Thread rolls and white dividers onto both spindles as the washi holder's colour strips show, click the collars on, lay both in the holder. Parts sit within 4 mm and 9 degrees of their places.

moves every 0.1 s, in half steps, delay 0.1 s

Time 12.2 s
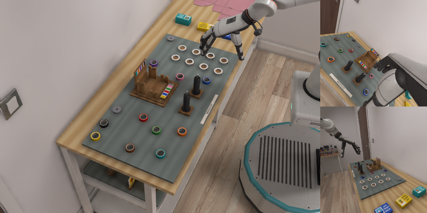C549 R566762552500600500403500523136t521485675i530648677m506649678r482650673l460647646e701676543

hold
R501498502 B502503498
B507512493
B514523485
B521533478
B526542473
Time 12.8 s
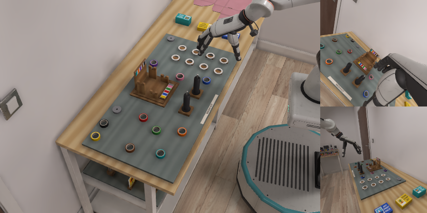C549 R562762551499600500403499526136t521484675i530648677m506649678r482650673l460647646e697676539

B531548469
B533552467
B534552466
B533551466
B530546469
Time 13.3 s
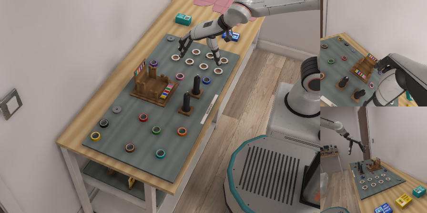C549 R540762546500600500407500538136t521484675i530648677m506649678r482650673l460647646e674676519

B525540474
B519532480
B512521486
R505498501 B506509493
hold
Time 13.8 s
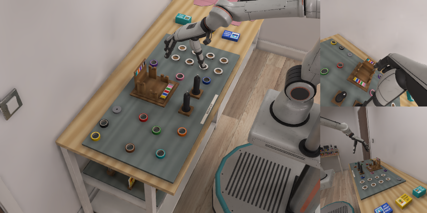C549 R526762544500600500411500545136t521484675i530648677m506649678r482650673l460647646e655676505

hold
hold
hold
hold
hold
hold
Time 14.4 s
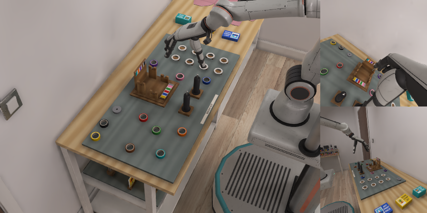C549 R526762545500600500411500545136t521484675i530648677m506649678r482650673l460647646e655676505

R501506502e500506500
R501520502e500520500
R502536499e500534500
R502546499e500540500
R501548502e498542501
R501544502e498542501
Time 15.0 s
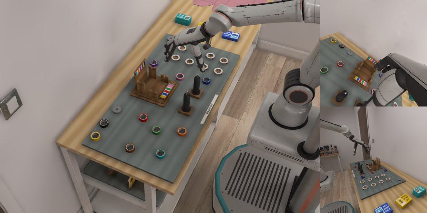C549 R526769545500600500411500545136t521484675i530648677m506649678r482650673l460647646e655683505

R503542501e500542500
R502540499e500542500
R500538500e500542500
R501536502e502542499
R503526501e503540498
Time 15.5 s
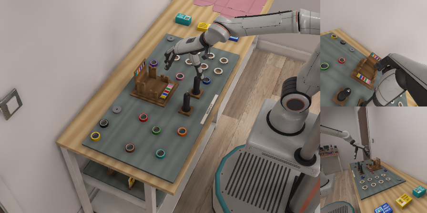C549 R526781545500600500411500545136t521484675i530648677m506649678r482650673l460647646e654694505

hold
R500500500
hold
hold
hold
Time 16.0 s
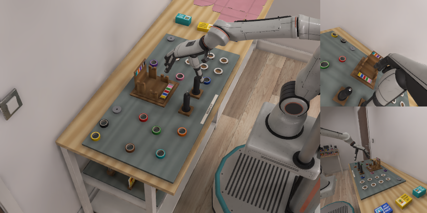C549 R526784545500600500411500545136t521484675i530648677m506649678r482650673l460647646e655699505

hold
Rr500498500
Ri502500500m501500500r500472500l501489505
Ri503500500m502500500r501427480l505450508
Ri503500500m503500500r503413438l510415480
Rr503443427l509424439
Rr503481450l507463438
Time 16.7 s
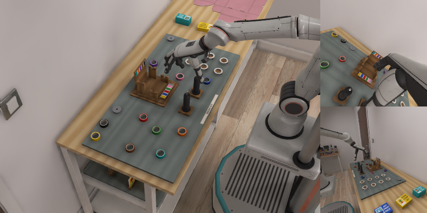C549 R526784545500600500411500545136t521484675i533648677m508649678r483575649l462591652e655699505

Rr501499484l501496460
Rr500500497l500501491
R500500500t500502501i500494501m500497500r500501494l500501494
R486504492500496500500t500508501i500489501m500492500
R469506484500494500500t500513501i500486500m500488500
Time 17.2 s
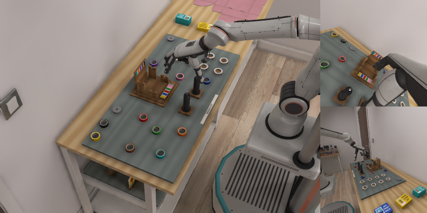C549 R526785545500600500411500545136t521484675i533647677m509649678r486556598l470555588e655699505

R451512473500492500500t500514501i501489500m500488500
R440514466500488500500i501489500m500488500
R433516463500486500500i500487500m500488500
R430518461499486503500t500500498i500488500m500488500
R426518458499486503500t500501498i500488500m500488500
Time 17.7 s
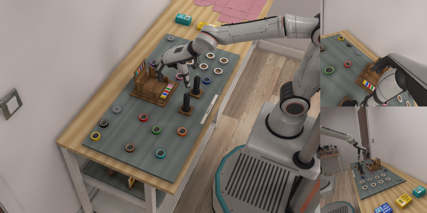C549 R512788537501600501407501536104t522502679i534625678m509630678r486557594l469555584e643698509

R426518458499486503500t500507499i500488500m500488500
R426516458499484503500t500511500i500489500m500488500
R426516458498484504500t500512500i500495500m500489500
R427516460498486504500t500512500i500497500m500495500
R427518460499486503500t500511500m500496500
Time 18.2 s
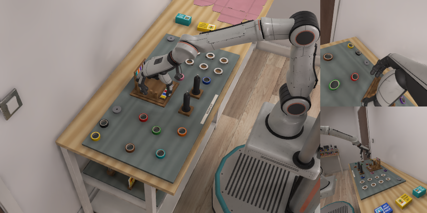C549 R492793526501600501403501523077t522511677i534608678m509610678r486557594l469555584e623700512

R426516458499486503500t500511500
R426516458499486503500t500510499i499494499m500493499r500500498l501500499
R425516461498486504500t500501500i500499500m501500500r500501500l501500500
R427516460498486504500t500502500i500499500m500499500
R427516460499486503500i501503500m500503500r500500501l500500501
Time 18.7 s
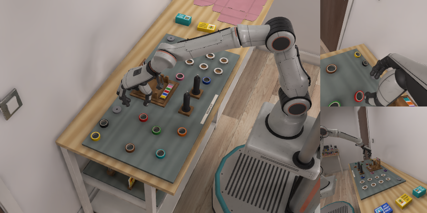C549 R471798514501600500400501510056t522526676i533604678m509604677r486557593l470555584e604706512

R426516458499484503500t500501500i500502500
R426516458498484504500
R427514460498486504500
R427514460498486504500
R427516460498486504500
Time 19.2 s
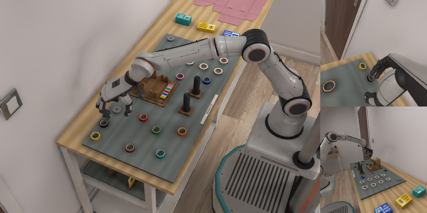C549 R451803503501600500400501495059t522526677i533607678m509607677r486557594l470555585e584718510

R427516460499486503500
R427516460499486503500
R432518464498486504500
R442522470498488504500
R463526481499490503500
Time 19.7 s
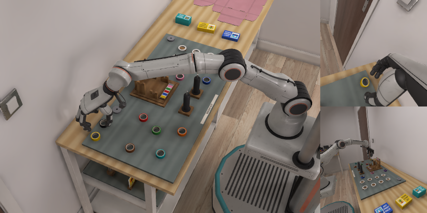C549 R431809491501600500402501482059t522526677i533607678m509607677r486557594l470555585e565740507

R482528490499492503500
R495516499
hold
R501496502499500503500
hold
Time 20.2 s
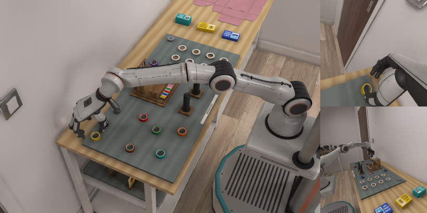C549 R425814488501600500403501476059t522526677i533607678m509607677r486557594l470555585e560750507

hold
R504496502
hold
R505498501
R508502502
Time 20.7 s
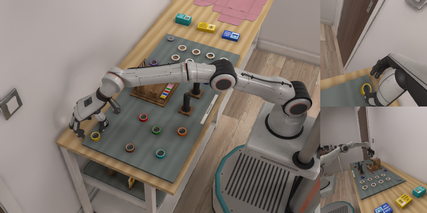C549 R425814489500600500403500476059t522526677i533607678m509607677r486557594l470555585e560750507

R511504503
R512504504
R512502504
R512504504
R509506504
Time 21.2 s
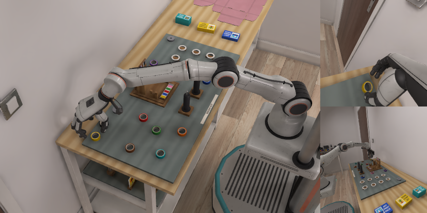C549 R427816489500600500403500476059t522526677i533607678m509607677r486557594l470555585e562746507

R509504504
R508504502
R505506501
R503508501
R503508501t500503500i500498500m500498500
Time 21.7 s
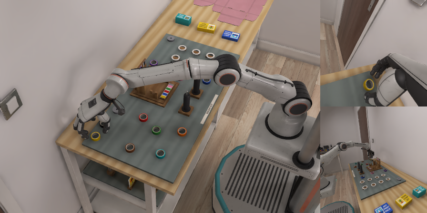C549 R429818490500600500403500476059t522526677i533607678m509607677r486557594l470555585e563744507

R503506501t500505500i500496500m500496500
R503506501i500496500
R503506501t500504500i500496500m500496500
R503506501i500499500m500499500r500500499l500500499
R502504499t500501500i500499500m500499500r499500500l501500500
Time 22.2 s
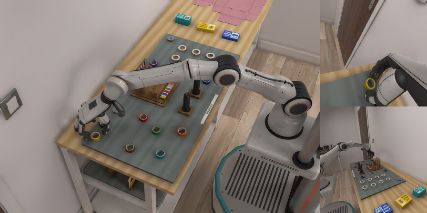C549 R429821490500600500403500476050t522531677i533602678m509603677r486557594l470555585e563744507

R502504499t500501500
R503502501t500505499i500497500m500497500r500501498l500500498
R503500501t500501500i501500500m500500501r501500500l500500501
R503500501t500504500i500498500m500498500r500500499l500500499
R503502501t499498500i500501500m500501500r500500501l501500501
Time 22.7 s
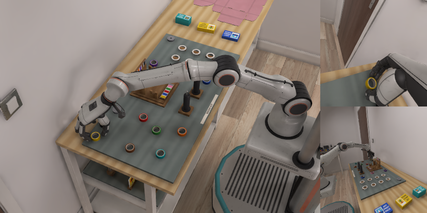C549 R429822490500600500403500476044t522535676i534600678m509600678r486557593l470555583e562744507

R503502501
R501500502
R503498501
Rt500499500
hold
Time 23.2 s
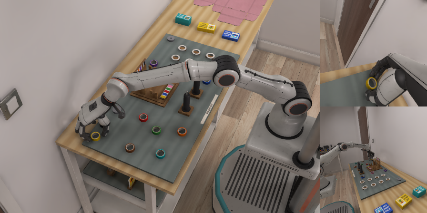C549 R429823490500600500403500476046t521533676i534600678m509601678r486557594l470555584e562745507

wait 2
Ri500501501
Rt500502500i500497500m500497500
Rt500504500i500496500m500495500
Ri500495500
Ri500495500m500495500
Rt500502501i500495500m500495500
Rt500502501i500494500m500495500
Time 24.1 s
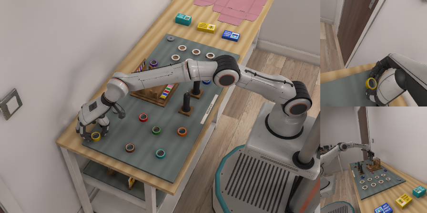C549 R429823490500600500403500476038t521537676i534596678m509595678r486557594l470555584e563744507

Rt500503500i500494500m500495500
Rt500501500i500499500m500499500
Rt500505499i500498499m500499499r500500499
Rt500509498i499497499m500497499r500500496l500501497
Rt501511497i499495498m500496498l501500496
R501498502r500500496l501501496
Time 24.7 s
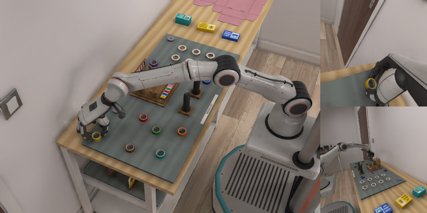C549 R429823490500600500403500476033t521538677i534592678m509592678r486557591l470556583e562745507

Rt501510498i499495499m500495498r500500496l501501496
Rr500500496
Rr500501496l500501497
R504492502r499501496l500501497
R510474505500498500500
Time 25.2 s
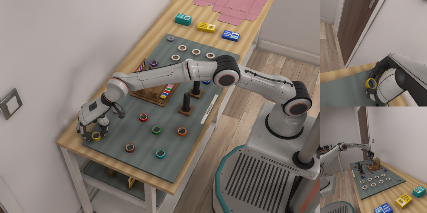C549 R429823490500600500403500476032t522539676i534592678m509592677r486558585l470557577e562745507

R525458511500496500500r499501496l500501497
R556456523500492500500
R582462535500488500500l500501497
R595464541500486500500r500502498
R596468540499486498500
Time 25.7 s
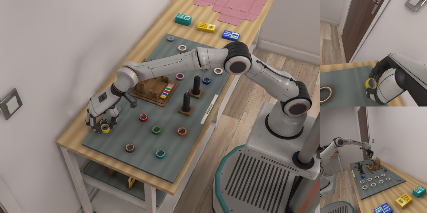C549 R442814496499600500405499469032t522539676i533592678m509592677r486559581l469559573e572731510

R597470542499486498500
R596468543498484497500
R595468541500484496500
R595468541500486496500
R597468542500484496500
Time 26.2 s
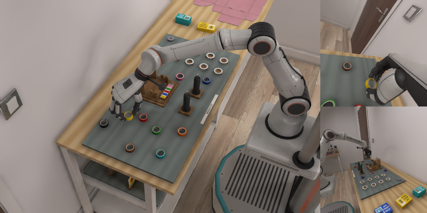C549 R467806507498600500410498457032t522539676i533592678m509592677r486560580l469559572e592713515

R596468540500484496500
R595470541500486496500
R595468541500486496500
R595468541500484496500
R597468542500484496500
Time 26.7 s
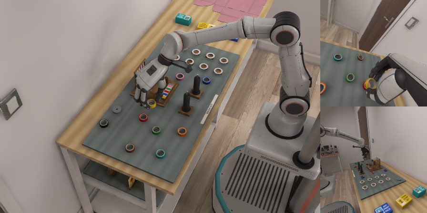C549 R492797518498600500417498445032t522539676i533592678m509592677r486560580l469559572e612703517

R597468542500484496500
R595468541500484496500
R592470540500486496500
R585472537500488496500
R566478528500490496500
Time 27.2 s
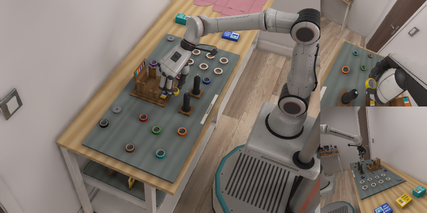C549 R517789528498600500425498434032t522539676i533592678m509592677r486560580l469559572e630699514

R545484520500492496500
R521492511
hold
hold
hold
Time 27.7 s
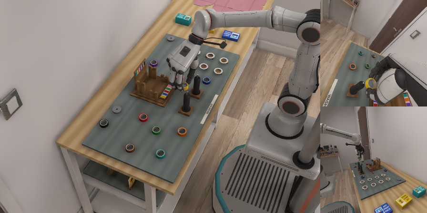C549 R525787532499600499428499431032t522539676i533592678m509592677r486560580l469559572e635698513

hold
R503498501
hold
R504498502
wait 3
R515506486
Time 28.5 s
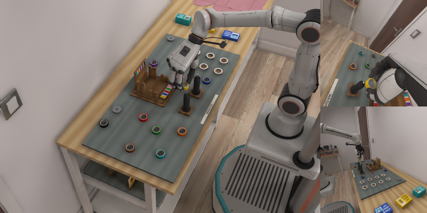C549 R525787532500600499428499431032t522539676i533592678m509592677r486560580l469559572e635698513

R526516477
R524530481
R511540491
R503542498t499510498i500494498r500501499
R502538499
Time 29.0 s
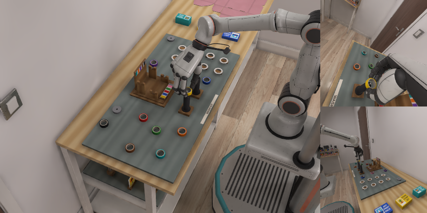C549 R529793529500600500428500431032t522539676i533592678m509592677r486560580l469559572e637698511

R503544501
R501556502
R503566501
R502568499
R502560499t502510498i499496499
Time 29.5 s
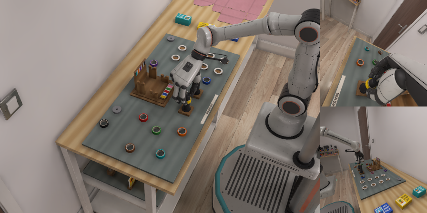C549 R529807529500600499428500431031t520539676i534591678m509592677r486561579l469559572e632698514

R503544501t502508498i499497499m500496499
R503524501501500502500t500503500i500499500m500499500
Rt499499500i501500500m500501500
R502500499t499498500i500501500m500501500
Rt500498500i500501500m500502500
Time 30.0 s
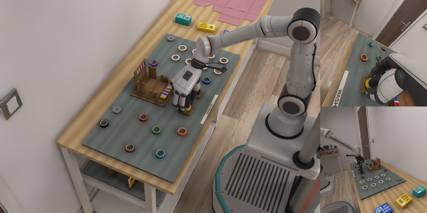C549 R529818529500600500428500431033t520538677i535592678m509593678r486561579l469559572e628699516

Rt500498500i499502500m500502500
Rt500495500i500507500m500506500r500499502l500499502
Rt501492500i500510500m500509500
Rt501494500i500509500r500497509l501497507
Rr500498506l501498505
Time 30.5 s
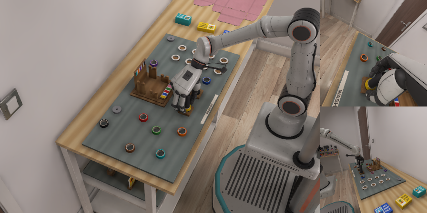C549 R529818528500600500428500431046t520532677i534599678m509600678r486560581l469559573e628699516

R501498502t500501500i499500500m500501500l501498508
R501482502t500497500i499502500m500503500r500498505
R503460501l501499505
R502432499i500503500r500499504
R500412500r500501502
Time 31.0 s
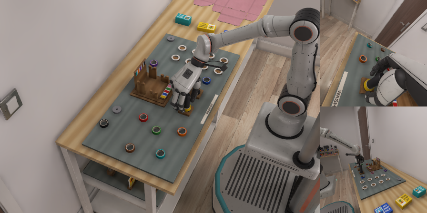C549 R529814529500600500428499431057t521528677i533605678m509606678r486556591l469555583e630699515

R501400502r500501502
R503398505
R510412529
R521434558
R529464583
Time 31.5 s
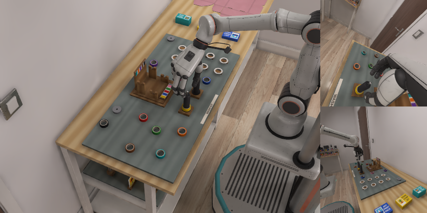C549 R530789531499600500428499431059t521526677i534606678m509606678r486557593l470555584e639698511

R534488596
R537500599
R538502601
R538506598
R538512598
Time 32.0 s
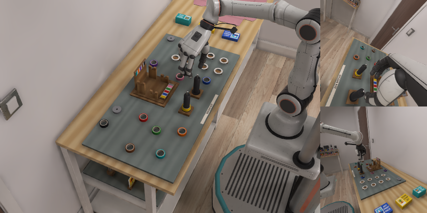C549 R539784555499600499428498431059t521526677i534606678m509606678r486557593l470555584e635698515

R536524595
R535538593
R534552587
R530562580
R529568576
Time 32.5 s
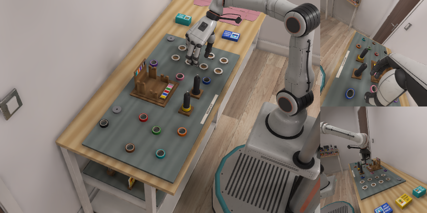C549 R548792580499600499428499431059t521526677i534606678m509606678r486557593l470555584e628701528

R528572574
R528570570
R524570563
R517562544
R511550522
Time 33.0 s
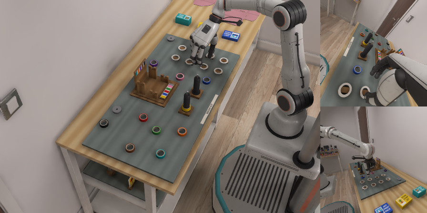C549 R555811600500600499428499431059t521526677i534606678m509606678r486557593l470555584e622707544

R504528507
hold
hold
hold
hold
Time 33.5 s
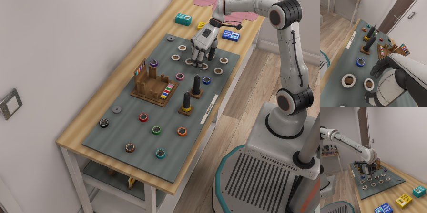C549 R556818603500600500428500431059t521526677i534606678m509606678r486557593l470555584e620709548

hold
R501498497
hold
R501500497
hold
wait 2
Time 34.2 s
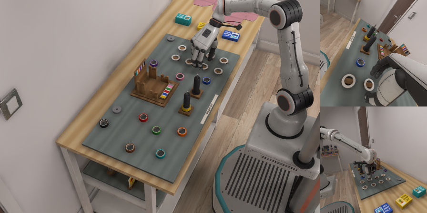C549 R556818603500600500428500431059t521526677i534606678m509606678r486557593l470555584e620709548

R501504497
R501508497t500504500i500496500m500496500
R501510497t501504500i500498500m500498500
R502508499t500501500i500499500
R502508499t500501500i500499500m500499500
R502508499t500505499i500497500m500497499r500501498l500501498
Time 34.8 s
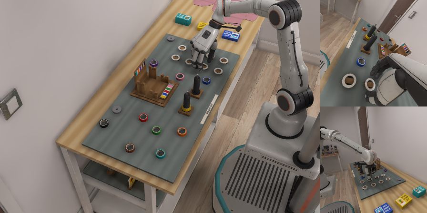C549 R556820602500600500428500431053t521529677i534604678m509604678r486557593l470555584e620710549

R502508499t500501500i500499500m500499500r500500501l500500501
R502508499l500500501
R499506498
R499504498
R502502499
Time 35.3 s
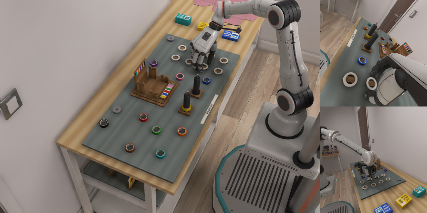C549 R556823602500600500428500431051t521531677i534603678m509603678r486557594l470555585e620710549

R502498499
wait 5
Rt500504500i500496500m500496500
R502500499t500505500i500495500m500495500
Ri500495500m500495500
Rt500505500i500495500m500495500
Ri500495500m500495500
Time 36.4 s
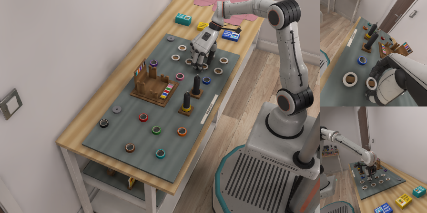C549 R556823602500600500428500431044t521533677i534598678m509598678r486557594l470555585e620710549

Rt500505500i500495500m500495500
Rt500501500i500495500m500499500
Rt500505499i500499500m500499499r499500499l501500499
Rt501509498i499498499m500497498r499500496l501501497
Rt501510498r500500496l501501496
Rt501510498i499496499m500496499r500500496l501501496
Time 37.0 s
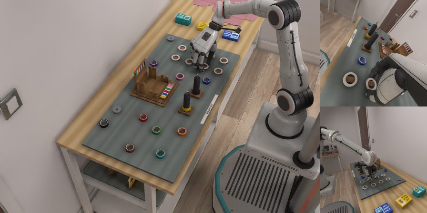C549 R556823602500600500428500431038t521535677i534594678m509594678r486557593l470556584e620710549

Ri500496499r500500496l501501496
Rr500500496
Rr500501496l500501497
Rm500496499r500501496l500501497
R501494497t500508498r500501496l500501497
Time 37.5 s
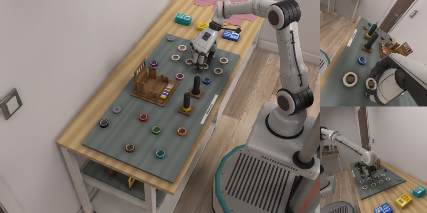C549 R556823602500600500428500431037t521536677i534594678m509594678r486557586l470557578e620710549

R498474492i499497499m500497499r500501497l500501497
R494450483t500506499r499502498
R486428464r499502499
R479420445r499501500l501499501
R472416435i500498500r500500501
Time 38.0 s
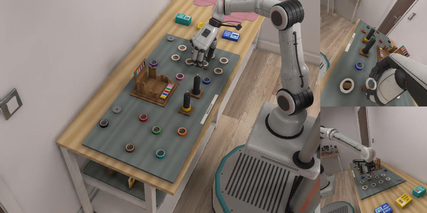C549 R554814598500600500428500431037t521535677i533594678m509594678r486559582l469559574e622707544

R471418433r500500502l501499502
R472418430
R471422429t500506499
R466432420r500500501
R463450412
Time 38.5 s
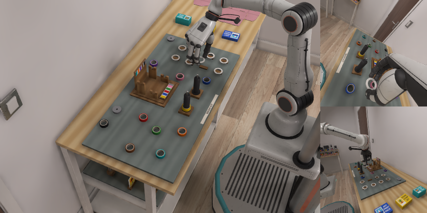C549 R546792580500600501428500431037t521536677i534594678m509594678r486559584l470558576e627701527

R461470404
R459486401
R456498400
R457504402
R459506401l500500501
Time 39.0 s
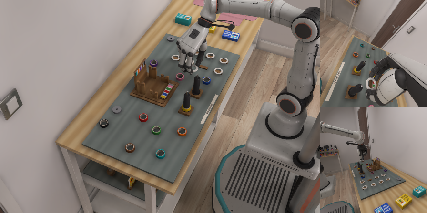C549 R535784554501600501428501431037t521536677i534594678m509594678r486559584l470558576e633698516

R462504411
R471504429
R481502453
R492500479t501505499
hold
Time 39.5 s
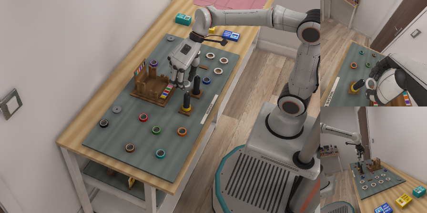C549 R526786533501600500428501431037t521536677i534594678m509594678r486559585l469558577e635698513

hold
R501500502
hold
R501500502
hold
R501500502
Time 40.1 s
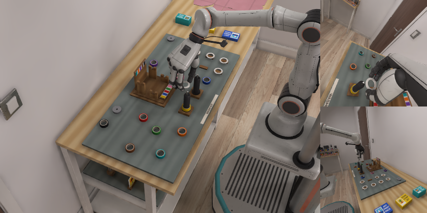C549 R526786532500600500428500431038t522535677i534594678m509594678r486559585l469558577e635698513

hold
hold
R510512489
R517526478
R517538478
R512546486
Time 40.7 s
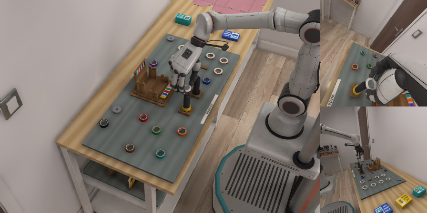C549 R528790530500600500428500431038t522535677i534594678m509594678r486559585l469558577e637698512

R506542494
R503536498
R503536501
R502546499
R501556502
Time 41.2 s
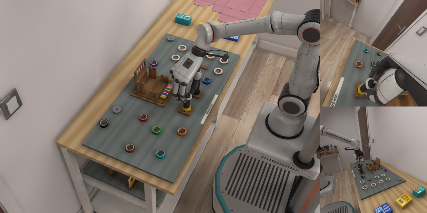C549 R529801528500600500428500431038t522535677i534594678m509594678r486559585l469558577e635698512

R500562500
R503556501t499506499i499497499m500498500
R503542501t499504500
R503522501t500501500i500499500m500499500
R502508499t501500500i500501500m500500499
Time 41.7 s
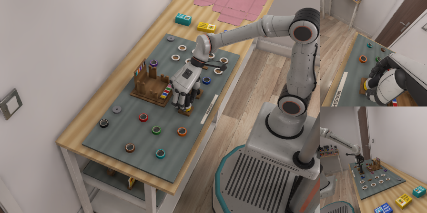C549 R529816528500600499428500431038t521535677i533594678m509594678r486559585l469558577e629699516

Rt501499499i500502500m500501499
Rt500498500i500503500m500502500
Rt500497500i500503500m500503500
Rt500495500i500507500m500507500r500500501l500500501
Rt500493500i500509500m500510500r500500503l501498503
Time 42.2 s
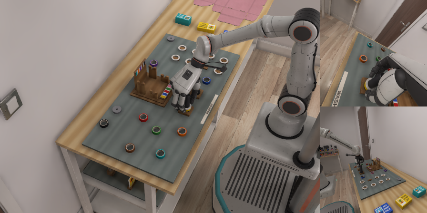C549 R529816528500600500428500431044t521532677i534598678m509597678r486559585l469558577e628699516

Rt500495500l501498505
Rt500498500r500500503l501499505
R503496501r500500503l500500502
Rr500500503l500500503
Rr500500503
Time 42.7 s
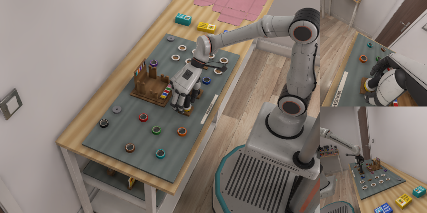C549 R529816528500600500428500431058t521527677i534606678m509606678r486559590l469556582e629699516

Rr500499502l501500502
Rr500499502
R500488500t500502500i500499500m500499500r500498502
R500468500t500505500i500498500m500498500r500499498l500500497
R501440502t500502500i500499500m500499500r500500501l501500500
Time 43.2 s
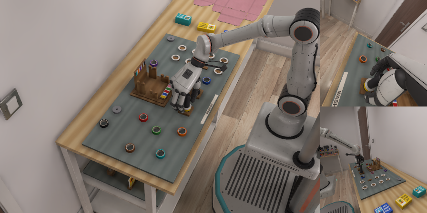C549 R529814528500600500428500431057t521528677i534606678m509606678r486557593l470556585e629699516

R501416502t500504500i500497500m500498500r500500498l500500498
R501402502t500499500i500499500m500499500r500500502l500500502
R503396505l500500501
R513408522i500501500
R531428551
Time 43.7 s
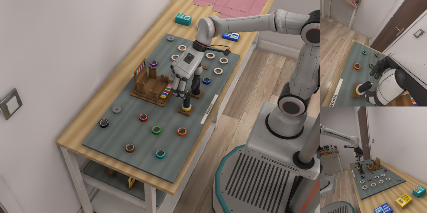C549 R529791529499600500428499431053t521530677i534604678m509604678r486557593l470556585e638698511

R544454576
R551472588
R554484589
R553486592
R553492592
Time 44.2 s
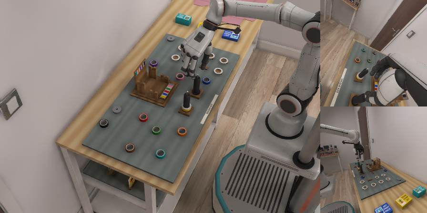C549 R542781550498600499428498431054t521529677i534604678m509604678r486557594l470556585e640698510

R553504592
R546530577
R535564558
R526590540
R520600533
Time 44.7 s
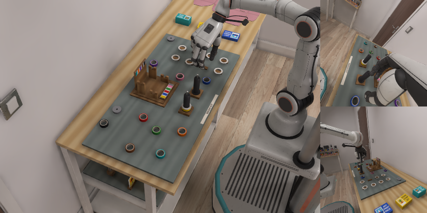C549 R553789570499600499428499431054t521529677i534604678m509604678r486557594l470556585e635698517

R518598529
R518596526
R514584520
R508562509
R504538502
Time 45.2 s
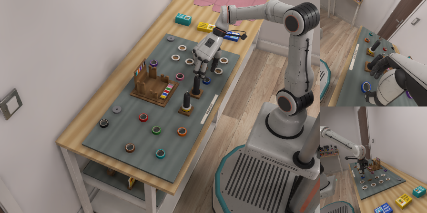C549 R557814577500600499428499431054t521529677i534604678m509604678r486557594l470556585e628701528

R503514501
R502502499
hold
hold
R502510499t500505500i500495500m500495500
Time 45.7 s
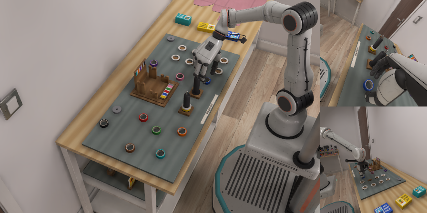C549 R557817577500600500428500431054t521529677i534604678m509604678r486557594l470556585e627701530

R503520501
R503522501t500505500i500495500m500495500
R502518499t500504500i500495500m500495500
R502512499t500504500i500495500m500495500
Rt500504500i500495500m500495500
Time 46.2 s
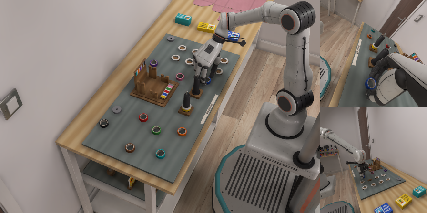C549 R557822577500600500428500431040t522535677i534597678m509597678r486557594l470556585e626702532

Rt500504500i500495500m500495500
Rt499500500i500495500m500499500
Rt500502500i500499500
Rt500506498i500499499m500498499r500500499l500500499
R502496499t501510498i499498499m500496499r500500496l501500496
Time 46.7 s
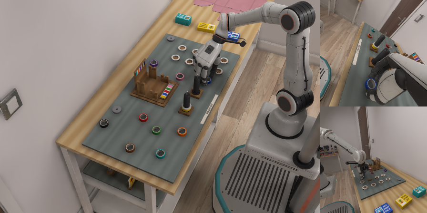C549 R557822577500600500428500431035t521537677i534593678m509594678r486557594l470556585e626702532

R499478498t501507498m500497499
R498456497t501506499i499496499m500496499r500500496l501501496
R494430490r500500496l501501496
R487412482t501506499r500500496
R485402479t501508498r500501496l500501497
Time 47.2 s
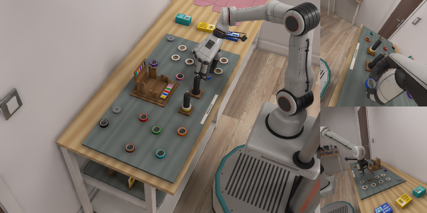C549 R556811576500600500428500431033t522538676i533593678m509593678r486557587l470557579e628701528

R484404477t501509498i500496499m500496498r499501496l500501497
R484400477t501510498r499501496l500501497
R482404474i499495499r499501496l500501497
R472420461t501509498l500501497
R460444445
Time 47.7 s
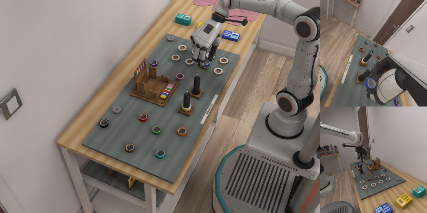C549 R552785569499600501428500431032t522539676i534593678m509593677r486558581l469558574e635698517

R449474428r500502499l500501499
R445502421
R442518418
R442522418r500502499
R445522421
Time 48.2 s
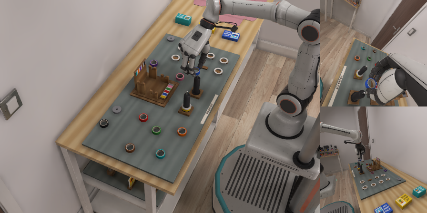C549 R537782549501600500428501431032t522539676i533593678m509593677r486560580l469559572e637698513

R448522426499500503500
R459516440
R471512459
R486506480
R497502495
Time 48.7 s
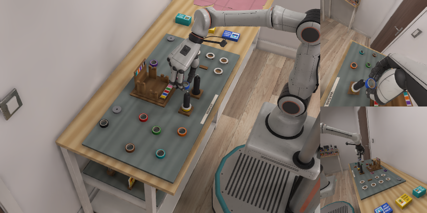C549 R526787533501600500428501431032t522539676i533593678m509593677r486561579l469560572e635698513

hold
hold
R512506488
R520514479
R518528480
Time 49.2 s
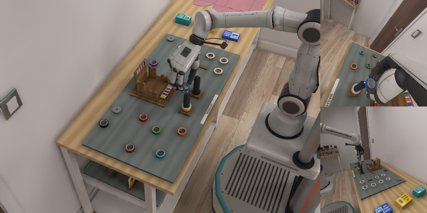C549 R527788531500600500428500431032t522539676i533593678m509593677r486561579l469560572e635698512

R512538488
R504536495
R502532499
R503536501
R503544501
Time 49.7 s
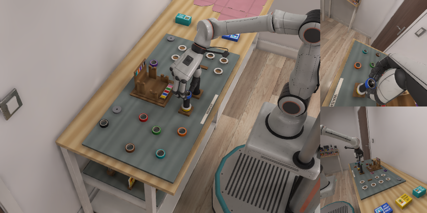C549 R529797529500600500428500431032t522539676i533593678m509593677r486561579l469560572e636698512

R502552499
R502558499
R501550502
R501538502t500506499i500496499m500497499
R503520501t500502500i500499500m500499500
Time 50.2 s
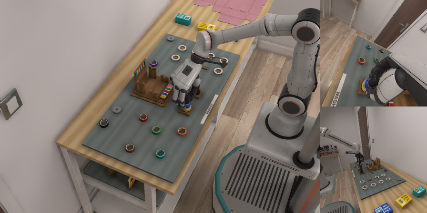C549 R529811529500600500428500431032t522539676i533593678m509593677r486561579l469560572e631699515

R502508499t500499500i500501500m500501500
Rt500499500i500502500m500502500
Rt500499500i500502500m500502500
Rt500498500i500503500m500503500
Rt500494500i500506500m500506500r500499502l500499502
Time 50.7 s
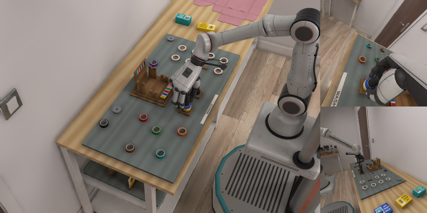C549 R529813529500600500428500431037t521537677i534595678m509595678r486561579l469560572e630699515

Rt500492500i500509500m500508500l500500504
Rm500507500r500497508l500499505
Rr500498505l501497508
R503494501t500499500r500496506
R503476501t500498500i500502500m500502500r500497505l501499503
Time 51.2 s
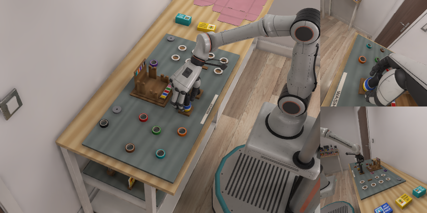C549 R529813529500600500428500431054t521529677i534604678m509604678r486558586l469557580e630699515

R501452502t500498500m500502500r500498504l501500502
R501422502r500500503l501500502
R502402503r500501502
R510398513r500501502l500499502
R522408529
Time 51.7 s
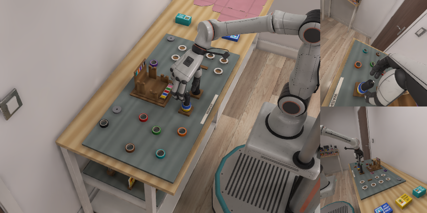C549 R529795529499600500428500431057t521527677i534606678m509606678r486556592l470556584e636698512

R539440556r500501501
R556474581
R563496593l501500500
R565502592
R565504592
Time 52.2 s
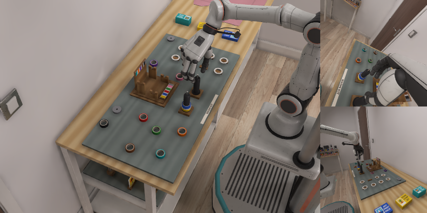C549 R542784547498600500428499431058t521527677i534606678m509606678r486557593l470555585e641698510

R565508592
R564522590
R562536587
R556552581
R553564576
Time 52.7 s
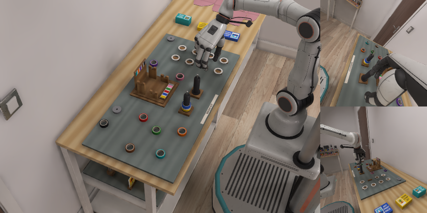C549 R558789571499600499428499431058t521527677i534606678m509606678r486557593l470555585e637698515

R551574572
R550574568
R547574563
R541572557502500499500
R528564539
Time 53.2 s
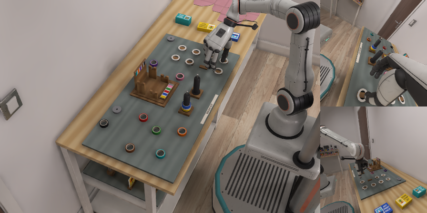C549 R571809590499600499428499431058t521527677i534606678m509606678r486557593l470555585e631701531

R514552520
R506530506
hold
hold
hold
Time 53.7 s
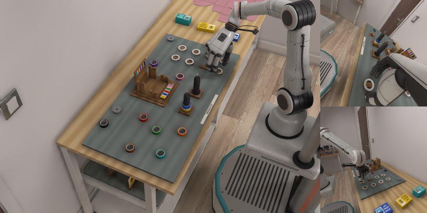C549 R574818594500600500428500431058t521527677i534606678m509606678r486557593l470555585e629703538

R501500497
R499504498
R500508500t500503500i500497500m500498500
R500508500i500498500m500499500
R502508499t501507499i499496499m500497499r499501497l500501497
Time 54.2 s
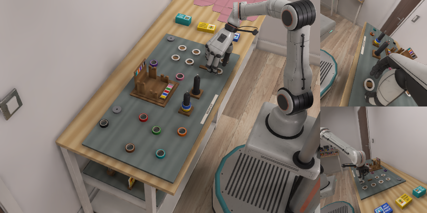C549 R574819594500600500428500431055t521528677i534605678m509605678r486557593l470555585e629704538

R502508499t500501500i500499500m499500500r499500500l500501500
R500508500t500503500i500498500m500498500r499500500l500500499
R499508498t500498501i500500501m500499501r500500502l500499502
R501508497t500499500
R502506499
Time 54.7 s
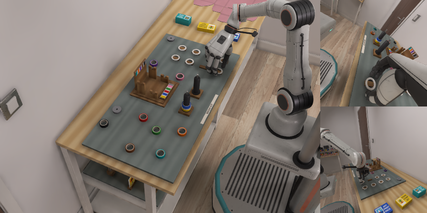C549 R573822594500600500428500431050t522531677i534602678m509603678r486557593l469555584e628704540

R502506499l501500500
Ri500500499
R502504499
R500504500
R502498499
hold
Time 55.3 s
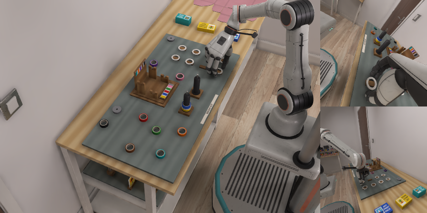C549 R574823594500600500428500431051t522531676i533602678m509603678r486557594l470555585e628704540

hold
R500500500
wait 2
Ri500501500m500499499
Rt500504500i500496500m500495500
hold
R501500497t500504500m500496500
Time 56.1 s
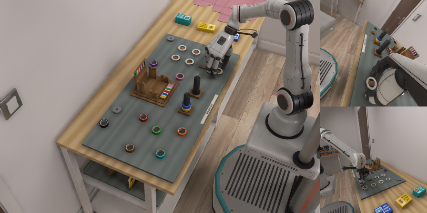C549 R574823594500600500428500431050t522531676i533602678m509601678r486557594l470555585e628704540

Rt500504500i500496500m500495500
Rm500495500
Rt500504500i500496500m500495500
Rt499500500i500496500m500499500
R500502500
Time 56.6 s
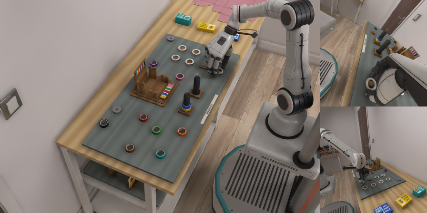C549 R574823594500600500428500431039t522534677i533595678m509594678r486557594l470555585e628704540

Rt500504499i500501500m500498499
Rt500508499i500500499m500496499r500500498l500501497
Rt500510498i500498499r500500496l501500496
Rm500496499r500500496l501501496
Rr500500496l501501496
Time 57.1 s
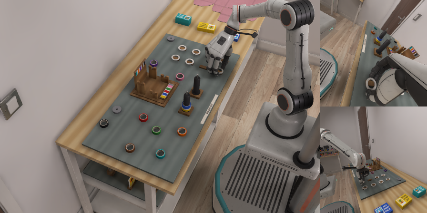C549 R574823594500600500428500431038t522535677i534595677m509594678r486557591l470556582e628704540

Rt500508499r500500496l501501496
Rr500501496
Rr500501496l500501497
Rr500501496l500501497
R498488497t500506499i499498500r500501496l500501497
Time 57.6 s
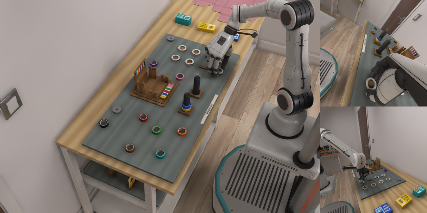C549 R574823594500600500428500431037t522536677i534595677m509594678r486558585l470557576e628704540

R496468493
R487444482t500504499i499499500m500497499r499502499
R475426466r499501501l500500501
R465418453r499501502l500500502
R460416449i500499500r500500502l501499502
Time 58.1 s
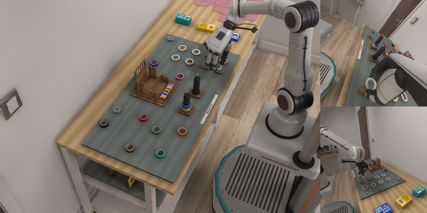C549 R570810589500600500428500431038t522535677i533595678m509594678r486559582l469558575e630702533

R460416449
R460416449
R459416448
R459420448
R453432442
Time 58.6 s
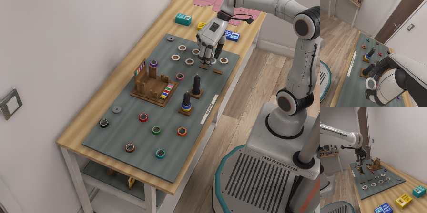C549 R559787575500600501428501431038t522535677i533595678m509594678r486559584l470557576e635699519

R445454433
R439478422
R438498421
R437512419
R438520421
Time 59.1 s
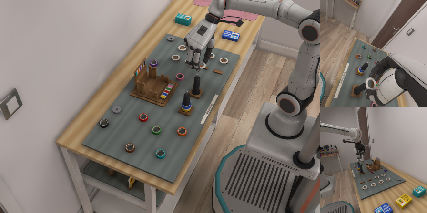C549 R543780555501600500428501431038t522535677i533595678m509594678r486559584l470557576e637698513

R439524422
R440526424
R450522437
R464516452
R479508473
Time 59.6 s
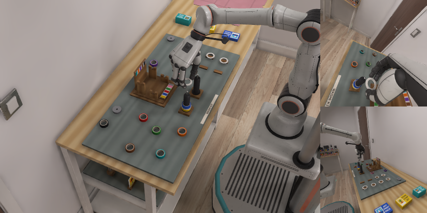C549 R527786535501600500428501431038t522535677i533595678m509594678r486559584l470557576e635698513

hold
R501502502
hold
hold
hold
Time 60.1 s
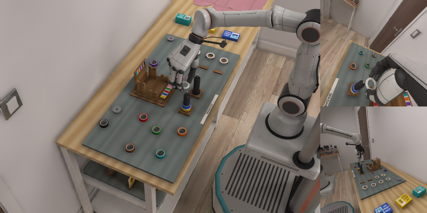C549 R526786533500600500428500431038t522535677i533595678m509594678r486559584l470557576e635698513

R508508490
R515520479
R517534478
R514540485
R508538493
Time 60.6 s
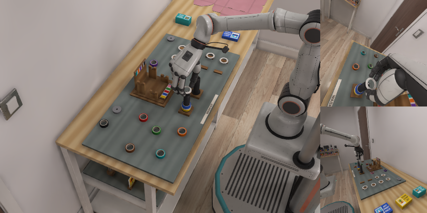C549 R528792529500600500428500431038t522535677i533595678m509594678r486559584l470557576e637698512

R503532498
R502530499
R500532500
R502542499
R503552501
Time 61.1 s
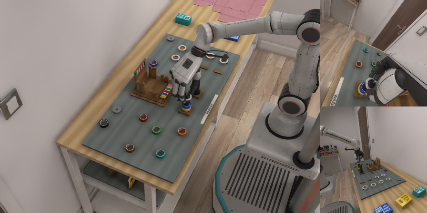C549 R528802528500600500428500431038t522535677i533595678m509594678r486559584l470557576e635698513

R501546502
R503536501t499503499m500498499r500500501l500500501
R503518501t500501500m500499500r500500501l500500501
Rt500499500i500501500m500501500r500500499l500500499
R500500500t500499500i500502500r500500499l500500499
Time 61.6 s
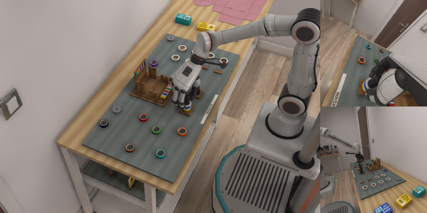C549 R529811528500600500428500431039t522534677i533595678m509594678r486559585l469557577e630699515

Rt500498500i500503500m500502500
Rt500498500i500503500m500503500
R503498501t500495500i500506500m500507500r500500502l501500502
Rt500493500i500508500m500510500r500499503l501498504
Rt500495500l501498504
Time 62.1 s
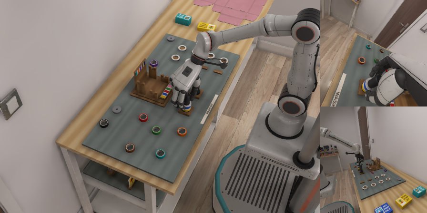C549 R529811528500600500428500431049t521530677i533601678m509600678r486559585l469557577e630699515

Rr500500503l501498504
Rr500500503l500500502
R500488500t500502500i500498500m500498500r500500503l501500503
R500470500r500500503
R501446502r500500503l501500502
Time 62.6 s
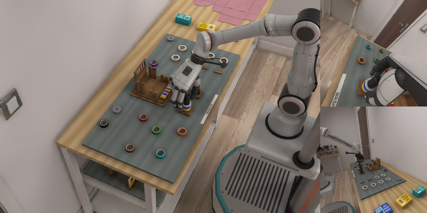C549 R528810528500600500428500431056t521528677i533605678m509605678r486558590l470555583e631699515

R503424501r500500503l500500502
R495410499r500499502
R484410496
R460442491
R433494486
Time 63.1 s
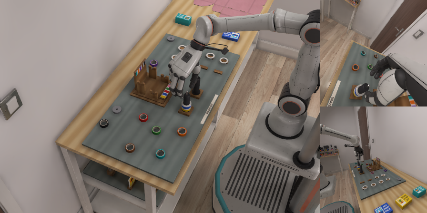C549 R526789528499600500428499431054t521529677i533604678m509604678r486557594l470555585e637698512

R418534484
R415548483
R417548482
R419548481
R419548481
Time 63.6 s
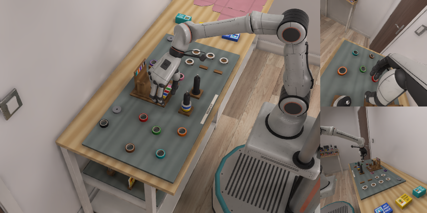C549 R504798523501600500428501431054t521529677i533604678m509604678r486557594l470555585e618701518

R417550482
R420548483
R425550484
R443548487
R471544494
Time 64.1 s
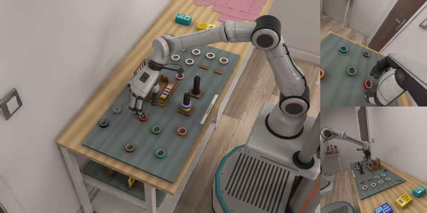C549 R483812518502600500428501431054t521529677i533604678m509604678r486557594l470555585e597710521

R490530499
R500514500
hold
hold
hold
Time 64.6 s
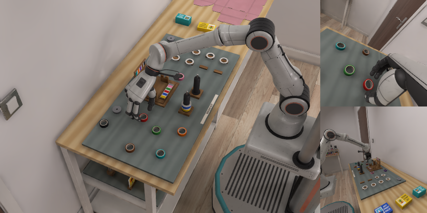C549 R480817517500600500428500431054t521529677i533604678m509604678r486557594l470555585e593713522

R502510499t500505500i500495500m500494500
R502520496
R502524496t500505500i500495500m500494500
R502520499t500504500i500495500m500494500
R503512501t500504500i500495500m500494500
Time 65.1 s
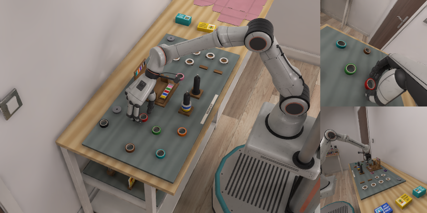C549 R480821517500600500428500431043t522534677i533599678m509597678r486557594l470555585e592714522

Rt500504500i500495500m500494500
Rt500505500i500495500m500494500
Rt499500500i500495500m500499500
Rt500502500i500499500m500498499
Rt500506498i500499499m500497498r499500499l500501499
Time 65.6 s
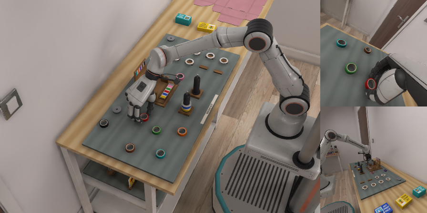C549 R480823517500600500428500431035t521535677i534592678m509592679r486557594l470555585e591714522

R503496501t501511498i500498499m499495498r500500496l501500496
R507480503l501501496
R515460505i499496499m500495498r500500496l501501496
R538446512t500509498i499495499m500494498r500500496l501501496
R561446519r500500496
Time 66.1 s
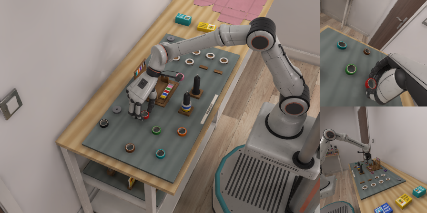C549 R482817518500600500428499431032t522538677i534592678m509591678r486557589l470556580e593712522

R574444526t500510498r500501496l500501497
R579444527r500501496l500501497
R579446527501500497500
R580448529r499501496l500501497
R582446528
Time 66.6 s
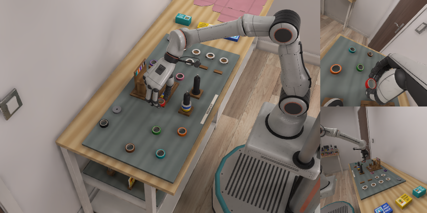C549 R502803524498600500428499431032t522538677i534592678m509591678r487558583l470558575e612703520

R579446527
R577448526r500502498l500501498
R574452526
R559462520
R542474515
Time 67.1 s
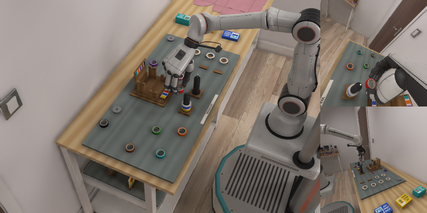C549 R522789531498600500428499431032t522538677i534592678m509591678r486560579l469559572e631698514

R521486508
hold
hold
hold
R512506486
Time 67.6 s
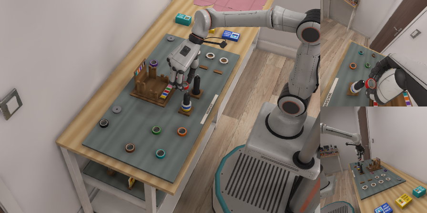C549 R526787533500600500428500431032t522538677i534592678m509591678r486560579l469559572e635698513

R523514472
R521528476
R510538489
R502540496
R502536499
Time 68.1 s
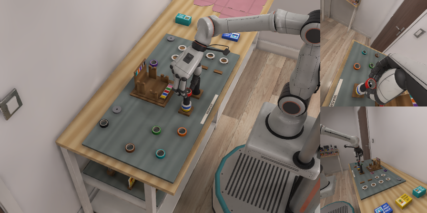C549 R529794528500600500428500431032t522538677i534592678m509591678r486560579l469559572e637698511

R503542501
R503550501
R503550501
R503540501t500507498i499497499m500496499r499501500
R503524501t500502500i500499500m500499500r500501500
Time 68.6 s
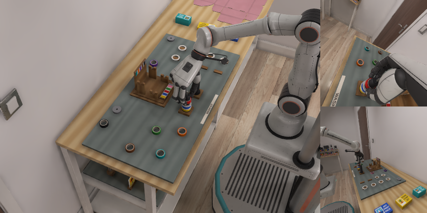C549 R529806528500600500428500431032t522538677i534592678m509591678r486560579l469559572e633698513

R500508500t500499500i500501500m500501500r500499500
Rt500499500i500501500m500501500r500499500
Rt500499500i500502500m500502500
R503498501t500498500i500503500m500502500
Rt500495500i500506500m500507500r500500502l500499502
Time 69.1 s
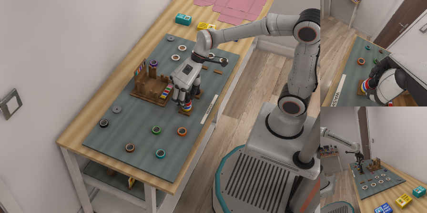C549 R529809528500600500428500431036t522536677i534594678m509593679r486559579l469559572e632698514

Rt500491500i500509500m500511500r500499503
Rt500494500r500498508l500499506
Rr500499506l502496506
Rr500499504l501498508
R502492499t500498500i500503500m500502499r500500503
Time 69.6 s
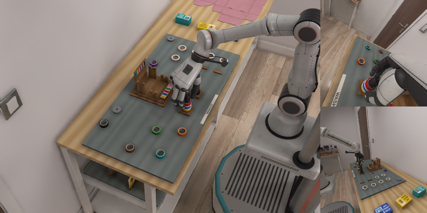C549 R529809528500600500428500431054t521529677i534603678m509604679r486558587l469556579e632698514

R500470500r500500503l500501504
R501444502r500500503l501500502
R501418502r500500503l501500502
R502408511500498500500r500500503
R504416537r500500503l500500501
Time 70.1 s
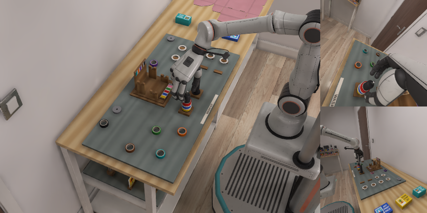C549 R529795529499600500428500431058t521527677i534606678m509606678r486557591l470556584e636698512

R507440566499498498500
R510476590
R511508603499498498500
R512530605499496498500
R514538604
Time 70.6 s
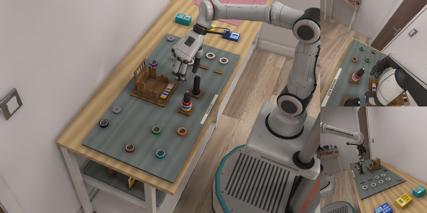C549 R531786549499600500430499429058t522527677i534606678m509606678r486557594l469556585e633698515

R513542599502498499500
R512542598502496499500
R513544599
R511544600502498499500
R513542599502498499500
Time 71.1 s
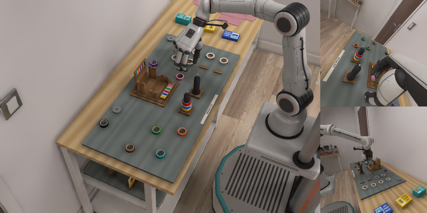C549 R534798576500600499432499427058t522527677i534606678m509606678r486557594l469556585e621703531

R512542598502498499500
R513542599504498500500
R511542596503496501500
R511542589
R510544575
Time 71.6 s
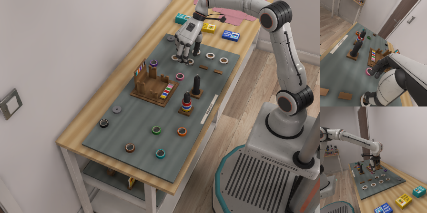C549 R537809603500600499434499425058t522527677i534606678m509606678r486557594l469556585e612713550

R506544545
R502536520
R500518504
R502502499503498501500
hold
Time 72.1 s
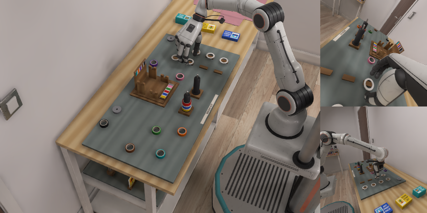C549 R538818612500600499434499425058t522527677i534606678m509606678r486557594l469556585e609721560

hold
hold
hold
R500498496
hold
hold
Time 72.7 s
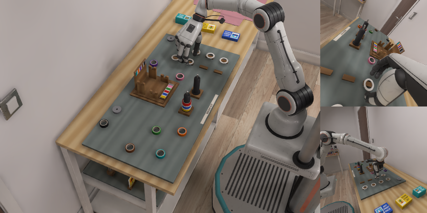C549 R538818612500600500434500425058t522527677i534606678m509606678r486557594l469556585e609720559

hold
R501510497
R501520497t500503500i500497500m500498500
R501524497t500506500i500495500m500496500
R502518499i500495500m500496500
R503510498t500505500i500495500m500496500
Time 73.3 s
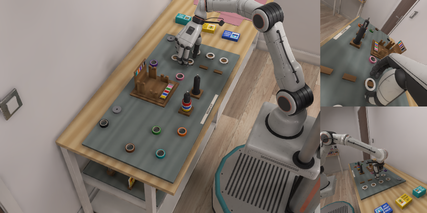C549 R537822612500600499434500425053t522529677i534604678m509604678r486557594l469556585e608721560

Rt500504500i500495500m500496500
Rt500504500i500495500m500496500
Rt500505500i500495500m500496501
Rt500506500i500495500m500496501
Rt500507499i500495500m500495500
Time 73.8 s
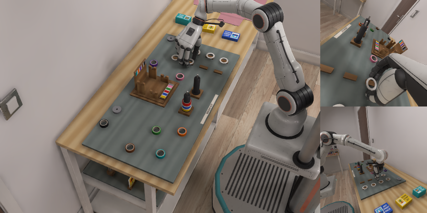C549 R538823612500600500434500425042t521533677i534596678m509598678r486557594l469556585e608721560

Rt500508499i500494500m500494499
Rt500503499i500500499m500494499
Rt500506499i499498499m500499499l501500499
Rt501510498i499497499m500498499r500500496l501500497
Rt501512498i499495500l501501496
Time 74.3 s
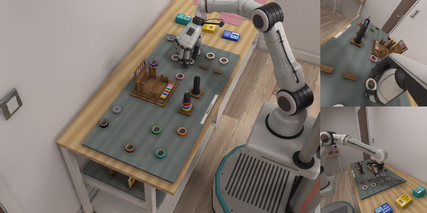C549 R538823612500600500434500425038t521533677i534593678m509593678r486557594l470556585e608721560

Ri500496499r500500496
Rm500497499r500500496l501501496
Rr500500496
Rr500500496l500501497
Rr499501496l500500497
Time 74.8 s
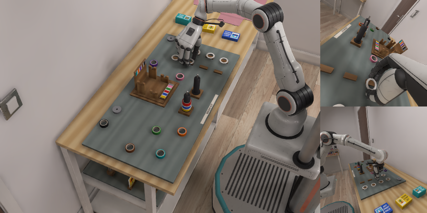C549 R538823612500600500434500425037t521535677i534592678m509594678r486557587l470557579e608721560

hold
R500498496r500501496l500501497
R499482491t500509498m500498499r500501497l500501497
R498462480500502500500r500502498l500501498
R494452452t500507498i499497499
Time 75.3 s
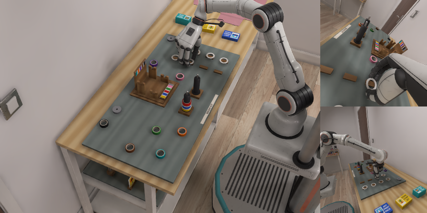C549 R537822611500600500434500425037t521535677i534593678m509594678r486558582l469558574e609721559

R490456422500502500500t501507499r499501501l501500501
R485458406500502500500r499500502l501499502
R485458402500504500500
R485460402r500500502
R486460403498502501500t501506499l501500501
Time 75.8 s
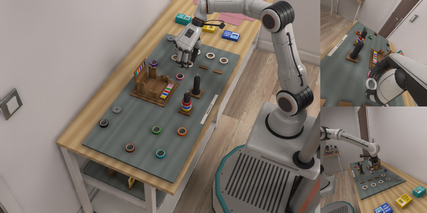C549 R534810591500600501432501426037t521535677i534593678m509594678r485559583l469558575e614709544

R486460403498502501500
R487460405497504499500
R486460403
R486460403498502501500
R486460403498502501500
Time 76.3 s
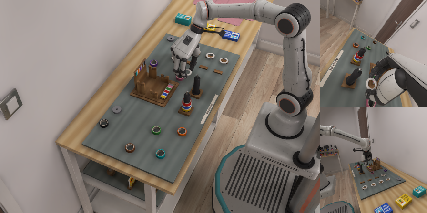C549 R530800565501600501430501428037t521535677i534593678m509594678r486559584l470558576e622702527

R487460405498504501500
R487462409
R487464412498502501500t500506499m500498500r500500501l500499501
R490470429
R494480452498502501500
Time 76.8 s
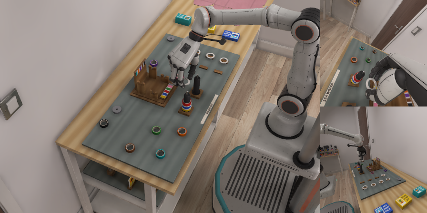C549 R526790539501600501428501430037t521535677i534593678m509594678r486559584l469558577e632698515

R498488478l501500500
hold
hold
R501500502
R500500500498500501500
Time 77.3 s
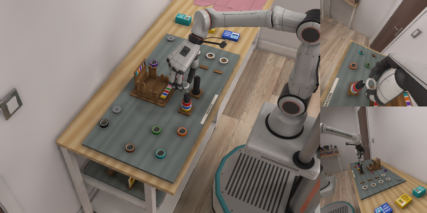C549 R526787533500600501428501431037t521535677i534593678m509595678r486559585l469557577e635698513

hold
R506504494
R516512484
R519526477
R516538481
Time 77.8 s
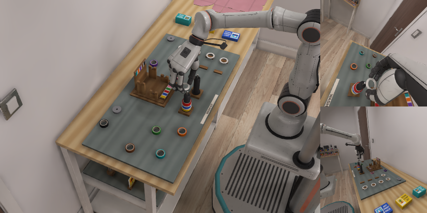C549 R527788531500600500428500431037t521535677i534593678m509595678r486559585l470557577e636698512

R509542488
R504534495
R502532499
R503536501
R503538501
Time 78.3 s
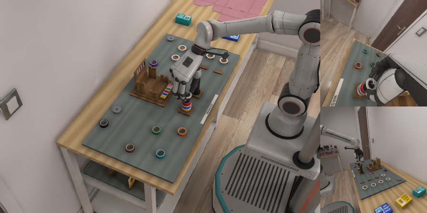C549 R529798528500600500428500431037t521535677i534593678m509595678r486559585l470557577e636698512

R503538501
R501528502t500503500i500498500m500499500
R503514501t500501500i500500501m500500501
R500502500t500499500i500501500m500501500
Rt500498500i500502500m500502500
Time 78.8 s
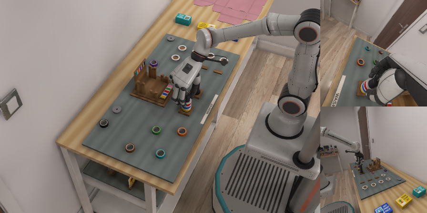C549 R529807528500600500428500431038t521535677i534594678m509595679r486559585l470557577e632698514

Rt500498499i500502499m500503499
Rt500497500i500503500m500503500
R503498501t500493500i500509500m500508500r500500503l500500502
Ri500510500m500509500r500498504l500500504
Rr500498506
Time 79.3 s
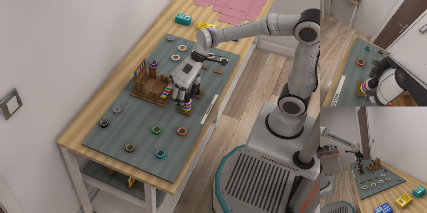C549 R529807528500600500428500431047t521530677i534598678m509600679r486559586l469557578e633698514

R504500502
Rt500500499m500500499r500500503l500500502
Rr500500503
Rr500500502l500499502
Rl501499501
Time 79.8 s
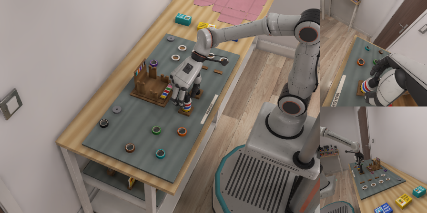C549 R529807528500600500428500431058t521527676i534606678m509606677r486557593l469557583e633698514

R500494500t500502500i500498500m500498500l501499502
R501476502t501503500m500499500r500500499l501499500
R501452502t500501500r500500501l501500501
R503426501t500502500m500499500r500500499
R498410497t500503500i499498500r500501497l500501498
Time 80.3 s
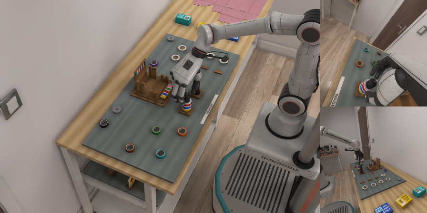C549 R529800528500600500428500431055t521529676i534604678m509605677r486557594l470556584e635698513

R479418480t500501500i500499500m500500501r500500499l500499500
R457448463t500499500i500501500r500500501l500499501
R441496449
R434536444i500501500
R434560444
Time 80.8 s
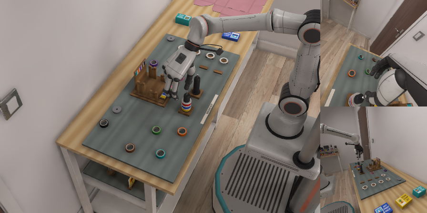C549 R519788519501600500428501431054t521529676i534604678m509605678r486557594l470555585e635698512

R436564445
R438566444
R439564446
R441564449
R446566453
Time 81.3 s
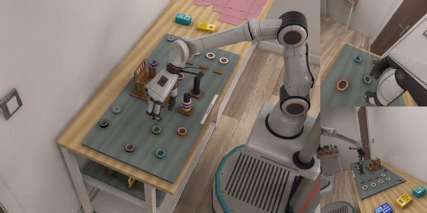C549 R502805504502600500428501431055t521529676i534604678m509605678r486557594l470555585e617701514

R465558470
R487546487
R499524498
R503508501
hold
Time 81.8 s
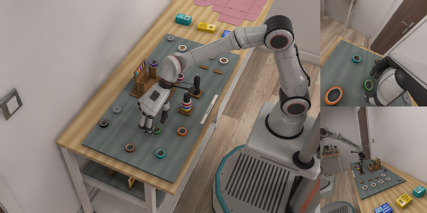C549 R495817499501600500428500431055t521529676i534604678m509605678r486557594l470555585e606705514

hold
R503508501t500502500i500497500m500496499
R503520501t500504500i500495500m500494499
R503524501
R503520501t500504500i500495500m500496500
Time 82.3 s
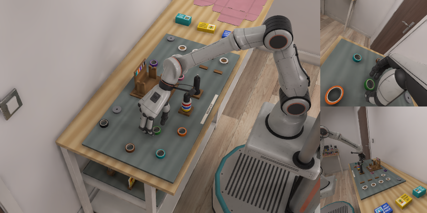C549 R495820498500600500428500431048t521531676i534601678m509600678r486557594l470555585e605706514

R503510501i500495500m500496500
Rt500503500i500495500m500496500
Rt500503500i500495500m500496500
Rt500503500i500495500m500496500
Rt500504500i500495500m500496500
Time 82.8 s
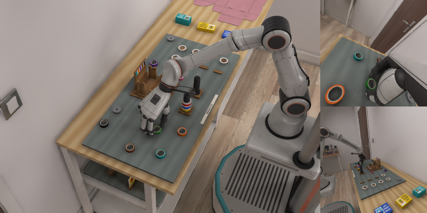C549 R495823498500600500428500431037t521536676i534593678m509594678r486557594l470555585e604706515

R503498501t500499500i500495500m500496500
R503496501t500501500i500499500m501500500
R505480504t500505499i499498499m500499499r500500499l500501498
R511460510t501511498i499498499m500499499r500500496l501501496
R524442525t501511498i499496499m499497499
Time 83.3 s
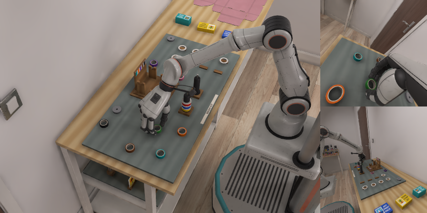C549 R495820499500600500428500431034t521536676i534591678m509592677r486557593l470556584e605706515

R538434540i499495499m500495499r500500496l501501496
R547432551i499494498r500500496l501501496
R552432555r500500496
R552432555t500509498r500501496l500501497
R552432555r500501496l500501497
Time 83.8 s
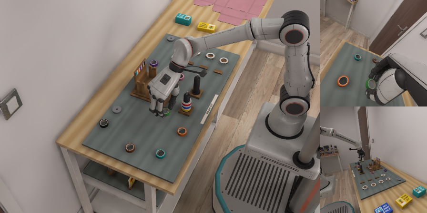C549 R506802511499600499428499431032t522538676i533590678m509591678r486557586l470557578e619701515

R552434555
R553436557r499501496l500501497
R555450560
R556468562
R547490551r500502498l500501499
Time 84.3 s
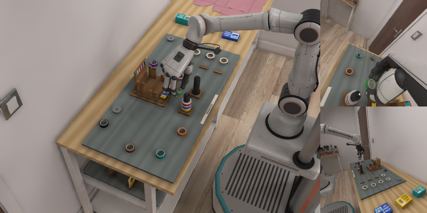C549 R520787526498600499428499431032t521538676i533590678m509591678r486558581l469559573e632698513

R534502538
R519504519
hold
hold
hold
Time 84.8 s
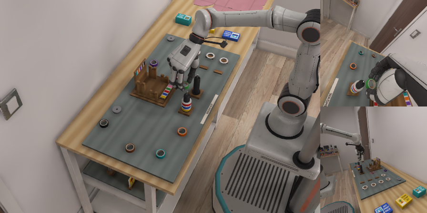C549 R526787533500600500428499431032t521538676i533590678m509591678r486560580l469560572e635698513

hold
R509504488
R518512475
R518524475
R513534483
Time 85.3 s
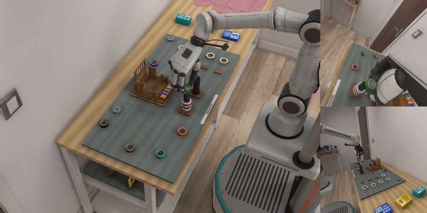C549 R528789529500600500428500431032t521538676i533590678m509591678r486560580l469560572e637698512

R507534491
R503530498
R501530502
R501534502
R503534501
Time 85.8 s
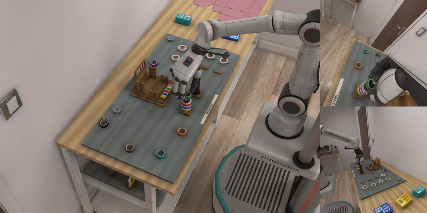C549 R529798528500600500428500431032t521538676i533590678m509591678r486560580l469560572e636698512

R503532501t500507499i500497500m500496499r499501500
R501518502t500502500i500499500m500499500r500501500
R502506499t500499500i500501500m500501500r500499500
R502500499t500499500m500501500r500499500
Rt500498500i500502500m500502500
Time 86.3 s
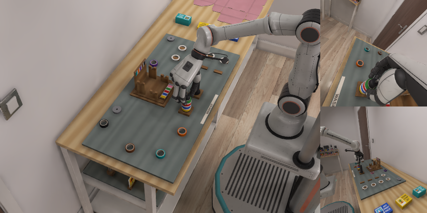C549 R529804528500600500428500431035t521536677i534591678m509593678r486560580l469560573e634698513

Rt500498500i500502500m500503500
Rt500494500i500508500m500508500r500500502l500499502
Rt500492500i500511500m500510500r500497504l500500504
Rt500495500r500498508l500498505
Rr500499506l501497508
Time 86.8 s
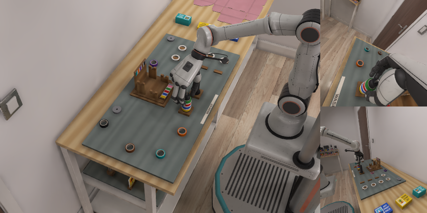C549 R529804528500600500428500431051t521529677i534601678m509602678r486558583l468559575e634698513

R503496501r500500504
R503476501t500498500i500503500m500502500r500500503l501499503
R501452502r500500503l501500502
R498426508r500500503l501500502
R499416522r500500503
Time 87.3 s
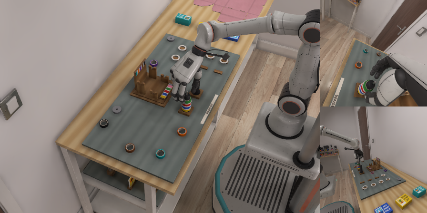C549 R529797528500600500428500431058t521527677i534606678m509606678r486557590l470556583e636698512

R495448554r500500503l500499502
R492488587
R490520604
R491530606
R491534606
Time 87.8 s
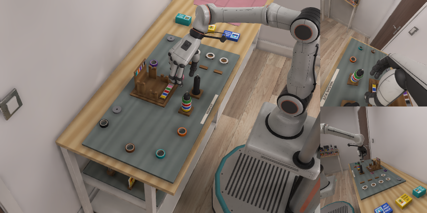C549 R527790547500600499428499431058t521527677i534606678m509606678r486557594l470555585e631699516

R492532603
R493532600
R492532603
R490532604
R492532603
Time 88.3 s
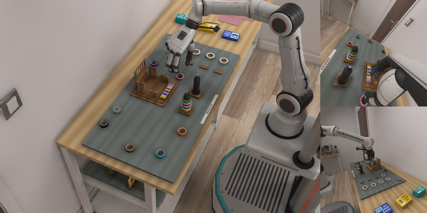C549 R524799576500600499428499431058t521527677i534606678m509606678r486557594l470555585e617704533

R491530601
R491530601
R493530600
R491532601
R491532597
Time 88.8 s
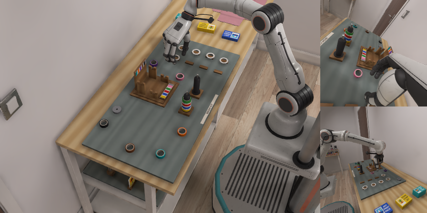C549 R521808604500600499428499431058t521527677i534606678m509606678r486557594l470555585e606717552

R493534589
R496538559
R499538529
R498522508
hold
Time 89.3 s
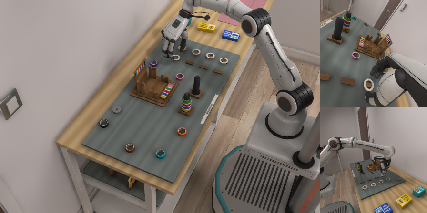C549 R520818620500600499428500431058t521527677i534606678m509606678r486557594l470555585e600732566

R501498497
hold
hold
hold
R498498497
hold
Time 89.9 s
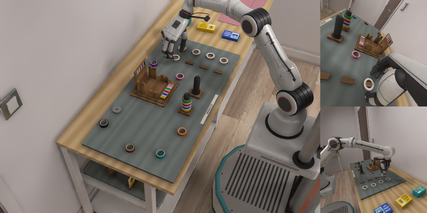C549 R519818620500600500428500431058t521527677i534606678m509606678r486557594l470555585e600732566

hold
hold
R502506496
R501516495t500503500i500497500m500497500
R501522495t500505500i500495500m500495500
R502520496t500505500i500495500m500495500
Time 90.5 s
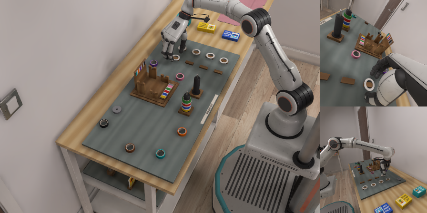C549 R519820620500600500428500431057t521527677i534606678m509605678r486557594l470555585e600732566

R501512497t500504500i500495500m500494500
Rt500504500i500495500m500495500
Rt500504500i500495500m500495500
R502500499t500505500i500495500m500494500
Rt500506500i500495500m500494500
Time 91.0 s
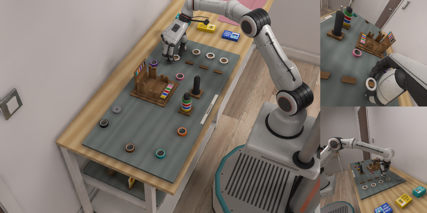C549 R519823620500600500428500431044t521532677i534597678m509597678r486557594l470555585e599732566

Rt500506500i500495500m500494500
Rt500501500i500494500m500499500
Rt500506499i499499500m500498499l501500499
R502498496t500510498i499498499m500497498r500500496l501501496
R502482492t500509498
R503464482r500500496l501501496
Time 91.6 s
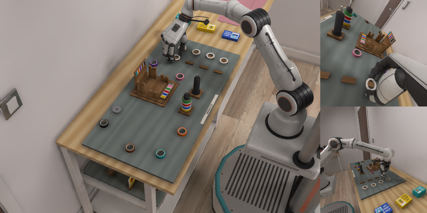C549 R519823619500600500428500431038t521534677i534593679m509593678r486557593l470555584e599732566

R504456453t500505499i500498499m500497499r500500496l500501496
R505458427r500501496
R506460410l500501497
R508462404r499502498
R508464404
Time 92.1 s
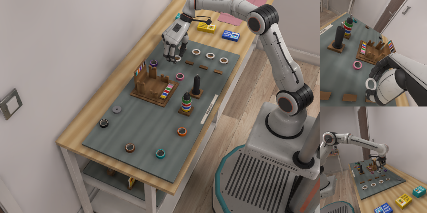C549 R520813605500600500428500431038t521535677i534594678m509593678r486558586l470557578e604720555

R508462404
R508464404
R508464404
R508464404
R508462404
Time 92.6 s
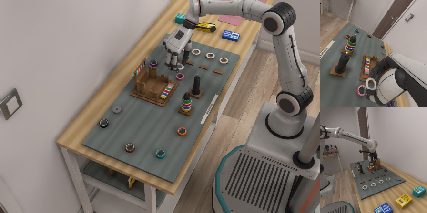C549 R522804579500600501428501431038t521535677i534594678m509593678r486559585l470558577e613707537

R509464406
R509464406
R509464406
R507464407
R506466410
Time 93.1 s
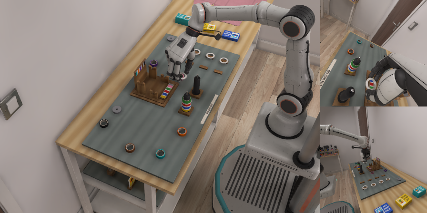C549 R524794553500600501428501431038t521535677i534594678m509593678r486559585l470558577e624700522

R507468414
R506474433
R505482455
R503490477
hold
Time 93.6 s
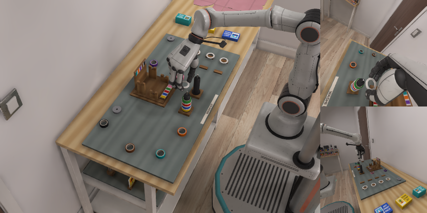C549 R526787533500600501428501431038t521535677i534594678m509593678r486559585l470558577e635698513

hold
hold
hold
hold
hold
R502500503
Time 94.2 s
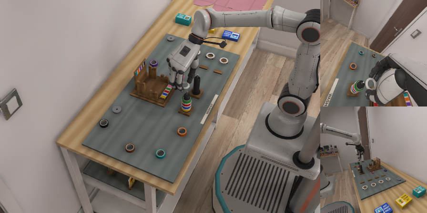C549 R525787532500600500428500431038t521535677i534594678m509593678r486559585l470558577e635698513

hold
hold
R502498499
hold
R506504494
R515514482
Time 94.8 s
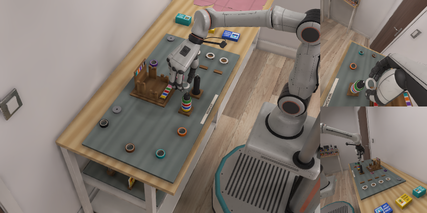C549 R526787532500600500428500431038t521535677i534594678m509593678r486559585l470558577e635698513

R518526475
R515540482
R510544489
R504536495
R502530499t501505499
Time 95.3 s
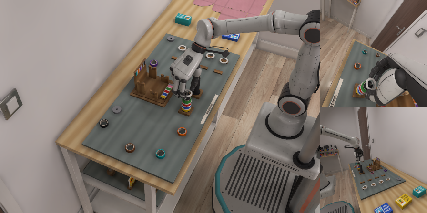C549 R529796528500600500428500431038t521535677i534594678m509593678r486559585l470558577e637698512

R501530502
R503524501t501503500i500499500m500499500
R503512501t499500500i500500501m500500501
Rt499499500i500501500m500501500
Rt500498500i500502500m500502500
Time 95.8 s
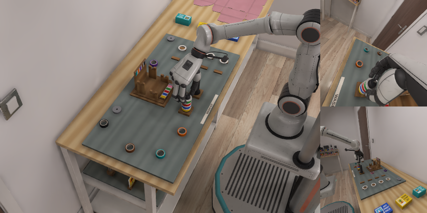C549 R529802528500600500428500431039t521534677i534594679m509594679r486559585l470558577e634698513

Rt500498500i500503499m500502499
R500500500t500497500i500503500m500503500
Rt500493500i500509500m500510500r500500503l500499502
Ri500509500m500510500
Rt500497500l500499502
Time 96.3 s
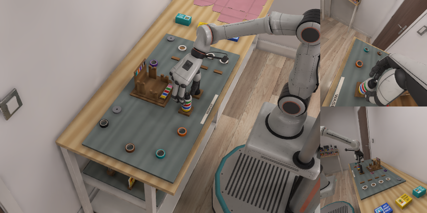C549 R529802528500600500428500431052t521528677i534602678m509601678r486559587l469557578e634698513

Rr500500503l500500502
R503496501t500503500i500499500m500499500l501500502
R503482501500502500500r500500503l501500502
R501462502500504500500r500500503l501500502
R500438507500510500500l500500502
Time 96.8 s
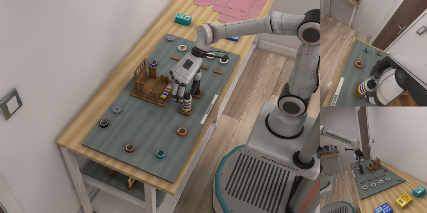C549 R529800528500600500427500431055t521529677i534605678m509605678r486559591l469556581e635698512

R500424516500514500500r500499502l500500502
R500442542500522500500l500499502
R496480570500530500500r500499501l501499501
R494510590500534500500l501499501
R494524595500536500500
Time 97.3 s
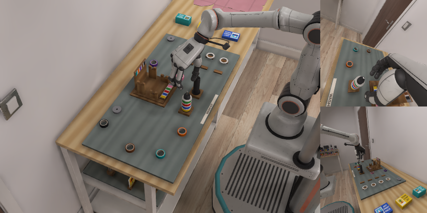C549 R528787539500600500415499447054t521529677i534604678m509605678r486557593l469556584e640698510

R494528595500536500500
R495528596502536499500
R494530595504534500500
R495534592503534501500
R494546583503536501500
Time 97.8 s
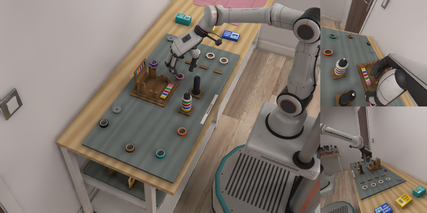C549 R525795565500600498402500478054t521529677i534604678m509604678r486557594l470555584e633698516

R496558575503536501500
R498568562503534501500
R498574550504530500500
R501566532504520500500
R502552515504510502500
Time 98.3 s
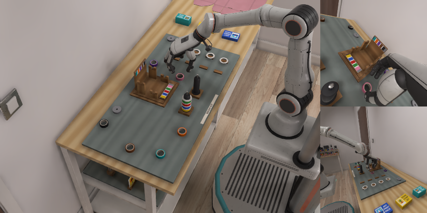C549 R524812582501600498400501508054t521529677i534604678m509604678r486557594l470555584e626700523

R503532505504504502500
hold
hold
hold
hold
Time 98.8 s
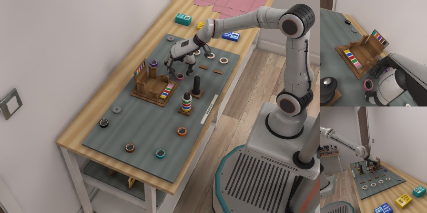C549 R524817584500600500401500511054t521529677i534604678m509604678r486557594l470555584e624701525

hold
R502510499t500506500i500496500m500495500
R503520498i500495500
R503526498t500506500m500494500
R502522499t500506500i500495500m500494500
R502512499t500505500i500495500m500495500
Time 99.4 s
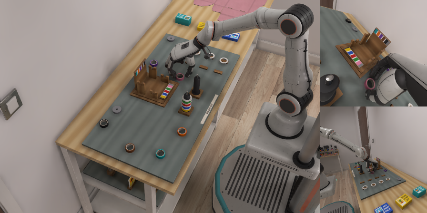C549 R524821583500600500401500511044t521535677i534600678m509599678r486557594l470555584e623701527

Rt500505500i500495500m500494500
Rt500506499i500495500m500494500
Rt500501499i499495500m500499499
Rt500504499i499499500m500498499
Rt500508498i499499499m499497498r500500498l500501498
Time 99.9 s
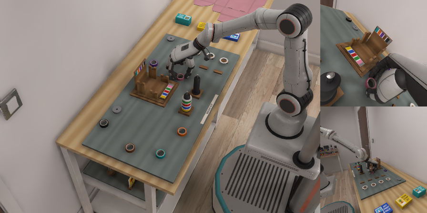C549 R524823583500600500401500511034t521538677i534594678m509593679r486557594l470555584e622702527

R500496500t501510498i500499499r500500496l501501496
R501478497500498500500i500497499m500496499r500500496
R501458490500494500500r500500496l501501496
R501442471500484500500i499496499r500500496l501501497
R502436452500472500500r500500496l501501497
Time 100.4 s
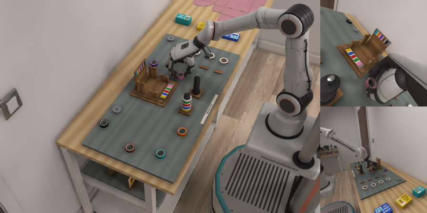C549 R524818582500600500400500509032t521540677i534595678m509593678r486557589l470556580e624701525

R503436442500466500500t500509498m500495498r500501496l500501497
R502438438499464498500t500510498i499495499r500501496l500501497
R500442434497464499500r500501496l500501497
R502448433497464499500t501510498r499501496l500501497
R503454428497464499500
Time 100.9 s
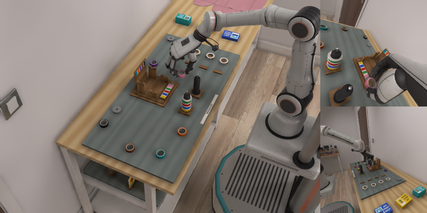C549 R524802567499600501402499479032t521541677i534594678m509593678r486558583l470558575e630699518

R501458425497464499500
R501464420496462498500r500502498l500501499
R503470419496464498500
R503474419497466499500
R501476425497468499500
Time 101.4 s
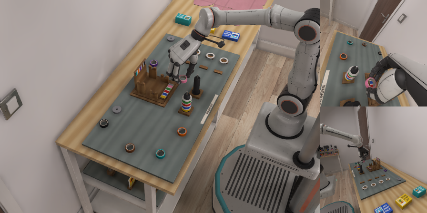C549 R525791547500600501415500448032t521541677i533594678m509593678r486560580l469560572e634698514

R502480441497472499500
R502484457497480499500
R503492477
hold
hold
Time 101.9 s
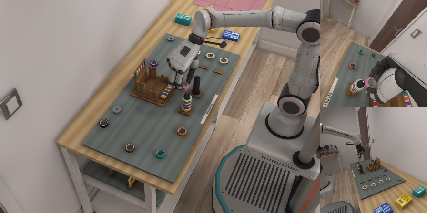C549 R525787533500600501428501431032t521541677i533594678m509593678r486560579l469560572e635698513

R510504489
R520512479
R520524479
R513534487
R506536494
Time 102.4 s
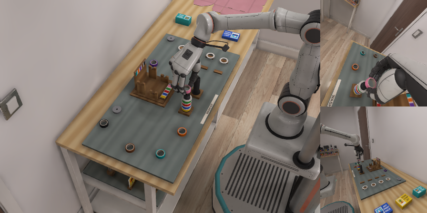C549 R528790529500600500428500431032t521541677i533594678m509593678r486560579l469560572e637698511

R503530498
R502526499
R503524501t500507498i500497499m500496499
R503516501t500502500i500499500m500499500
R502506499t500499500i500501500m500501500
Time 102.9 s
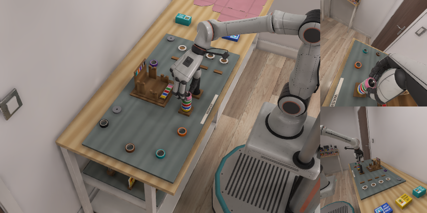C549 R529798528500600500428500431032t521541677i534594678m509593678r486560579l469560572e636698512

Rt500499500i500502500m500501500
Rt500499500i500502500m500502500
Rt500498500i500503500m500503500
Rt500494500i500505500m500506500r500499502l500499502
Rt501490500i500508500m500509500r500496504l500500504
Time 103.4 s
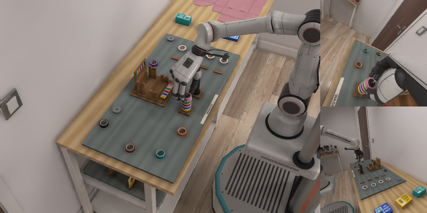C549 R529799528500600500428500431037t521538677i534597678m509596678r486560579l469560572e636698512

Rt501492500i500505500r500498509l500498505
Rt500496500i500503500r500499506l501497508
Rr500500504l501498505
R501496502r500500503
R501476502r500500503l501500502
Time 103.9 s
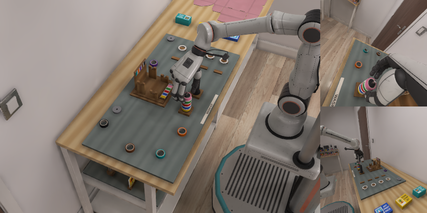C549 R529799528500600500428500431054t521529677i534604678m509604678r486557588l469557581e636698512

R499454498r500500503
R493434485r500500503l500500502
R485428467r500500503l500499502
R471458440
R461494416l501499501
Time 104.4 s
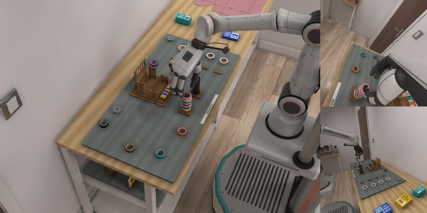C549 R527787525500600500428500431054t521529677i534604678m509604678r486557592l469556583e639698510

R457526409
R459540413
R460548414
R460548414
R460548414
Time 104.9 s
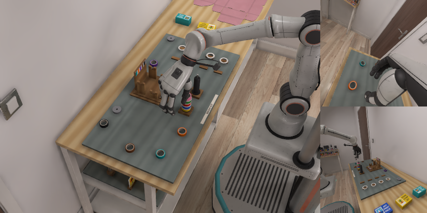C549 R516792502501600501428501431054t521529677i534604678m509604678r486557593l470556584e633698511

R461548416
R460550414498500504500
R461550416
R463550419
R467550429
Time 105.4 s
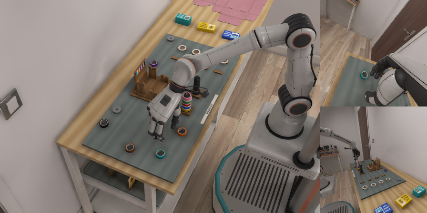C549 R505806478501600500428501431054t521529677i534604678m509605678r486557594l470556584e619700509

R478548452
R491542477
R499524494
hold
hold
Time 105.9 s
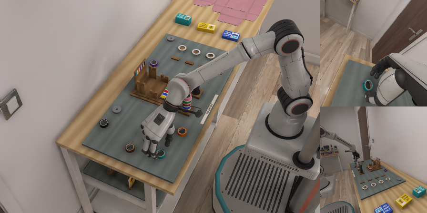C549 R499817467501600500428501431054t521529677i534604678m509605678r486557594l470556584e610704506

hold
R503510501t500504500i500498500m500497500
R503522501t500506500i500495500m500494500
R503526501t500506500
R503520501t500505500i500495500m500494500
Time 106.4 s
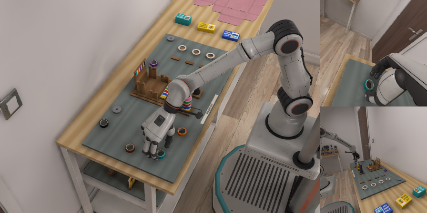C549 R499819467500600500428500431049t521532677i534602678m509602678r486557594l470556584e609704506

R503512501t500505500i500495500m500494500
Rt500505500i500495500m500494500
Rt500505500i500495500m500494500
Rt500500499i500495500m500499499
Ri500495500
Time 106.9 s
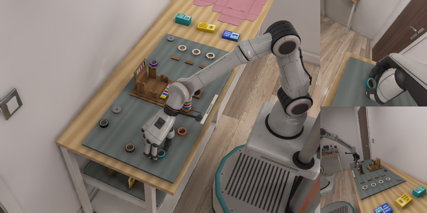C549 R500823467500600500428500431035t521538677i534594678m509594679r486557594l470556584e607704506

Rt500506499i499500500m500497499
R502494503t501511498i499499499m499495499r500500497l500500497
R504476507t501508499i499500499m500497500r500500496l501500496
R509456515t500507499i500498499m500496499r500500496
R520444541t500507499i500497500m500495499r500500496l501501496
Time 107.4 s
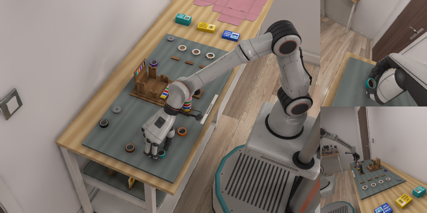C549 R500821467500600499428500431033t522539677i533594678m509593678r486557591l470556582e609704506

R530440569t500508498i500496499m500494498r500500496
R535440582t500509498r500501496l501501497
R537442585t500510498i499496499m500494498r500501496l500501497
R538442587t501511498i499496499r499501496l500501497
R538442587r499501496l500501497
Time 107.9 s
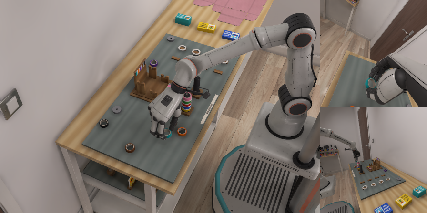C549 R507805484499600499428498431032t521540677i534593678m509593678r486558585l470557577e623700510

R539442588m499494498r499501497l500501497
R538442587
R538442587r500502498l500501498
R538442587
R539448588
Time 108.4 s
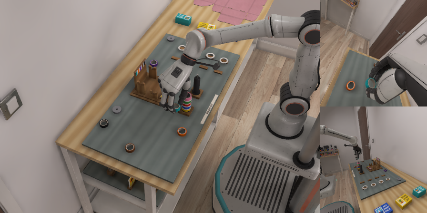C549 R517790508498600499428498431031t522540677i534593678m509592678r486559581l469559573e635698511

R540454593t500510498r499502499
R540470597
R542486601
R545502601
R544516600
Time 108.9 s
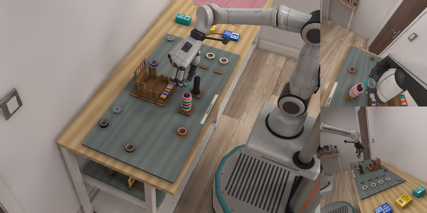C549 R527780533498600499428498431032t521540677i534593678m509592678r485561579l469559572e638698511

R542526596
R539532588501498497500
R531528570
R523520549
R513512525
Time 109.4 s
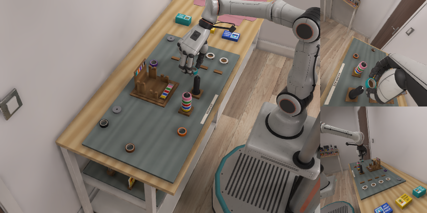C549 R537786557499600499428498431032t521540677i533593678m509592678r485561579l469559572e633698517

R505504509
hold
Rm500493497
R502500496
R512508486
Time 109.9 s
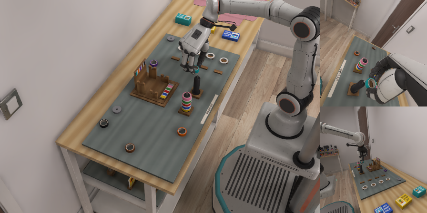C549 R539787560500600499428499430031t521540677i533593678m509592678r485561579l469559572e632699518

R520518474
R517530478
R510538489
R503538498
R502538499
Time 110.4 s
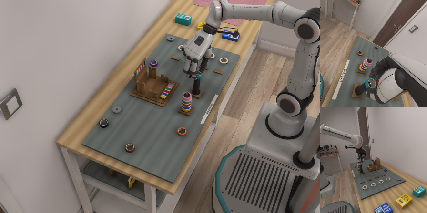C549 R542793556500600500428500430031t521540677i533593678m509592678r485561579l469559572e634698516

R502546499
R503558501
R502566499
R502568499
R502558499
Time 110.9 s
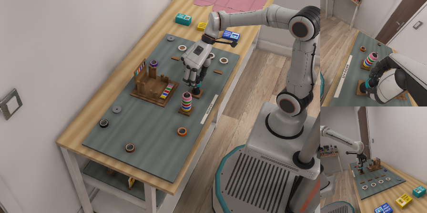C549 R542808556500600499428500430031t521540677i533593678m509592678r485561579l469559572e630699520

R502544499t500508498i500497499m500495498
R501524502t500503500i500499500m500498500
R503510501t500499500i500501500m500501500
Rt500499500i500502500
R502500499t500498500i500502500m500502500
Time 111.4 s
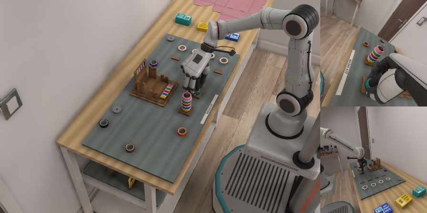C549 R542818556500600499428499430033t521539677i534593678m509593678r485561579l469559572e626700523

Rt500498500i500503500m500502500
Rt500494500i500506500m500506500r500499502l500499502
Rt500491499i500509500m500510500
Ri500507500m500508500r500497508l501497507
Rt500496500r500498505l501498504
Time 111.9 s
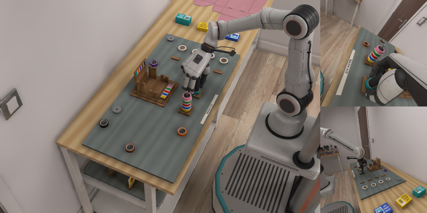C549 R542818556500600499428500430047t521532677i534600678m509600678r485560581l468559573e626700523

R500494500r501496506l501498508
R500476500t500498500i500502500m500502500r501497505
R502454499l501499506
R503428501m500502500r500500503
R501408502
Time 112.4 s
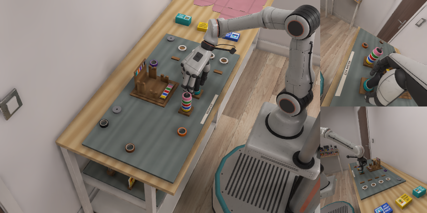C549 R542814556500600499428499430057t521527677i534605678m509605678r486555590l469555583e628699521

R501398502r499501502
R503396505
R518414526r500501502
R535438551r500501501
R550478571
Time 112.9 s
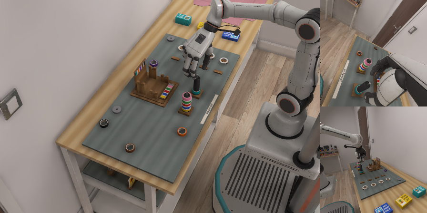C549 R544788558499600500428499430058t521526676i534606678m509606678r486556593l470555585e635698515

R556510581
R558534582
R558546582
R556550578
R556550578
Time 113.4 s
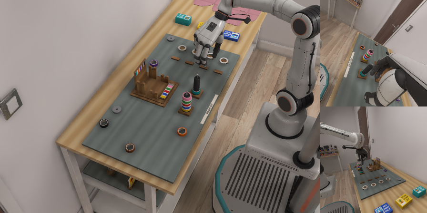C549 R558791578499600499428498431058t521526676i534606678m509606678r486557594l470555585e633699522

R558548577
R558550577
R556548578
R555548576
R553550573
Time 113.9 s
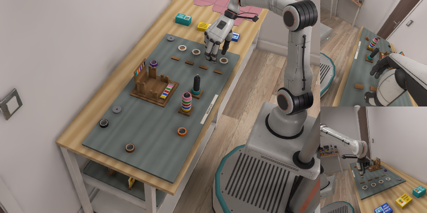C549 R573804599499600499428498431058t521526676i534606678m509606678r486557594l470555585e630703538

R548550564
R532548541
R516542518
R505524504503500498500
R503508501
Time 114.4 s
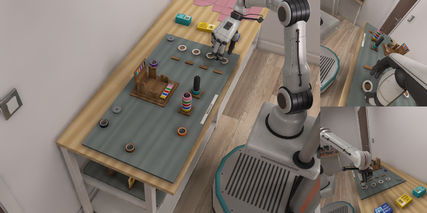C549 R583817614499600499428499431058t521526676i534606678m509606678r486557594l470555585e629709552

hold
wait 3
R499498498
hold
hold
R501500497
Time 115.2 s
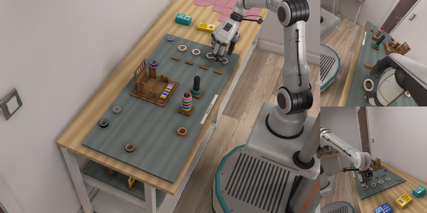C549 R583818614500600500428500431058t521526676i534606678m509606678r486557594l470555585e629709551

hold
hold
R499508498
R501520497t500503500i500498500m500497500
R501524497t500505500i500495500m500495500
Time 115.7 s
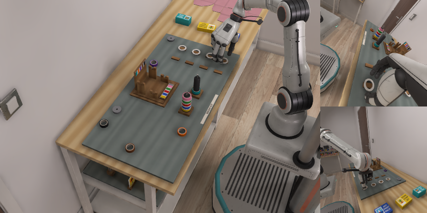C549 R583820614500600500428500431058t521526676i534606678m509606678r486557594l470555585e629709552

R501520497m500495500
R501512497t500504500i500496500m500495500
Rt500504500i500496500m500495500
Ri500496500m500495500
Rt500505500i500496500m500495500
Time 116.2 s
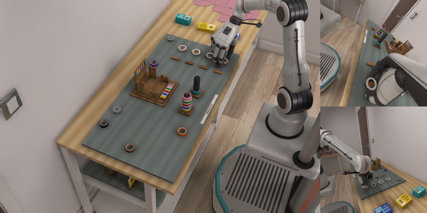C549 R583823614500600500428500431046t521531677i534599678m509598678r486557594l470555585e628710553

Rt500505500i500496500m500495500
Rt500506500i500496500m500495500
Rt500507500i500496500m500495500
Rt500502499i500495500m500499500
Rt500505499i499500500m500499499
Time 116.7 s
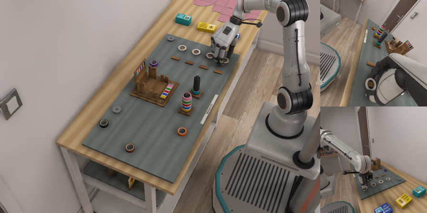C549 R583823614501600500428501431039t521533678i534593678m509592678r486557594l470555585e628710553

Rt501509498i499499499m500498498r500501498l501501498
Rt501512498i499499499m500496499r500500496l501501496
Ri500497499r500500496
Rr500500496l501501496
Rr500500496l501501496
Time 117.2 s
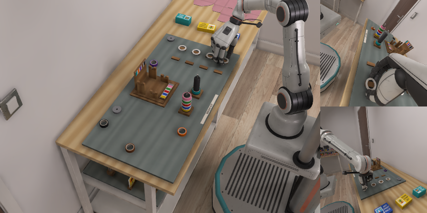C549 R583823614500600500428501431037t521534677i534594678m509592678r486557590l470556581e628710553

Rr500501496
Rr500501496l500501497
Rr500501496l500501497
R501498497
R496480493t500508499m500497499r499501497l500501497
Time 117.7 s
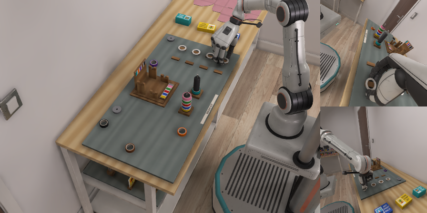C549 R583823614500600500428500431037t521534677i534594678m509592678r486558583l470558576e628710553

R488458484t500507499r499502498
R470444462t500505499i500498500m500497499r499502500l501500500
R453442442r500501502l501499502
R444440431r500500503l501499503
R442442427t500506499
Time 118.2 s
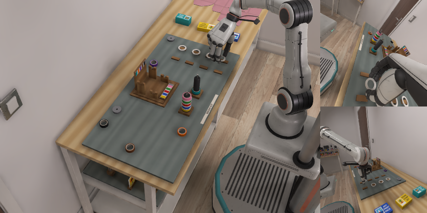C549 R575811604500600500428501431037t521534677i534594678m509592678r486559583l470558575e629706544

R440440427
R441442428
R442442427
R441442428
R439446427
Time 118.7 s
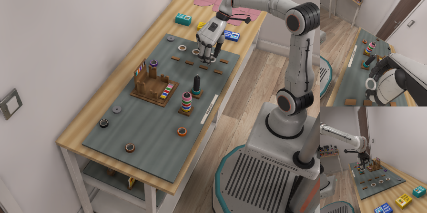C549 R559795584501600501428501431037t521534677i534594678m509592678r486559585l470558577e630701528

R438454425
R436466422
R437482423
R448496438
R464502456
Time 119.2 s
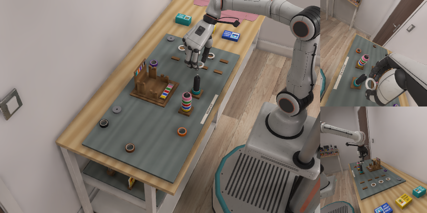C549 R542786564501600501428501430037t521534677i534594678m509592678r486559585l470558577e632699519

R482502478
hold
hold
hold
hold
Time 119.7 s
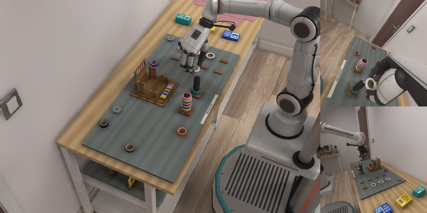C549 R538787560500600500428500431037t521534677i534594678m509592678r486559585l470558577e632699518

hold
R501500502
hold
R503500501
hold
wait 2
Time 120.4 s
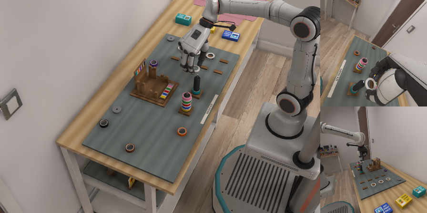C549 R539787560500600500428500431037t521534677i534594678m509592678r486559585l470558577e632699518

R509510488
R516522476
R516536476
R511542484
R508540493
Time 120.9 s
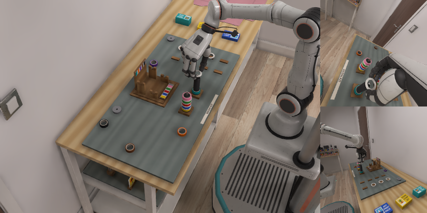C549 R541793556500600500428500431037t521534677i534594678m509592678r486559585l470558577e634698516

R503534498
R501538502
R502546499
R502556499
R502560499
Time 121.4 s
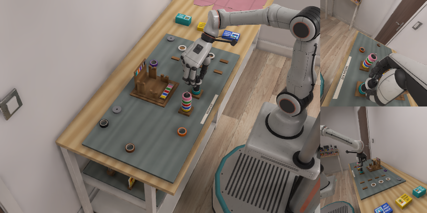C549 R542805555500600500428500431037t521534677i534594678m509592678r486559585l470558577e631699518

R502556499
R502542499t500504500
R503522501t500501500i500499500m500499500
R500506500t500499500i500501500m500501500
R500500500i500502500m500502500
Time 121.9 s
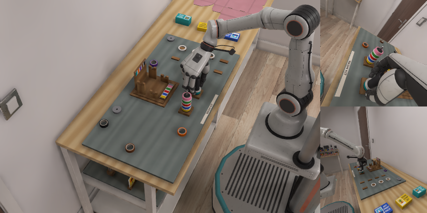C549 R542816555500600500428500431038t521533677i534594678m509592679r486559585l470558577e627700522

Rt500499500i500503500m500502500
Rt500498500i500503500m500503500
R503498501t500495500i500506500m500507500r500500501l500499501
Rt500492500i500510500m500512500r500498504l500498503
Rt500495500r500497505l501498504
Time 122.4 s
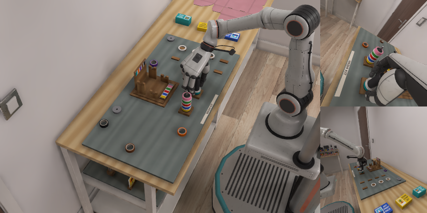C549 R542816556500600500428500431048t521530677i534600678m509599678r486559585l469557577e627700522

Rt500498500r500498505l501498504
Rr500500503l501499503
R502486499t501503500i499498500m500498500r500500503l500500503
R502464499r500500503
R500436500i500498500l500500502
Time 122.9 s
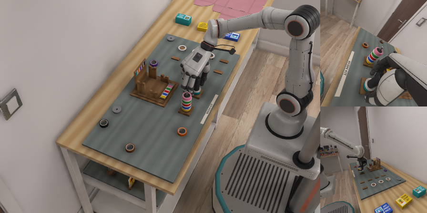C549 R542815555500600500428500431057t521527677i534606678m509605679r486557592l470555583e628700522

R500412500
R501396497
R498390492
R490412468
R479444433
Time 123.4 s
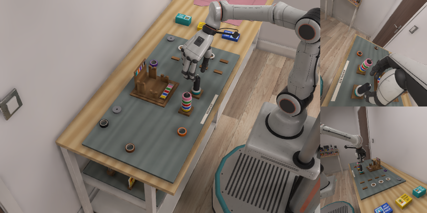C549 R541789554499600500428500431054t522529677i534604678m509604679r486557593l469555584e635698515

R471472405
R468490396
R468504396
R469516397
R471532401
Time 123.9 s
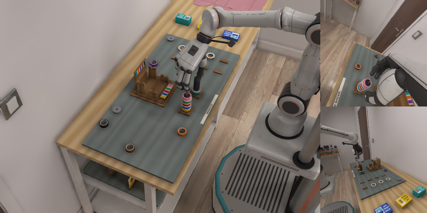C549 R533785528501600501428501431054t522529677i534604678m509604679r486557594l469555584e642698509

R475550408
R477566416
R478576425
R479582431
R482582436499502503500
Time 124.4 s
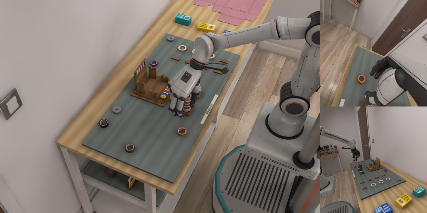C549 R526801505501600500428501430054t522529677i534604678m509604679r486557594l469555584e639698510

R487574452
R495560473
R499540491
R502518499
hold
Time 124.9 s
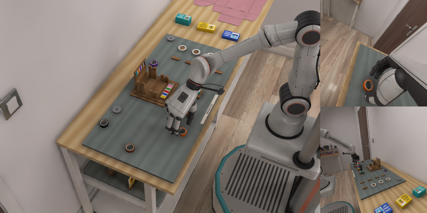C549 R523817496501600501428501431054t522529677i534604678m509604679r486557594l469555584e631698511

hold
hold
R501510502t500506500i500494500m500494500
R501520502
R501524502t500506500i500494500m500494500
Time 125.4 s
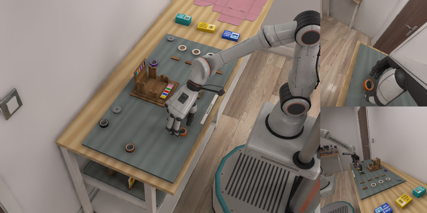C549 R523819496500600500428500431048t522532677i534601678m509601679r486557594l469555584e630699511

R504520502t499505500i500494500m500494500
R503510501t499505500i500494500m500494500
R503502501t500506500i500494500m500494500
Rt500501499i500494499m500493499
Rt500504499i499498500m500498499
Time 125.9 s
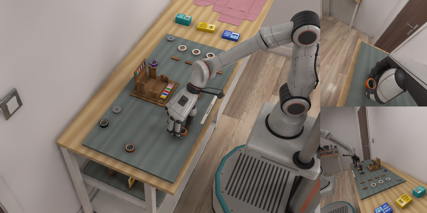C549 R523822496500600500428500431034t521538677i534593678m509593679r486557594l469555584e627699511

R501500502t501509498i499498499m500497498r500501498l501501498
Rt501514497i499498499m500497498r500500496l501501496
R501496502i499496498r500500496
R502478503i499494499m500494498r500500496l501501496
R503454510t500510498r500500496l501501496
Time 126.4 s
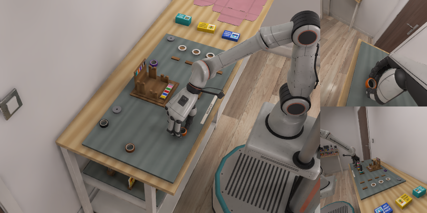C549 R523822496500600500428500431032t522540676i534593678m509593678r486557590l470556581e627699512

R508432528r500500496
R511420545r500501496l500501497
R514414555r500501496l500501497
R516412558
R515412559r499501497l500501497
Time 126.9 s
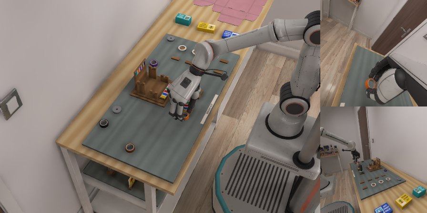C549 R526802506499600500428499431032t521539677i533592678m509592678r487558583l470558575e638698510

R514412562
R516418565
R518424573r500502498l500501499
R521452585
R524482598
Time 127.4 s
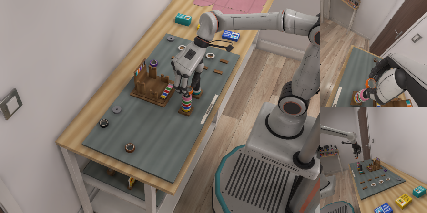C549 R530781524499600500428499431032t521539677i533592678m509592678r486559580l469559573e643698508

R524508602r499502499
R523522600
R524528598501498497500
R522528592
R518524573
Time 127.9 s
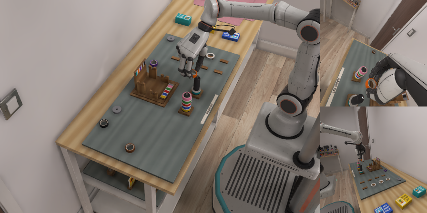C549 R536784551499600499428499431032t521539677i533592678m509592678r485561579l469560572e636698513

R515518552
R509508527502500499500
hold
hold
hold
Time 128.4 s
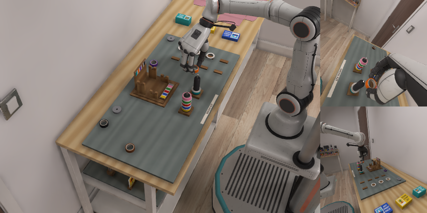C549 R539787560500600499428500431032t521539677i533592678m509592678r485561579l469560572e632699518

R511504487
R520512474
R521524476
R512536486
R506538494
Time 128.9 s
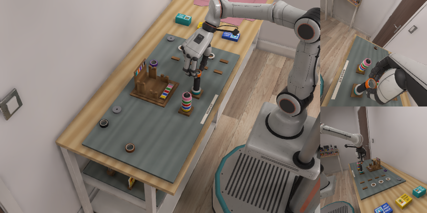C549 R542791556500600500428500431032t521539677i533592678m509592678r485561579l469560572e634698516

R503534498
R502536499
R500542500t499510497i500495498
R502554499
R502558499
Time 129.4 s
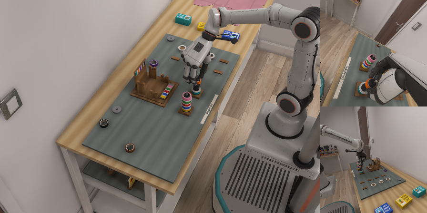C549 R542803556500600500428500431032t521539676i534592678m509592678r485561579l469560572e632699518

R503550501
R503538501t500508499i499497500m500496499
R502522499t500503500i500499500m500499500
Rt500499500i500501500m500501500
R500500500t500499500m500501500
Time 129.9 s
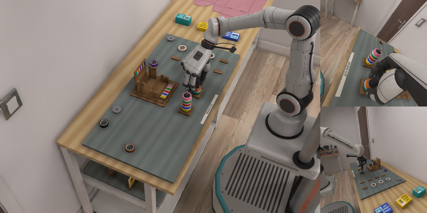C549 R542813555500600500428500431033t520538677i534592678m509593678r485561579l469560572e628699521

Rt500498500i500502500m500502500
Rt500498500i500502500m500502500
Rt500494500i500506500m500507500r500499502l500499502
Rt501492500i500509500m500510500l500500504
Rt501494500i499508500m500508499r500497508l500498505
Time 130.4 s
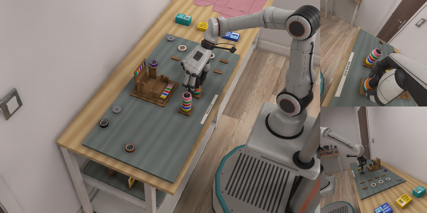C549 R542813556500600500428500431043t520533677i534597678m509599679r486560580l468559573e628699521

Rr500498505l501497508
Rt500501500i499500500m500499500r501496506l501498505
R503486501t500498500i500503500m500502500r501498505l501500504
R503466501r500498504l501500502
R500440500r500500503l501500502
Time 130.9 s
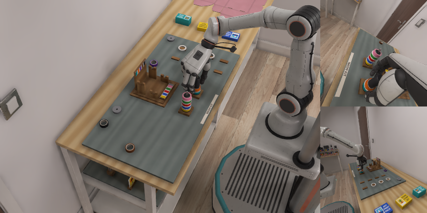C549 R542811556500600500428500431055t521529677i533604678m509605678r487556590l469557582e629699521

R500418500r500501502
R500406504r500501502l500499502
R502404515
R503432540r499501502
R507480573
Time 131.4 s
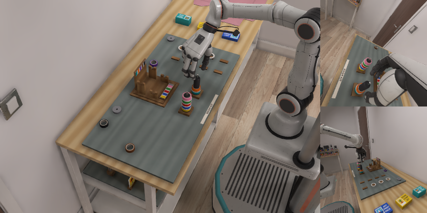C549 R542789558499600501428500430058t521527677i534606678m509606678r486556593l469556584e635698516

R507518594l501500500
R508534598
R509536597
R509538597
R508538595
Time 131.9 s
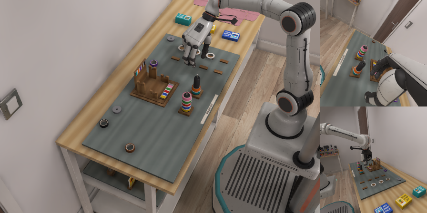C549 R544794583500600499428499431058t521527677i534606678m509606678r486557594l470556585e625701529

R508538595
R509538597
R508536595
R507536594
R508536595
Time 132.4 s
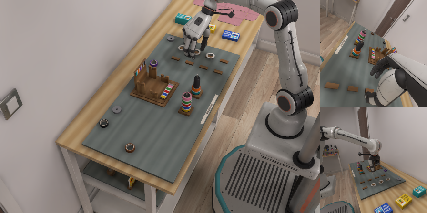C549 R546804608500600499428499431058t521527677i534606678m509606678r486557594l470556585e617711549

R509538593
R508540586
R506540564
R505542535
R503530512
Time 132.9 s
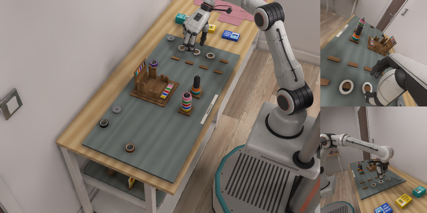C549 R547815630500600499428499431058t521527677i534606678m509606678r486557594l470556585e612725567

R501512502
hold
hold
hold
hold
R501498497
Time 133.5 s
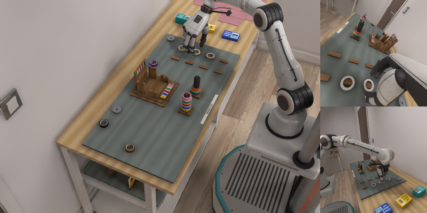C549 R547818631500600500428500431058t521527677i534606678m509606678r486557594l470556585e612727569

R500496496
hold
hold
hold
R503510501
R503520501t500503500i500498500m500497500
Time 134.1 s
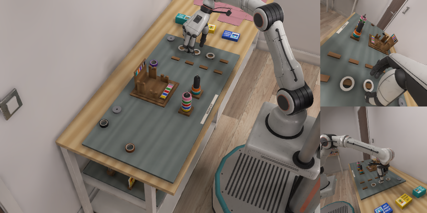C549 R547818631500600500428500431058t521527677i534606678m509606678r486557594l470556585e612727568

R503524501t500505500i500495500m500495500
R502520499
R503512498t500504500i500495500m500495500
Rt500504500i500495500m500495500
R501500497t500504500i500495500m500495500
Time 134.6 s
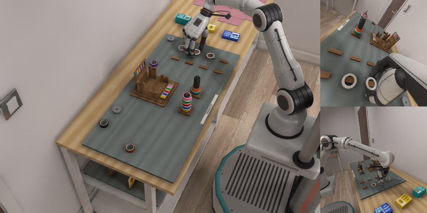C549 R547823631500600500428500431048t521532677i534601678m509601678r486557594l470556585e612728570

Rt501505500i500495500m500495500
Rt501505500i500495500m500495500
Rt500506500i500495500m500495500
Rt500502499i500499500m500499500
Rt501506498i500499499m500499499r500500499l500500499
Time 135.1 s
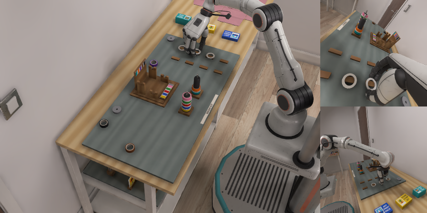C549 R547823631501600500428501431039t521534677i534594678m509594678r486557594l470556585e612728570

R500498496t501510498i499498499m500498499r500500496l501500496
R501480490t501506499i500499499m500499499
R498458478r500500496l501501496
R494448448t500504499m500498499r500500496l500501497
R491450419r500501496l500501497
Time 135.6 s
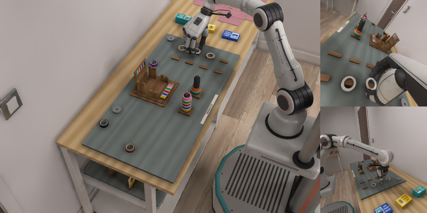C549 R547819629500600500428500431038t522535677i534595678m509595678r486557590l470556581e612726567

R488452402
R489452400
R487454398
R489454400
R488454400
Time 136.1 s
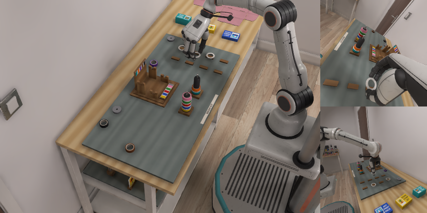C549 R544806604500600501428501431038t521535676i534595677m509595678r486558586l469557578e617710548

R487454398
R487454398
R488454400
R488456402
R489458408
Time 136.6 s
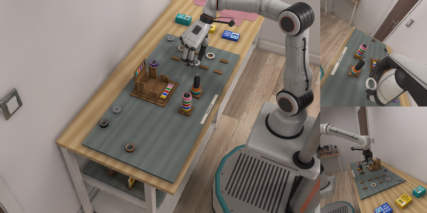C549 R541795577500600501428501431038t521535676i534595677m509595678r486558586l469557578e625701528

R491464424
R493474446
R496488474
hold
hold
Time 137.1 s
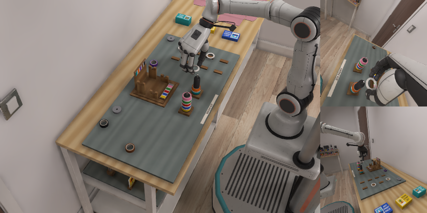C549 R539787560500600501428501431038t521535676i534595677m509595678r486558586l469557578e632699518

hold
hold
hold
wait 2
R511508491
R518518480
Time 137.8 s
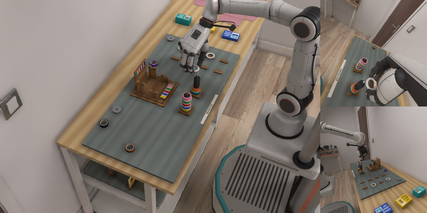C549 R539787560500600500428500431038t521535676i534595677m509595678r486558586l469557578e632699518

R519530477
R515538482
R508538490
R503532498
R501530502
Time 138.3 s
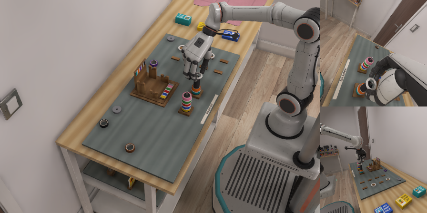C549 R542795556500600500428500431038t521535676i534595677m509595678r486558586l469557578e634698516

R503532501
R502542499
R502550499
R502546499
R502534499t499503500i499498500r500501499
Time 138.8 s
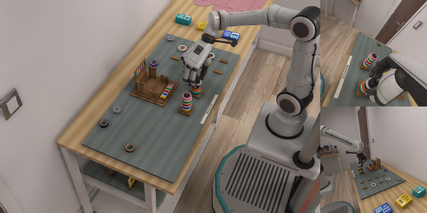C549 R542806556500600500428500431038t521535676i534595677m509595678r486558586l469557578e631699519

R502518499t500501500i500499500m500499500
R503508501t500499500i500501500m500501500r500499500
Ri500502500m500502500r500499501
Rt500498500i500502500m500502500
R500498500t500497500i500503500m500503500
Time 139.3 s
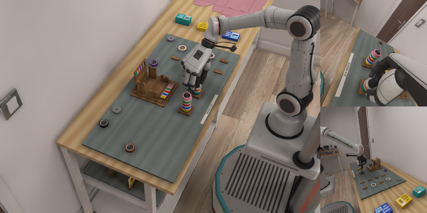C549 R542812556500600500428500431041t521534677i534596678m509596678r486557586l469557578e629699521

Rt500494500i500506500m500507500r500500501l500500501
Rt500494500i500508500m500509500r500500503l500500502
hold
Ri500504500r500500503l500500502
R502496499t500501500i500499500m500499500r500500503l500500502
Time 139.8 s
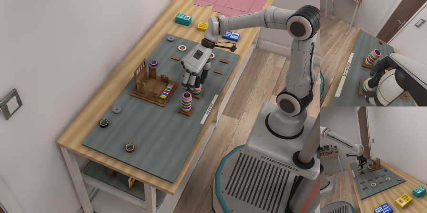C549 R542812556500600500428500431056t521528677i534604678m509605678r486557589l469557580e629699521

R502478499i500499500r500500503l500500502
R502456499r500500503l501500502
R500428500l501500502
R499412503l501499502
R491406512
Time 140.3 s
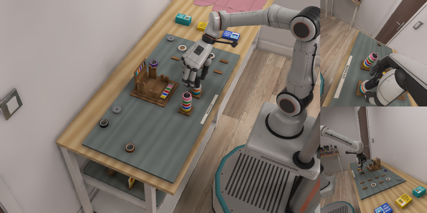C549 R542803556500600500428500431055t521528677i534604678m509604678r486557593l470557583e632699518

R478418525l500499501
R457454545
R439492565
R431518575
R429522576
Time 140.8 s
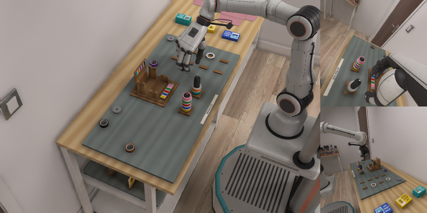C549 R534787565500600500428500430055t521528677i534604678m509604678r486557593l469556584e627700523

R432522574
R433522575
R432522576
R431522575
R434526572
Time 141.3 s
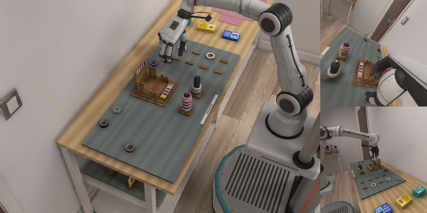C549 R514792585501600499428500430055t521528677i534604678m509604678r486557593l469556584e607711542

R436534571
R438546568
R444558562
R450568553
R459570544
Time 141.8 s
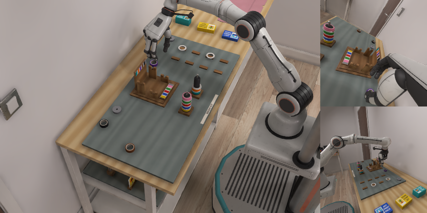C549 R497803603501600499428500430055t521528677i534604678m509604678r486557593l469556584e591732559

R474562530
R489546513
R498524504
hold
hold
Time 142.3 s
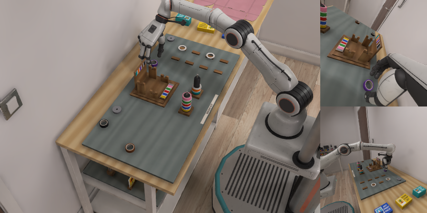C549 R491817609501600499428500431055t521528677i534604678m509604678r486557593l469556584e585746565

R501510502t500503500i500498500m500498500
R501522502t500505500i500496500m500495500
R502528499
R503522498t500504500i500496500m500495500
R502512499t500504500i500496500m500495500
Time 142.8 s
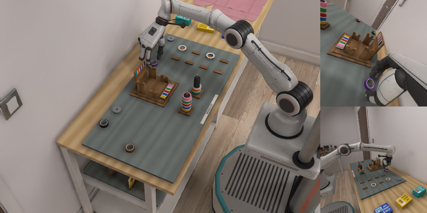C549 R490821610500600500428500431047t521533677i534601678m509600678r486557593l469556584e585746565

Rt500504500i500496500m500495500
R501500497t500504500i500496500m500495500
Rt500504500i500496500m500495500
Rt500505500i500496500m500495500
Rt500506500i500496500m500495500
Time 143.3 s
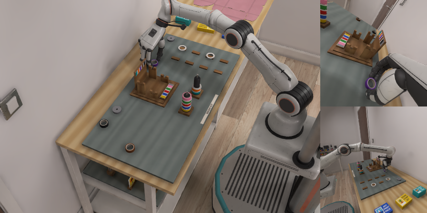C549 R491823610500600500428500431036t521536677i534595678m509593678r486557593l469556584e585746565

R502496499t500501500i500496500m500501500
R506480494t501505499i499500500m500499499
R513458487t501508498i499499499m500497498r500500498l501500499
R531442467t501512497i499497499m500494498r500500496l501501496
R550442447i499495498r500500496
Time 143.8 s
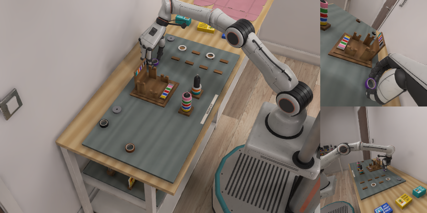C549 R492819609500600500428500431033t521538677i534593678m509591678r486557593l470556584e586743564

R561440435i499495499r500500496l501501496
R566440432r500500496l501501497
R566442432r500500496l501501497
R565442430r499501496l500501497
R565442430i500495499r499501496l500500497
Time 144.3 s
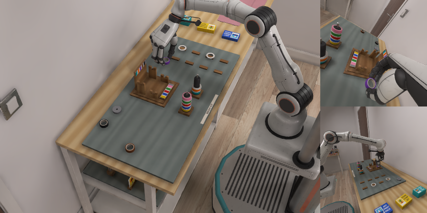C549 R507803592499600501428500431032t521539677i533593678m509591678r486557586l470557578e601717549

R566442432r500501496l500501497
R566446432
R567450429r500502497l500501497
R571464427
R571480427
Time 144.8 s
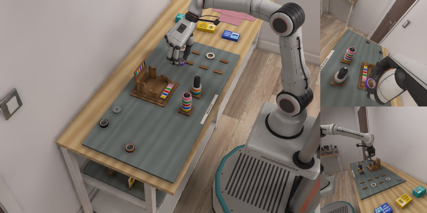C549 R525789574499600501428500431032t521539677i534593678m509591678r486558581l470559574e619703530

R560494441t500510498r499502499
R542502458
R522504478
hold
hold
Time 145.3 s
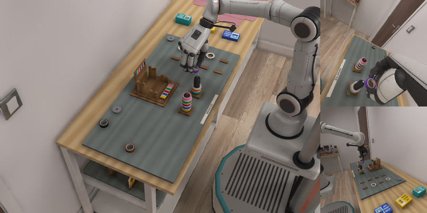C549 R538787560499600501428500431032t521539677i534593678m509591678r486561579l469559572e632699518

hold
R513506487
R523514477
R520526479
R510538489
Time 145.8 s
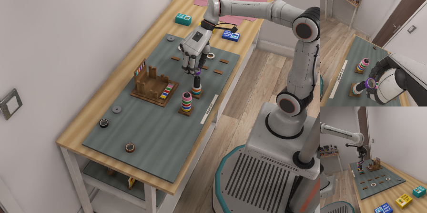C549 R541789557500600500428500431032t521539677i534593678m509591678r486561579l469559572e634698516

R503540498
R502536499
R502540499
R500550500
R503550501
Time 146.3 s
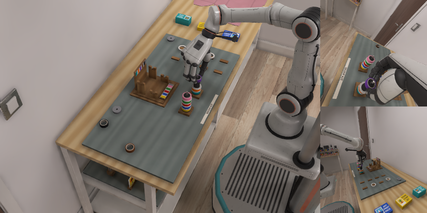C549 R542800556500600500428500431032t521539677i534593678m509591678r486561579l469559572e632699517

R503540501t500507499i499497499m499496499
R502522499t500502500i500499500m500499500
R500508500t500499500i500501500m500501500
Rt500499500i500501500
Rt500499500i500502500m500502500
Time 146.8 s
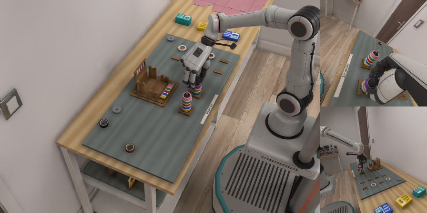C549 R542809556500600500428500431034t521538677i534593678m509592678r486561580l469559572e630699520

Rt500498500i500503500m500503500
Rt500495500i500506500m500508500r500499502l500499502
Rt500491500i500509500m500511500r500496504
Rt501494500i500507500r500497508l501497507
Rm500504500r500499506l501498505
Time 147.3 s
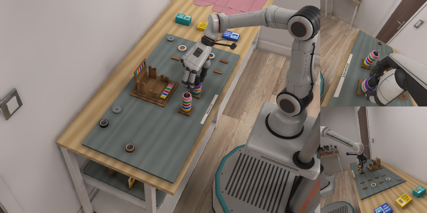C549 R542809556500600500428500431051t521530677i534602678m509602678r486558583l469558574e630699520

Rt500501500i500499500m500499500r500500504l502497505
R502484499t500498500i500502500m500502500r500500503l501498504
R502462499r500500503
R503434501r500500503
R501414502r500500503l501501502
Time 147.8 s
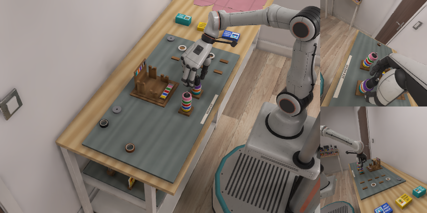C549 R542803556500600500428500431057t521528677i534605678m509606678r486557590l470554582e631699519

R497416523r500500503
R493436551l500501502
R489476579
R487512592
R485534600
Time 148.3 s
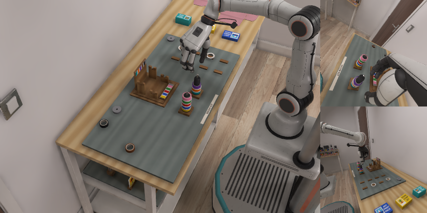C549 R540788568500600500428500430057t521527677i534606678m509606678r486557593l470555584e630699520

R485536600
R488536601
R487534599
R487534599
R487536599
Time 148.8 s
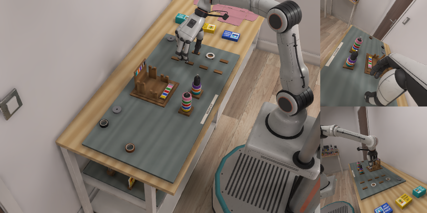C549 R536797595500600499428499430057t521527677i534606678m509606678r486557593l470555584e617707541

R487536599
R485534600
R485534600
R488536601
R490536595
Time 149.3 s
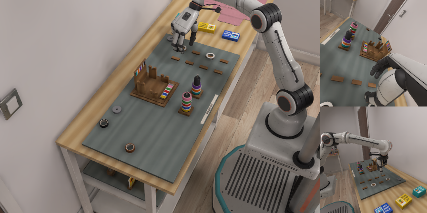C549 R531807622501600499428500430057t521527677i534606678m509606678r486557593l470555584e607723562

R488536589
R491538566
R495542538
R498532515
R499514503
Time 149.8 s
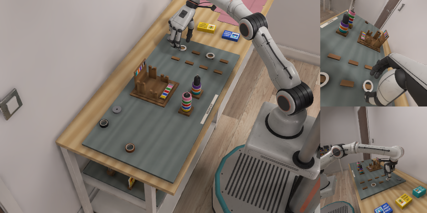C549 R529817639501600499428500431057t521527677i534606678m509606678r486557593l470555584e602745578

hold
hold
hold
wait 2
R501496497
hold
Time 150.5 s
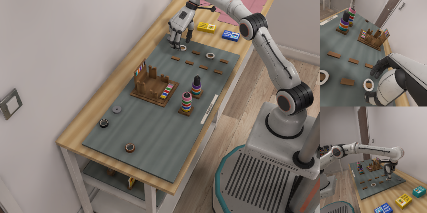C549 R529818640500600500428500431057t521527677i534606678m509606678r486557593l470555584e602745578

hold
R501500497
R501508497
R503516498t500504500i500497500m500497500
R503522498t500506500i500495500m500494500
R502520499i500495500
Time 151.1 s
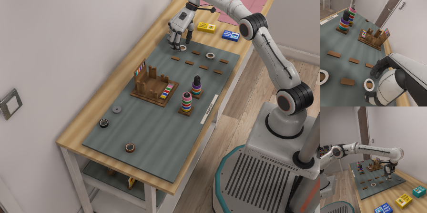C549 R529820639500600500428500431056t521528677i534605678m509606678r486557593l470555584e601745578

R502510499t500505500i500495500m500494500
Rt500505500i500495500m500494500
Rt500505500i500495500m500494500
Rt500505500i500495500m500494500
Rt500501500i500495500m500499500
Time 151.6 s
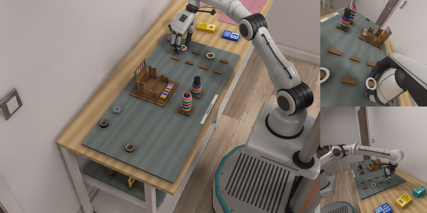C549 R529823640500600500428500431040t522535677i534597678m509596678r486557593l470555584e601746578

Rt500504499i499499500m500498499
R501500497t500508498i499498499m500497498r500500498l501501498
Rt500510498i499498499m500496498r500500496l501501496
R501496497r500500496
R501478490t500507498r500500496l501501496
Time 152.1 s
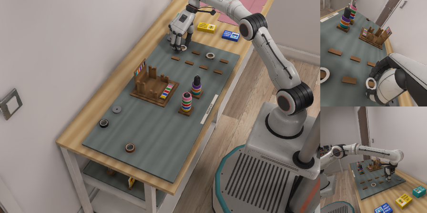C549 R529823640500600500428500431037t521536677i534595678m509595678r486557591l470556581e601746578

R502460480m500497499r500500496l501501497
R506452452t500506499r500501496l500501497
R508458425r500501496l500501497
R510458408t500505499
R511460402i500498500r499501498
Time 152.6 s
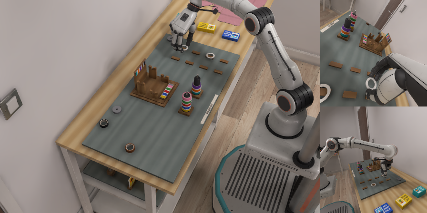C549 R530813628500600500428500431038t521536677i534595678m509595678r486558585l470558576e604733570

R514460398r499501500
R514460398l500500501
R513458401
R510460401
R511460402
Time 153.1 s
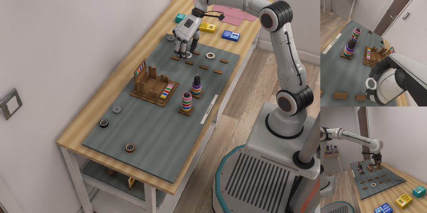C549 R534803601500600501428501431038t521536677i534595678m509595678r485559585l469558576e613712549

R513460401
R513460401
R511460402
R510462405t501505499l501499501
R511462409
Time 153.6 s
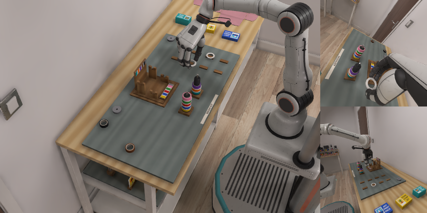C549 R537793574500600501428501431038t521536677i534595678m509595678r485559585l469558577e623702529

R509470427
R506478448m500498500
R502488473
R502494492
hold
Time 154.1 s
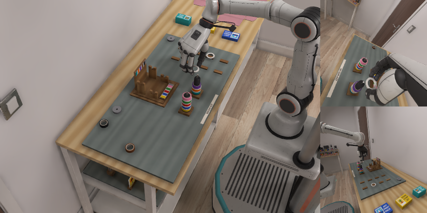C549 R538787559500600501428500431038t522536677i534596678m509595678r485559585l469557577e632699518

hold
hold
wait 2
R501500502
hold
hold
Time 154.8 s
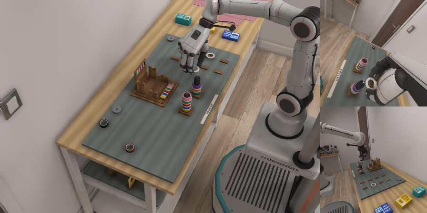C549 R538787560500600500428500431038t522536677i534596678m509595678r485559585l469557577e632699518

hold
R512508488
R520518479
R520532479
R514540485
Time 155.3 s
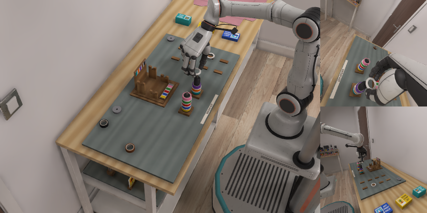C549 R541790557500600500428500431038t522536677i534596678m509595678r485559585l469557577e633698517

R508538493
R503532498
R500534500
R502538499
R503538501
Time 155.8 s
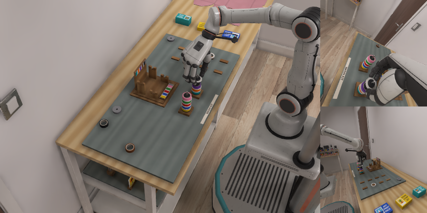C549 R542801556500600500428500431038t522536677i534596678m509595678r485559585l469557577e633699517

R503532501t499503499i500498499
R500520500501502502500t500501500i500499500m500499500
R500508500t500499500i500501500m500501500
Ri500502500m500502500
Rt500498500i500503500m500503500
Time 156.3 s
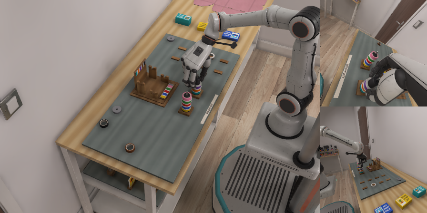C549 R542807556500600500427500431040t522535677i534596678m509596679r485559585l469557577e631699519

Rt500498500i500503500m500503500
Rt500494500i500506500m500507500r500500501l500500501
Rt500492500i500508500m500509500r500500503l501499503
R502500499t500494500r500501505l501498504
Rm500503499l501498504
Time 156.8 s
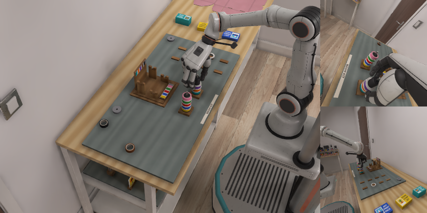C549 R542807556500600500427500431056t521528677i534605678m509605679r486559587l469556579e631699519

R502496499t500501500i499498500m500498499r500500503l500500502
R502476499t500502500r500499502l500500503
R500452500r500499502
R500426500r500499502
R496412493r500499502
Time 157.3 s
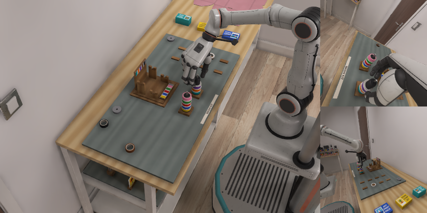C549 R542800556499600500427500431054t522529677i533604678m509604678r486558592l469555584e633699517

R475424473
R451452450r500499501
R436488433
R432510426
R431518425
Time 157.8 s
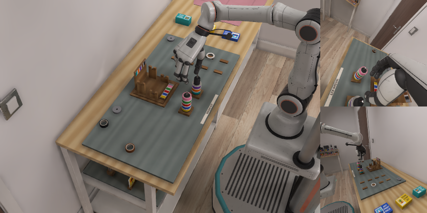C549 R531787544501600501428501431054t522529677i533604678m509604678r486557594l469555584e635698514

R429520421
R429520424
R429520424
R430520423
R431520425
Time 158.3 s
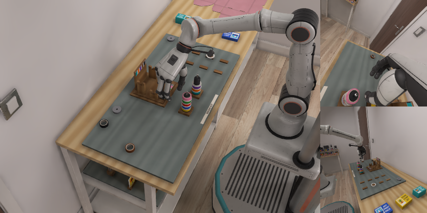C549 R512793523501600501428501431054t522529677i533604678m509604678r486557594l469555584e626699516

R431520425
R430522426
R430526426
R431530425
R432532426
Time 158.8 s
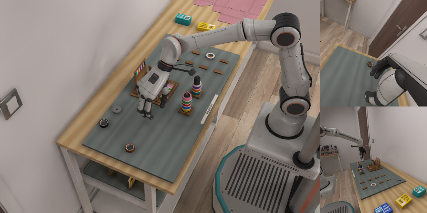C549 R492799503501600501428501431054t522529677i533604678m509604678r486557594l469555584e611703515

R432534426
R433534428
R433536428
R435536432
R441538437
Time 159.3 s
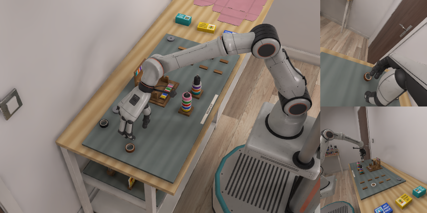C549 R474808482501600501428501431054t522529677i533604678m509604678r486557594l469555584e594711510

R463540457
R483540480
R495524496
hold
hold
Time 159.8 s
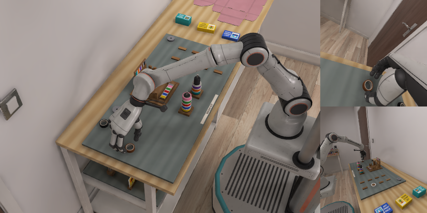C549 R466817474500600500428500431054t522529677i533604678m509604678r486557594l469555584e584718507

hold
hold
R504510502t500503500i500496500m500498500
R507520503t500505500i500494500m500495500
R505524501i500494500
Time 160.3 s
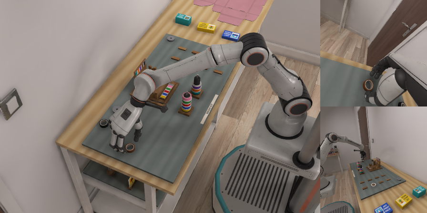C549 R467819475500600500427500431051t522530677i533602678m509603678r486557594l469555584e584718507

R504518500t500504500i500494500m500495500
R503510501t500504500i500494500m500495500
Rt500504500i500494500
Rt500504500i500494500m500495500
Rt499500500i500499499m500495500
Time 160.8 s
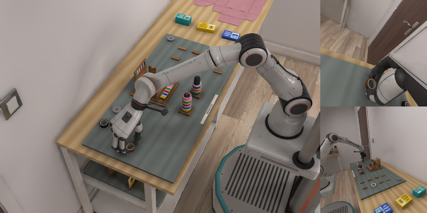C549 R467823475500600500427500431037t522536677i533593679m509595678r486557594l469555584e583719507

Rt500499500
Rm500495500
Rt500506499i500496500m499500500
R503498501t500511498i500495500m500499499r500501496l501501497
Rt500508499i500497500m500501499r500500496l501501496
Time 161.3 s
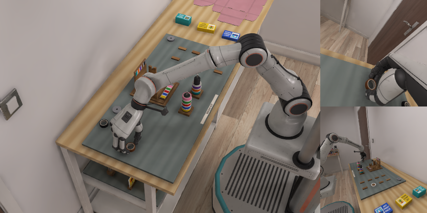C549 R467822475500600500427500431035t521535677i534591678m509592678r486557593l469555584e583719507

Ri499496499m500498499r500500496
R504498500t501506499m500497499r500500496l501501496
Rt501507499i499495499r500500496
Rr500501496l501501497
Rr500501496l500501497
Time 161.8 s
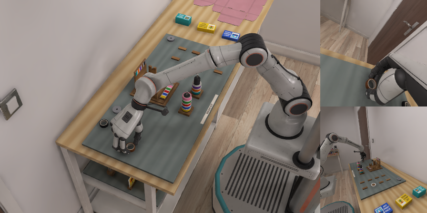C549 R467823475500600500427500431033t521537677i533591678m509592678r486557586l470557578e583719507

R505488504t501508498r500501496l500501497
R508468509r500501496l500501497
R523454526m500497499l500501497
R543456549r499502498
R557460564t501508498i499494498r499502498
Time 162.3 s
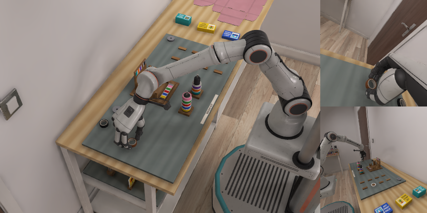C549 R470816479499600500427499431033t521538676i534591678m509592678r486559581l469559573e587716508

R562460572t501509498m500496499
R563462574501498497500r500502499
R563464574
R566464575
R566462575
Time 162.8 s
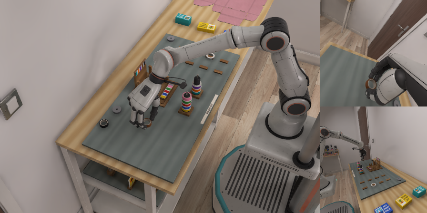C549 R486806498499600500428499431032t522537676i533590678m509591678r486561580l469559572e602707514

R566462575
R566462575
R564462576
R564462576
R564464576
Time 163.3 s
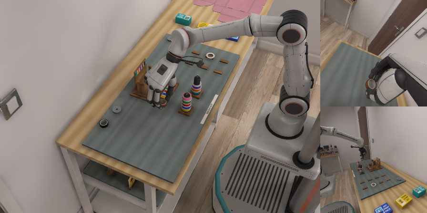C549 R503796518498600500428499431032t522537676i533590678m509591678r486561580l469559572e617701516

R566464575
R564464576
R564468576
R564476576
R567484576
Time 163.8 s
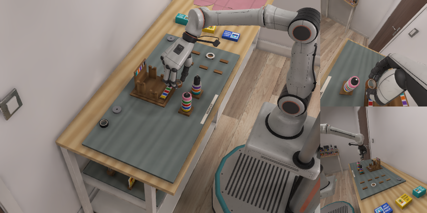C549 R520787538498600500428499431032t522537676i533590678m509591678r486561580l469559572e628699516

R566492579
R564500576
R555506565
R542508550
R526506531
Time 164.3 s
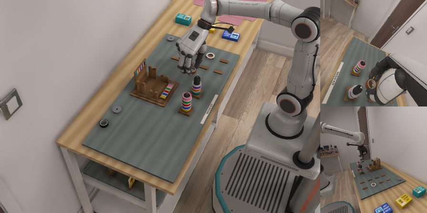C549 R536786558499600500428499431032t522537676i533590678m509591678r486561580l469559572e632699517

R513502513
hold
hold
hold
hold
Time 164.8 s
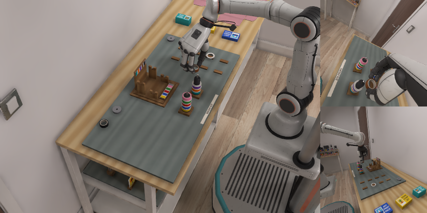C549 R539787560500600500428500431032t522537676i533590678m509591678r486561580l469559572e632699518

hold
R500500500
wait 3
R511502487
R518508475
R518522473
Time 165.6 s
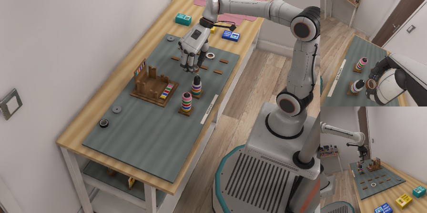C549 R539787560500600500428500431032t522537676i533590678m509591678r486561580l469559572e632699517

R514534480
R508536490
R503530498
R500530500
R500534500t500509498i499494498
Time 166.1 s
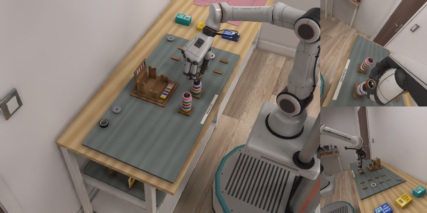C549 R542795555500600500428500431032t522537676i533590678m509591678r486561580l469559572e634698516

R502534499
R502530499t500507499i499495499m500498499
R502520499498500501500t500502500i500499500m500499500
Rt500499500i500501500m500501500
Ri500502500m500502500
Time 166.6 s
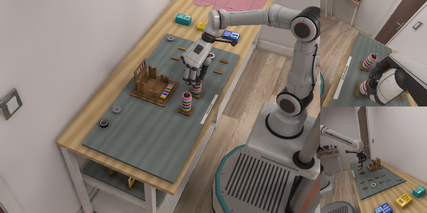C549 R542804555500600500428500431033t521537677i533590678m509591678r486561580l469559572e632699518

Rt500499500i500502500m500502500
R500500500t500498500i500503500m500503500
Rt500494500i500507500m500507500r500499502l500499502
Rt500491500i500511500m500510500r500500505
Rt500494500r500497508l501497507
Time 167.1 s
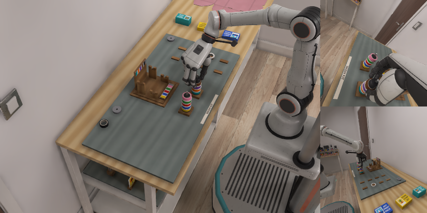C549 R542804555500600500428500431041t521533677i534595678m509596678r486561580l469559573e632699518

R503498501t500499500r500498504l501499505
R503494501t500501500r500496506l500499503
R502478499t500499500i500502500m500502500r500497505l500500502
R500456500i500502500r500499506l500500502
R502430503502498499500m500502500r500500503l501500502
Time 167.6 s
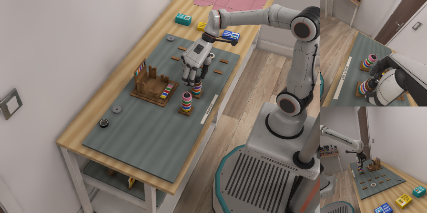C549 R542802555500600499428500431055t521528677i534604678m509604678r486556590l469556579e632699518

R504414511r500501502l501500502
R515428540500496500500l501500502
R526460571497494499500l500500503
R531496591497494499500
R533522594499494498500l500499502
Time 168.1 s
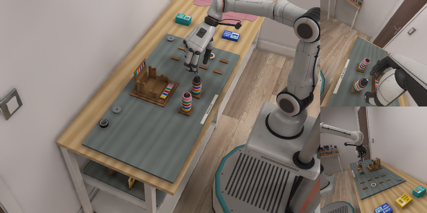C549 R545785563499600500430500428058t521527677i534606678m509606678r486557594l470556583e634698517

R535538593501494497500
R534546592501494497500
R533548590501494497500
R535548589502494499500
R535548589502494499500
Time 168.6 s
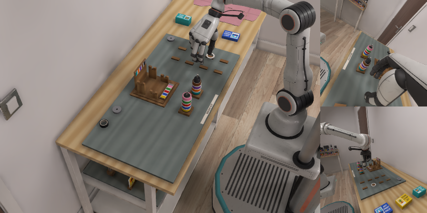C549 R553794588500600499434499425058t521527677i534606678m509606678r486557594l469555585e625703534

R535548589502494499500
R532548588502494499500
R534548587502494499500
R531548582502494499500
R528548574504494500500
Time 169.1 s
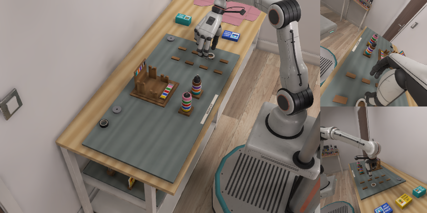C549 R562807612500600498439499421058t521527677i534606678m509606678r486557594l469555585e620712553

R520548549
R511540522
R503524505502500499500
hold
hold
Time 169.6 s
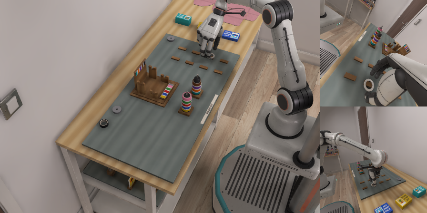C549 R566818624500600499441499419058t521527677i534606678m509606678r486557594l469555585e619720564

hold
R502498499
R502500499
R502508499
R499518498t500503500i500497500m500497500
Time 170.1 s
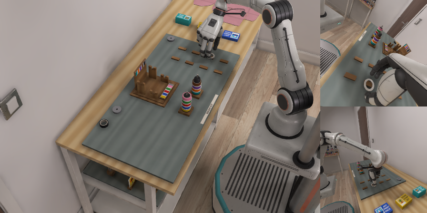C549 R566818624500600500441500419058t521527677i534606678m509606678r486557594l469555585e619720564

R499522498t500505500i500495500m500495500
R501520497t500505500i500495500m500495500
R502510499t500505500i500495500m500495500
Rt500504500i500495500m500495500
Rt500504500i500495500m500495500
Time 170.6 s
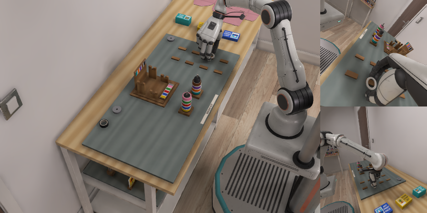C549 R566823624501600500441500419046t521532677i534599678m509600678r486557594l469555585e618721565

Rt500505500i500495500m500495500
Rt500505500i500495500m500495500
Rt500506500i500495500m500495500
Rt500503499i500499500m500499500
Rt500507498i500499499m500498499r500500499l501500499
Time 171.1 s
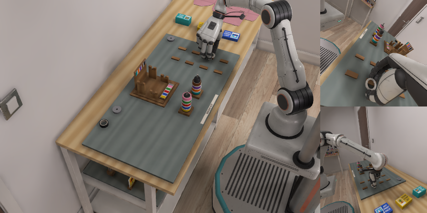C549 R566823624501600500441500419039t521533678i534593678m509594678r486557594l469555585e618721565

R500498496t500510498i499497499m500497499r500500496l501501496
R498480492t500509499i499497499
R495456484t501507499r500500496l501501496
R485438460500504500500t501504499m500497499r500500496l500501497
R475434436500506500500r500501496l500500497
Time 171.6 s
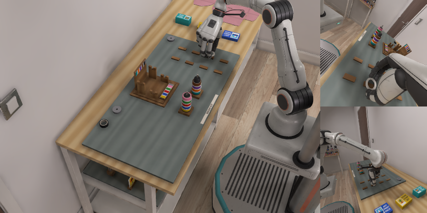C549 R565817621500600500441500420037t521535677i534594678m509594678r486557589l470557580e619719563

R467430422500506500500l500501497
R468434419500506500500t500506499i500498500m500498499r499502498
R466438416498508501500
R463444412498508501500
R461454409498506501500
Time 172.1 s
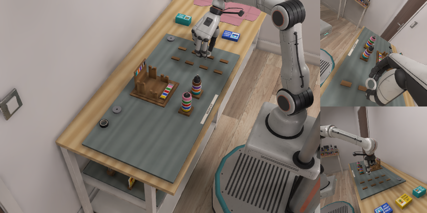C549 R556800600500600500435500424038t521535677i534594678m509594678r486559585l469558577e622707544

R459462405498506501500
R460468403498508501500
R460472403498508501500
R461474404498506501500
R462476411498506501500
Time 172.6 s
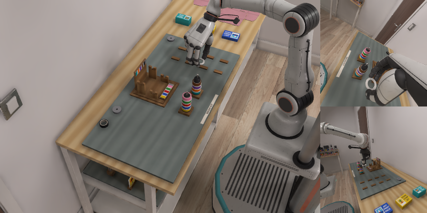C549 R545791574501600501430501428038t521535677i534594678m509594678r486559585l469558577e627700526

R471480429
R479486450499504503500
R490492476
R498496492
hold
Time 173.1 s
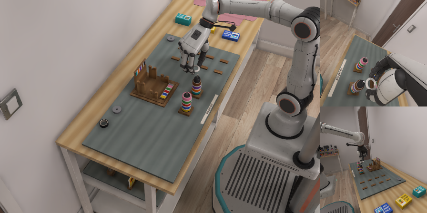C549 R539787560500600501428501431038t521535677i534594678m509594678r486559585l469558577e632699518

Rt501505499i499497499l501499501
R502502499
R510510489
R517520478
R517532478
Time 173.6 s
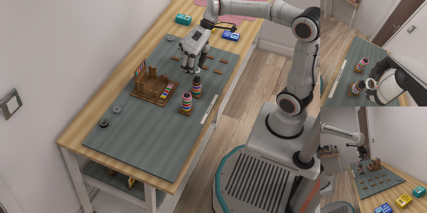C549 R540789558500600500428500431038t521535677i533594678m509594678r486559585l470557577e633699517

R511542484
R507540491
R503534498
R501530502
R503528501t501504499
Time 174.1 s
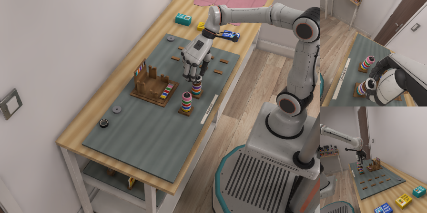C549 R542799555500600500428500431038t521535677i533594678m509594678r486559585l470557577e633698516

R502518499t500501500i500499500m500499500
Rt500499500i500501500m500501500
R500500500500500500500t500499500i500502500m500502500
Rt500498500i500502500m500503500
Rt500498500i500503500m500503500
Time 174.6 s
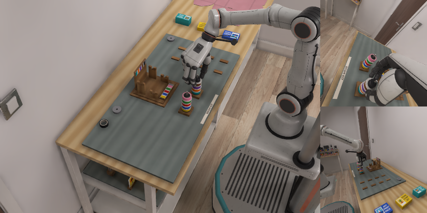C549 R542802555500600500428500431041t521533677i533595678m509596678r486559585l470557577e632699518

Rt500495500i500507500m500507500r500500501l500500501
Rt500493500i500510500m500509500r500498504l500499502
Rt500495500r500498505
Rt500498500r500498504l500500502
R503496501t500502500i500499500m500499500r500500503l501500502
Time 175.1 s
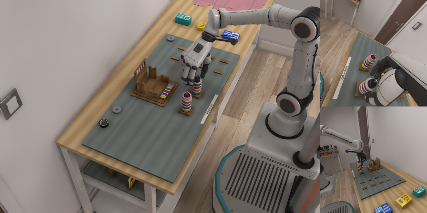C549 R542802555500600500428500431058t521526677i533606678m509606678r486557589l469556580e632699518

R503478501r500500503l501500502
R500454500l501500502
R490428495r500500502l500500503
R477422488
R446450476500502500500
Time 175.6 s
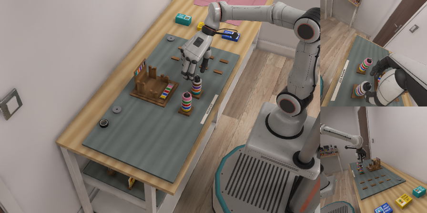C549 R540791555500600500428500431054t521528677i533604678m509604678r486557593l469556583e634698516

R421492466l501499501
R405518459499502498500
R404524457498502501500
R404526457499504503500
R407526458
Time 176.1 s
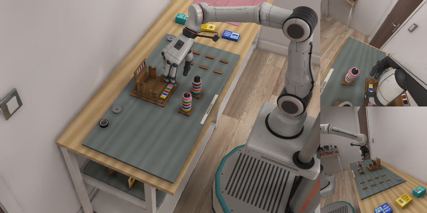C549 R518790545502600500427501432054t521528677i533604678m509604678r486557594l470555585e625700520

R404526457
R404524457499502505500
R407524458
R407526458500504504500
R407526458
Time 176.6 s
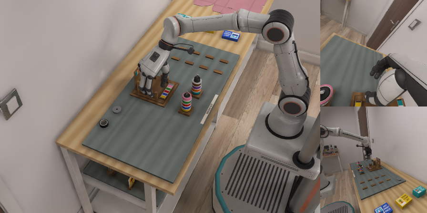C549 R492797533502600500426501433054t521528677i533604678m509604678r486557594l470555585e608705523

R407524458
R405524459500502504500
R404526457499504503500
R407526458
R407526458499502505500
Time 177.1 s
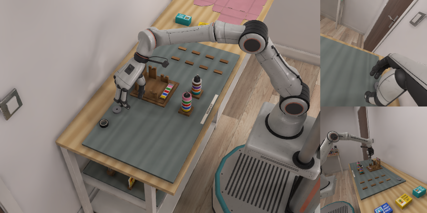C549 R466804522502600500424502435054t521528677i533604678m509604678r486557594l470555585e587717524

R405526459
R408526460500504504500
R416526464
R423524465
R442530477
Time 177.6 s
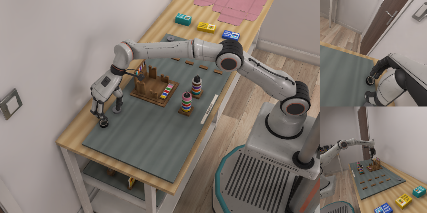C549 R442810511502600500423502437054t521528677i533604678m509604678r486557594l470555585e568738522

R467538485
R486530497
R496514500
R501500502499502503500
R503498501
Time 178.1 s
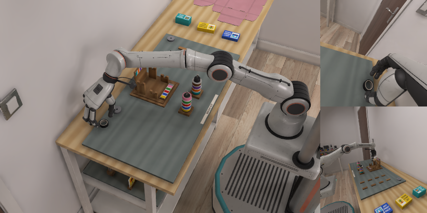C549 R435817508501600500423501437054t521528677i533604678m509604678r486557594l470555585e560751521

hold
Rt500501500i500499500m500499500
R503506501t500505500i500494500m500495500
R504516502
R504522502t500505500i500494500m500495500
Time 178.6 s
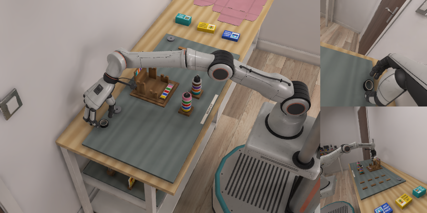C549 R435818508500600500422500437049t521531677i533601678m509601678r486557594l470555585e561750521

R503520501t500504500i500494500m500495500
R503514501t500504500i500494500m500495500
Rt500505500i500494500m500495500
R503498501t500505500i500494500m500495500
Rt500500499i500499500m500494500
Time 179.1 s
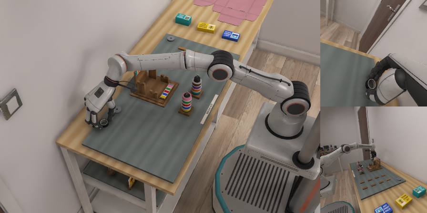C549 R435822508500600500422500437036t521536677i534592679m509594678r486557594l470555585e560750521

Rt500504499i500498499m500499499
Rt501509498i499497498m499498498r500501497l500501497
Rt501513498i499495499m499498498r500500496l501500496
Ri499495499m500496499r500500496l501501496
Rt501510498r500500496l501501496
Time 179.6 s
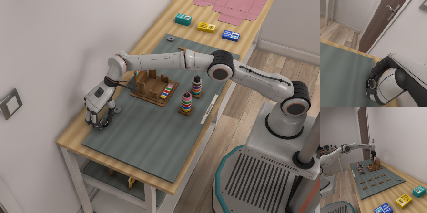C549 R435822508500600500422500437033t521538677i533592678m509593678r486557591l470556581e561750521

R504496502i499494498m500495498r500500496
Rr500501496l500501497
R503496501r500501496l500501497
hold
Ri500495499m500496499r500501496l500501497
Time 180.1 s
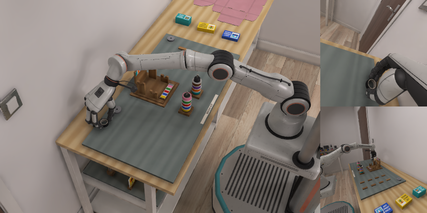C549 R436822508500600500422500437032t521538677i533591678m509592677r486557585l470558576e561750521

R505492501
R510476505r499501497l500501497
R521460511
R549460524500498500500r499502498
R573466536
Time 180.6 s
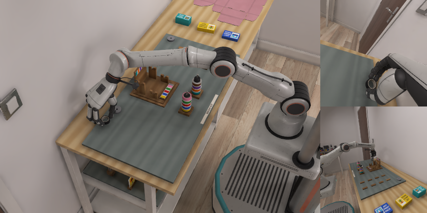C549 R439817510500600500422500437032t521538677i534591678m509593678r486558580l469559573e563746521

R586468542
R591470543499498498500
R594472544499496498500
R595472545
R593472546501496497500
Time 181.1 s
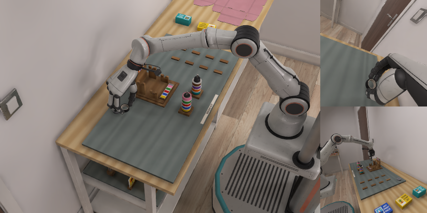C549 R462810521498600500423499436032t521538677i534591678m509593678r485560580l469559572e581723524

R592472545
R592472545500498496500
R593470546500498496500
R593472546500496496500
R592472545
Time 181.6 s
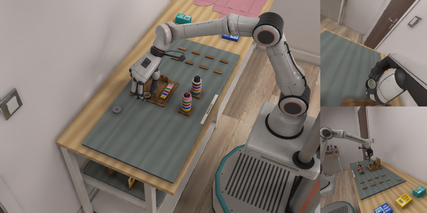C549 R487802534498600500425499434032t521538677i534591678m509593678r485560580l469559572e600709525

R592472545
R592472545500498496500
R591472546500496496500
R591472546
R592472545501496497500
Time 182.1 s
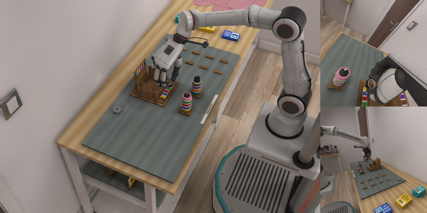C549 R511795546499600500426499433032t521538677i534591678m509593678r485560580l469559572e617702523

R592472545
R588472545500498496500
R584474543500498496500
R566480532
R547486523500498496500
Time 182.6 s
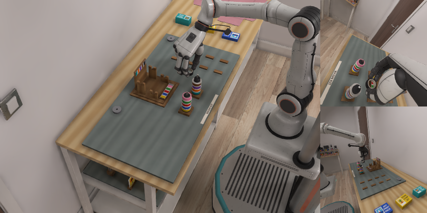C549 R534788558498600500427499431032t521538677i534591678m509593678r485560580l469559572e630699519

R524494513
hold
hold
R500498500
hold
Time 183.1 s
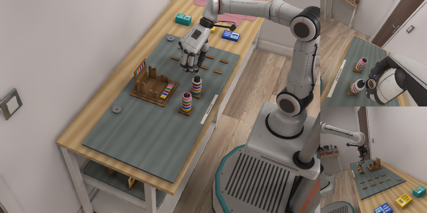C549 R539787560500600500428500431032t521538677i534591678m509593678r485560580l469559572e632699518

hold
hold
R500500500
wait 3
R512502488
R521508476
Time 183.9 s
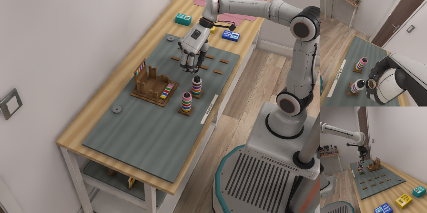C549 R539787560500600500428500431032t521538677i534591678m509593678r485560580l469559572e632699518

R520520474
R515532482
R508536490
R503530498
R500526500
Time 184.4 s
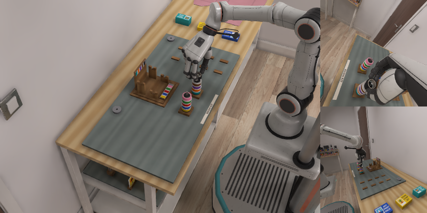C549 R542795555500600500428500431032t521538677i534591678m509593678r485560580l469559572e635698515

R500524500t501507498i499496499m500497499r500501499
R502516499t500502500i500498500m500499500r500501500
R502506499t500499500i500501500m500501500r500499500
R503500501t500499500i500501500m500501500r500499500
Rt500499500i500502500m500502500
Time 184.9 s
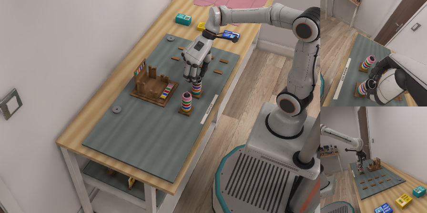C549 R542799555500600500428500431035t521536677i534592678m509594678r486559580l469559572e633698517

Rt500498500i500503500m500503500
Rt500495500i500507500m500506500r500500502l500499502
Rt500492500i500511500m500509500r500497504
Rt500494500r500498508l501497507
Rr500499506l501499505
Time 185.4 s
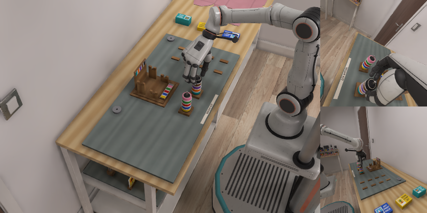C549 R542799555500600500428500431051t521530677i534602678m509602678r486557583l469558574e633698517

Ri500501500r500500504l501499503
R500498500r500500503l501498504
R500486500r500500503l501498504
R502470499r500500503
R502452499r500500503l501500502
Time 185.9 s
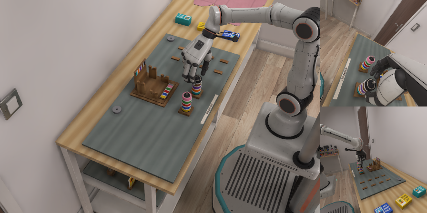C549 R542797555500600500428500431055t521528677i534604678m509604678r486557590l470555582e633698517

R500446500r500500503l500501502
R500450500
R503462501
R503478501
hold
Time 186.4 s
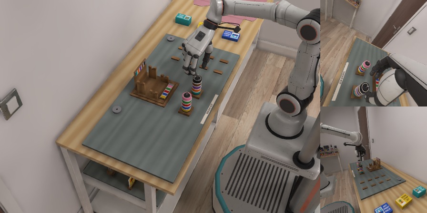C549 R542785555500600500428500431055t521528677i534604678m509604678r486557594l470555584e636698514

R500500500
hold
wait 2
Ri499501500m500499500
Rt500491502i498511502m499489495
Rt500476502i494527502m498466470
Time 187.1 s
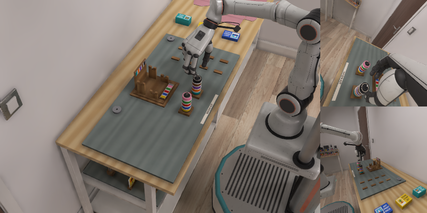C549 R542785555500600500428500431055t521528677i534605678m509604678r486557594l470555584e636698514

Rt500465500i493536499m499462448
Rt501466497i492531496m500474441
Ri493517496m501491464
Rm501499482
Rm501499492
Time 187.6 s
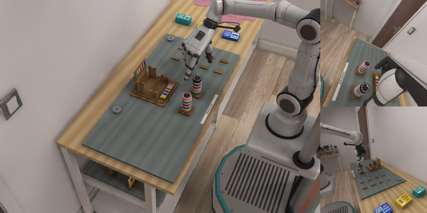C549 R542785555500600500428500431098t522486676i523648677m508562612r486557594l470555584e636698514

hold
R495498499t500508501i500496501
R482498494t500514502i500490502
R469502491t500516501i500490501
R458506488t499513500i499488500
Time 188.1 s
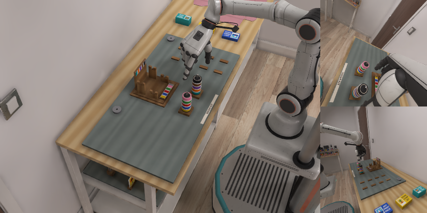C549 R540785555500600500428500431084t522495677i522640678m509561605r486557594l470555584e635698515

R448510487499500503500t499511500i499488500
R440512485t500512500i500488500
R435512481t500514500i500488500
R432514480t500511500i500488500
R430514481499500503500t500509496i500488496
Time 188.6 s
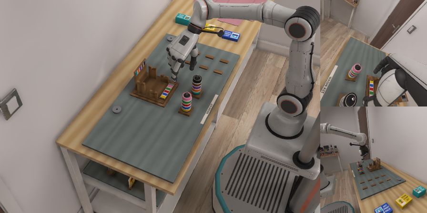C549 R524788550501600499428500431054t521516677i521621678m509561605r486557594l470555584e627699520

R431514483t500508491i500488489
R431512483t501509483i502488481
R430512481t501506486
R430514481499502505500i501497491
R432516480t501505494i501496497
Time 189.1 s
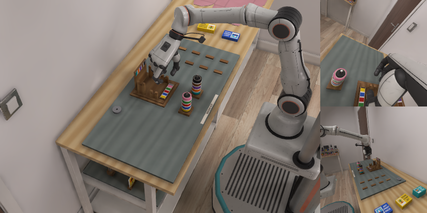C549 R504792545501600499428500430031t523529660i523602659m509561605r486557594l470555584e614703525

R433516482t500502497i500498498
R433518482t501501498i500499499
R433520482
R434522484t500501499
R434526484499500505500t500501498
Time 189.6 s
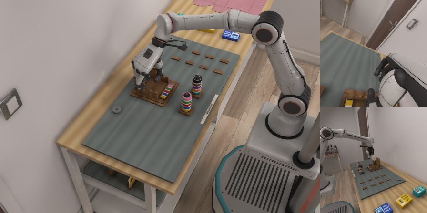C549 R485798540500600498428499431028t524531656i523600656m509561605r486557594l470555584e600710528

R436528483
R437530484
R437532484
R437534484
R439534483
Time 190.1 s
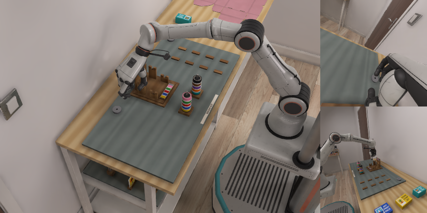C549 R467807535499600498428498431027t524532654i523600656m509561605r486557594l470555584e585720530

R440534485499500505500
R442534486
R448534487
R456532489
R466532495
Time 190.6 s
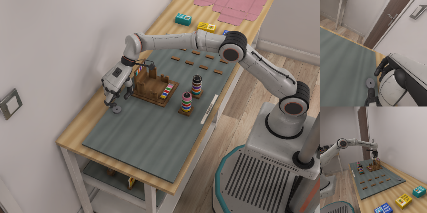C549 R452816530498600497428497430027t524532654i523600656m509561605r486557594l470555584e572734531

R482530497
R493524500
hold
hold
hold
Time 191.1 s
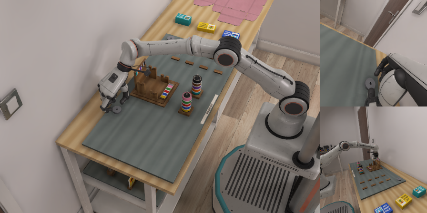C549 R448823529497600497428496431027t524532654i523600656m509561605r486557594l470555584e568741531

hold
R503510501
R504520500
R504526500
R503520501
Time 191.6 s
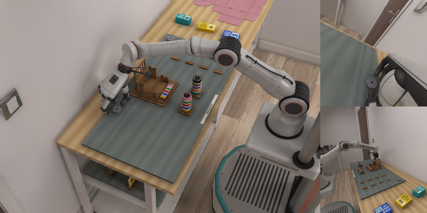C549 R448826529497600497428496431027t524532654i523600656m509561605r486557594l470555584e568741531

R504512502
hold
hold
Rt500505500i500497500
R502500499t501507500i501495500
Ri501495500
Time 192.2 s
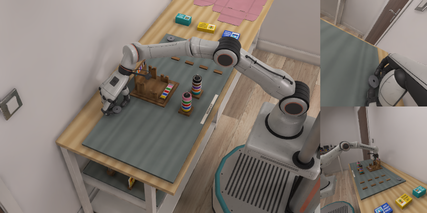C549 R448828530497600497428496431026t524533654i523600656m509561605r486557594l470555584e567742531

Ri501495500
Rt500498500i500499500
Rt499500499i500498499m500500498r500500498l501500499
Rt499503499i500497498m500499495r500500496l501501496
Rt500504499r500500496
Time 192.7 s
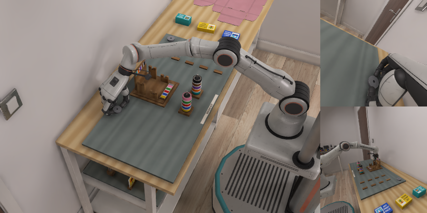C549 R448828529497600497428496431020t524537654i524595656m509561604r486557593l470556584e567742531

R501500502t501505499i501496499m500500495r500500496l501501496
Rm500500495r500500496l501501497
Rr500500496l501501497
R503498501m500500496r500501496l500501497
Ri500496499m500500496r500501496l500500497
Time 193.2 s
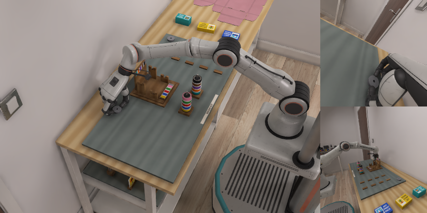C549 R448829530497600497428496431018t524538654i524595656m509561596r486557586l470557578e567742531

Rm500500496r500501496l500501497
Rm500501496r499501496l500501497
R504496500
R509478499m500502498r499502498l500501498
R521458499
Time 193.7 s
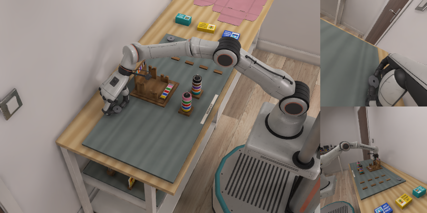C549 R448828530497600497428496431019t524539654i524595656m509562591r486558581l469559573e567742531

R549444501m500502499r500502499
R577444500
R593446500
R597448502
R599448501
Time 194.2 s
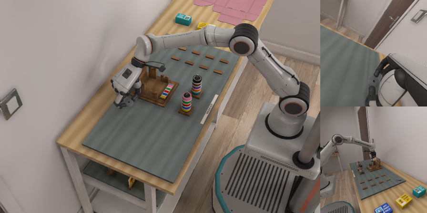C549 R465815529496600497428495431020t524539654i524595656m509564589r486560580l469559572e580724529

R598448499
R598450499
R596450501
R598448499
R598450499
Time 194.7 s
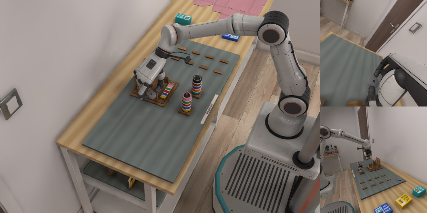C549 R491801529495600497428494431020t524539654i524595656m509564589r486560580l469559572e604707524

R602454499
R600462500
R602474499
R600486500
R582494500
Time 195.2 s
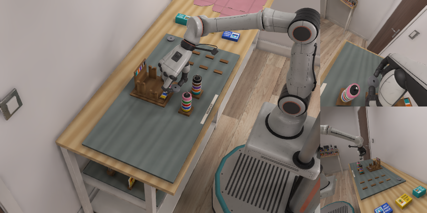C549 R518792529495600497428494431020t524539654i524595656m509564589r486560580l469559572e628699516

R557500501
R529502501
R510500501
hold
hold
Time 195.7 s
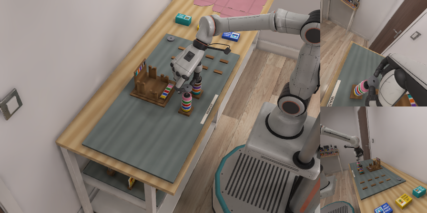C549 R528792529496600497428495431020t524539654i524595656m509564589r486560580l469559572e638698511

R503506498499500498500
R504514495
R502514496
R500510500
R500506500
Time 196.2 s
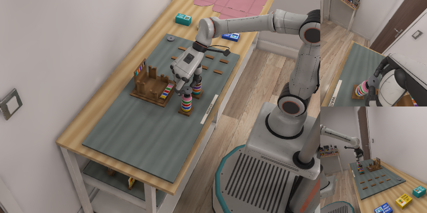C549 R528794528497600497428496431020t524539654i524595656m509564589r486560580l469559572e637698512

R500506500
R503510501
R503514501
R503518501
R500518500
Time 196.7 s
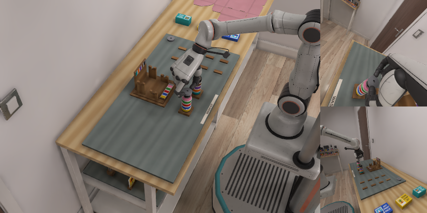C549 R528798528497600497428496431020t524539654i524595656m509564589r486560580l469559572e636698512

R501514502
R502510499
R502504499
R502500499501500502500
hold
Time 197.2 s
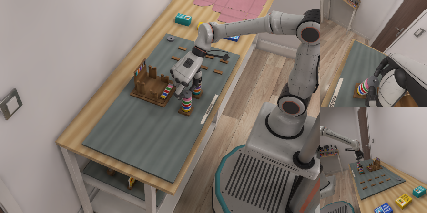C549 R528801528497600497428496431020t524539654i524595656m509564589r486560580l469559572e634698513

hold
R501506502t500507498i501491497m500499502r500500501l501499501
R501510502t501514495i503486494l501499502
R503514501t501517494i503483493m500500501l500500501
R503518501m500501499r499501499
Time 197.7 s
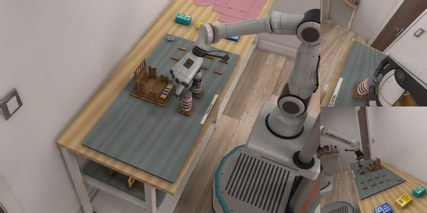C549 R528801529496600497428495431018t524539653i525594655m509563591r486560581l469559573e635698513

R503522501l500501499
R504526500m500500499
R503524498t501516496m500500499
hold
hold
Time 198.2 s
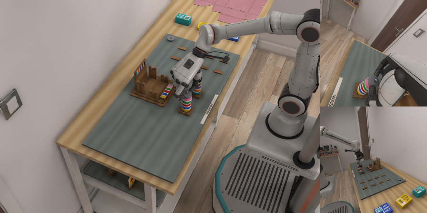C549 R528802529495600497428494431018t524540652i524594655m509564589r485561580l469560573e634698513

R504522500
Rt501514497i502485495r500501499
R504516500t501511499i502487497
R504512500t500508499i501491498
R503506498t500503499i500497499r500499500
R502502499t500500499i500500499
R502502499t500499500i500501500
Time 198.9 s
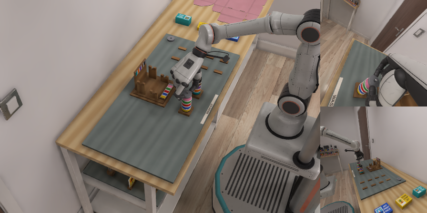C549 R528802529496600497428495431019t524539652i524594655m509564589r486561580l469560573e634698513

R502500499t500499500i500501500
Rt500498500i500502500
R503500501t499496502i499505501m500499502r500500502l500499502
Rt499494503i499506502m500499508r500499502l500500504
Ri499504502m500497511r500498508l500498505
Rm500498510r500498506l502497508
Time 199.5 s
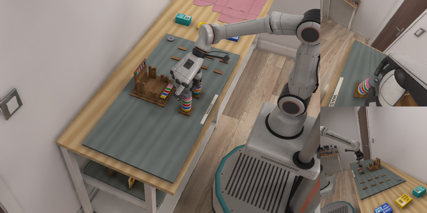C549 R528802529497600497428495431026t524534654i523600656m509563592r486560582l468559574e634698513

R500496500t500501500i500499500m500500508
R501476502500502500500r500500503l501500503
R500458507500504500500r500500503l500500503
R497452534500508500500m500500501r500500503
R495460566500510500500r500500503
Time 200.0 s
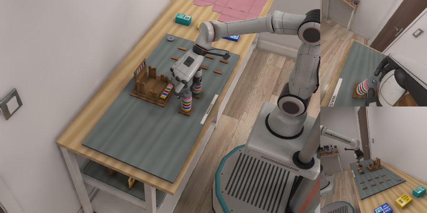C549 R528797529496600497427495432028t523533655i523601657m509562604r486558589l469557582e636698512

R493482589499514498500r500500503l501499501
R490506599499516498500
R490516604500516500500m500500501r500499502
R491518606501514502500
R491518606503514501500
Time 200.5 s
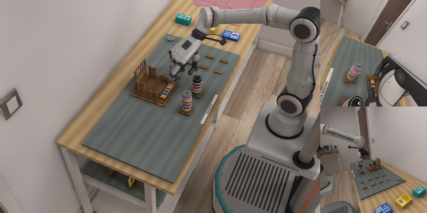C549 R526794552496600496419495442027t523533655i523601657m509562605r486557593l470555585e630699518

R490518604502516499500
R490516604502516499500
R491516606503516501500
R492516603503516501500
R490516604503516501500
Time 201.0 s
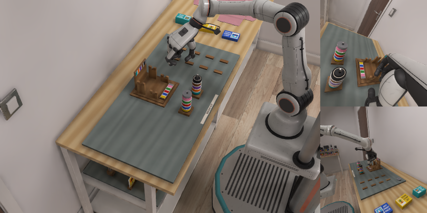C549 R523798581496600496411495454027t523533655i523601657m509562606r486557594l470555585e620703532

R490518604503514501500
R489520602503514501500
R490522604503516501500
R492522603503516501500
R491524601504516502500
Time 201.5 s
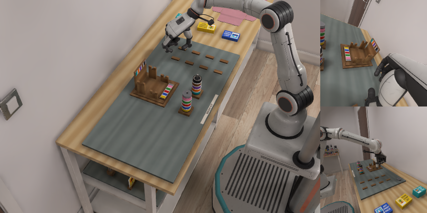C549 R520804609497600497406496467027t523533655i523600657m509562606r486557594l470555585e612712549

R489528602504516502500
R489530602504516500500
R490528599503516501500
R490528599504516502500
R490528599504516502500
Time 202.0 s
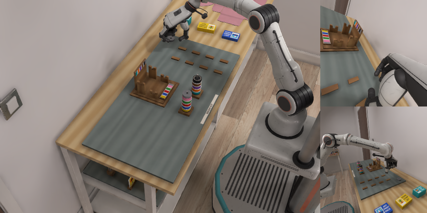C549 R517811637497600497402496481027t523533655i523600657m509562606r486557594l470555585e606727565

R489530598504516502500
R490534588503514501500
R493538558503508501500
R496538528504504502500
R496522509
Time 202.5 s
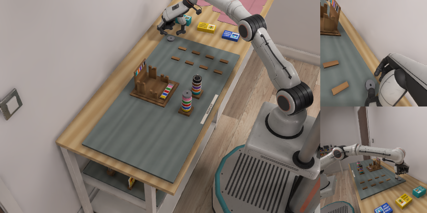C549 R515820660497600497400496492027t523533655i523600657m509562606r486557594l470555585e601750580

R498506501
hold
hold
hold
hold
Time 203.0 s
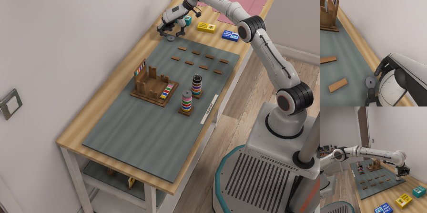C549 R514823662495600499400495493027t523533655i523600657m509562606r486557594l470555585e601751581

R500498496
hold
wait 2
R501508497
R502518496
R502524496
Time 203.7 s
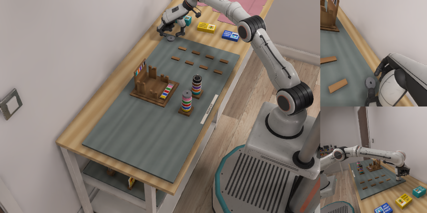C549 R514824662495600499400495493027t523533655i523600657m509562606r486557594l470555585e601751580

R501520497t501505500i501497500
R501512497t501507500i501495500
R501504497i501495500
R501502497i500495500
Rt500500499i500498499m500500499r500500499
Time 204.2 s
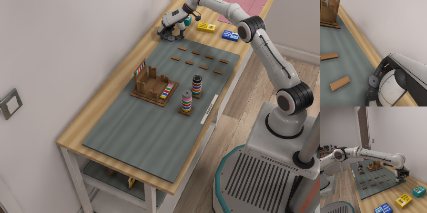C549 R514828661495600499400495493021t524537655i524597657m509562606r486557594l470555585e601751581

Rt500502499i500497498m500500496r500501496l500501497
Rt500503499i500496498m500499495r500500496l501501496
Rt501505499i501496499m500500495r500500496
Rt501504499m500500495r500500496l501501496
Ri501496499m500500496r500500496
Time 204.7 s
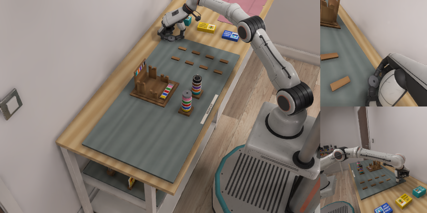C549 R514829661495600499400495493020t524537654i524595656m509561601r486557590l470556581e601751581

Rm500500496r500501496l500501497
R501498497m500500496r500501496l500501497
R503480489
R505460478500496500500t500505500m500500496r500501496l500501497
R513448448502490499500
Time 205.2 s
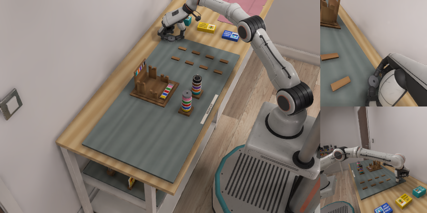C549 R514828661496600499400495493020t524537654i524595656m509562594r486558584l470558576e601750580

R521452419500484500500m500501497r499501497l500501497
R524454404500482500500
R526456400499480498500t501504498m500502498r499502498
R524458397497480499500
R525458398497480499500
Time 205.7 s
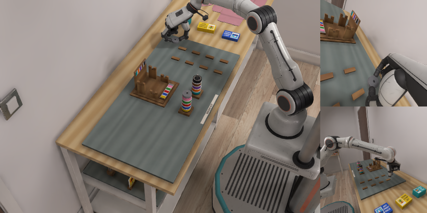C549 R519815641495600500402495480020t523538655i524595656m509563590r486559580l469559573e607728567

R526458400496480498500
R525456398496480498500
R525458398496480498500
R525458398496480498500
R525458401498480497500
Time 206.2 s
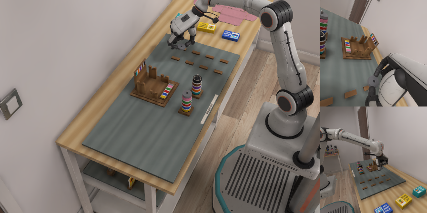C549 R526805613495600499407495462021t524538654i524595656m509564589r486560580l469559572e614712549

R525456398496480498500
R526458400497480499500
R527462397497480499500
R526468396496478498500
R527476393496478498500
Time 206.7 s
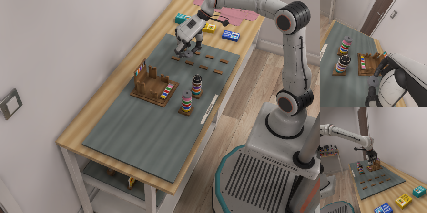C549 R533794587495600499416496447021t524538654i524595656m509564589r486560580l469559572e623702532

R526488396496480498500
R525496401496482498500
R520500420496486498500
R515500444497490499500
R509500472497494499500
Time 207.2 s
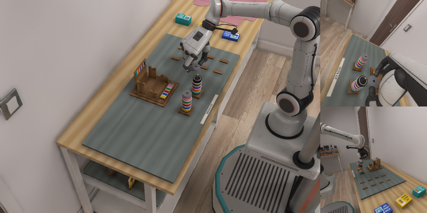C549 R540791560497600498426496433021t524538654i524595656m509564589r486560580l469559572e633699518

hold
hold
hold
hold
hold
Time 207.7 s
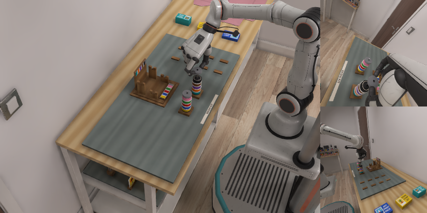C549 R541792557497600497428496431021t524538654i524595656m509564589r486560580l469559572e634698517

hold
R501500502
hold
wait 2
R505506497
R507514496
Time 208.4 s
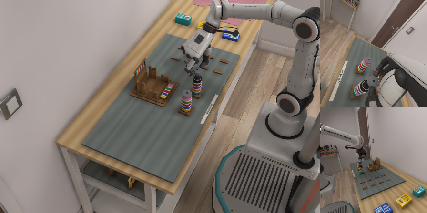C549 R541792557497600497428496431021t524538654i524595656m509564589r486560580l469559572e633698517

R505514497t502504499i500496499r500501499
R503510498
R502506499
R500506500
R500510500
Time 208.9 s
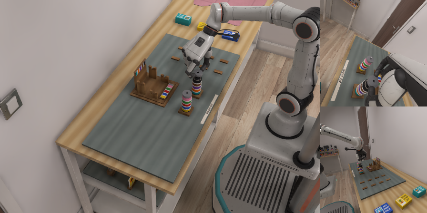C549 R542795556497600497428496431021t525538654i524595656m509564589r486561579l469559572e633698517

R502514499
R502516499
R502518499
R503516501
R502510499
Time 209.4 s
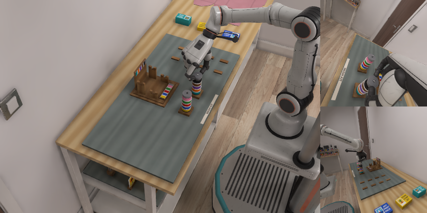C549 R542800556497600497428496431021t525538654i524595656m509564589r486561579l469559572e632699518

hold
hold
hold
R501504502t500509498i501491497m500499502r500500502l501500501
R503510501t501515495i503486494l501499502
R503514501t501518494i503483493m500500501r500500501l500500501
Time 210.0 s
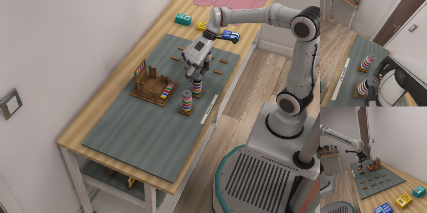C549 R541801556497600497428496431020t525538654i524595656m509564590r486561580l469559572e632699518

R502518499m500501499r500501499
R502522499l500501499
R503524501m500500499
R503524501m500500499r499500499
hold
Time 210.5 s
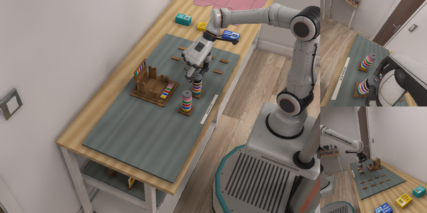C549 R541802556496600497427495431018t524539652i524594654m509564590r486561580l469560573e631699519

hold
hold
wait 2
R502514499t501512498i502487496l501500499
R502510499t501508499i501491498
R502504499t500503500i500497500l501500500
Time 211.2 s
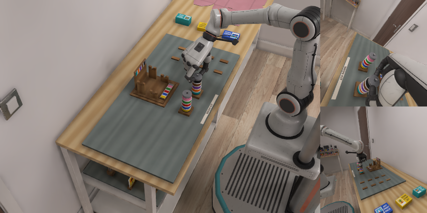C549 R541802556497600497427496431018t524540652i524594654m509564589r485561580l469560572e631699519

R502502499t500500499i500500501l500500501
R502502499t500499499i500501499
R503500501t500499499i500501499
Rt500498500i500502499
Rt499497502i499503501
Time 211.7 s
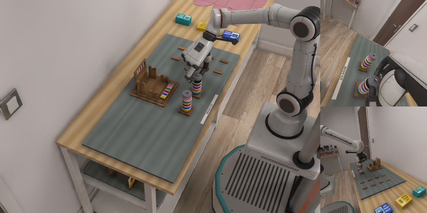C549 R542802556497600497428496431022t523537652i524596654m509564589r485561580l468560573e632699519

Rt499497502i499503501
Rt500498501
Rt500498501i499502501m500498506r500500504l500499502
Rm500497510r500499506l502496505
R502496499t500498501m500497511r501495507l501498504
R502480499t501499501i500501501m500500509r500497508l502498507
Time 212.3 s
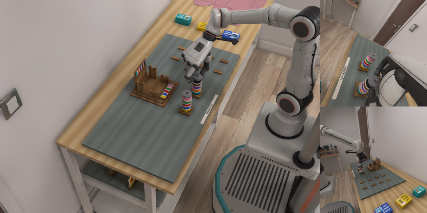C549 R542802556497600497428496431027t523533654i523600656m509562595r485560583l468558575e632699519

R502462499m500501506r500501505
R500442500t500500501r500501505l501499506
R500432500m500500502l500500503
R500440500
R502458499r500499501
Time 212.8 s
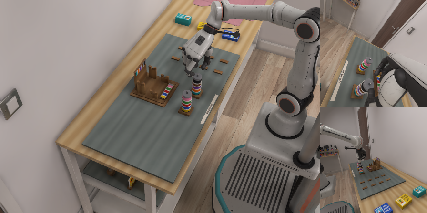C549 R542791556497600497428496431029t523532655i523601657m509562605r486558593l470556584e635698516

R500478500l501500501
hold
hold
R503500501
hold
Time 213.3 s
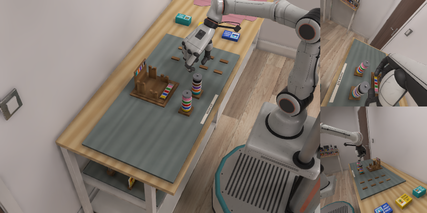C549 R542785556497600497428496431028t523532655i523601657m509561605r486557594l470556585e636698515

hold
Rt500499502i499502503
Rt501492511i498512513
Rt500475520i497529520
Rt503463518i499538515
Rt498463508i501530505
hold
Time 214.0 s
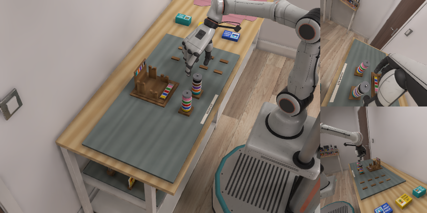C549 R542785556497600497428496431068t524507676i520632678m509561605r486557594l470556585e636698515

Rt497490498i501506499
hold
hold
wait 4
R495504510509502499500t500506502i500497501
R490510522521506499500t500512501i500492501
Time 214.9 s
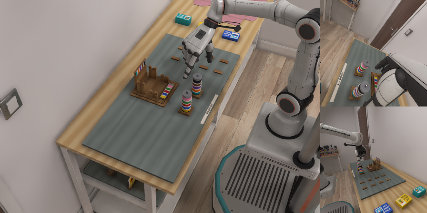C549 R542785557497600498427496431099t521485675i522647677m509561605r486557594l470556585e636698515

R482514536531508500500t500515501i500488501
R475514548540512501500t500511500i500490500
R471510557549516503500t500510500i500493499
R470508562552516506500t500512500i500492499
R475510564552514508500t500512500i500489500
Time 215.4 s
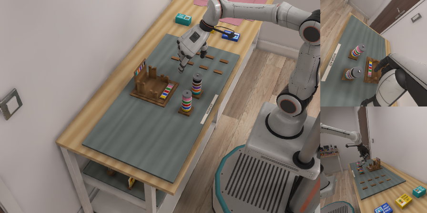C549 R535789571499595532420518442072t522504677i522632678m509561605r486557594l470556585e638698512

R483514564553514510500t500510500i500489500
R494520564553510510500t500510500i500488500
R501526564553504510500t500509500i500488500
R508530560550496510500t500509500i500488500
R514530555547490509500t500508500i500495500
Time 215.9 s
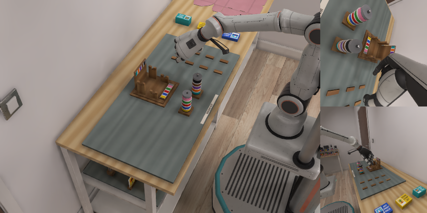C549 R532793591498571571414534463045t522521677i522613678m509561605r486557594l470556585e641698509

R516528549545482508500t500502500i500495500
R517524544539474507500t500502500
R515516533528476504500
R512508516517484501500t500506499i500494499m500500498r500500498l500500498
R508506505507488500500t500501500i500499500m499500500r500500501l500499500
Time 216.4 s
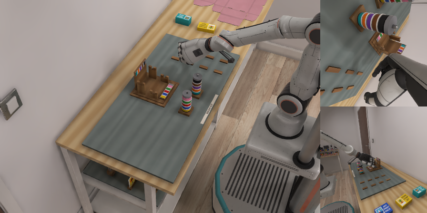C549 R534798603481543588418542462037t521526677i522606678m509561605r486557594l470556585e642698509

R507506503505488501500t500501500r500500501l500499500
R508506505505486501500r500500501l500500501
R506504506504488500500i499501500
R506504506504490500500
R508506505507486500500
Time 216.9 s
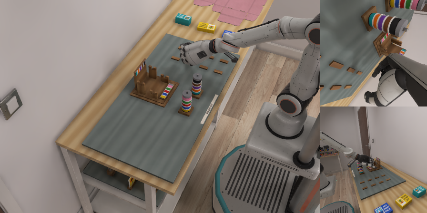C549 R535799604471538588422544455034t521528677i522605678m508561605r486557594l469555585e642698509

R518512503510472501500
R526518496512460500500
R538522486508454498500
R547522477502452496500
R556522469497452495500
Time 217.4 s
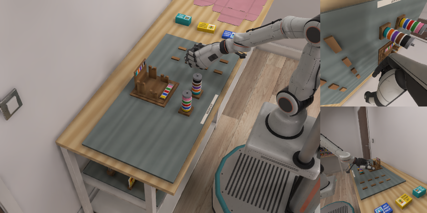C549 R540803602444531577440548436034t521528677i521605678m508561605r486557594l469555585e641698509

R563522465493454492500
R569520459489454493500
R569516452484456493500
R566512444480456494500
R551506437475458497500
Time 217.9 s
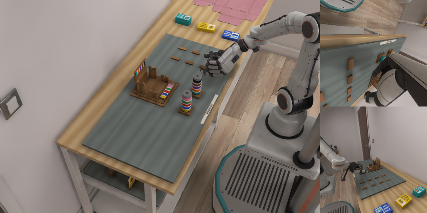C549 R557809588419541542476543413034t521528677i521605678m508561605r486557594l469555585e639698513

R522504424465460500500
R492502416460462503500
R468500419461468505500
R457500428464474506500
R459500443472482503500
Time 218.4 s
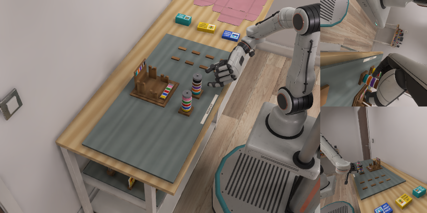C549 R558810564411546498508512401034t521528677i521605678m508561605r486557594l469555585e635700526

R470500462480488502500
R483500480490494503500
hold
hold
R498498501
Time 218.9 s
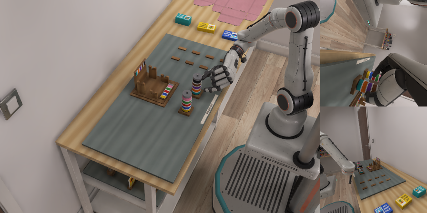C549 R553810557411545487515500401034t522528677i521605678m508561605r486557594l469555585e631702533

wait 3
R497498499
hold
hold
R500500500t500501500i500499500
R487504501t500506500i500495500
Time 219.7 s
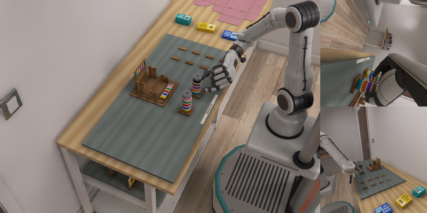C549 R552810557411544487515500401034t521528677i521605678m508561605r486557594l469555585e630702533

R473506502
R468506501t500505500i500495500
R471502499t500504500i500495500
R483500499t500504500i500495500
R496498498t500504500i500494500
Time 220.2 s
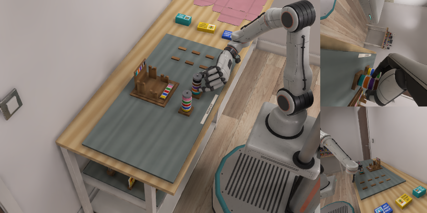C549 R545812557411544487515500401024t522535677i522599678m508561605r486557594l469555585e627703536

Rt499504500i499494500
Rt499504500i499494500
Rt500502499i500496499
Rt501508498i501491497m501501498r500500497l501500498
Rt502513497i502486496m501500495r500500496l501501496
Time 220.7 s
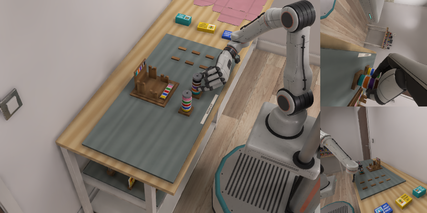C549 R545811557411544487515500401019t521538677i522595679m508561605r486557594l469555585e627703536

Rt501515496i502485496r500500496
Rt501515496m500500495r500500496l501501496
Rm500500496r500500496l501501496
Rm500500496r500501496
Rm500500496r500501496l500501497
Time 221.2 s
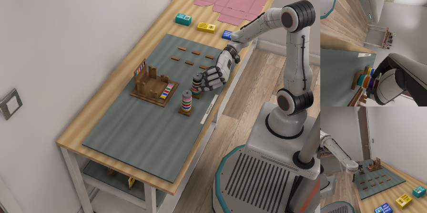C549 R545811557411544487515500401017t522540676i522594678m509562597r486557587l470557578e627703536

R503500501m500500496r500501496l500501497
Rt501514497m500500496r500501496l500501497
Rm500500496r499501496l500501497
R502500499
Rm500502498r499502498l500501498
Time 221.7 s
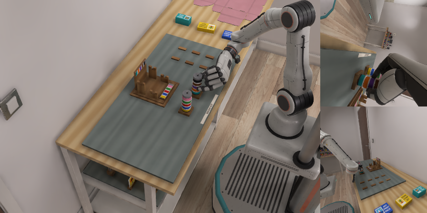C549 R545811557411544487515500401017t522540676i522594678m510562591r486558581l469559574e627703536

hold
hold
R502482499
R500464500498500501500
R492458502491504501500
R484462505483510499500
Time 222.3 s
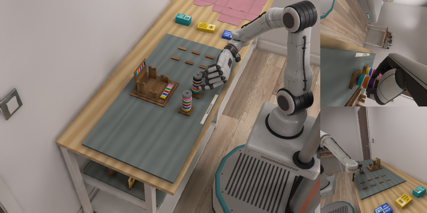C549 R545808557411544486515500401018t522540676i522594678m510564590r485560580l469560572e629702533

R472468508471516499500
R463476508461520498500
R458482511457524498500
R458480511457526498500
R458478511455526499500
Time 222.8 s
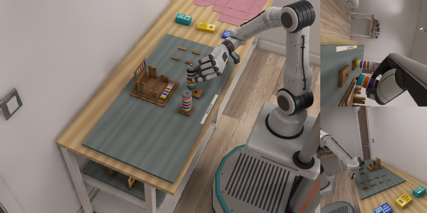C549 R537800559411544488499472404018t522539676i522594678m510564590r485560580l469560572e627703536

R457480510455526499500
R455482511457528498500
R455482511457528498500
R454482509455526499500
R451486508455526499500
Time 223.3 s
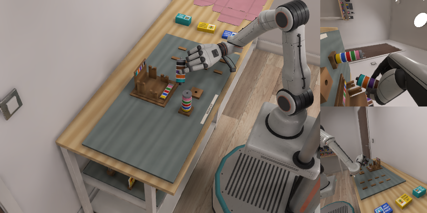C549 R525795562410544492475437427018t522539676i522594678m510564590r485560580l469560572e623705539

R446492507457528498500
R443496506457528498500
R440500506457528498500
R437504508456528496500
R436504506456528496500
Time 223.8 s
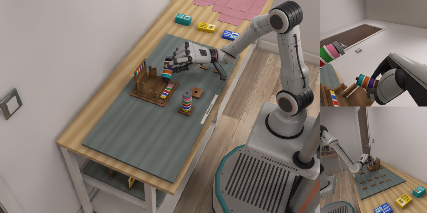C549 R509793564410544496460415467018t522539676i522593678m510564590r485560580l469560572e617706539

R438504505458526497500
R442504505461526498500
R447504504464524498500
R457502502473520498500
R472500503480514498500
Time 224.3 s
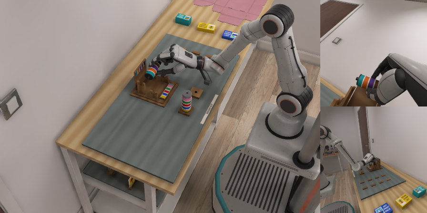C549 R492795566411546497454412512018t522539676i522593678m510564590r485560580l469560572e609708535

R487498501490508499500
hold
hold
hold
hold
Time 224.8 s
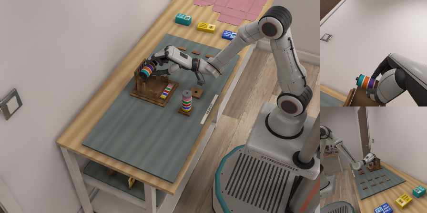C549 R488795566412547499454414523018t522539676i522593678m510564590r485560580l469560572e607708533

hold
R498504501503500498500
R494508501507498496500
R491510501508498498500
R495510503506498499500
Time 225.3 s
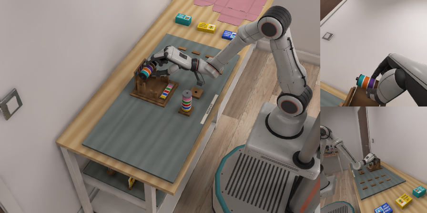C549 R487796566413549500452415520018t522539676i522593678m510564590r485560580l469560572e607708533

R497512502503500498500
R500512500
R501506497
R500502496
R501504497498500501500
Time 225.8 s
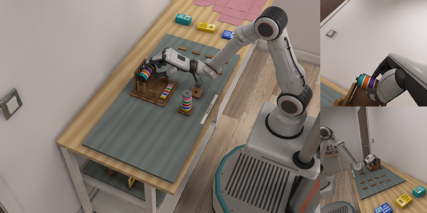C549 R486800567413550501451415518018t522539676i522593678m510564590r485560580l469560572e604710535

R502510499497500502500
R504514502495500503500
R504516502493498504500
R504516502493500504500
R504518502495500503500
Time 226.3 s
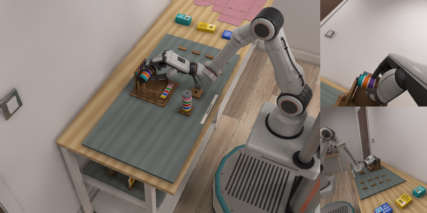C549 R486803567412548499453414520018t522539676i522593678m510564590r485560580l469560572e601712537

R503516501497500502500
R503514501
R503510501
R503506501
hold
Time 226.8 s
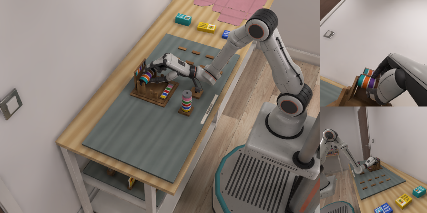C549 R486807567412547497454414523018t521539676i522593678m510564590r485560580l469560572e597715540

hold
hold
Rt501511498i501489498m500500499r500501499
Rt500504499i500496499m500500499r500501500
Rt500499500i500501500m500500501r500499500
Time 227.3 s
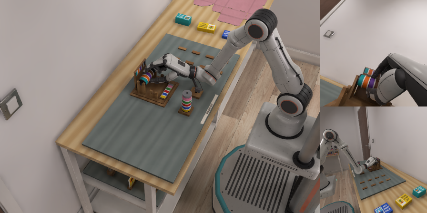C549 R486808567412547497454414523018t521539676i522594678m510564589r486560579l469560572e597715540

Rt500498500m500500501r500499500
R502496499t500498500i500501500
R505494497t500498500i500502500
R518488491t500496500i500504500
R531480486503498501500t500498500i500502500m500500501r500500501l500499501
R544476483508494502500t500493500i500507500m500499507r500499503l501498505
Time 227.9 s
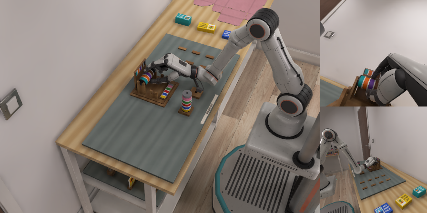C549 R488806566412547498454414523025t521535677i522598678m510564590r486559580l469559572e599714539

R552478482516488504500t500494500m500498510r500498508l500498504
R559482481529480506500m499498511l501498508
R565486480537474508500i500502500m499500508l500499505
R569486479543470509500r500500503l500500504
R571488478543468509500m500500503r500500503l501500502
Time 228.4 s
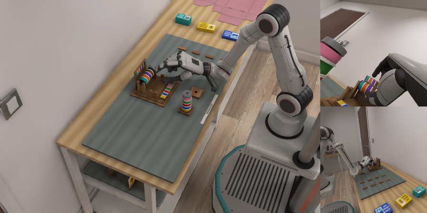C549 R503801561410544495457410494034t521529677i522605678m509562603r486557588l469556581e607710540

R570490481543470509500r500500503l501500502
R570492481545468508500m500500501r500500503l501500502
R569498482545468508500r500500503l500499502
R567502483545468508500
R565508484544468506500
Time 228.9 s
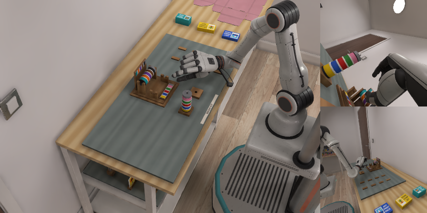C549 R522799555409539488472420447034t521528677i522605678m509562605r486557593l469556584e616708544

R563510485544470506500r500500501l501500501
R564510487544470506500
R563512485544468506500
R556514480544468506500
R546514475546470507500
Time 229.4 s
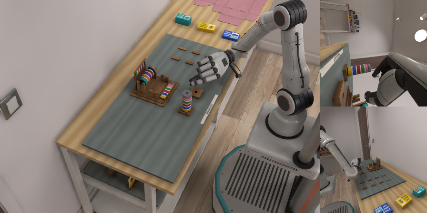C549 R539802550410539479497448415034t521528677i522605678m509562605r486557594l470556585e623706543

R529516464546470507500
R511518452544470506500
R491520442543472505500
R479520438540474504500
R477516446530480503500
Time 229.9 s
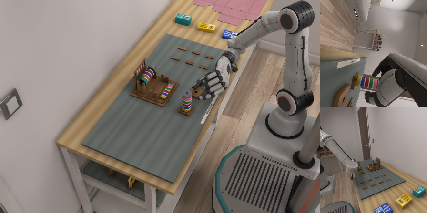C549 R543808538413541473524488404034t521528677i522605678m509562605r486557594l470556585e626703534

R481512460520488502500
R489506478510494501500
hold
hold
hold
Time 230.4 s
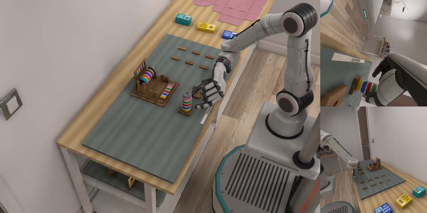C549 R539810530415543471532501405034t521528677i522605678m509562605r486557594l470556585e626701527

hold
R485504502t500505500i499495500
R471506501
R466506497t500505500i500494500
R471502494t500504500i500494500
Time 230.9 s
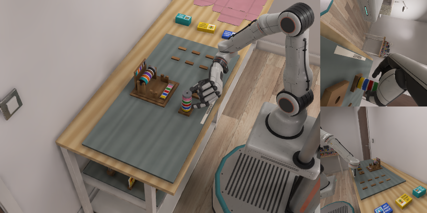C549 R535811531415544471532500405028t521533677i521602678m509562605r486557594l470556585e624702529

R484500496500500500500t500504500i500494500
Rt500504500i500494500
Rt500504500i500494500
Rt500504500i500497500
Rt500502500i500495499l500500499
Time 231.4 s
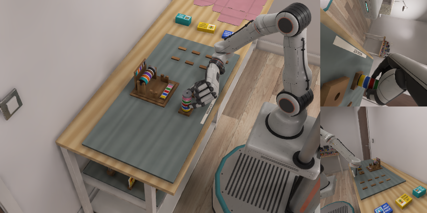C549 R532812530415544471532500405020t521537677i521595679m509562605r486557594l470556585e622702530

Rt500507498i501490497m500500497r500500497l500500497
Rt501513497i502485496m500500495r500500496l501500496
Rt501515496i502485496r500500496l501501496
Rt501516496i502485496m500500495r500500496l501501496
Rm500500496r500500496l501501496
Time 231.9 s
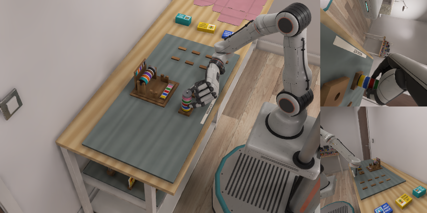C549 R532812530415544471532500405018t521539676i522593678m509562600r486557590l470556581e622702530

Rm500500496r500501496
R500496500t501514497m500500496r500501496l500501497
R501480502m500500496r500501496l500501497
R501464502m500500496r499501496l500501497
R498460504493506497500m500500496r499501497l500501497
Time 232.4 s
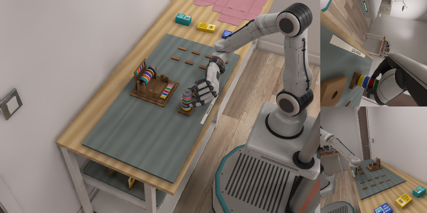C549 R532809530415544471532500405017t522539676i522593678m509562594r486558583l470558575e622702529

R491466508486514492500
R485476514477522488500m500502498r500502498l500501498
R481484519470528485500
R477488521466532486500
R477486521465534484500m500501499r499502499
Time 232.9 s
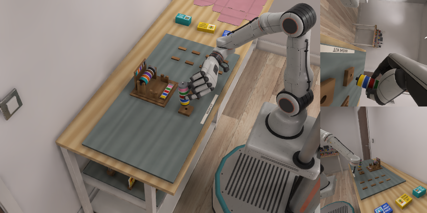C549 R528802534415549478513479403018t522539676i522593678m509564590r486560580l469559572e625701527

R480488521466534483500
R478486522466534483500
R477486521467534485500
R476486522466536483500
R477486521466536483500
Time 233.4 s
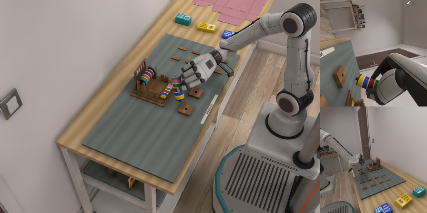C549 R521800540419558488477450417019t522539676i522593678m509565589r485561579l469559572e625701527

R478486522466534483500
R478488522466534483500
R477488523467534485500
R477490523467534485500
R477494523466534483500
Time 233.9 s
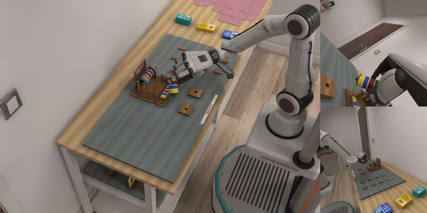C549 R515797547427568491445434449019t522539676i522593678m509565589r485561579l469559572e628700523

R478498522468534482500
R477502523468536482500
R477506523468536482500
R477508523468534482500
R477508523469534484500
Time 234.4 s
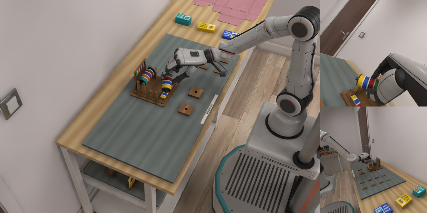C549 R509799553437577489423436493019t522539676i522593678m509565589r485561579l469559572e630699519

R477508523469536484500
R478508522471534483500
R480506521474530483500
R484504516478524487500
R491502512486516492500
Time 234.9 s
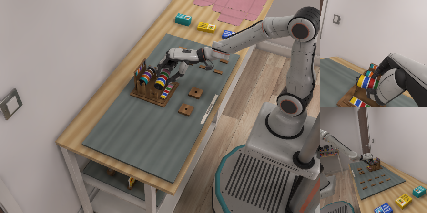C549 R503802559446582482418453533019t521539676i522593678m509565589r485561579l469559572e629699518

R497500507495508496500
R499498503
hold
hold
hold
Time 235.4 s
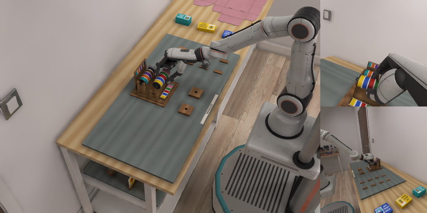C549 R502802560447583482419457540019t521539676i522593678m509565589r485561579l469559572e629699518

hold
hold
R495500499503502498500
R488504500507502496500
R486508499509502495500
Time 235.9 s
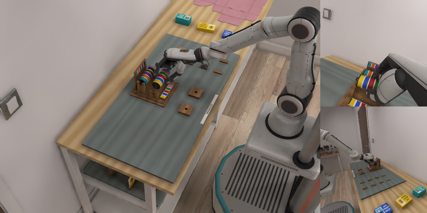C549 R501803560448584484419457539019t521539676i522593678m509565589r485561579l469559572e629699518

R488508500507502496500
R494510501504502500500
R497510502
R499508498
R500502496
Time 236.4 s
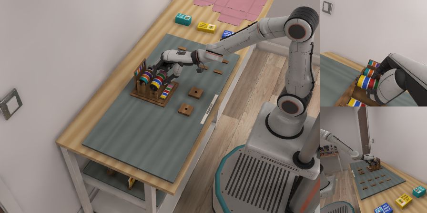C549 R498806560450586488418457539019t521539676i522593678m509565589r485561579l469559572e626700519

R502504499
R503508501498500501500
R504514502495500503500
R505516504493500504500
R505518504492500502500
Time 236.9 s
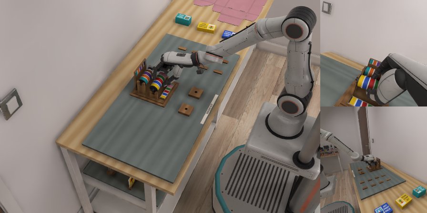C549 R498809560449585486419457540019t521539676i522593678m509565589r485561579l469559572e624700520

R504516502493500504500
R502516503497500502500
R501516502
R501510502
R500508500i501488497
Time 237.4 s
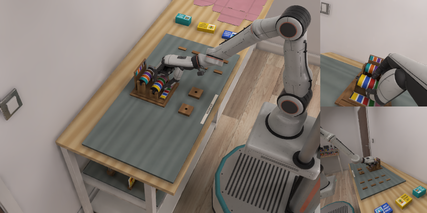C549 R498814560447583483419458541019t522538677i522592678m509564589r485561579l469559572e620701523

R500502500
hold
hold
Rt501512497i501490498
Rt500504499i500497499
Rt500499500i500501500
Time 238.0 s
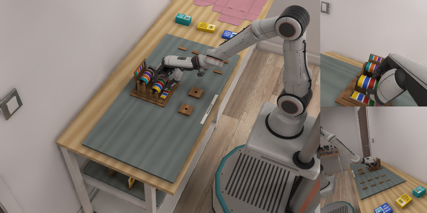C549 R498814560447583483419458541019t521538677i521592678m509564589r485561579l469559572e619702524

Rt500499500i500501500
Rt500499500i500502500
R502494499t500498500i500502500
R508482498t500496500i500505500m500499502r500499502l500499502
R515466493t500498500i500503500m500498506
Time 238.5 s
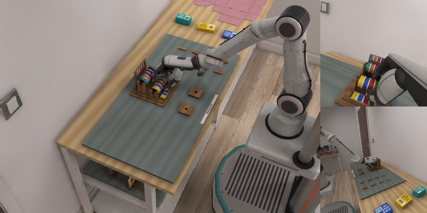C549 R498814560447583483419458541024t521534677i521595678m509564589r485561579l469559572e620702524

R521454492t500494500i500508500m500498510r501495505l501496504
R521446492t500490500i500512500m500498510r500498508l501499505
R524432490t500488500i500514500m500497506r500499506l501499504
R527418486i500509500m500500506r500500504l501500503
R528410488r500500503l500500502
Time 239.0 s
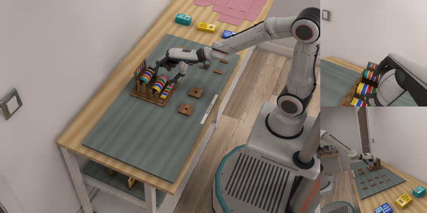C549 R504799558447583483420457541042t521522677i521611678m509560601r486558588l469557578e632699516

R526414489m500502504r500500503l500500502
R521432492r500500503l500500502
R515452493r500500503l501500502
R508476498r500500503l501500502
Rl500500502
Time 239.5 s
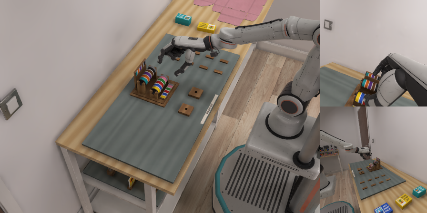C549 R509781556447583483420457541046t521520677i521613678m509562605r486557592l469556582e647698505

R500500500l500500502
Rl500499502
Rl501499501
Rl501499501
hold
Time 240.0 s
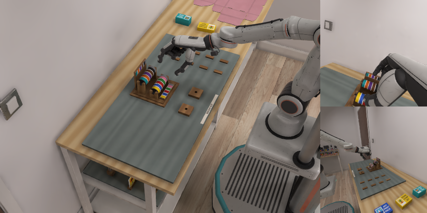C549 R509781556447583483419457541046t521520677i521613678m509562605r486557594l470555584e648698505

hold
hold
hold
hold
hold
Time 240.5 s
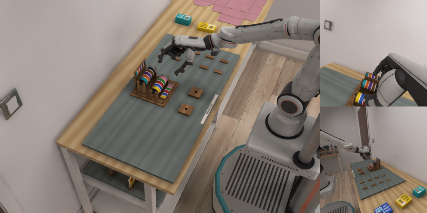C549 R509781556447583483419457541046t521520677i521613678m509562605r486557594l470555585e648698505

done
